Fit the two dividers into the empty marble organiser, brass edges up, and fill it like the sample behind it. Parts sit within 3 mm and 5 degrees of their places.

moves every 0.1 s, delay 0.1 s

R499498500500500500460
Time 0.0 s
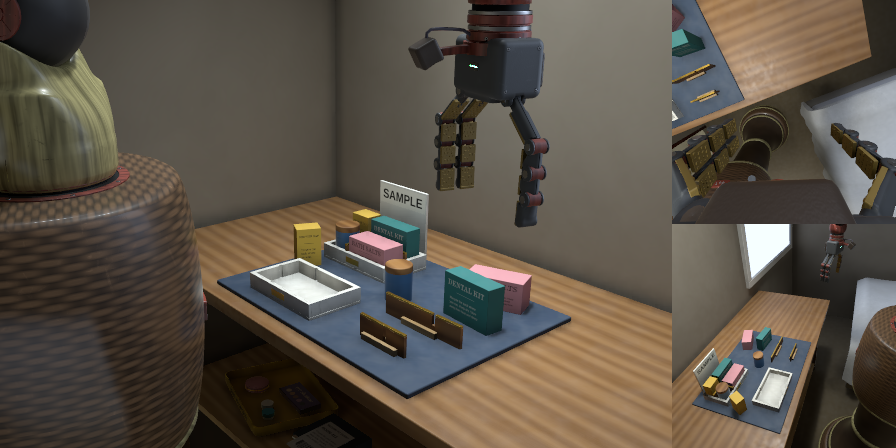C518 R541557436499600500533500406132e467414447

R498498502500501500460
R498499506500502500460
R498502516500506500500
R497506528500511500500
R496515541500516500460
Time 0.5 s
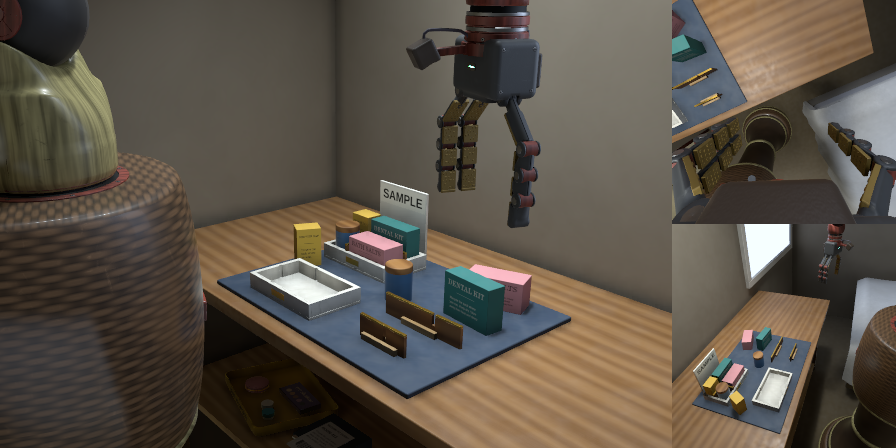C518 R541558441499600500527500404122e467414448

R496523551500519499460
R496530555500521499460
R495534556501522500460
R495535555501522500460
R496535554501522499460
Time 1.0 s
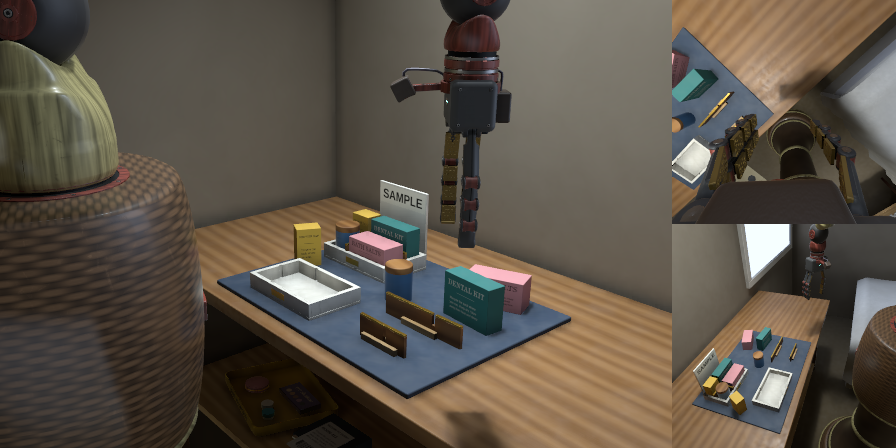C518 R540572467499600499491499400077e474420459

R496535555501522499460
R495535555501522499460
R496535555501522499500
R496535555502522500500
R496535554502522500500
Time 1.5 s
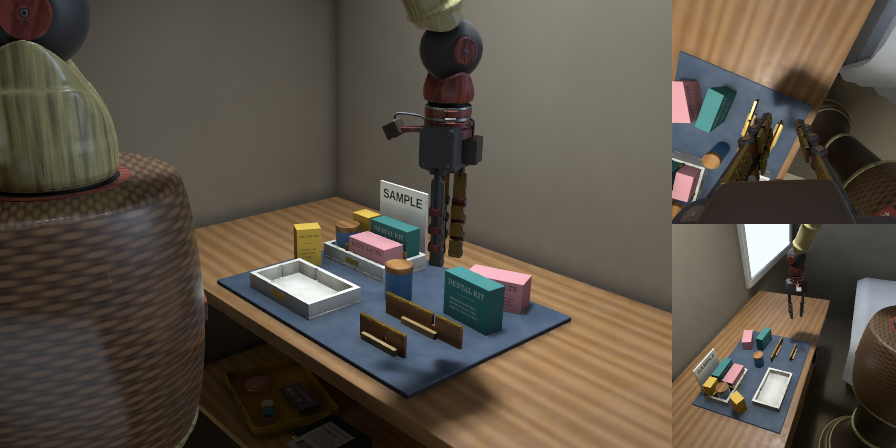C518 R538592496499600498453498412032e484432477

R496535554501522499500
R496535550501521499500
R497535543502518499500
R497533529502513499500
R499528516501507499500
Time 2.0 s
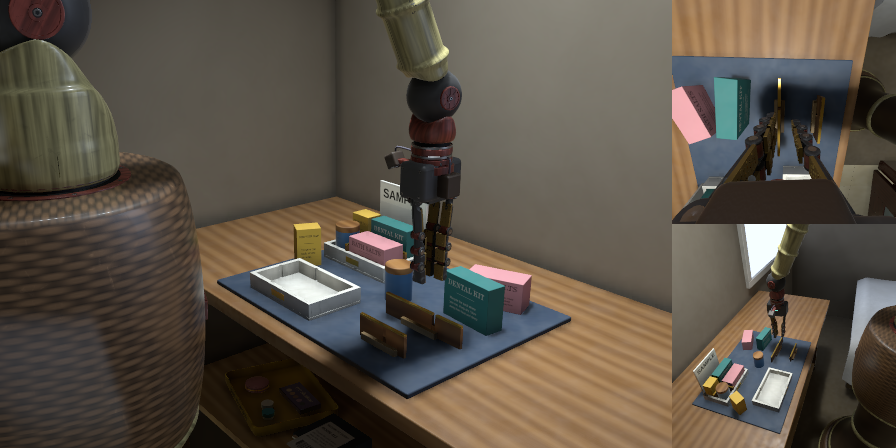C518 R537611522499600499424499434024e491448495

R499519505501503500500
R500510501
R500503499
R500500499
hold
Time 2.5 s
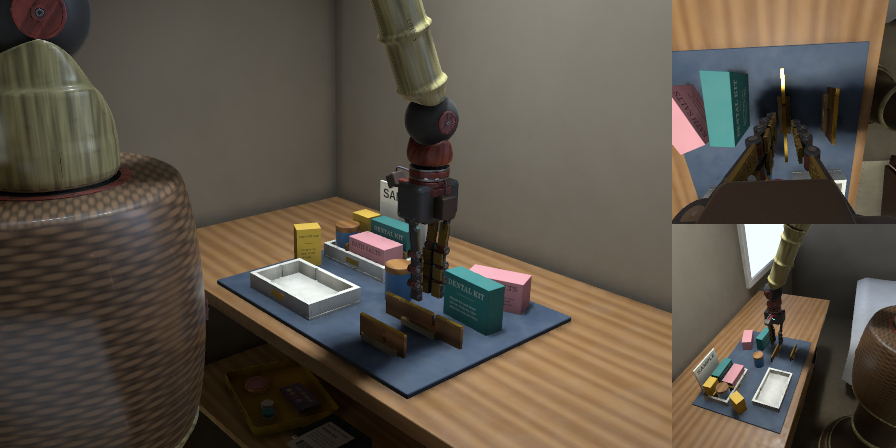C518 R537619525499600499422499438024e494457500

hold
hold
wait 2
R499496498
hold
R499497498
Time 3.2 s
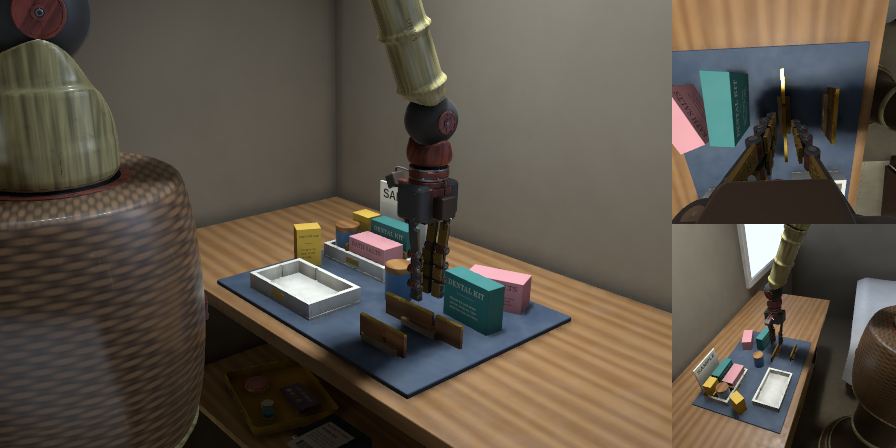C518 R537618525499600500422499438024e494456500

hold
hold
R499501499
R499504499
R499511499
R499517499501500499500
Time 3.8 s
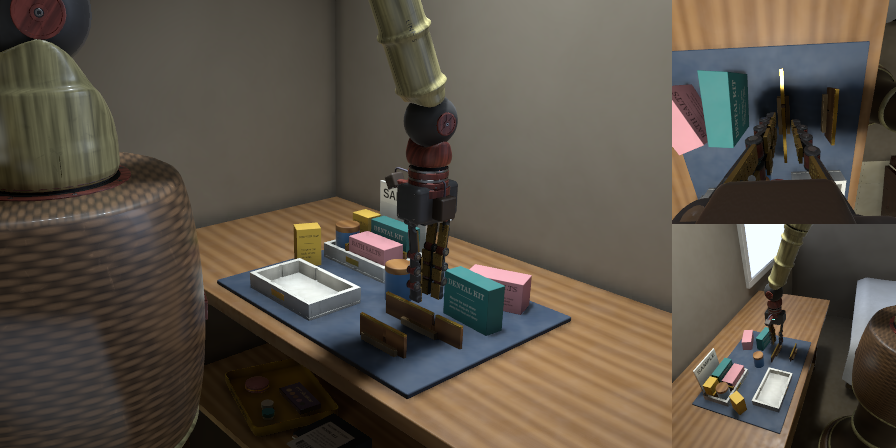C518 R537619525499600500422499438024e494457500

R499520499
R499518499
R499513498
R499507498
R499502498
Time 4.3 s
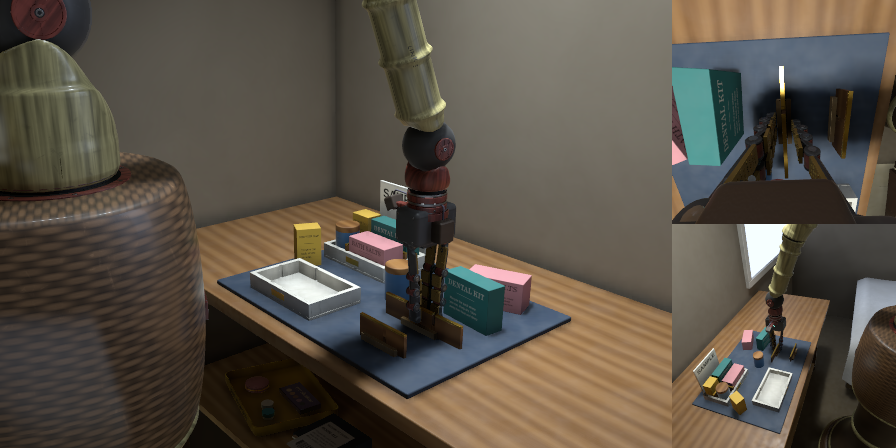C518 R537629525500600500422500438024e497465501

hold
hold
R500498499500500500476
hold
hold
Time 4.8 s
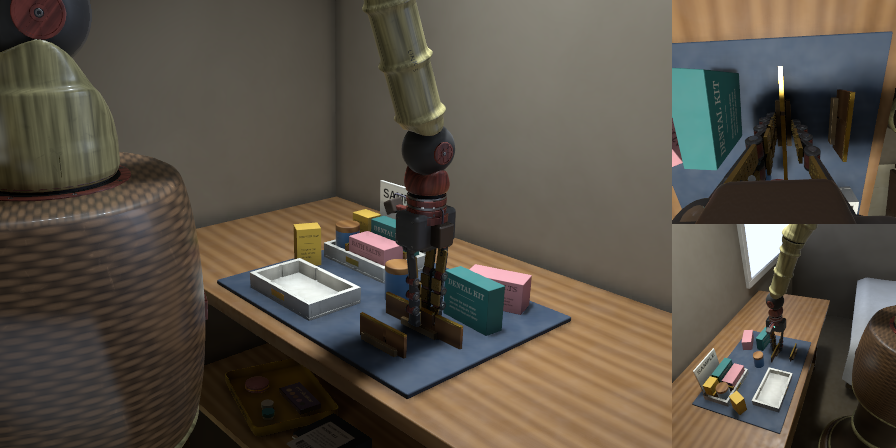C518 R537630525500600500422500438024e497465501

hold
R499498499
hold
hold
hold
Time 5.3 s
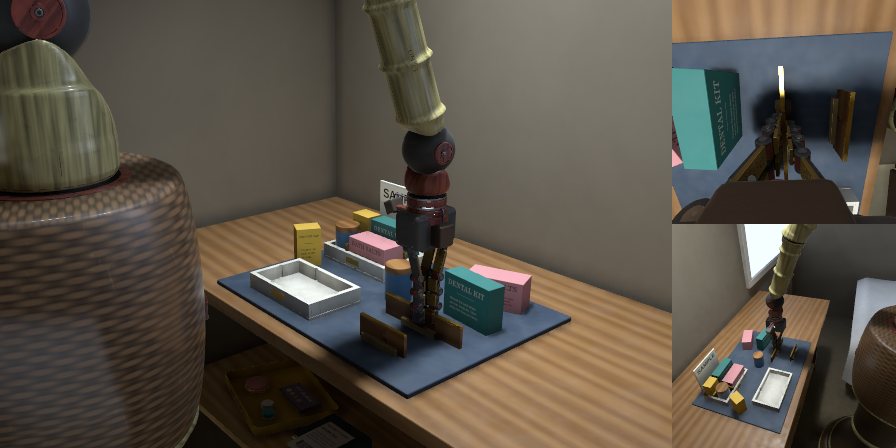C518 R537630525500600500422500438005e497465502

hold
hold
R499494499
R499488499
R498475500500498500500
R496464501500494500500
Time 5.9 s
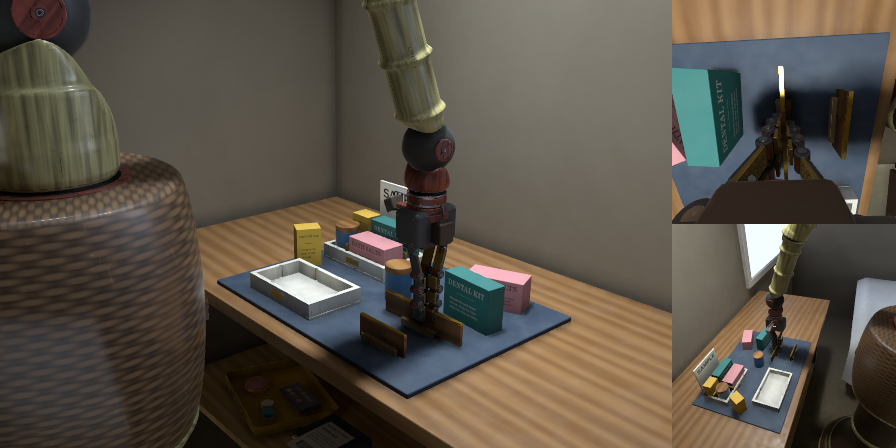C518 R537628525500600500422500438005e496464501

R493455505500487500500
R487453508500478501500
R483456511500470501500
R480462513500465501500
R479475514500463501500
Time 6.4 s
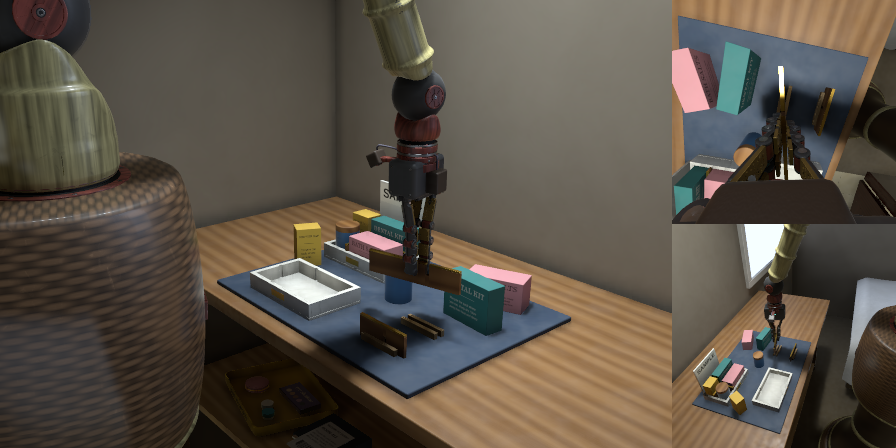C518 R532607528500600501444501417005e487447499

R480487514500463500500
R479496514500463500500
R479498514501463500500
R479498514501463501500
R479498514501463500500
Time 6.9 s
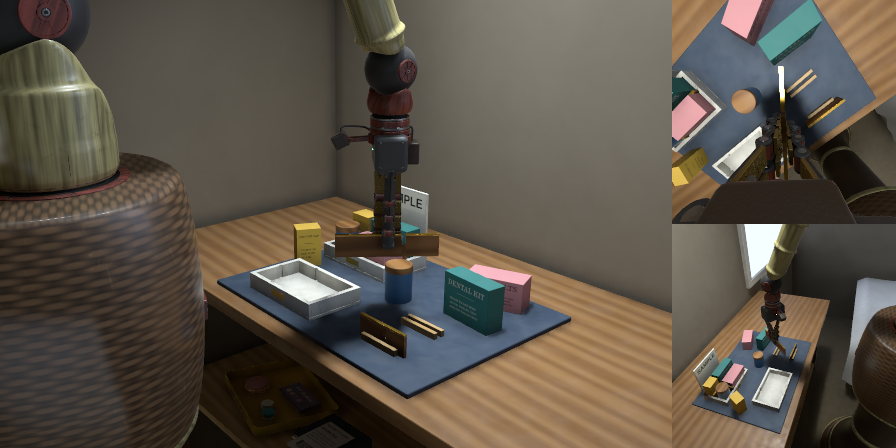C518 R521601536500600501508501400005e478441503

R479498514501463500500
R478498514501462500500
R479498514501463500500
R479499513501463500500
R479499513501463500500
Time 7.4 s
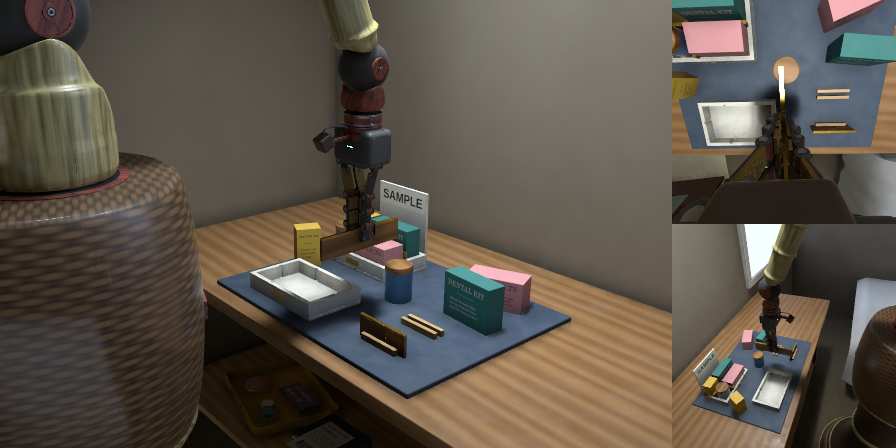C518 R510601544499600501569502427005e473440508

R479498514501463500500
R479498514501463500500
R479501514501463500500
R479508514501463500500
R479516514502463500500
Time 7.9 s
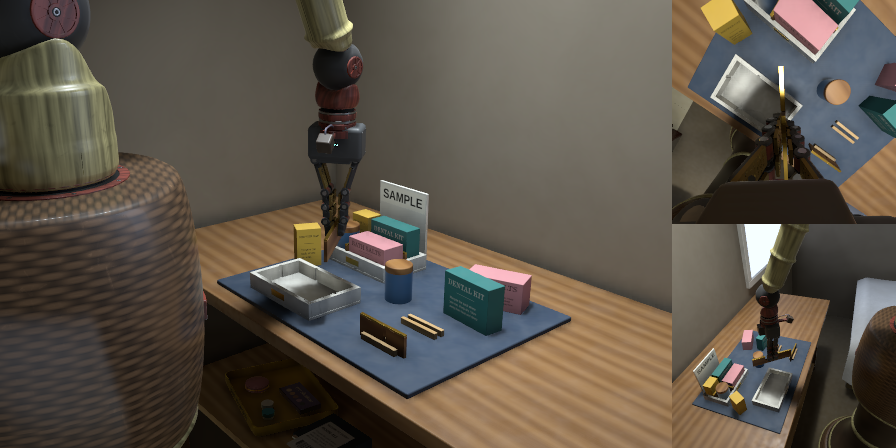C518 R500601552498600502599502486005e467440512

R479524513502463500500
R480530513502464499500
R482530511502468499500
R485525509502474499500
R490515505501483500500
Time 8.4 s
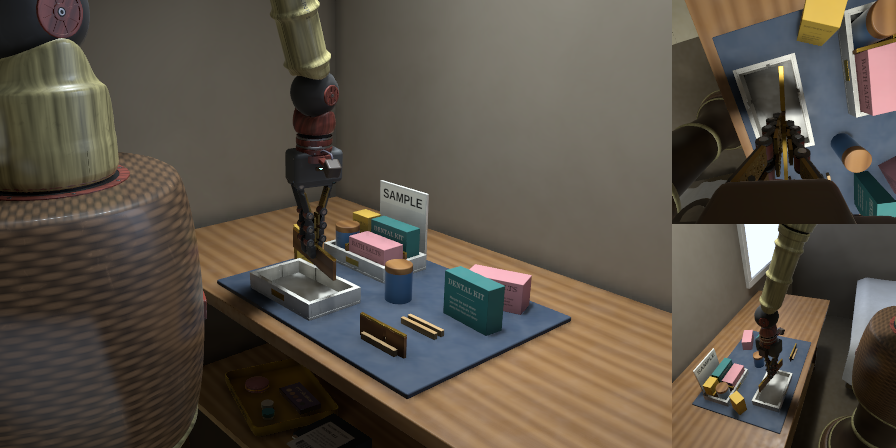C518 R489615560497600502587501549005e465450522

R495506501501492500500
R498501499
hold
R500498499500500500500
hold
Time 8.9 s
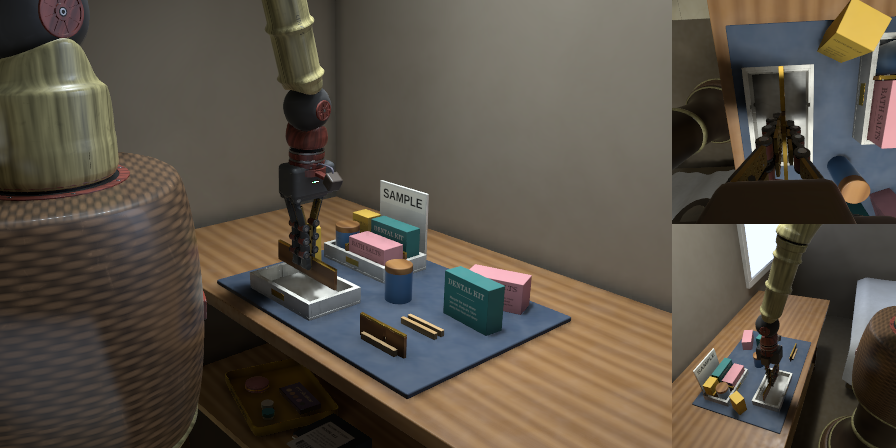C518 R487619561497600503578500562005e464454524

hold
R500500500
R500501500
R500503499
R500503499
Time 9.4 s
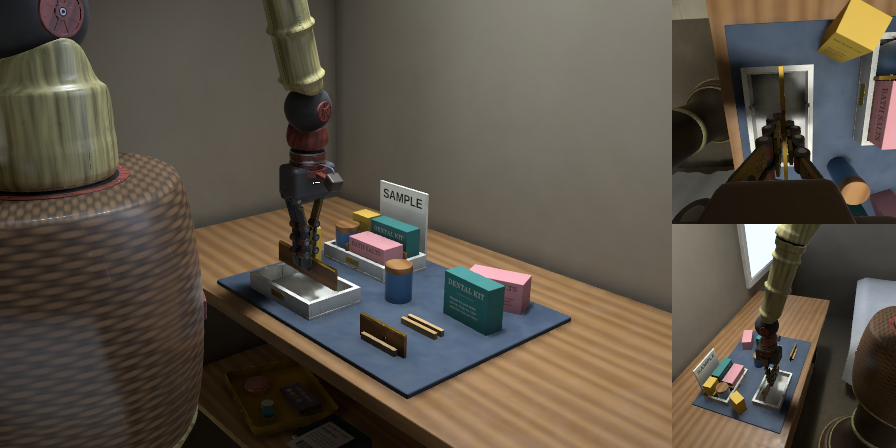C518 R487620562497600503578501562005e465455525

R500503498
R500502497
R500503498
R500504498
R499505499499499499500
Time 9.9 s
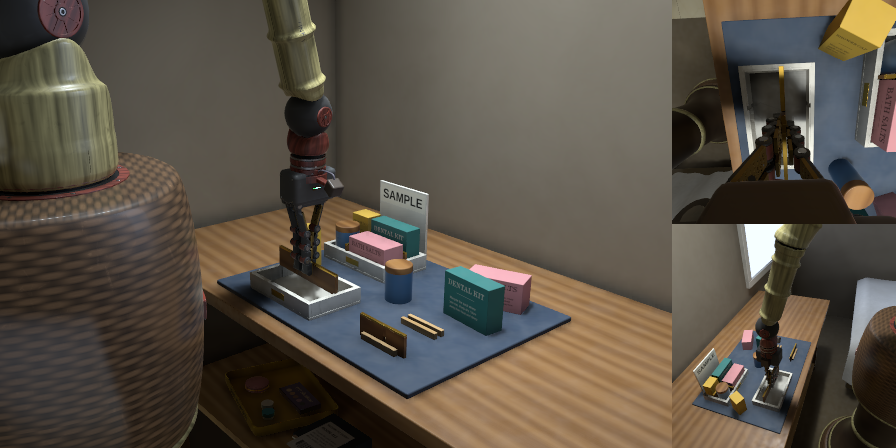C518 R487622562497600503578501562005e465457525

R499506500498500497500
R498508500498500497500
R498508499
R499507498499500500500
R500504498
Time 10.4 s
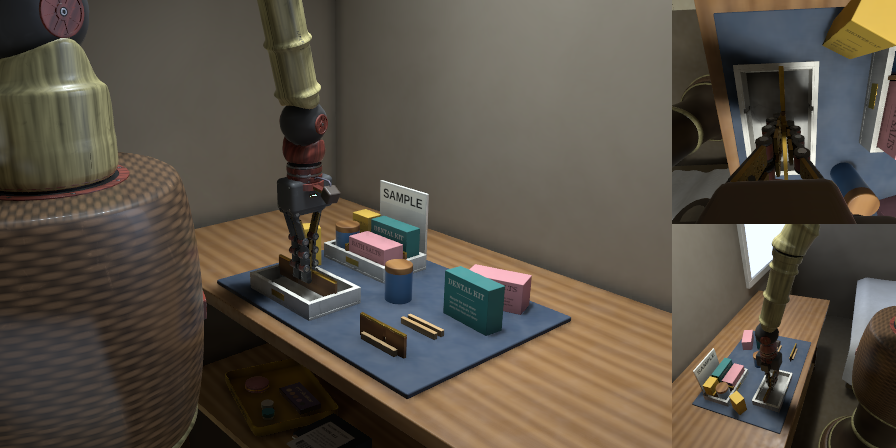C518 R487627562500600500578500563005e465460528

R500501499
hold
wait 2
R499499498500500500510
R499499498500500499509
hold
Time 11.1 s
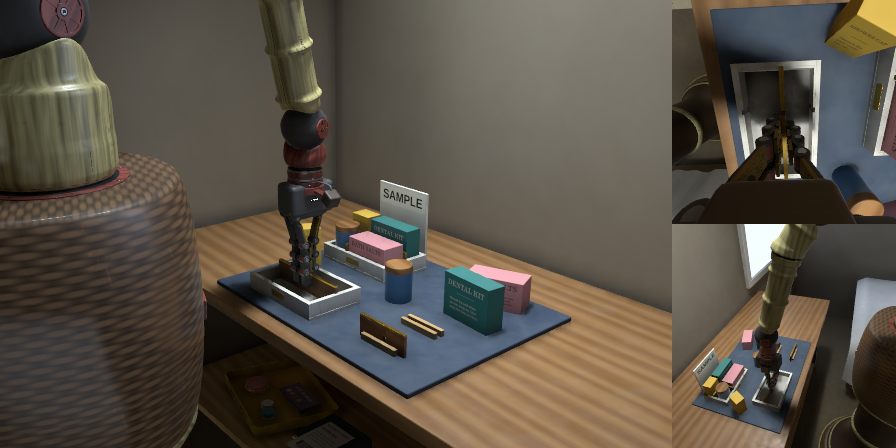C518 R487628562500600500578501563005e465462529

R499499499500500500500
hold
R500498499
hold
hold
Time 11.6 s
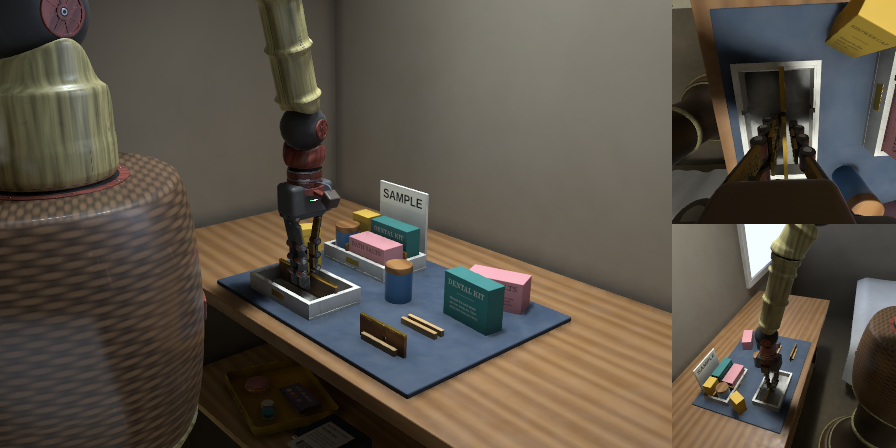C518 R487629562500600499578500563015e465462529

hold
hold
hold
hold
R499494499
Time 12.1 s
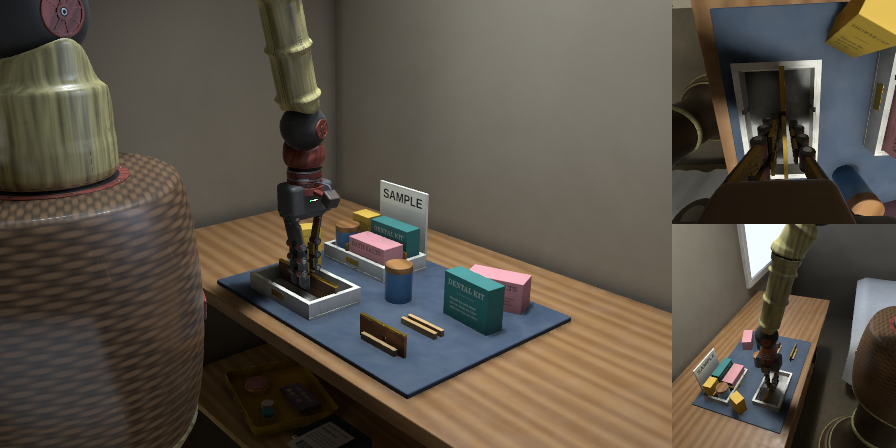C518 R487629562500600499578500563015e465462529

R499489499500500500509
R500478499
R500469498
R503469494
R507476486
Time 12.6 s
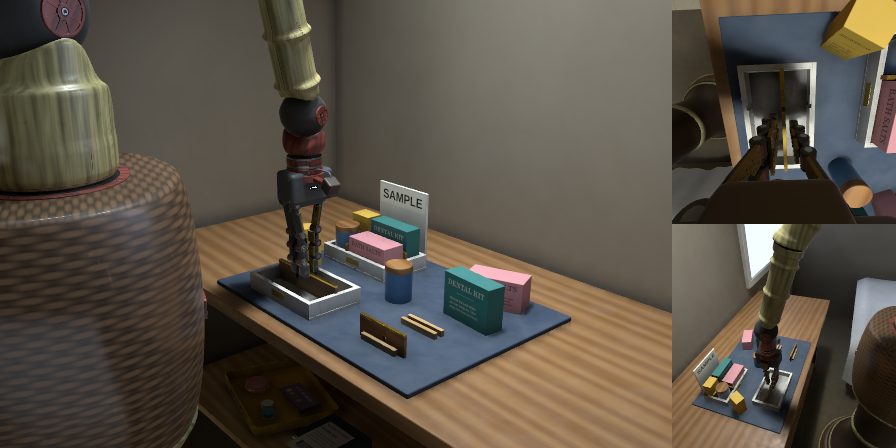C518 R487621562500600500578500563019e463455526

R515487475
R521494466
R524499458
R526498456
R527498454
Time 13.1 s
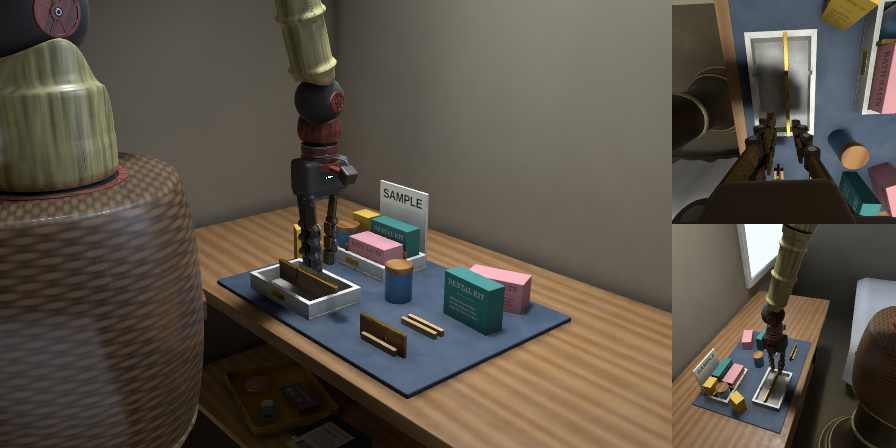C518 R495615548499600500578501563024e469449517

R527498454
R527499454
R526500456
R523504461
R519508468
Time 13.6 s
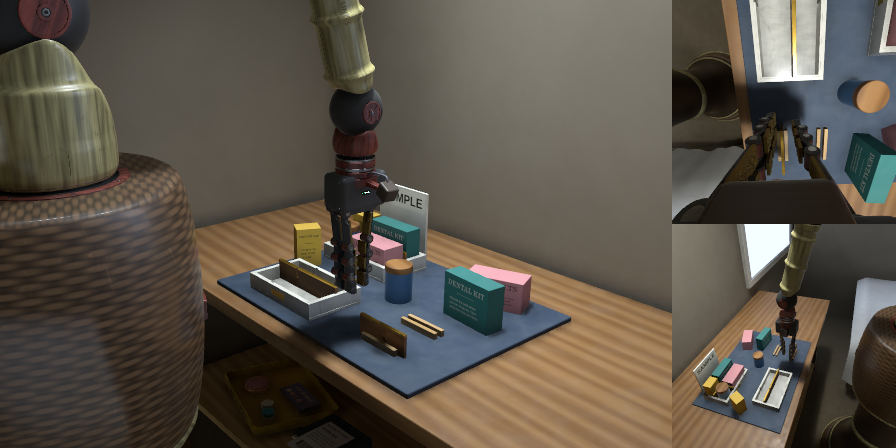C518 R509615525499600500578501563024e480448502

R512508479
R506504489
R501501496
hold
hold
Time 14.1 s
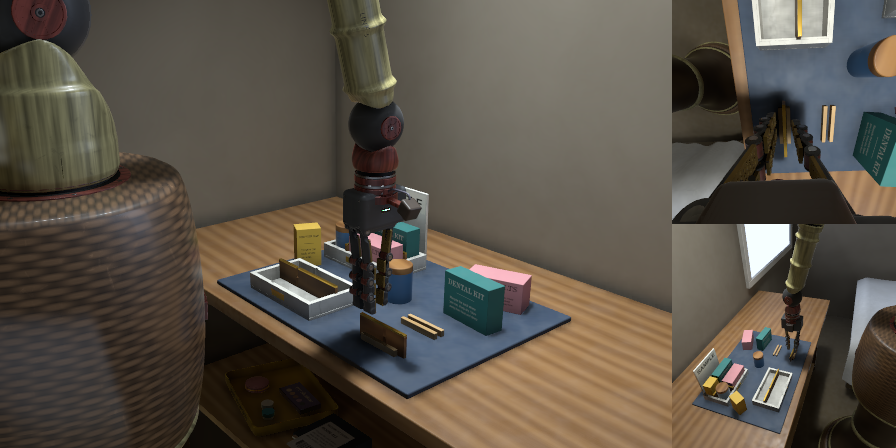C518 R515618515499600500578501563024e485450497

hold
R501501498
R501505498
R500511499
R500516499501501500500
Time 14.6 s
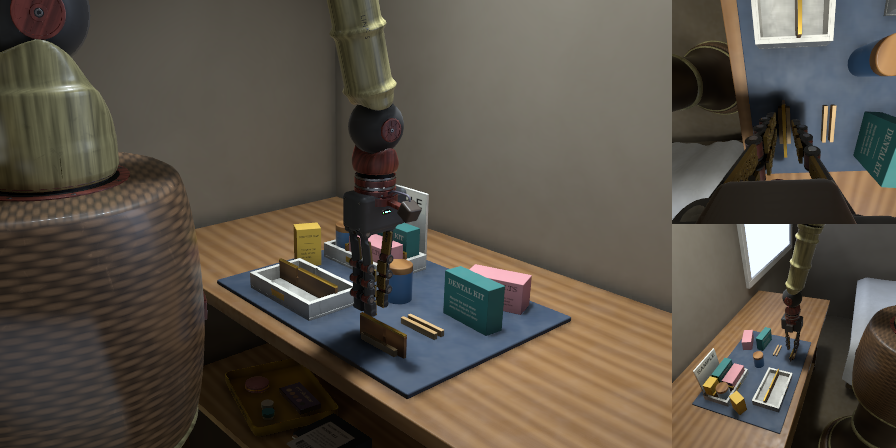C518 R515620515500600499578501563024e486451497

R500518499
R499518498
R499513499
R499507499
hold
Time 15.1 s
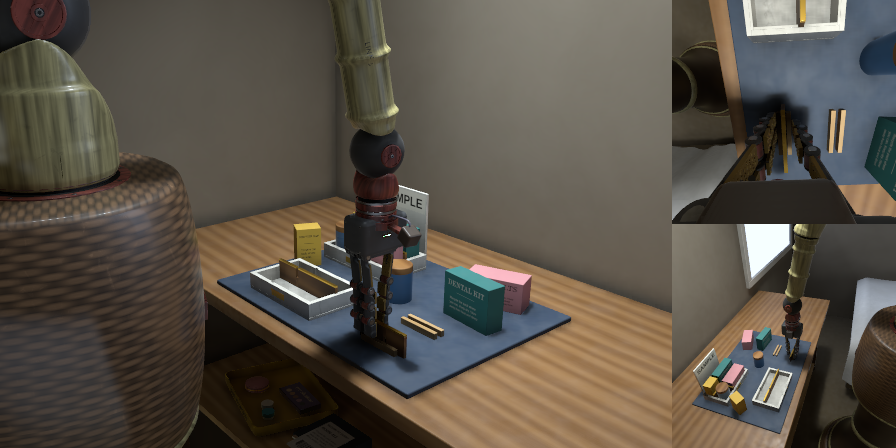C518 R516629515499600500579500562024e490459499

hold
R499498499500500500476
hold
R500499499
hold
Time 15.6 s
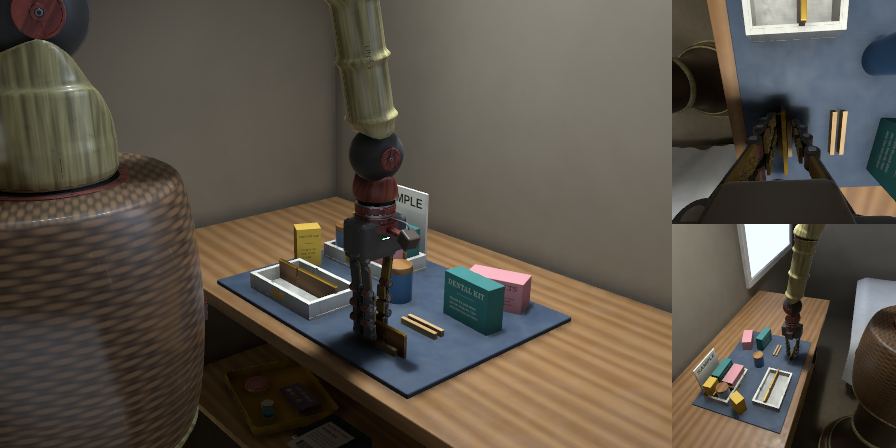C518 R515630515499600500579500562024e490460499

hold
hold
hold
hold
hold
hold
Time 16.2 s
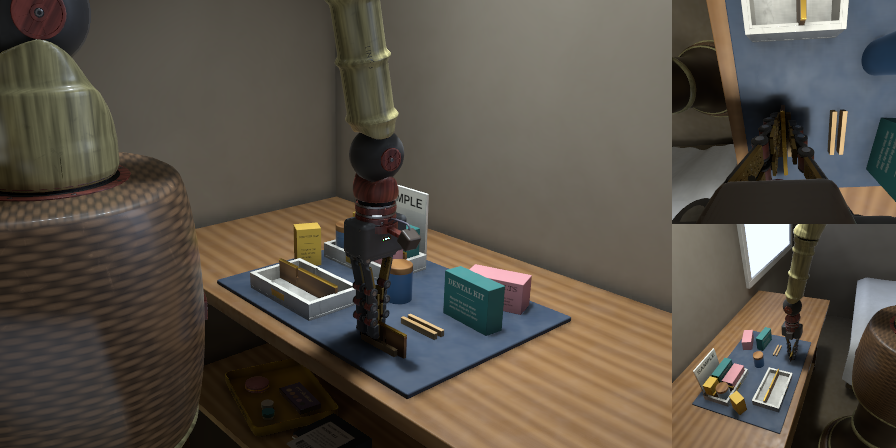C518 R516630515499600500579500562008e490460499

hold
hold
hold
hold
R499494499
R499488499
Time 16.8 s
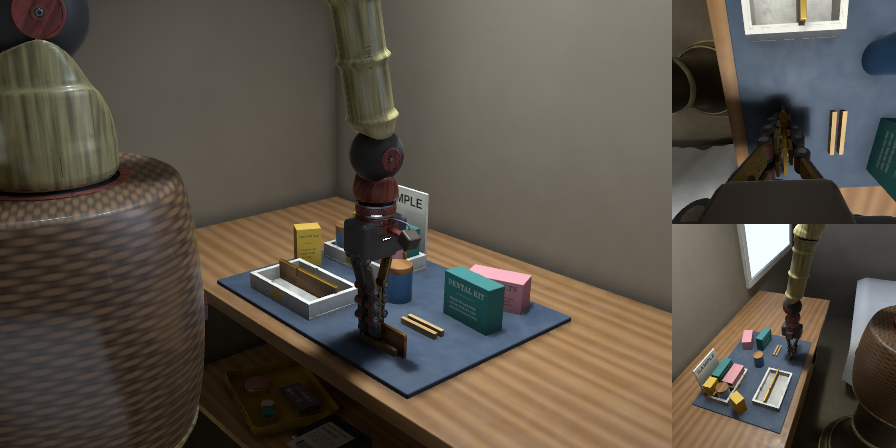C518 R516630515499600500579501562005e490460499

R498476501500498500500
R495467503500495500500
R490464512500488500500
R482469520499480501500
R476480529499472502500
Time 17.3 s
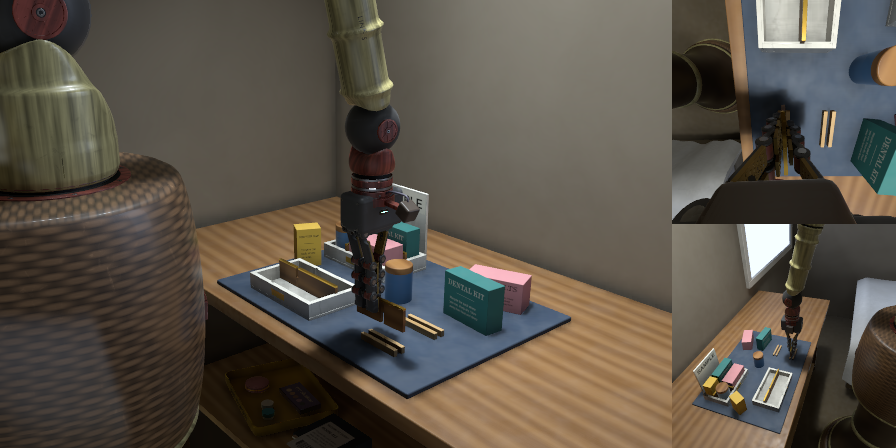C518 R513618517500600500573500568005e484450498

R472490535499467502500
R470498537500465503500
R469499536500464503500
R469499536501464503500
R469498536501464503500
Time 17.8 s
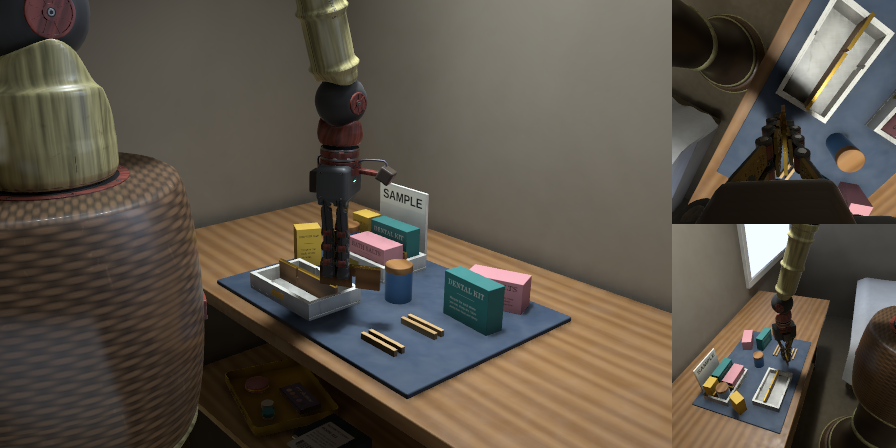C518 R499613535497600497523504597005e473446510

R469498537501464503500
R469498536501464503500
R471499535502466504500
R473499532501469504500
R480503524501477503500
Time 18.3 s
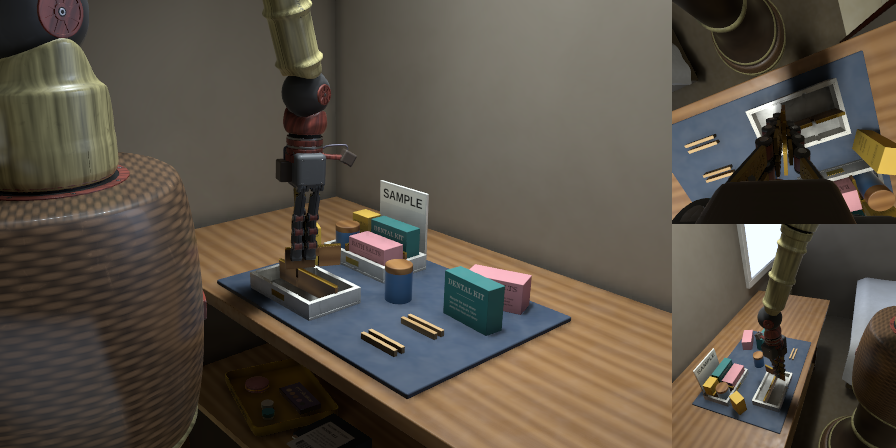C518 R484613555495600494460503591005e462448522

R487506515501485502500
R494508506502492501500
R498505501
R499503498
hold
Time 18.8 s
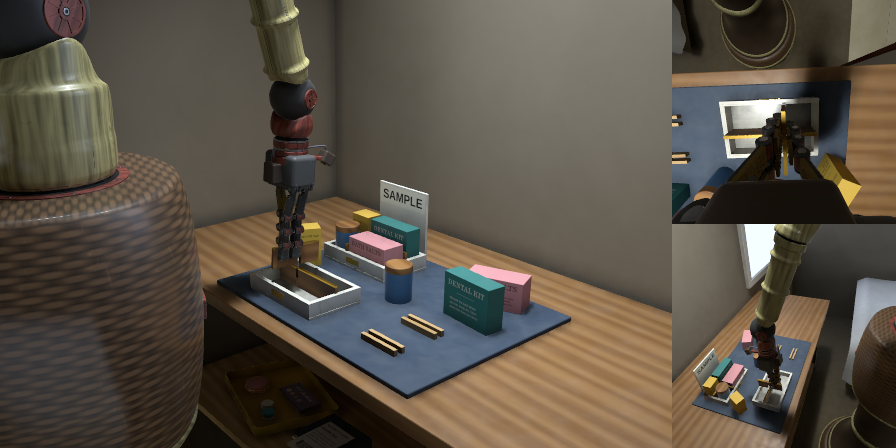C518 R478616563493600494437500578005e459452527

hold
hold
R499500500
R499501500499500501500
R499504499
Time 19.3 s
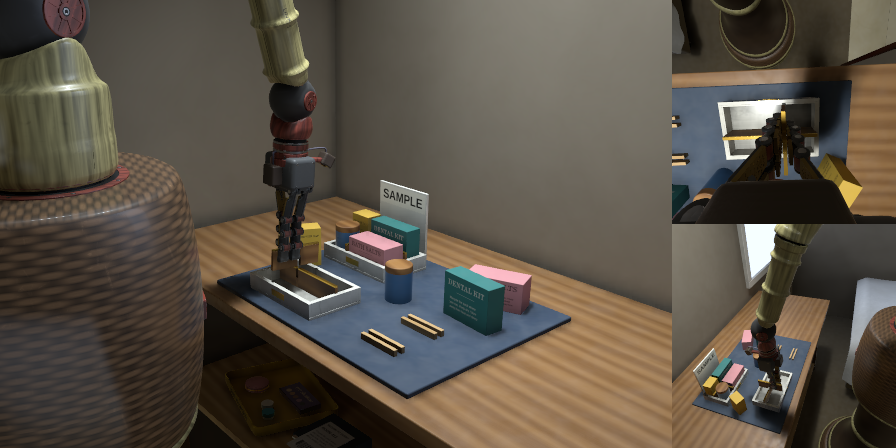C518 R477617563493600495438500578005e459453528

R500505499
R499507498
R499506499
R500504499
R501502500
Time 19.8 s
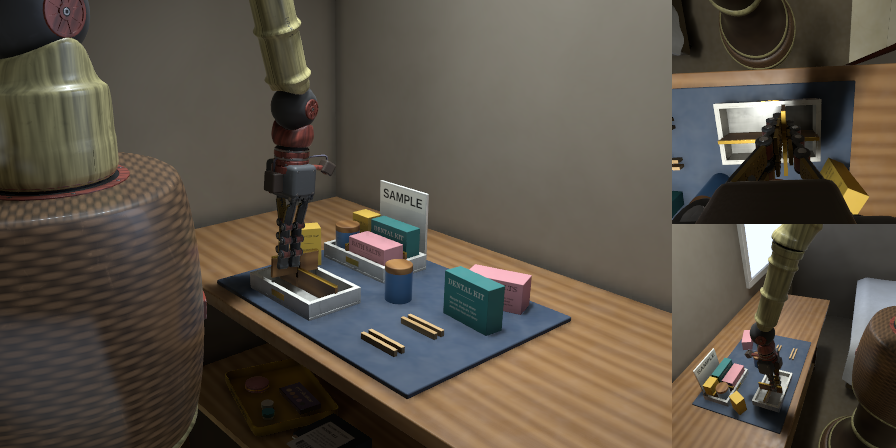C518 R477621563492599493438500578005e460456529

R501502500
R500503499
R500503499
R500504499501500499500
R499505499503500497500
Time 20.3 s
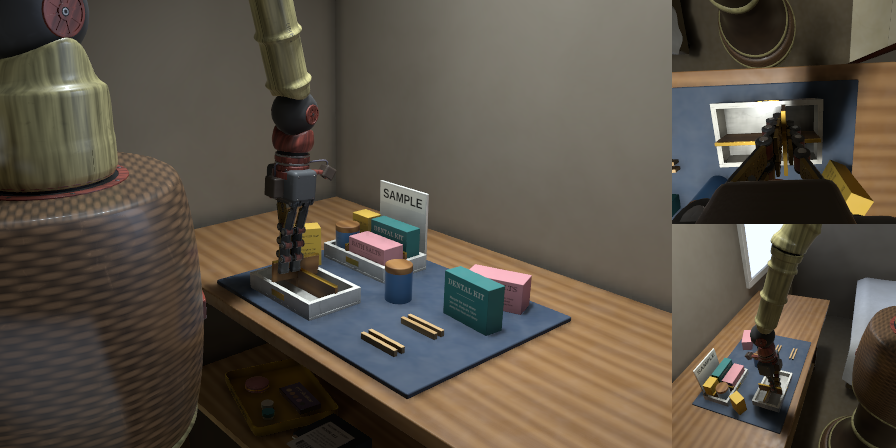C518 R478623563492599493438500578005e461458530

R498506498504500495500
R498507498504500495500
R498507498503500497500
R498506498
R499504498
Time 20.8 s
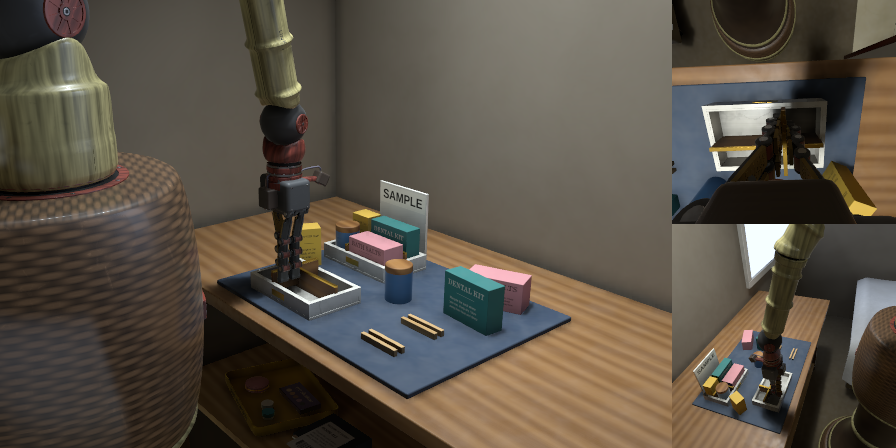C518 R477627563499600499438500578005e459460531

R499502499
hold
hold
R499499498500500500510
R499499498500500500509
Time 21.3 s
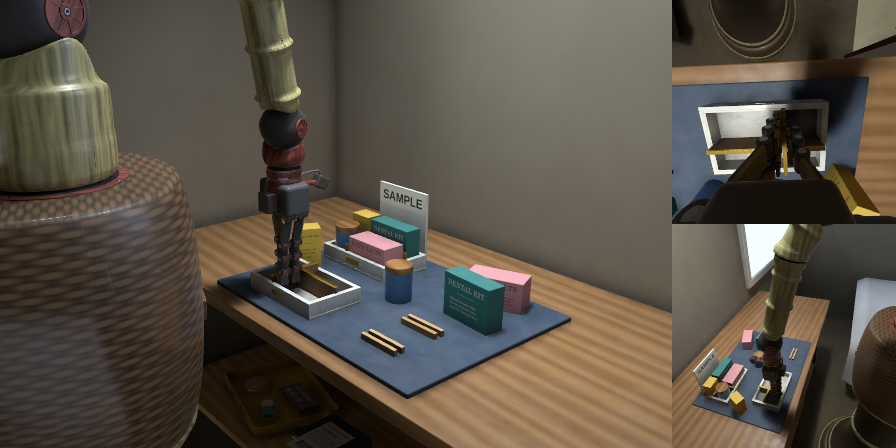C518 R477628563499600499438500578005e459461531

hold
hold
hold
hold
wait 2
R500494499
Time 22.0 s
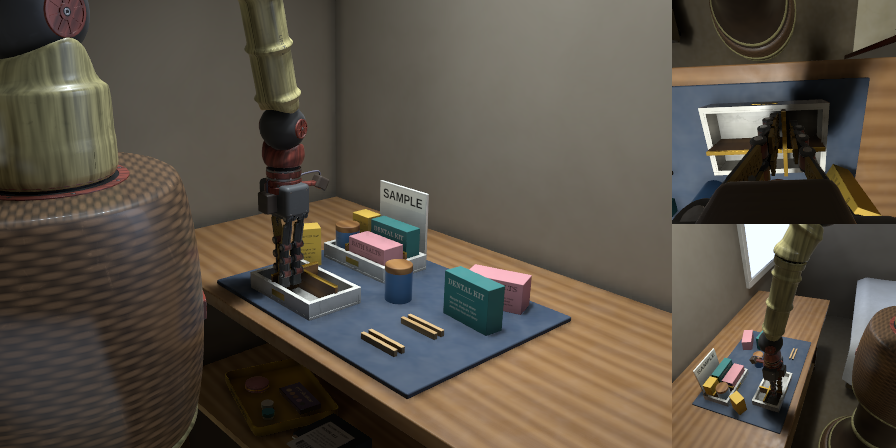C518 R477629563499600499438500578015e459461531

R500487499500500499540
R500473499501500499540
R501462498500501500540
R511460498500502500540
R522468496500504500540
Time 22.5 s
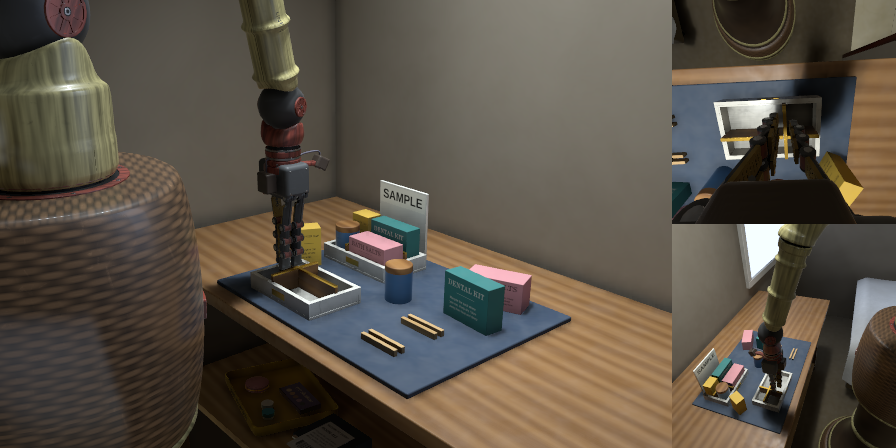C518 R478617562500600499438500579018e457453527

R537481495500507501540
R549491494500509501540
R556498492499510500533
R557498492500510499500
R556498491500511499500
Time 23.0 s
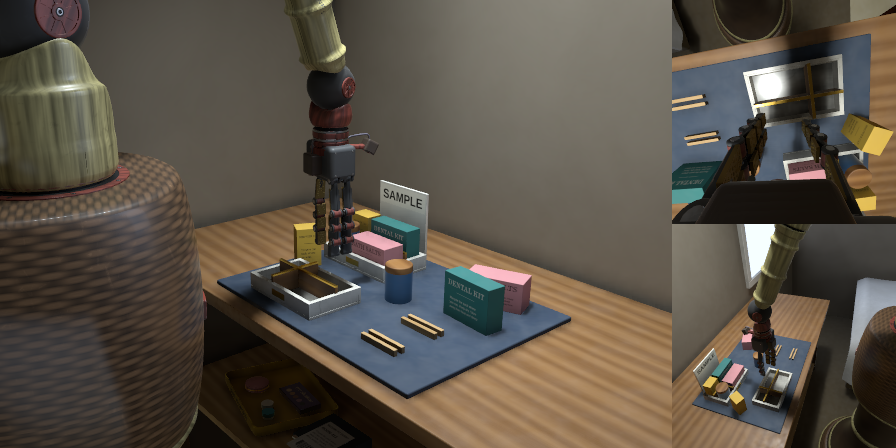C518 R501611560499600499450500587060e467449520

R555497491500510499500
R550498492500509499500
R543498494500508499500
R528498495500506499500
R515498497
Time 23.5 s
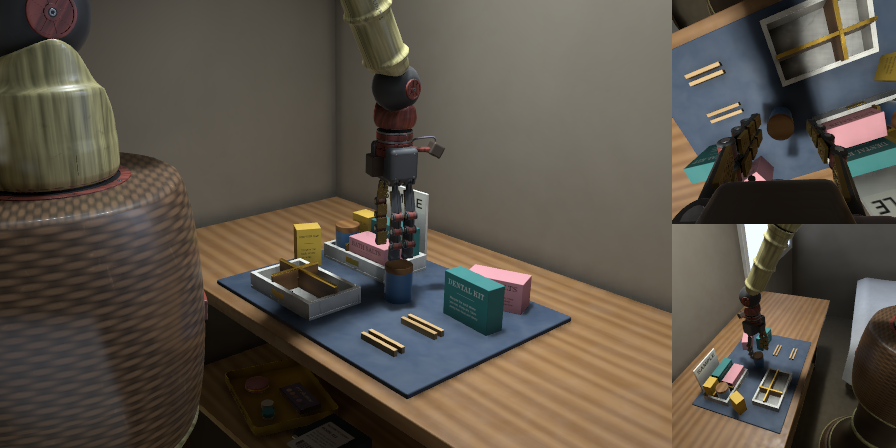C518 R527611556498600500465500594071e481455515

hold
hold
R499498499500500499500
hold
hold
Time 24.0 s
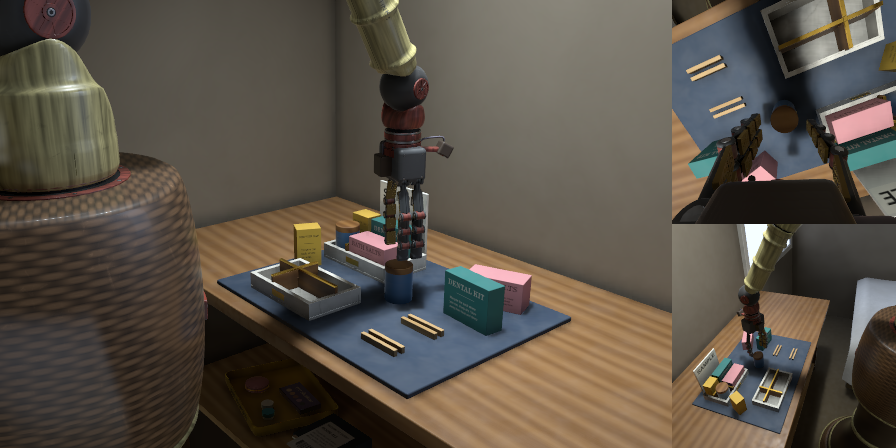C518 R529610556500600500467500594071e483456515

R499501499
R499505499
R499512499
R499517499
R499520499
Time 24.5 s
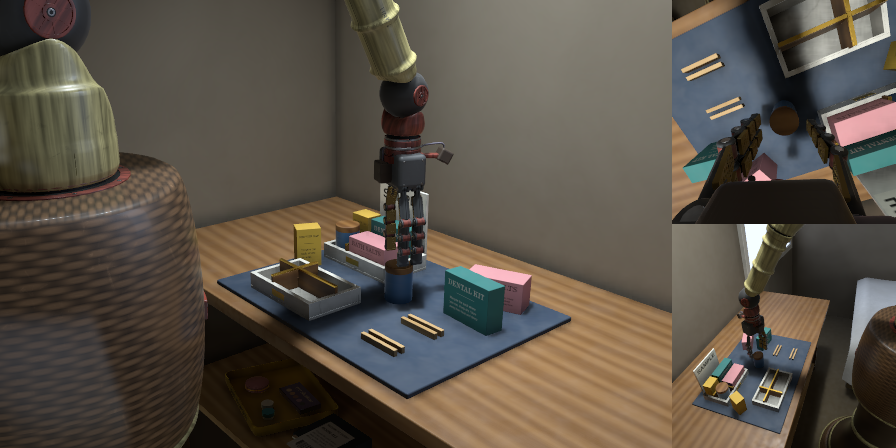C518 R529615556499600499466500594071e484458515

R499519499
R499514498
R499507498
R500502499
R500499499
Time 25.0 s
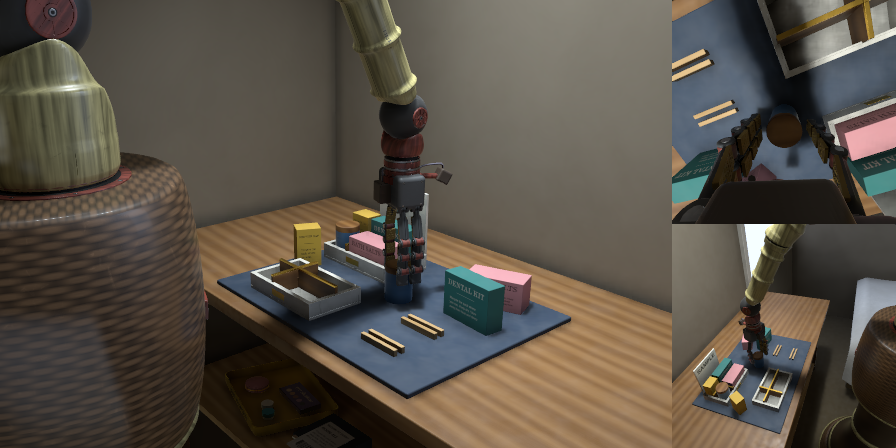C518 R529623556499600500466500594071e486465517

hold
R499498499500500500478
hold
hold
hold
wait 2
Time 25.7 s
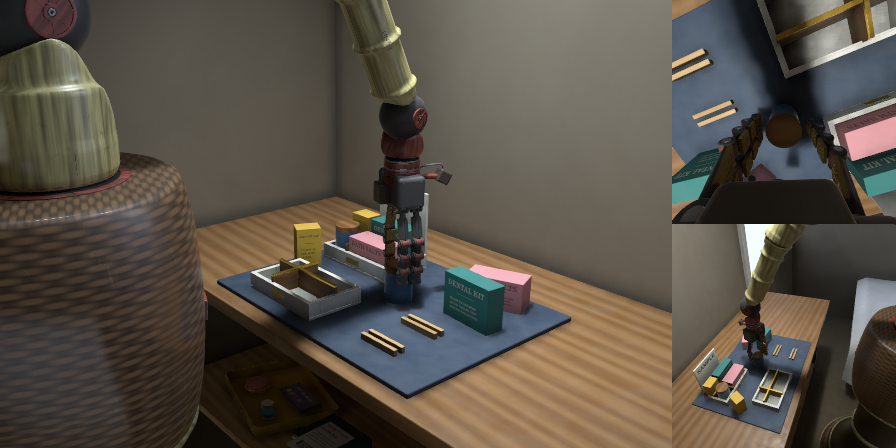C518 R529623556499600499466500594066e486465518

hold
hold
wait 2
R499494499
R498489499500501500500
R493478500501505499500
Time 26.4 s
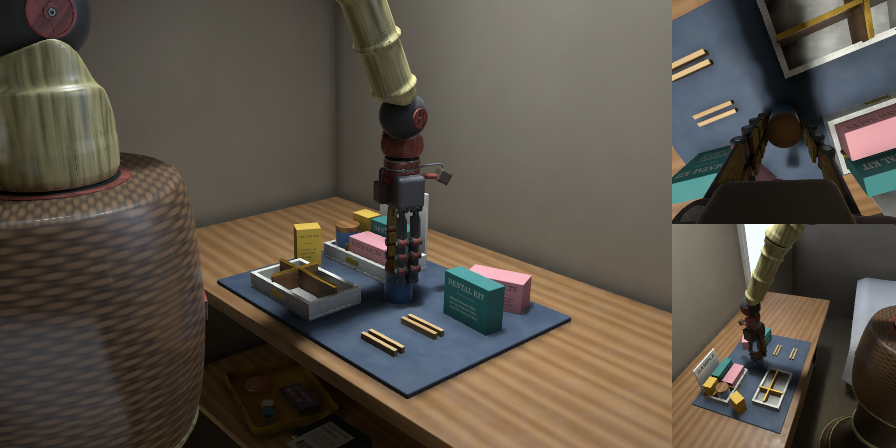C518 R529622556499600499466500594050e486465517

R484468502501510500500
R471462505500517500500
R460465508499524500500
R453477509500528500500
R450489510500531501500
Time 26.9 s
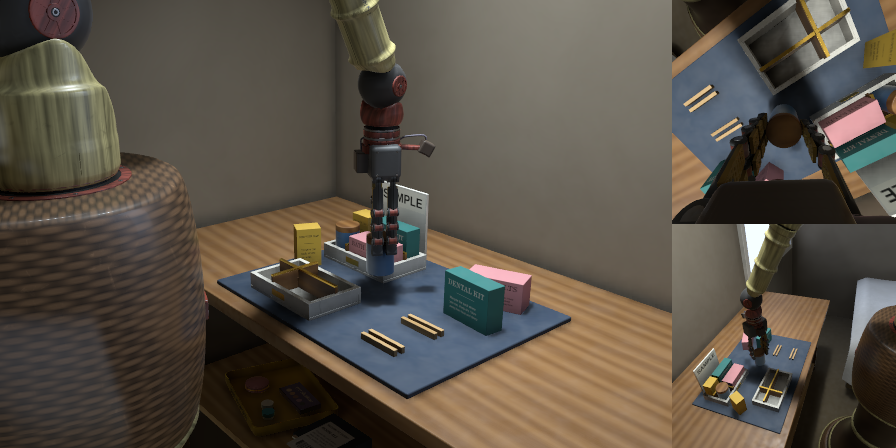C518 R518608558500600500490500599050e476451516

R449497509500532501500
R450498511500532501500
R449498510500531501500
R449498509500531501500
R451498509500530501500
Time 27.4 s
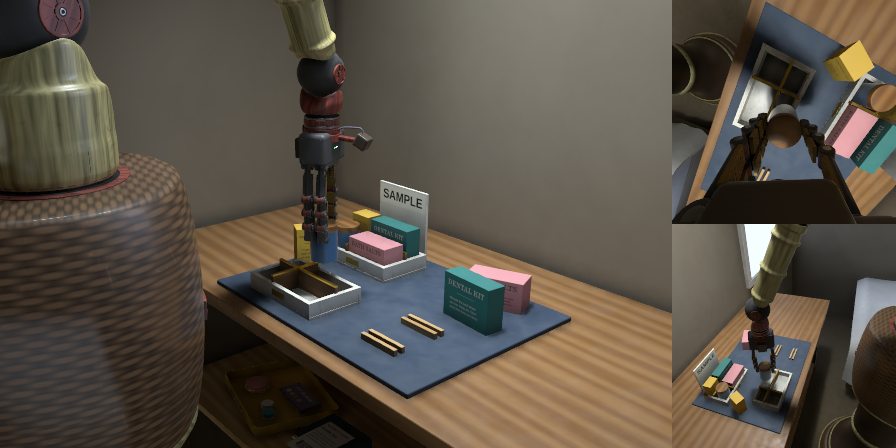C518 R492606564500600500545500589050e462445521

R456499508500527501500
R468503506500520501500
R480507503501513501500
R490508501
R496506499500502500500
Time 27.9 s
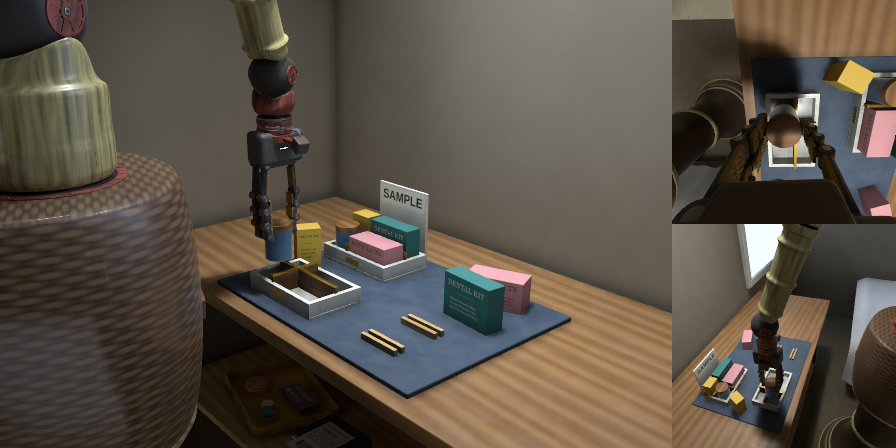C518 R473607569500600500578500563050e451444525

hold
hold
hold
hold
R500501499501499501500
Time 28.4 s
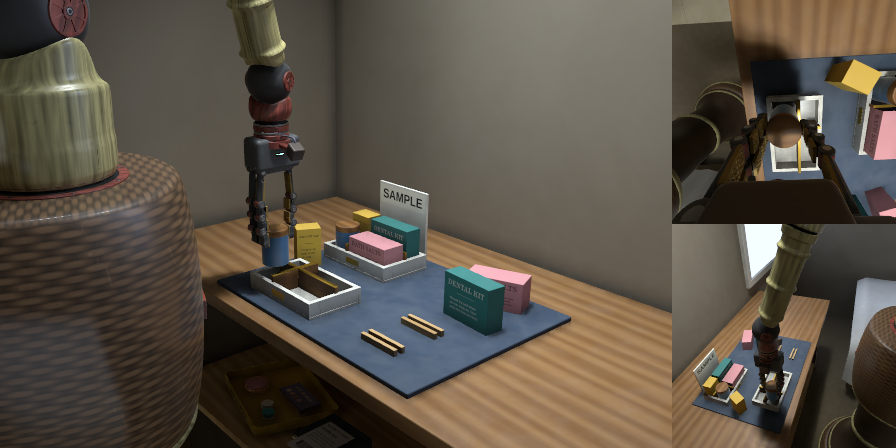C518 R472609569500600499579500562050e451446527

R501503498
R501504498
R500505498
R499509498
R498513498
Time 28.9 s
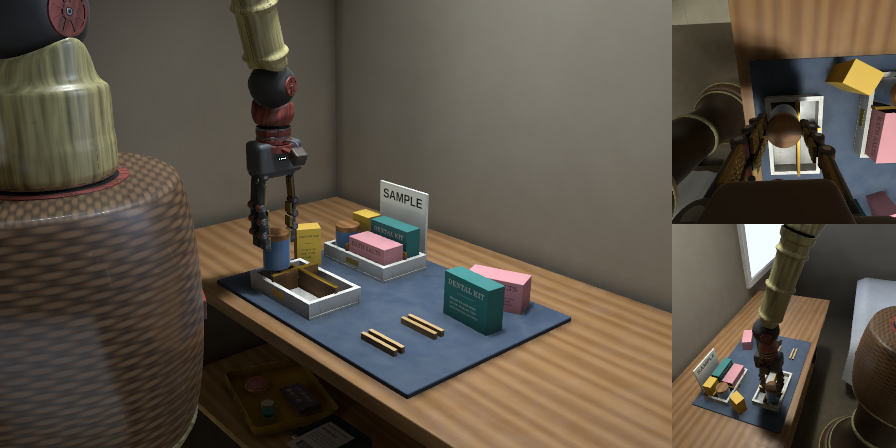C518 R473612569499600500578501562050e452448527

R499515499
R500515499
R500511499
R499507498
R499503498
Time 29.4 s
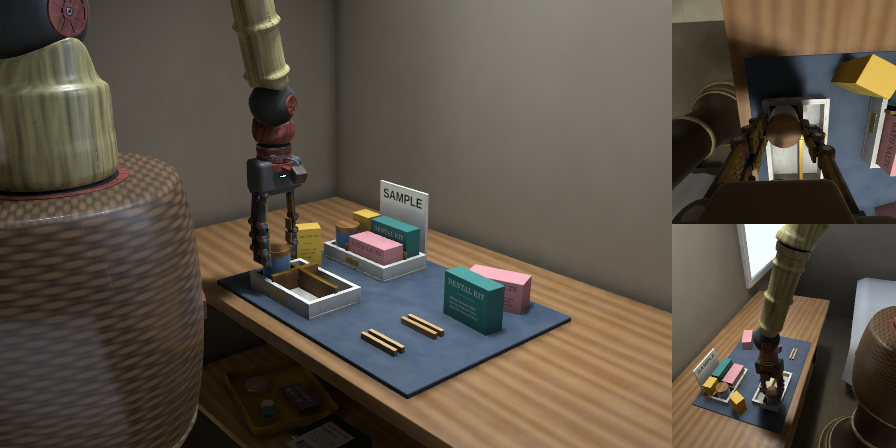C518 R472620569499600500578501562050e454454531

R499501499
hold
hold
R500499499500500500510
hold
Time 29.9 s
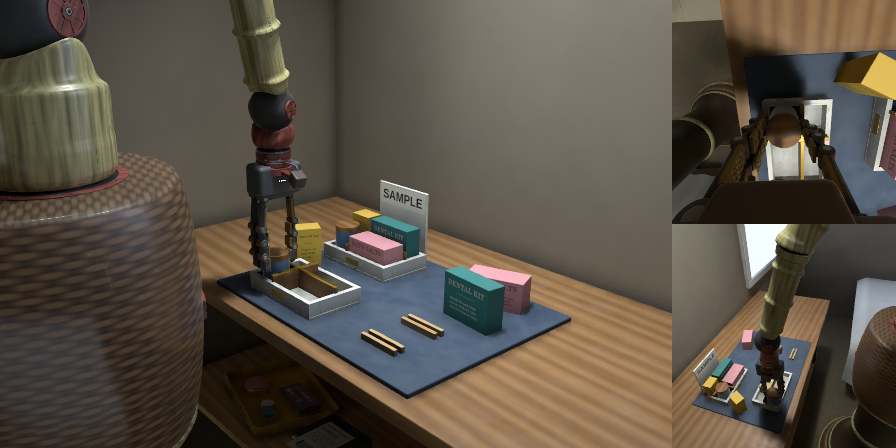C518 R472621568499600500578501562050e454455531

hold
hold
hold
hold
hold
hold
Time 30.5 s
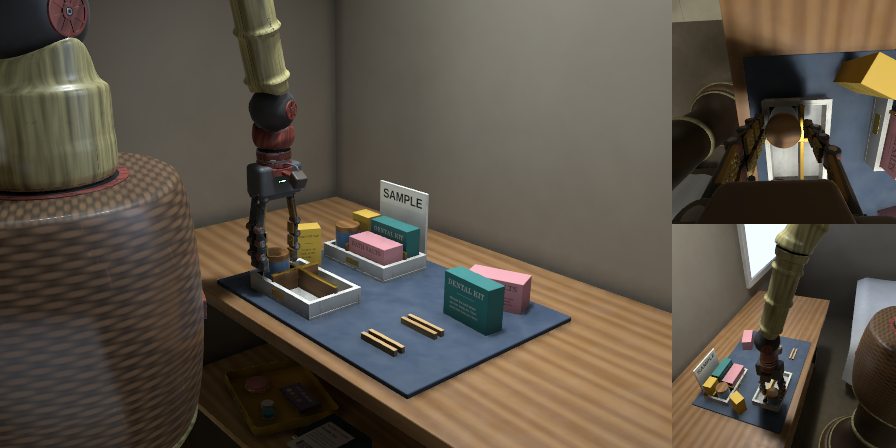C518 R472621568499600500578501562060e454455531

R499494499
R499488499500500500511
R500476499
R500468500500501500500
R502469506500503500500
R505477514500506500500
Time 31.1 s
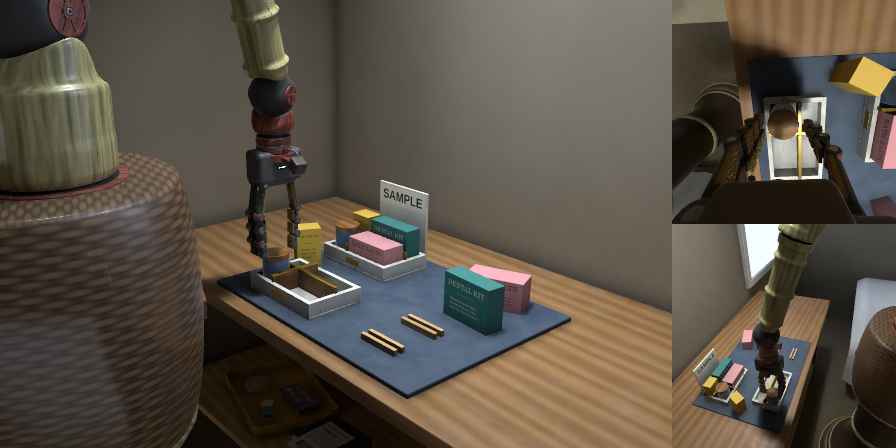C518 R473613569499600500579501562064e453449528

R511488527500511500500
R517495539499515500500
R520499546499518500500
R520498547500519500500
R517498542501517499500
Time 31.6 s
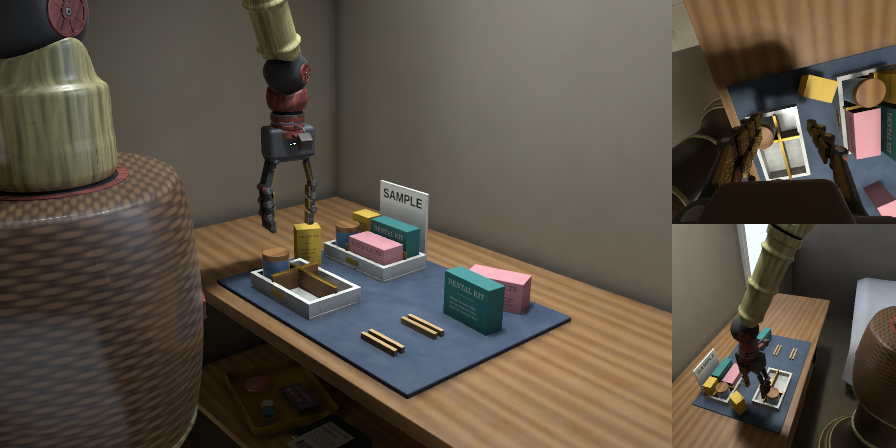C518 R479608585499600499590501544071e454451532

R513497534501514499500
R508497521501509500500
R504497510501505500500
R501498503
hold
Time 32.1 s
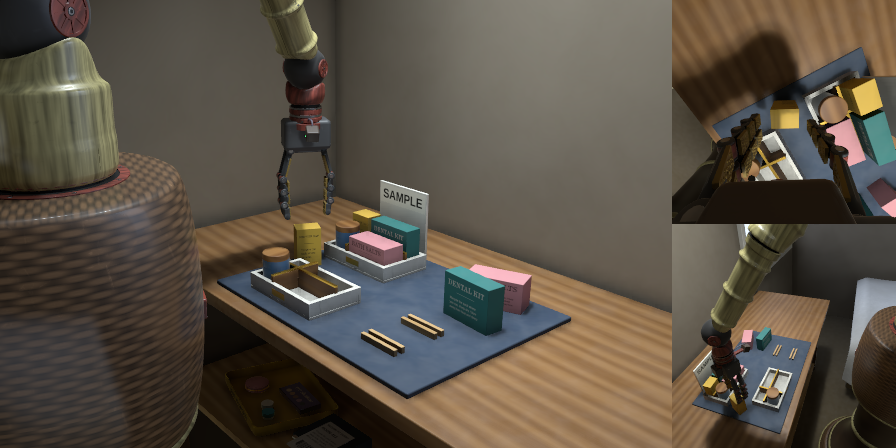C518 R486608601499600499597501523071e456458538

hold
hold
R500501499
R500505499
R499512499
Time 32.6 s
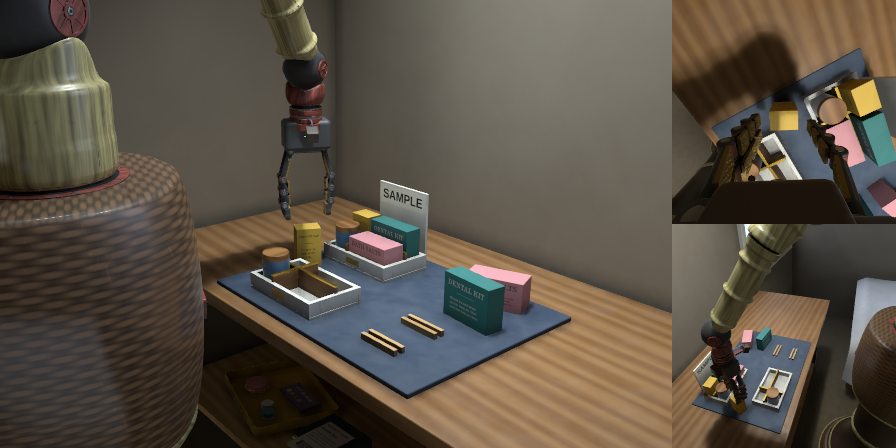C518 R486608601499600500597501523071e456459539

R499517499501501499500
R499520498
R499520498
R499514498500500500500
R500507499
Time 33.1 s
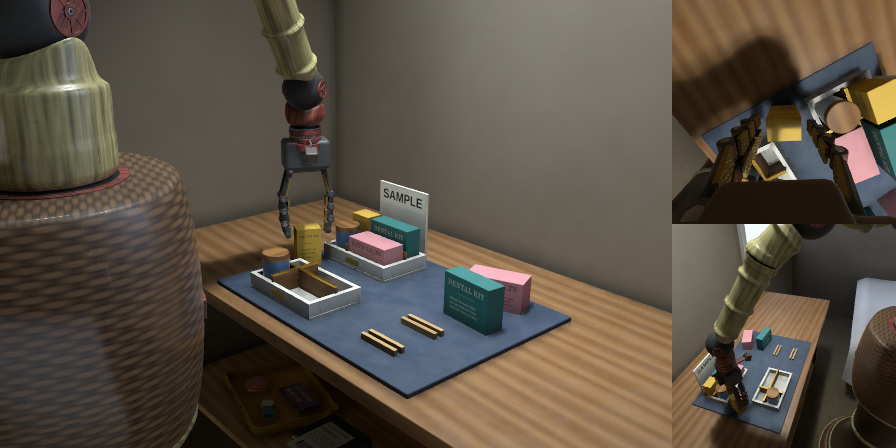C518 R486619601500600500598500522071e457465541

R500501499
hold
R499498498500500500477
R499498499
hold
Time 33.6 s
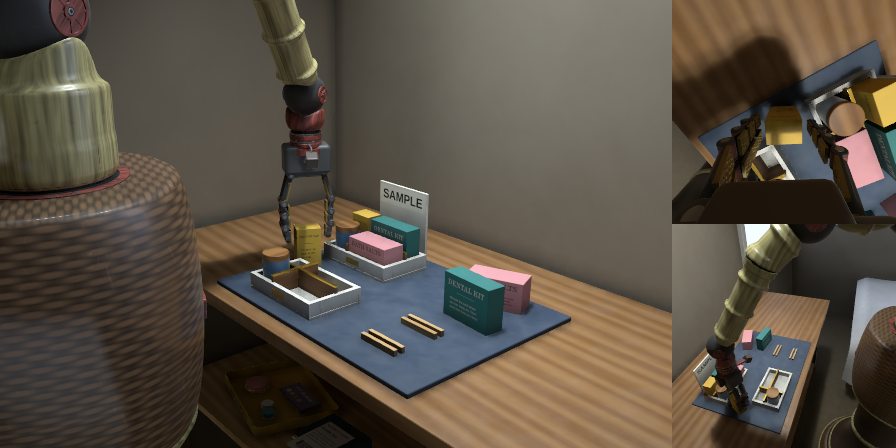C518 R486620601500600500598500522071e458467542

hold
hold
hold
hold
hold
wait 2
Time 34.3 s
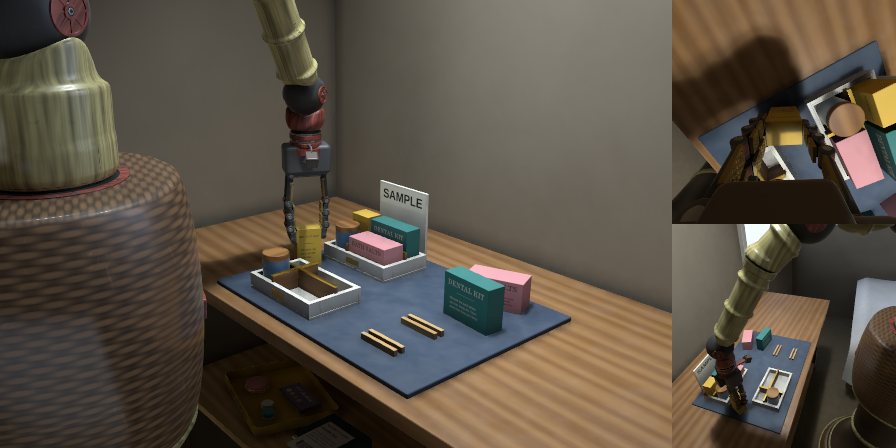C518 R486620601500600500598500522050e458468542

R499494498
R499489498
R500477498501501500500
R499465496501504500500
R499457490500511500500
R497455484499519500500
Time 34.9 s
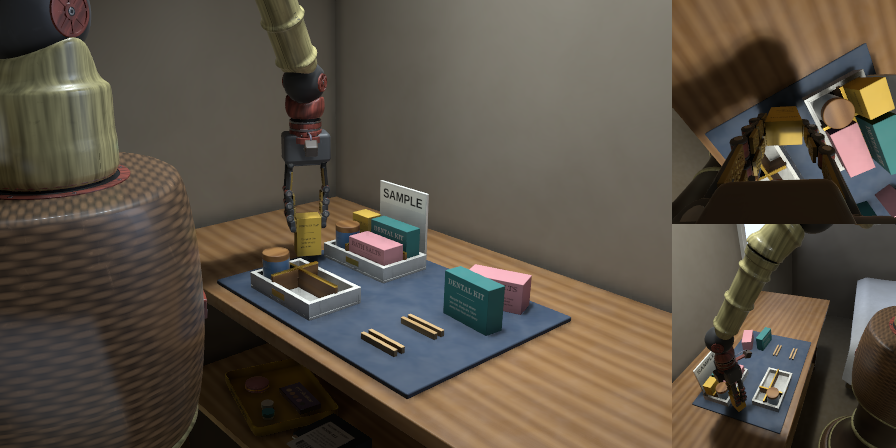C518 R486612601500600501598500520050e457461539

R497457479500527500500
R497462475500533500500
R496475472500535501500
R496488472499536501500
R496500472499535501500
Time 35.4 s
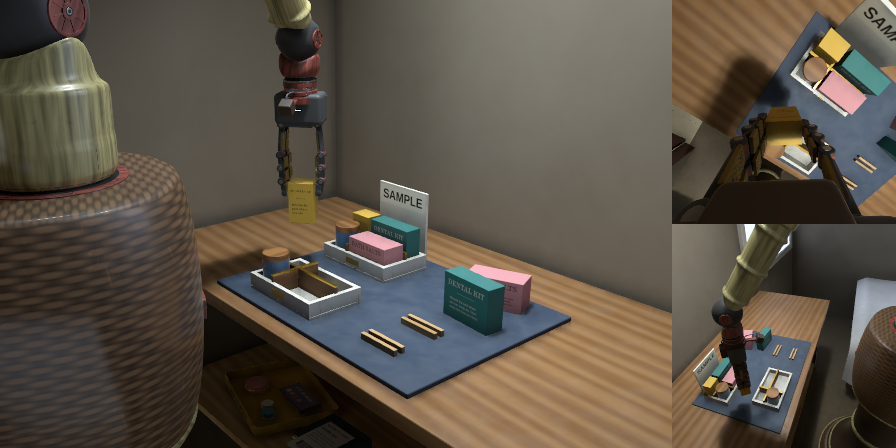C518 R484593590501600501596500471050e453443528

R497508475500534500500
R497518478499529500500
R497524482499522500500
R498525489500513500500
R498523493500506500500
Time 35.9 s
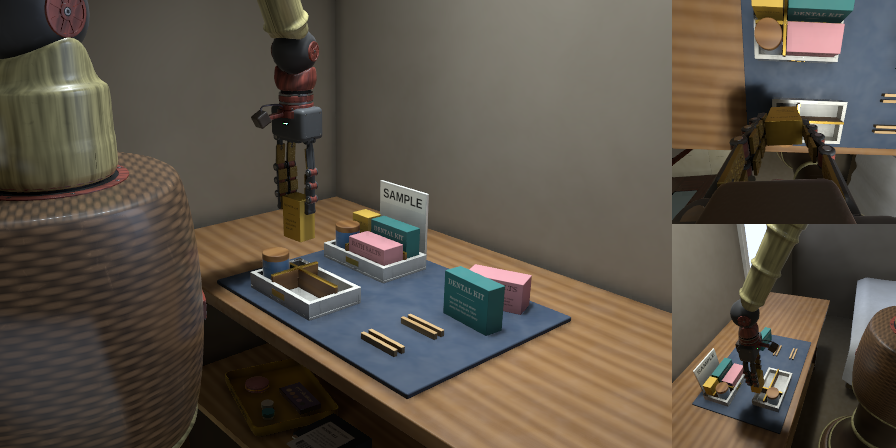C518 R483599578500600500566500425050e454443526

R499514497
R499506499
hold
hold
R500498498
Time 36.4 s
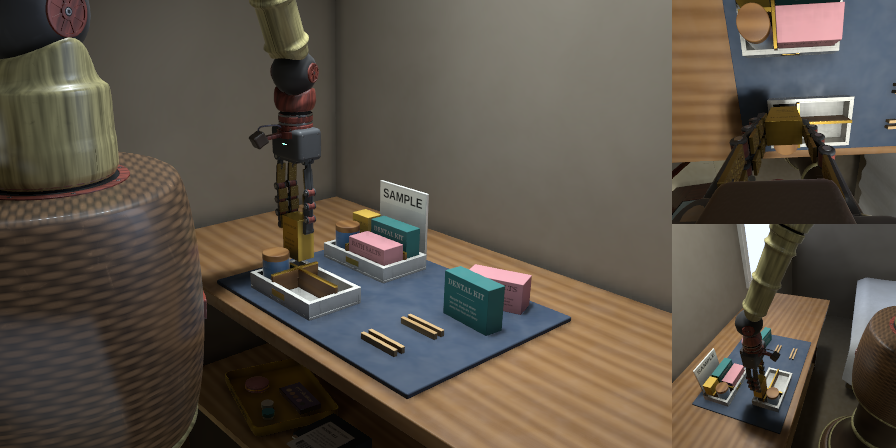C518 R483607577500600500562500421050e456448528

hold
R500499499
R500500499
R499502498
R499504498
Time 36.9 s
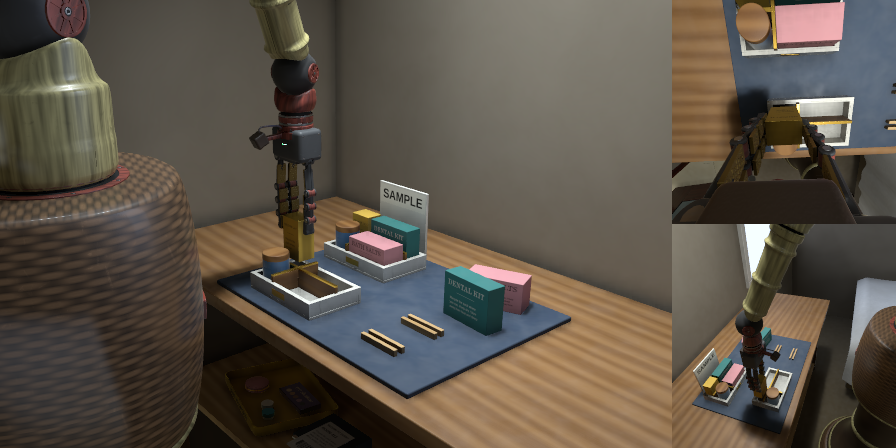C518 R483607577500600500562500422050e456448528

R499506498
R499509499
R499513499
R500515499
R500515499
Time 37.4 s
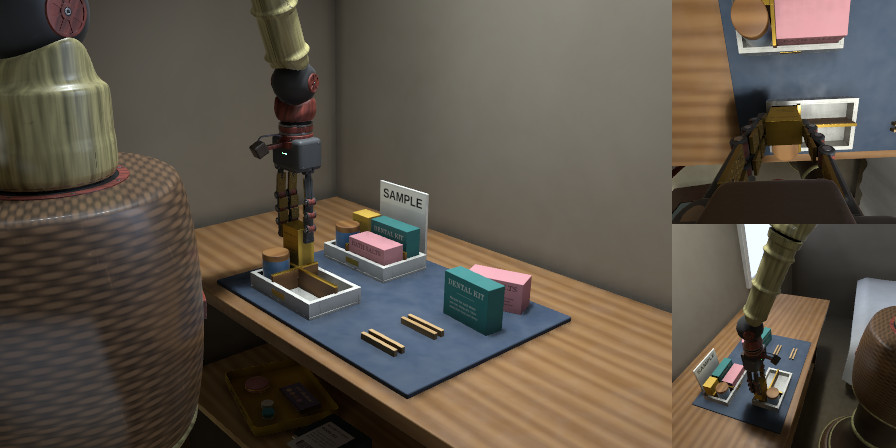C518 R483612577500600499562499422050e457452530

R499511498
R499507498
R499503498
R500501499
hold
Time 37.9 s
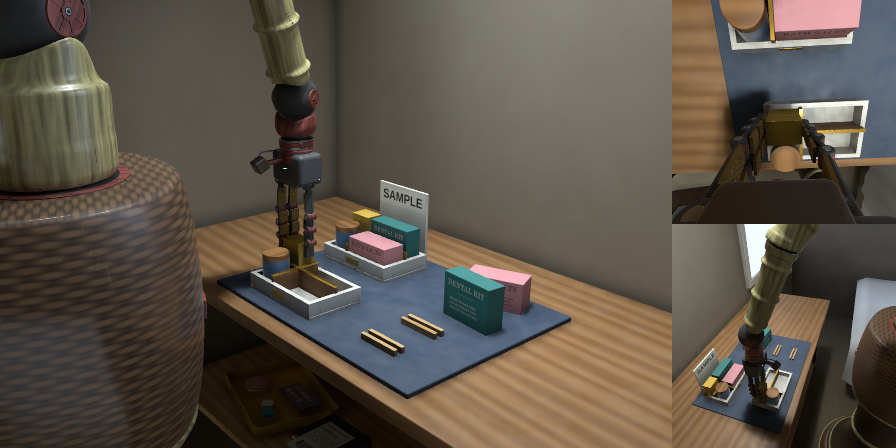C518 R483618577500600499562499422050e458457532

R500499499
hold
hold
R499499499500499500510
hold
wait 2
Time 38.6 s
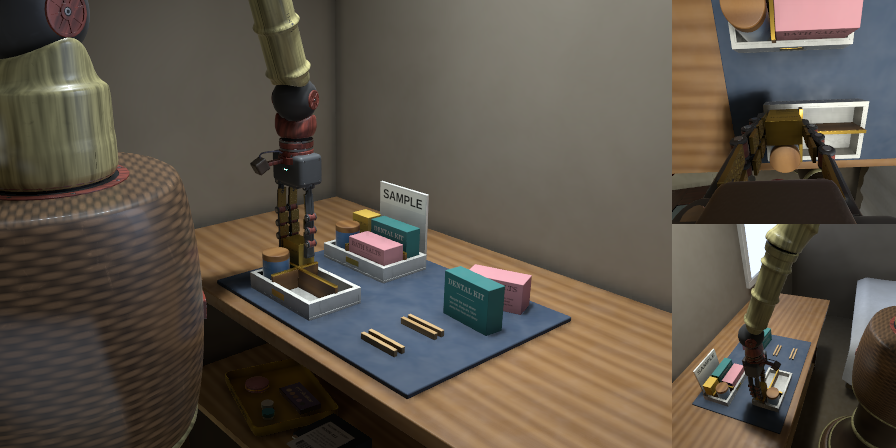C518 R483619577500600499563499422050e458457532

hold
hold
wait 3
R500498499
hold
hold
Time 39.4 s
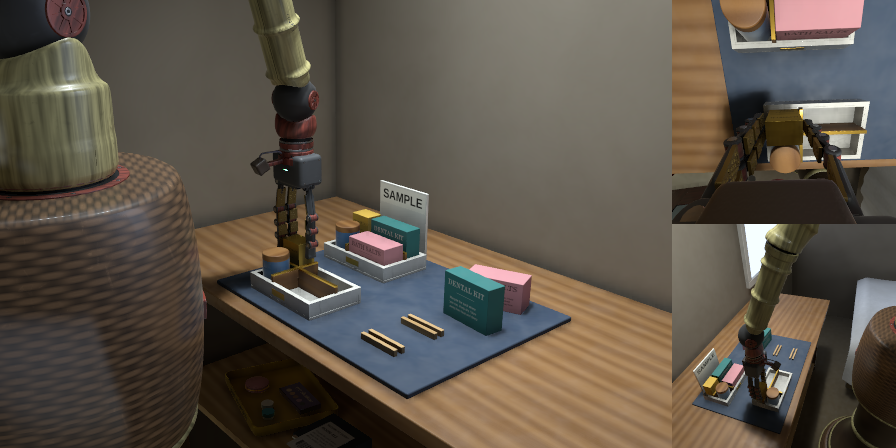C518 R483619577500600499563499422060e458457532

hold
R499494499
R499488499
R500477499
R501471497500501500511
R506474496500503500500
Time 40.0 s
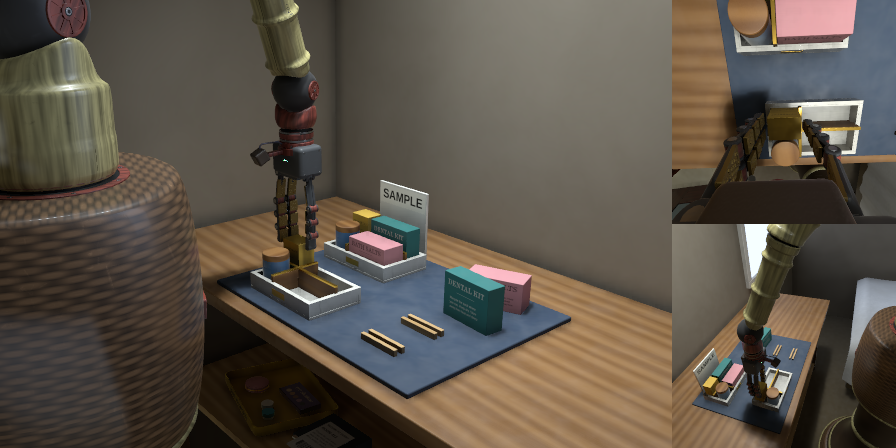C518 R483613577500600500563500422060e457454531

R514483494500506500500
R527491491500511501500
R539496488500515501500
R547499485500518500500
R549499484500519499500
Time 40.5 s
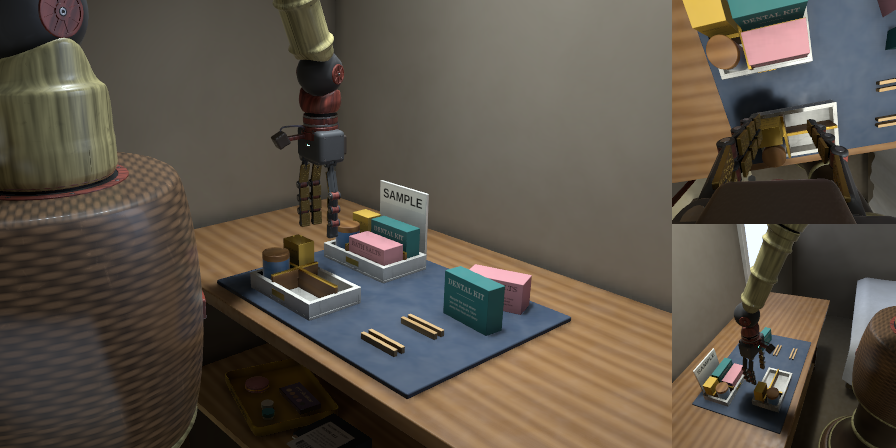C518 R496607573499600500547500412071e462449525

R549498483500519499500
R550497484500519499500
R550497484500520499500
R550498484500520500500
R550498484500520500500
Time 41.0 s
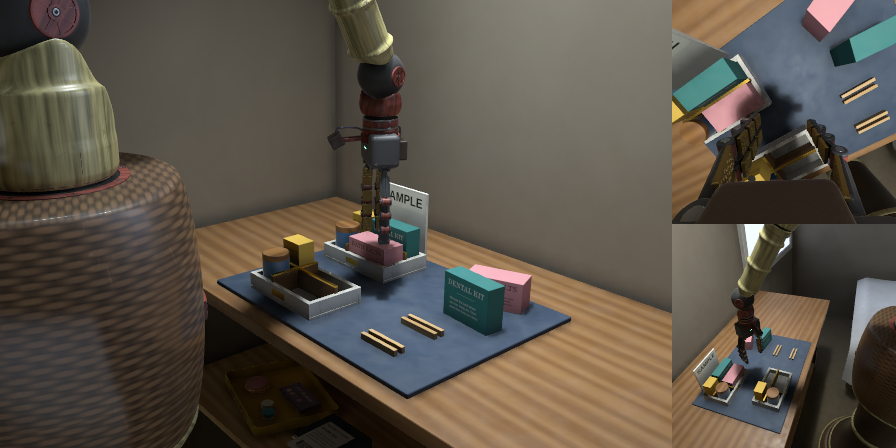C518 R523607565500600500513500401071e477453519

R551498484500520499500
R550498484500519499500
R550498484500519499500
R550498484500520499500
R550499484500520499500
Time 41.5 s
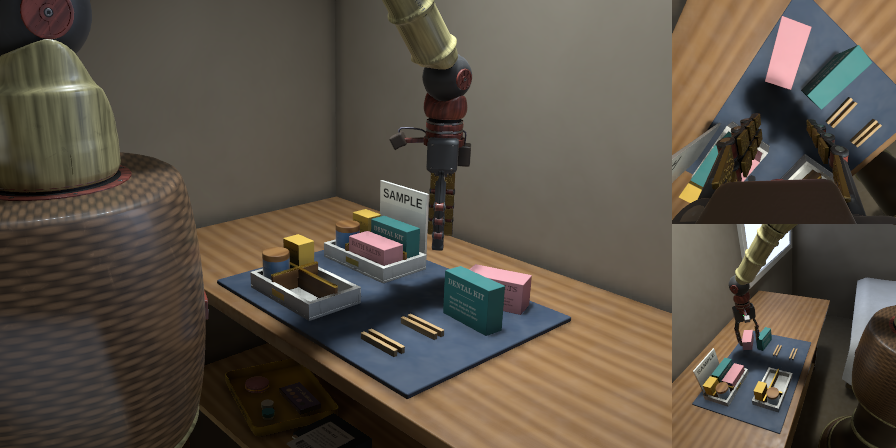C518 R550607557499600500477500403071e490461513

R548500485500518499500
R543504486500517499500
R533510489500513499500
R521514492500508499500
R509512496501504499500
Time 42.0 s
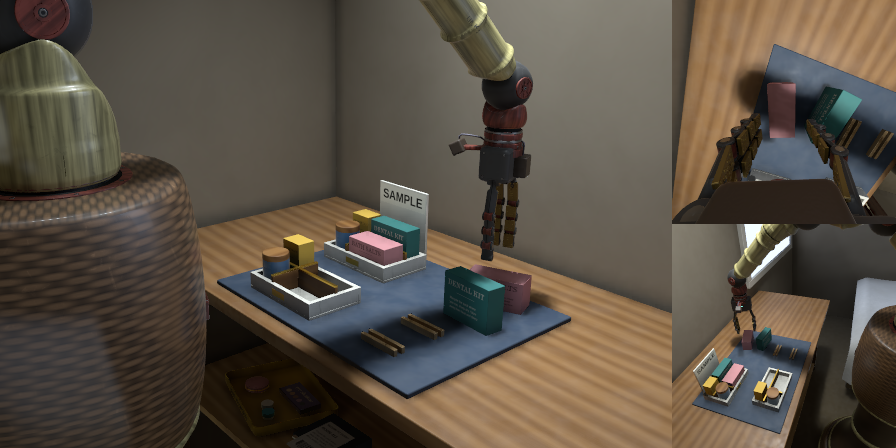C518 R572611551499600500450499413071e502472508

R502506498
R499502498500500499500
hold
R499498499
hold
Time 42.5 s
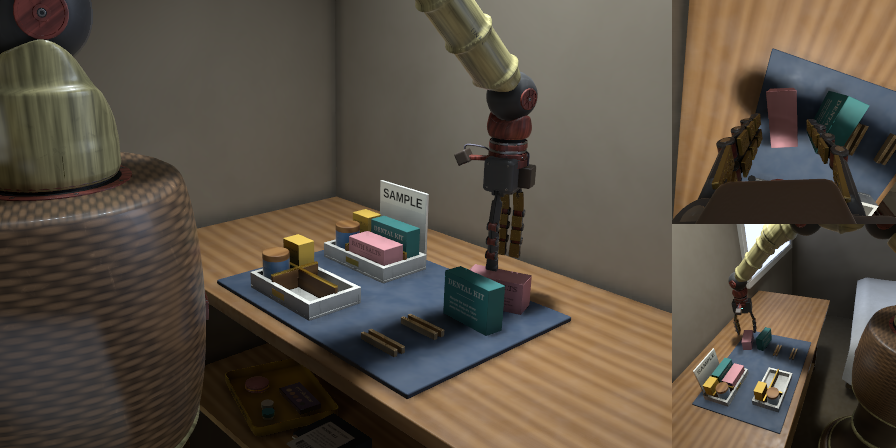C518 R573614550500600500448500415071e504476508

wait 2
R499502499
R499506500
R499514500
R500519500
R499518499
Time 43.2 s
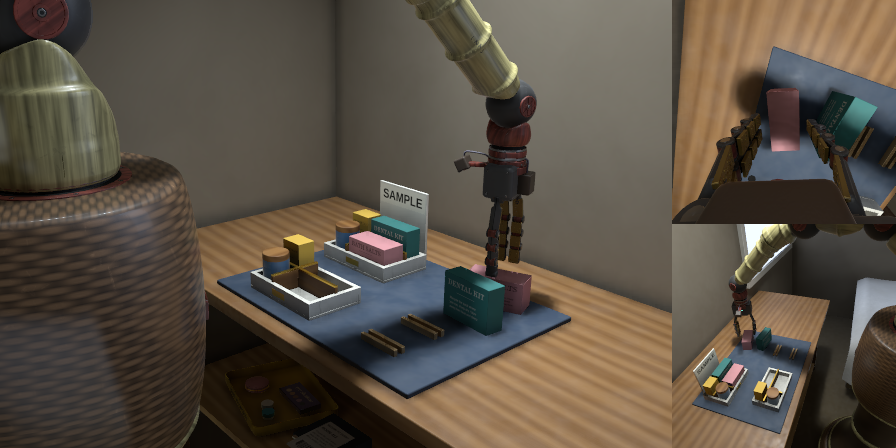C518 R574618551500600500448500414071e504479508

R499510499
R499502499
hold
hold
R499498499500499500477
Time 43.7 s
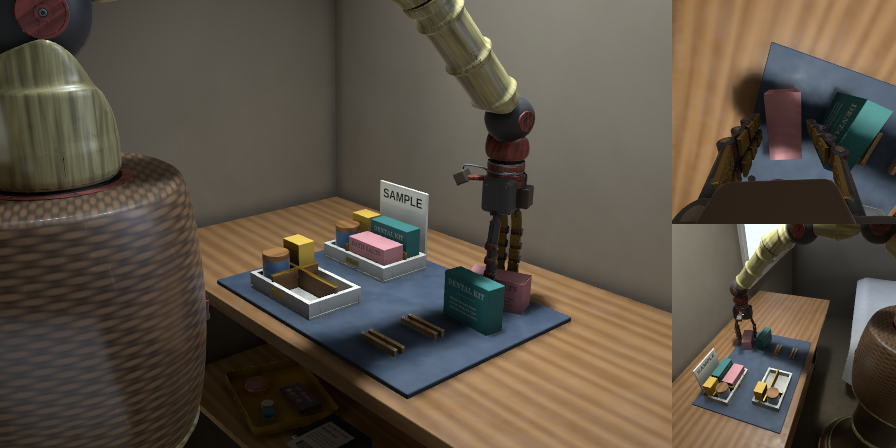C518 R573623551500600500448500414071e505483509

hold
hold
hold
R499498498
hold
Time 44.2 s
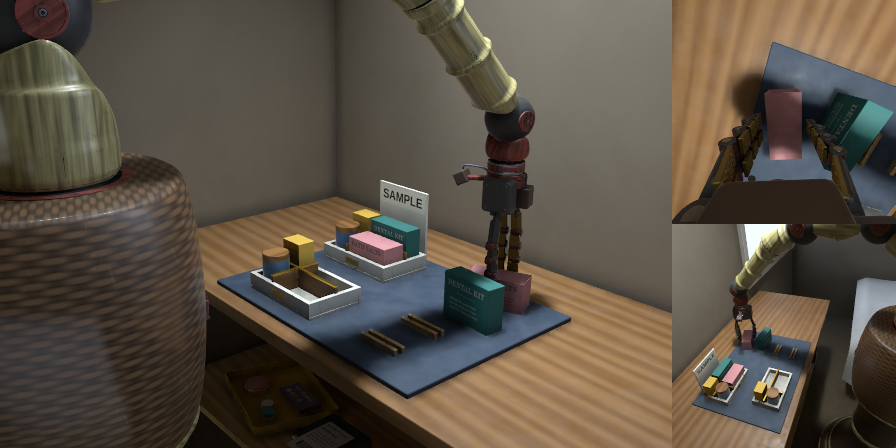C518 R573623551500600500449500414065e505484509

hold
hold
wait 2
R500494499
R500488499
R500474499
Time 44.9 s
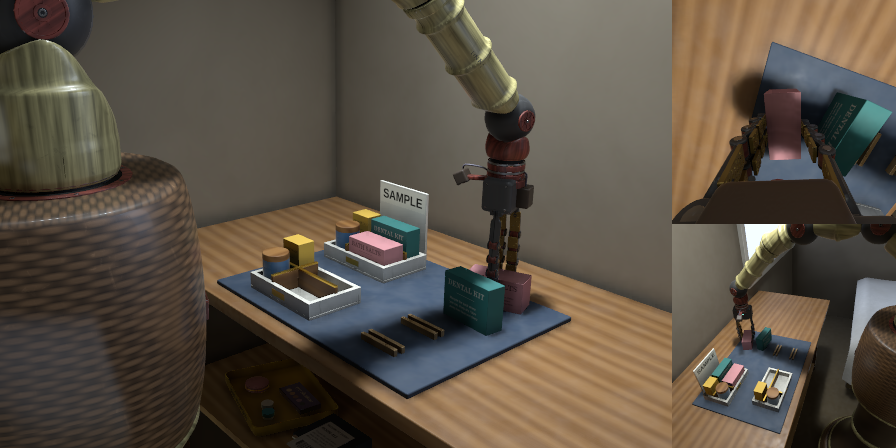C518 R573622551500600500449500414050e505483509

R498461498
R496452498501501500500
R492451499
R481452499500502500500
R468456500499504500500
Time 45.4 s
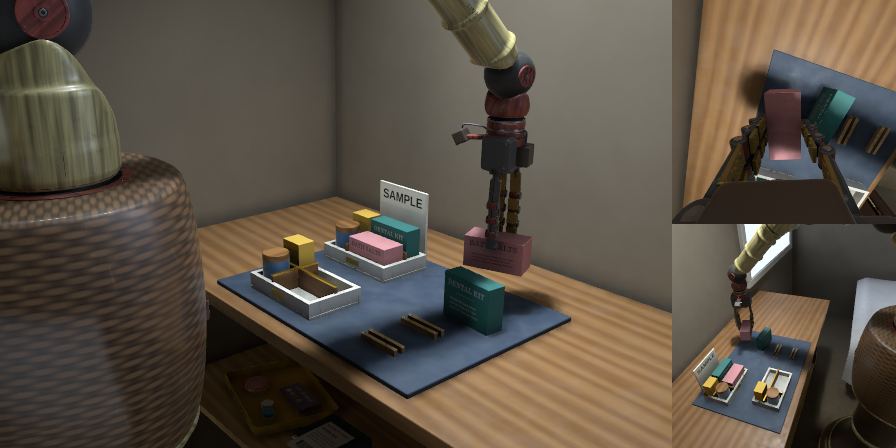C518 R571602551500600501448501415050e501468507

R455467500499505501500
R447479500500506501500
R444490499500507501500
R445495499500507501500
R445498499500506501500
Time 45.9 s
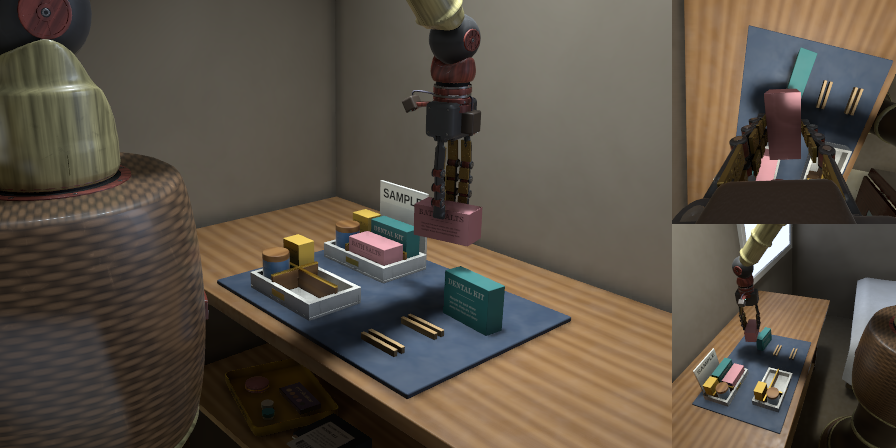C518 R547590551501600500439501421050e487448506

R444499499500506501500
R444498500500507501500
R443500499500507501500
R444507499500506501500
R444516499500506501500
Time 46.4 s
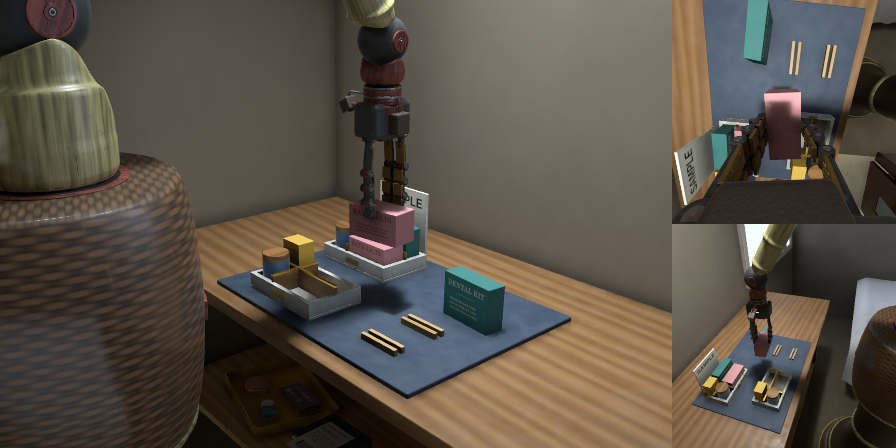C518 R517592551501600500430501428050e472438507

R445524499500507501500
R447530499500507501500
R453529499500505501500
R461525499500504501500
R476515499500503500500
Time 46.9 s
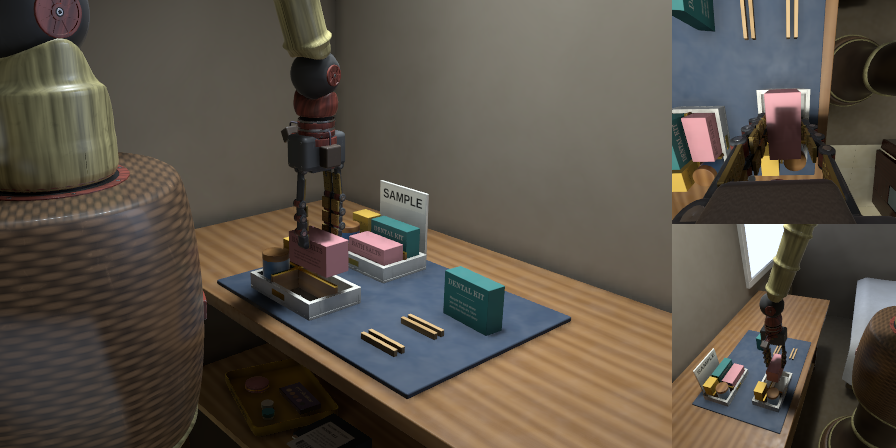C518 R491606552500600500423500436050e463441514

R488507498
hold
hold
hold
R499498499
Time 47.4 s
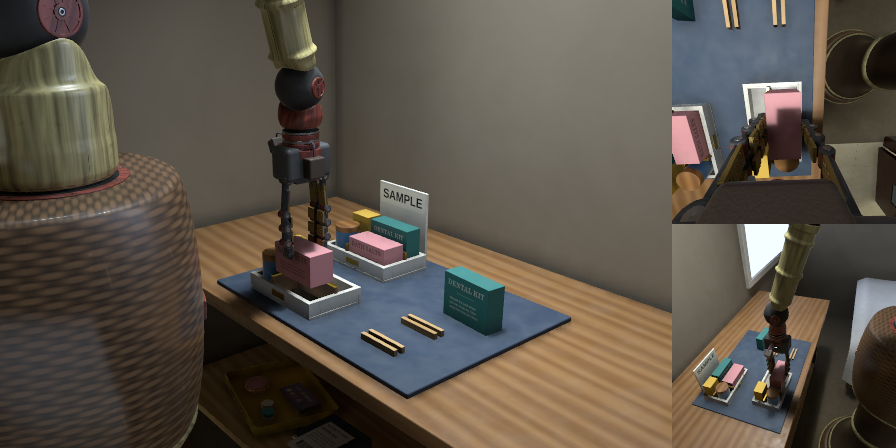C518 R486609552500600500422500438050e461444517

hold
hold
R499499498
R499502498501500500500
R499504498
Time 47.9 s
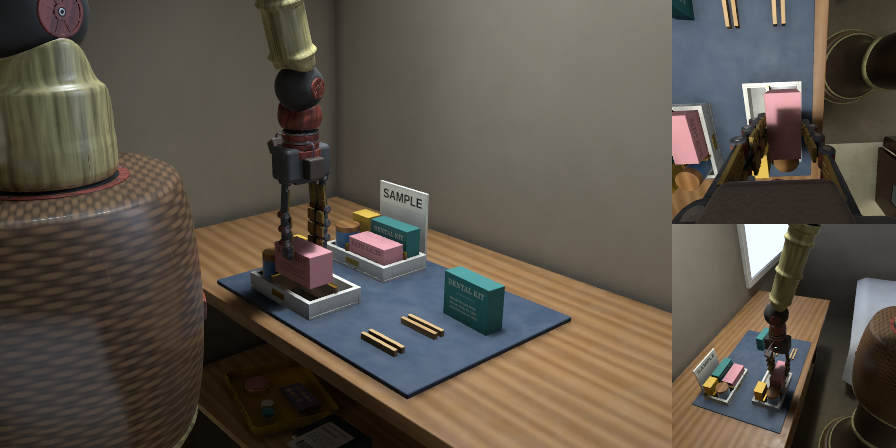C518 R486610551500600500422500438050e461444518

R499505499
R499508499
R499512499
R499515498
R499515498
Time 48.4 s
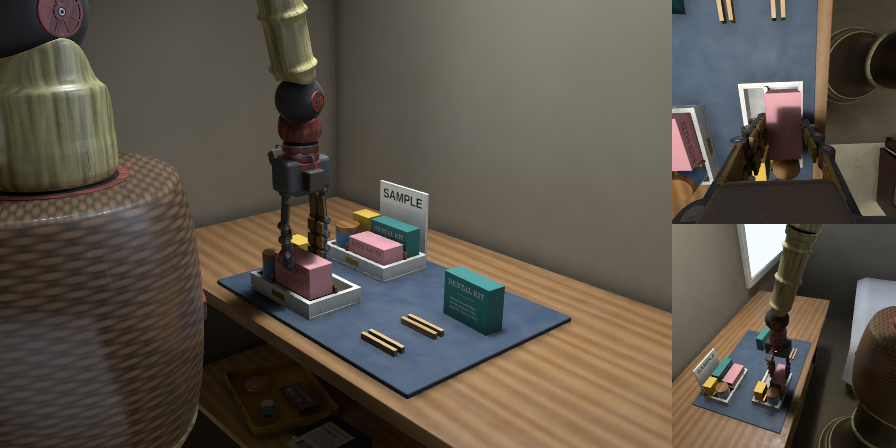C518 R486616551500600500422500438050e463448519

R500510499
R499506499
R499502499
R499501498
hold
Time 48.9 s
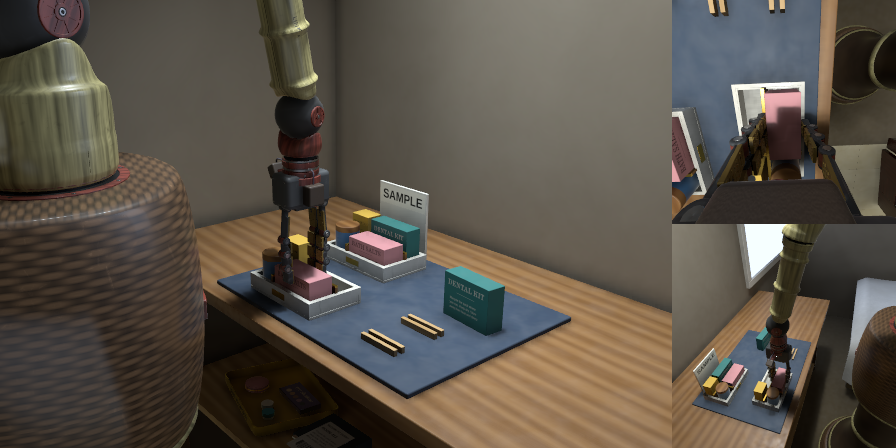C518 R486621551500600500422500438050e464453522

hold
R500499499500500500510
hold
hold
hold
hold
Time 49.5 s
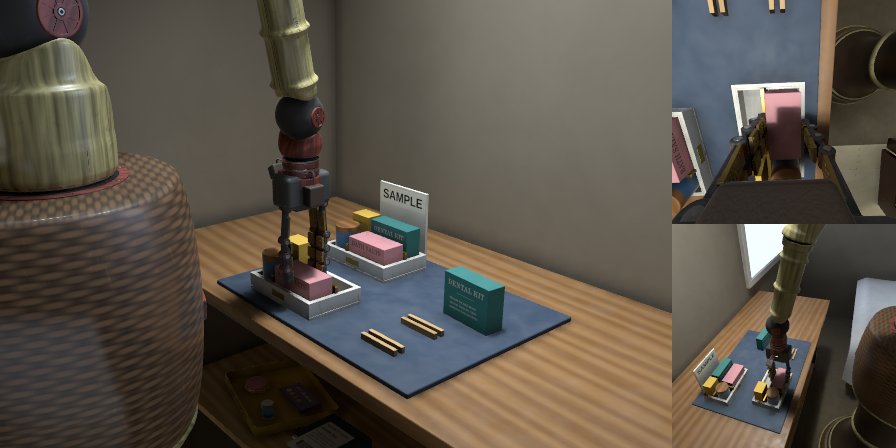C518 R486621551500600500422500438052e465453522

hold
hold
hold
R499494499
R500488499500500500497
R502476498
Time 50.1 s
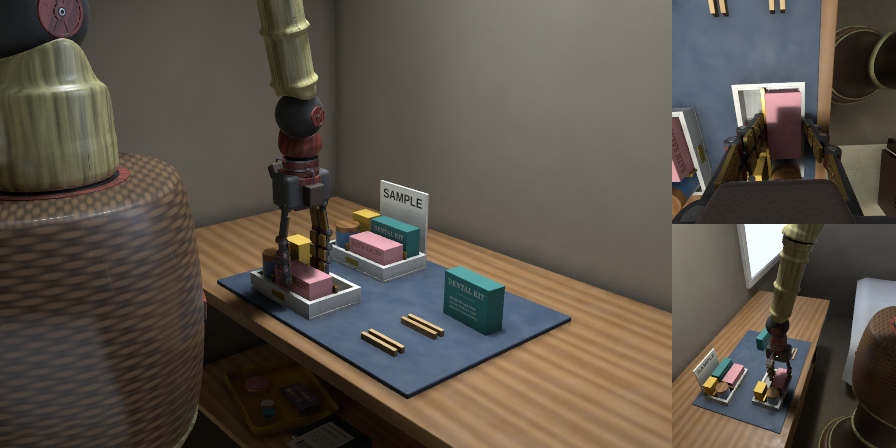C518 R486620552500600500422500438060e464453522

R506468496
R517469494
R529477491500501500500
R542488488500502501500
R550495486500502500500
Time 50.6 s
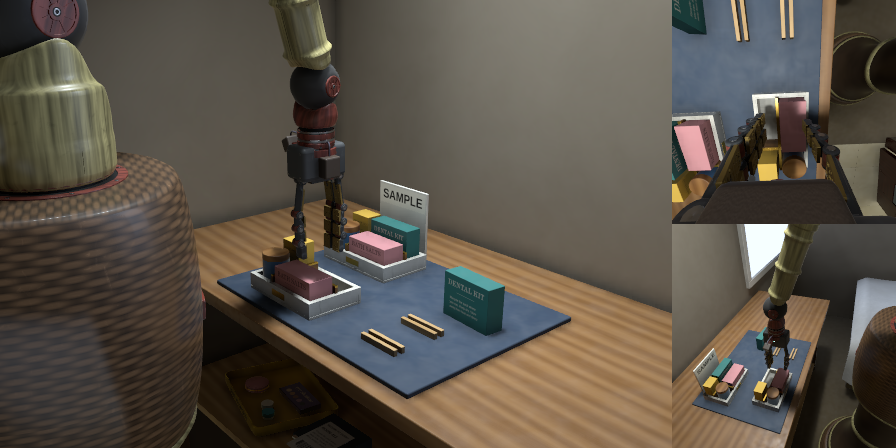C518 R495608549500600501421500439057e465444515

R552499485499502500500
R552498485499502499500
R551497485500502499500
R551498484500502499500
R552498485500503499500
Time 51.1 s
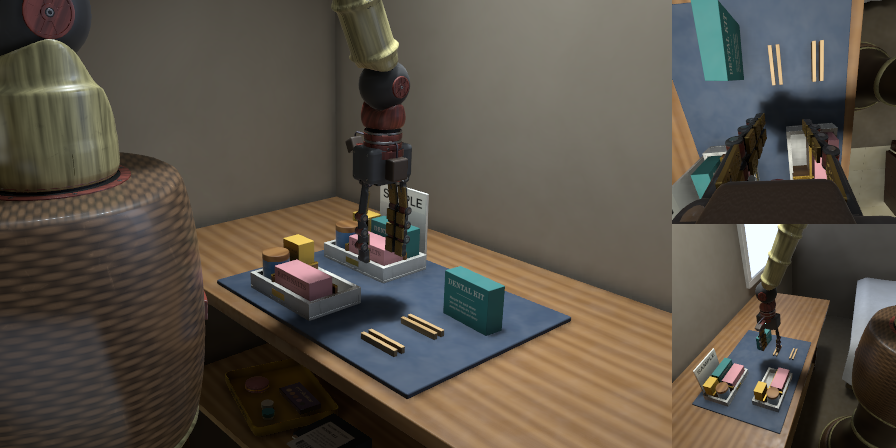C518 R522608542499600500419500441057e479447508

R552499485
R552498485500502499500
R550498485500502499500
R545498487500502499500
R537498489
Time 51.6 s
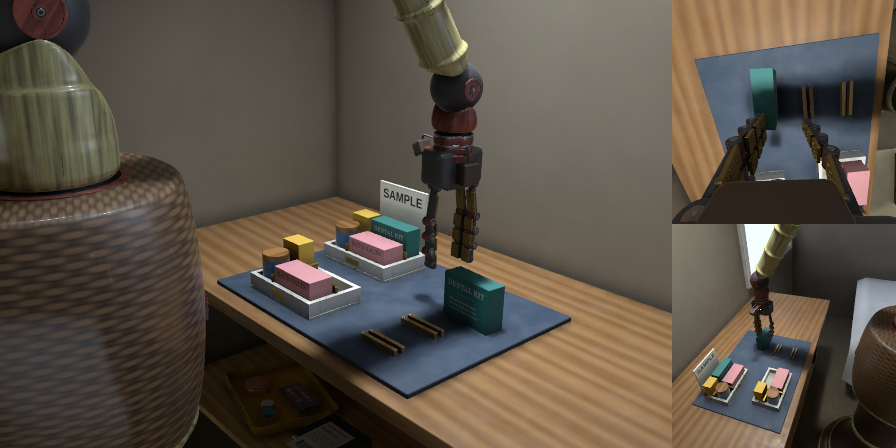C518 R550608534499600500417499445057e492455501

R523498493500501499500
R511498496
R503498498
hold
hold
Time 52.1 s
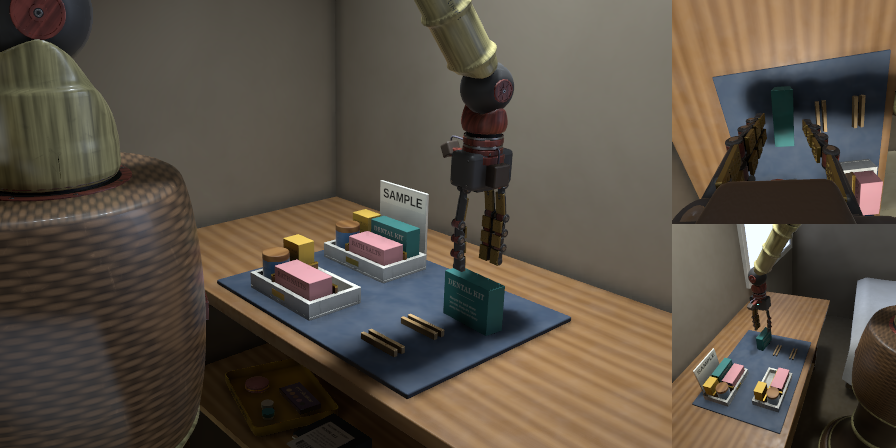C518 R559608532499600500416500446057e498459499

hold
R499501499
R499504499
R499510499
R500515499
R500518499
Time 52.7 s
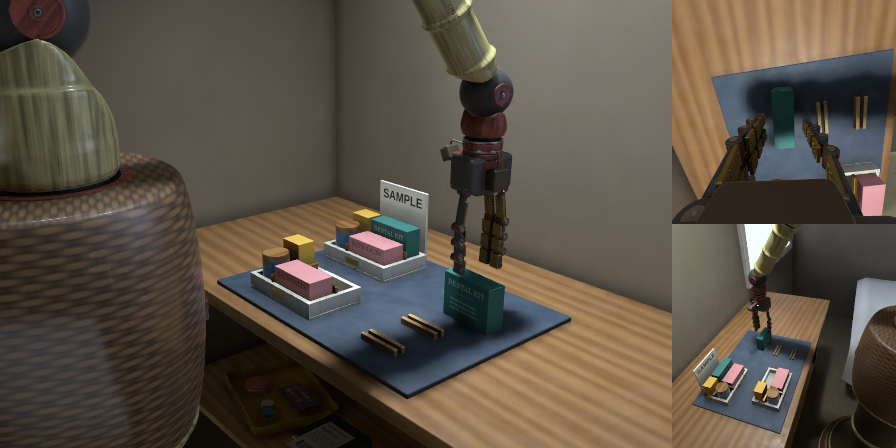C518 R559610532500600500416500446057e498460499

R499517499
R499511499
R499506499500500499500
hold
hold
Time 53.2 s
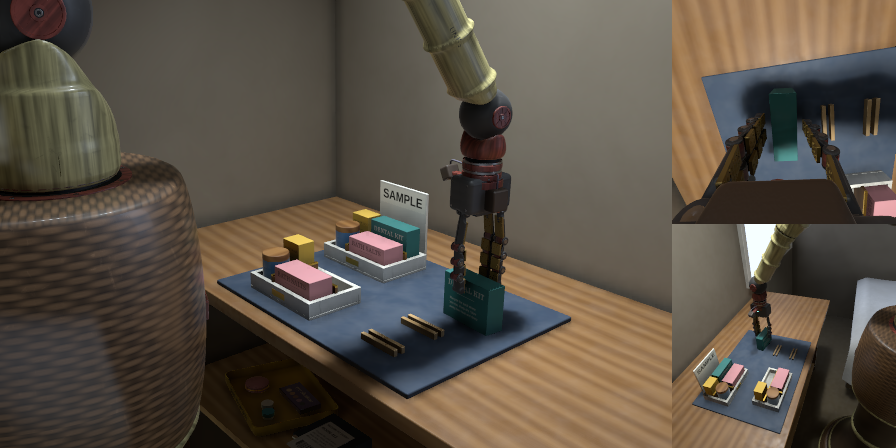C518 R559618532500600500416500446057e500466500

hold
R499498499500500500477
hold
hold
hold
hold
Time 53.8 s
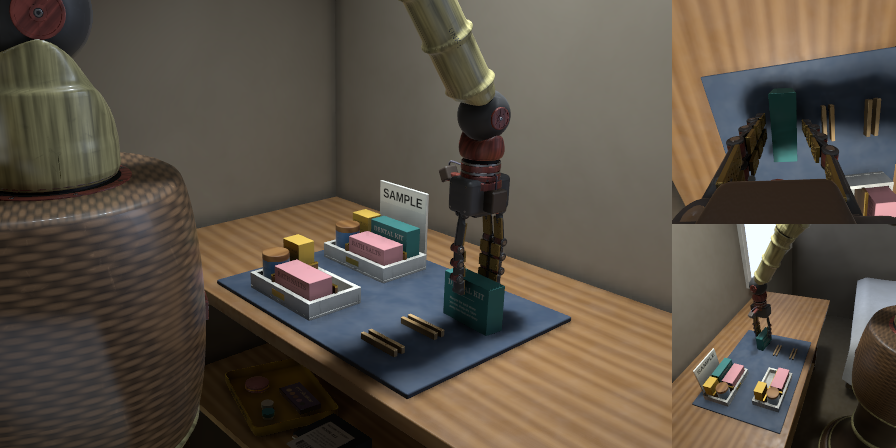C518 R559618532500600500416500446053e500467501

hold
hold
hold
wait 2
R499494498
R497487499
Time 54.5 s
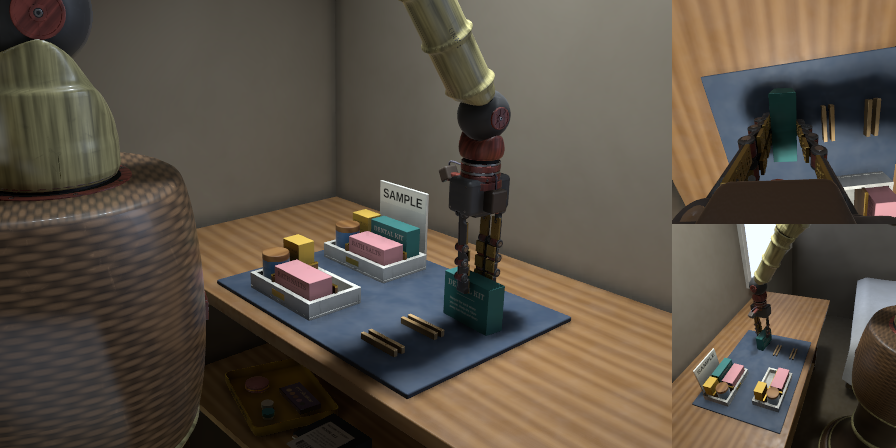C518 R559618532500600500416500446036e500466501

R490473503
R479461508500499500500
R466455514500498500500
R454459518500498500500
R448473521500498501500
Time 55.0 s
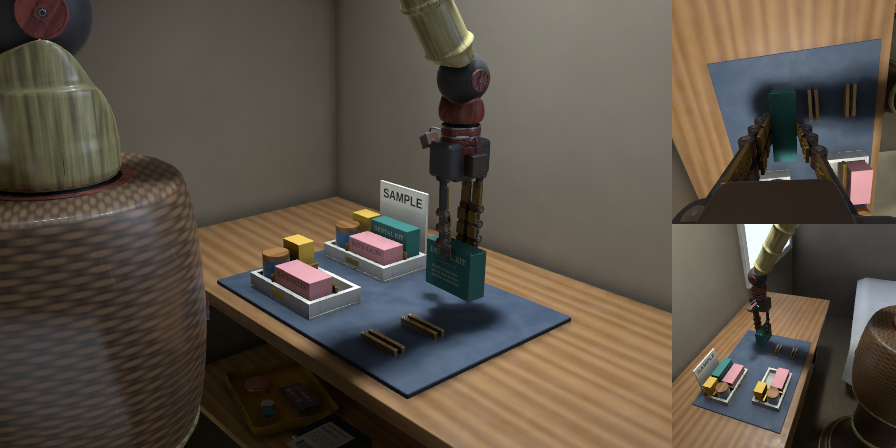C518 R548602537501600500417501444036e492453501

R447487522500498501500
R447496522500497501500
R447498522500497501500
R446499522
R446499522500498501500
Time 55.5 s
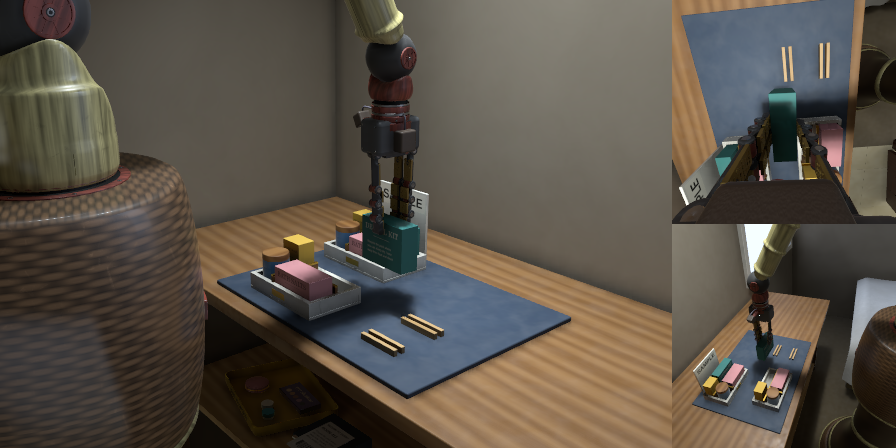C518 R521597549501600500419500441036e476442507

R447501520500498501500
R452503519500498501500
R464511514500498501500
R477516509
R489516503
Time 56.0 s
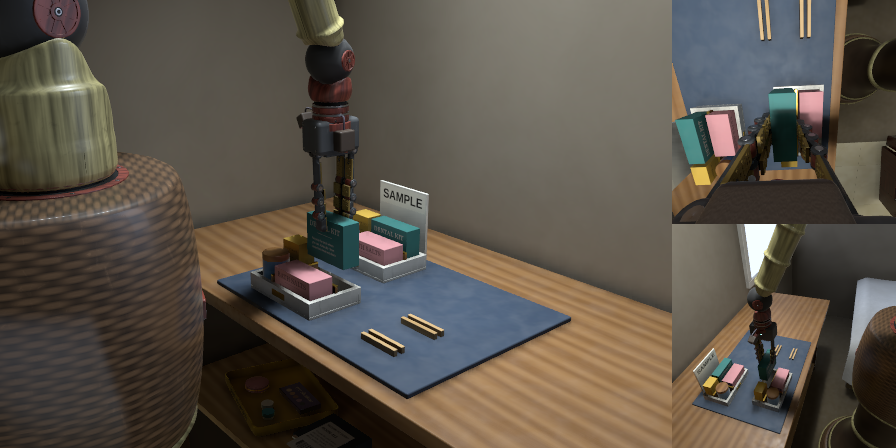C518 R498601559501600499421500438036e464441516

R496509500
R499503499
hold
hold
hold
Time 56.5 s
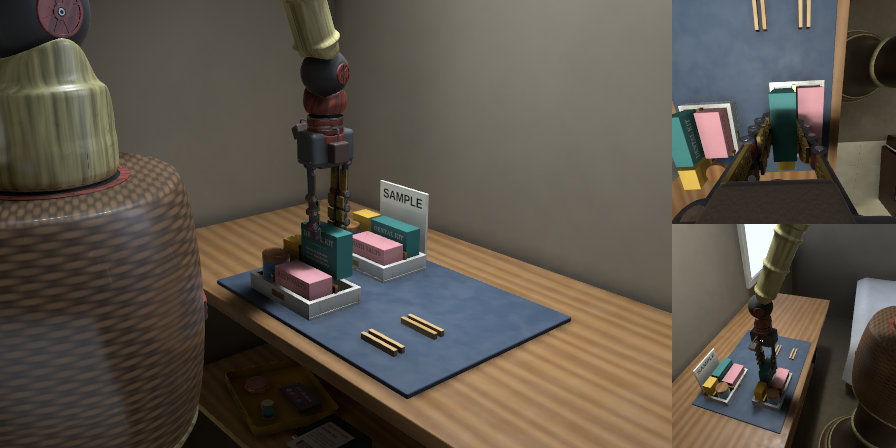C518 R496605560500600499421499438036e464444518

hold
R500500498501500500500
R500502498
R499504498
R499505499
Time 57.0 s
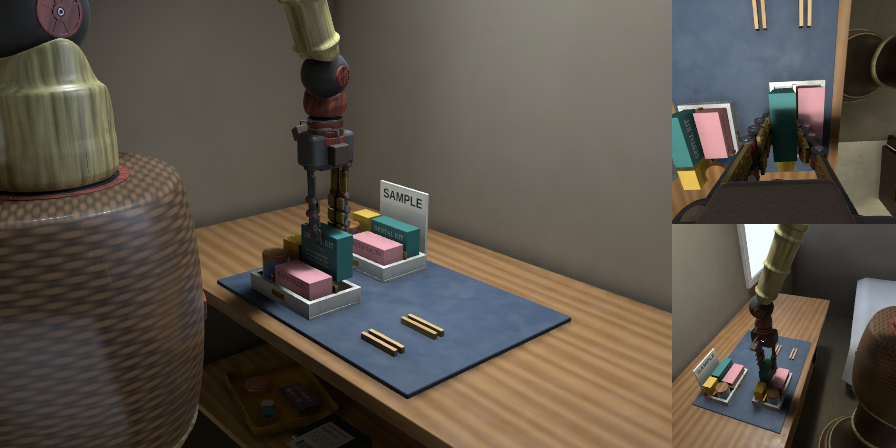C518 R496606560500600500421500438036e465445518

R499509499
R499513498
R499515498
R500515499
R499511499
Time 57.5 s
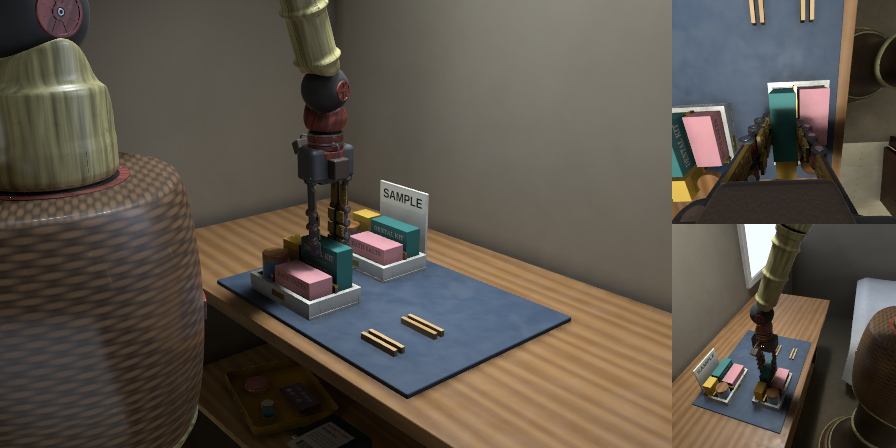C518 R496613560500600500421500438036e466449521

R499507499
R499503498
R499502498
hold
hold
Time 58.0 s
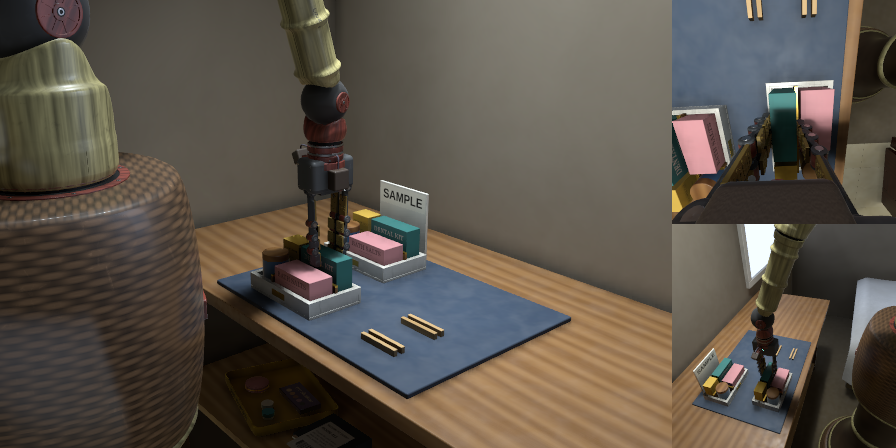C518 R496617560500600500421500438036e468453522

R500498499500500500510
hold
hold
hold
hold
hold
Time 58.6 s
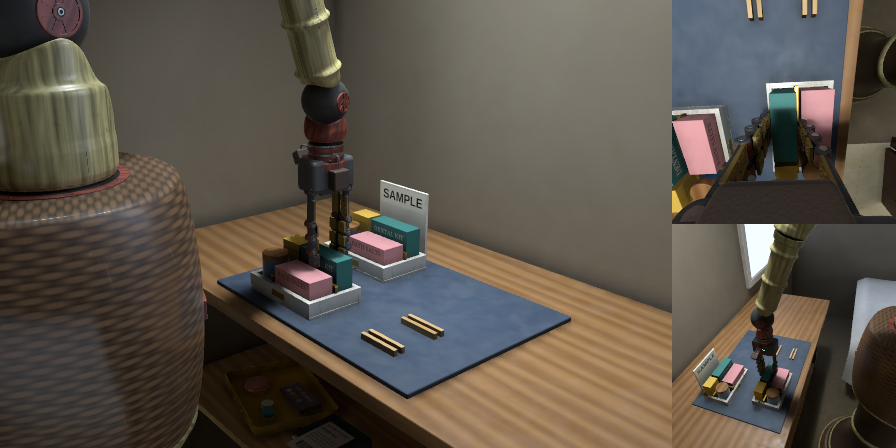C518 R496617560500600500421500438046e468453522

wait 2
R499495499
R499491499
R500480499
R499470498500500500540
R500461499500500500540
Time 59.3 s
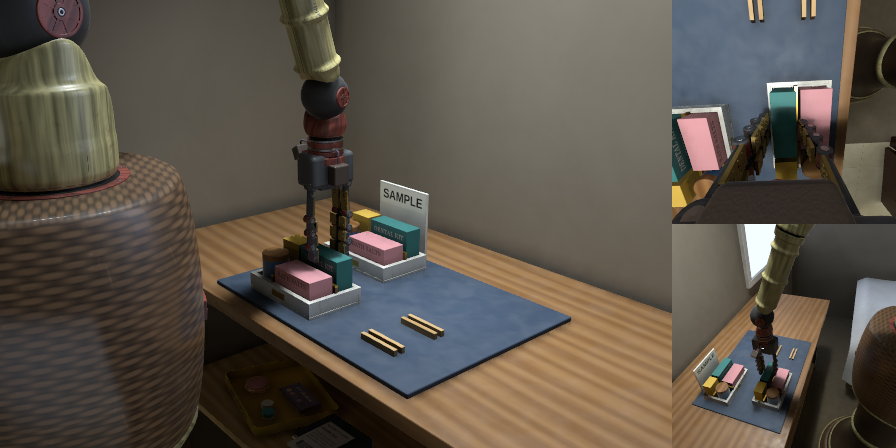C518 R496613560500600500421500438046e467450521

R499459498500500500540
R499461499500500500540
R499467499499500500540
R500480499499500500540
R500493499500500501540
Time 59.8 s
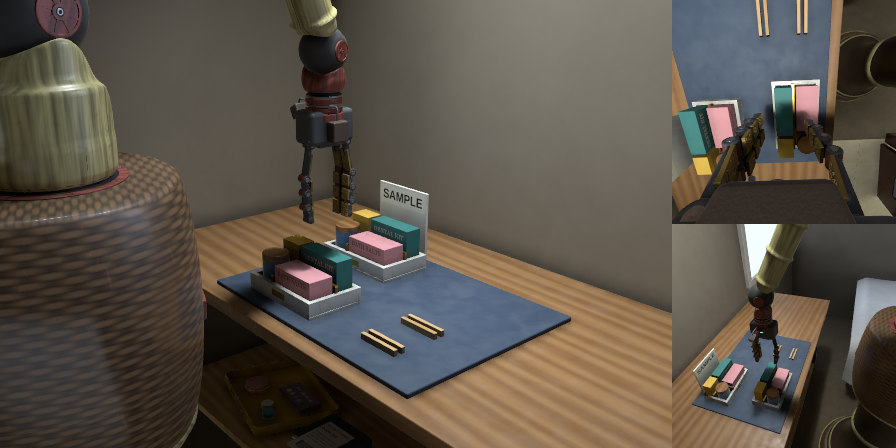C518 R496594560500600500421500438067e461437514

R499499498500500501540
R500499499500500500540
R499498498500500500538
hold
hold
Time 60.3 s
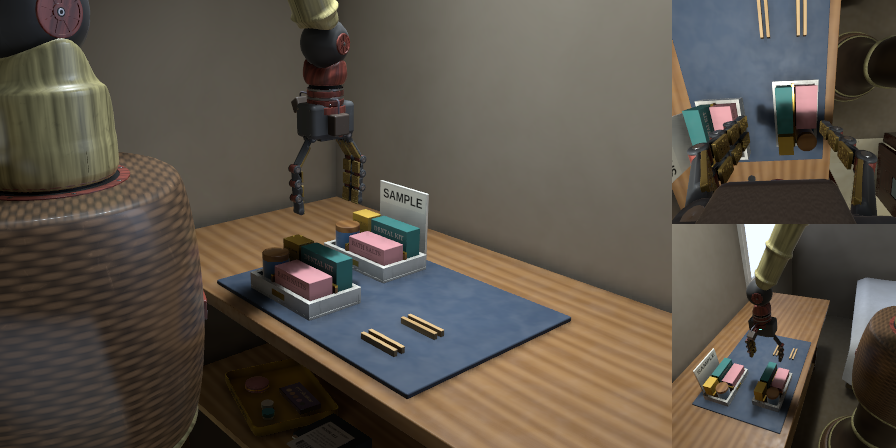C518 R496593560500600500421500438111e461436513

hold
hold
hold
hold
hold
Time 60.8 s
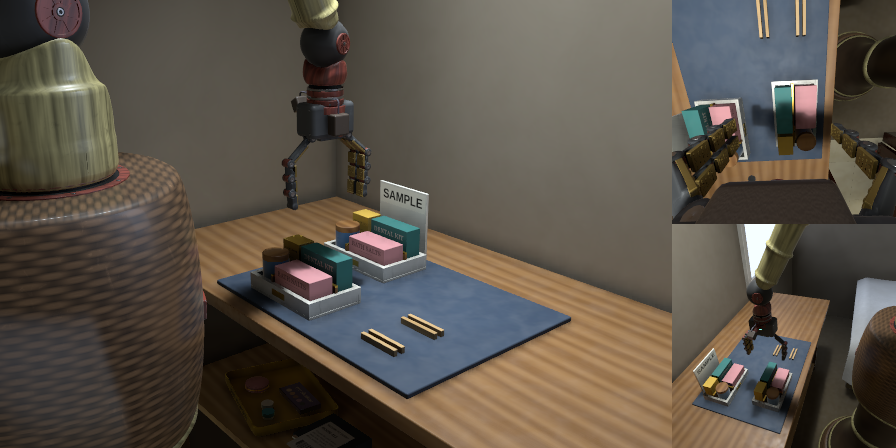C518 R496593560500600500421500438132e461436513

hold
hold
hold
hold
hold
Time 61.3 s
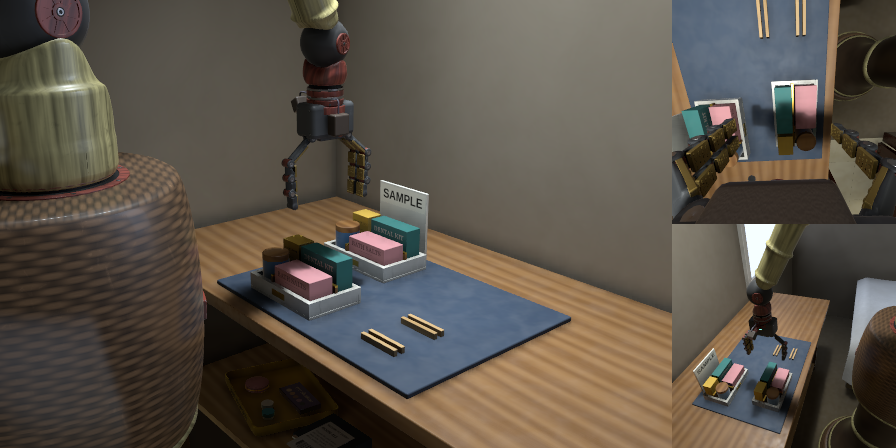C518 R496593560500600500421500438132e461436513

done
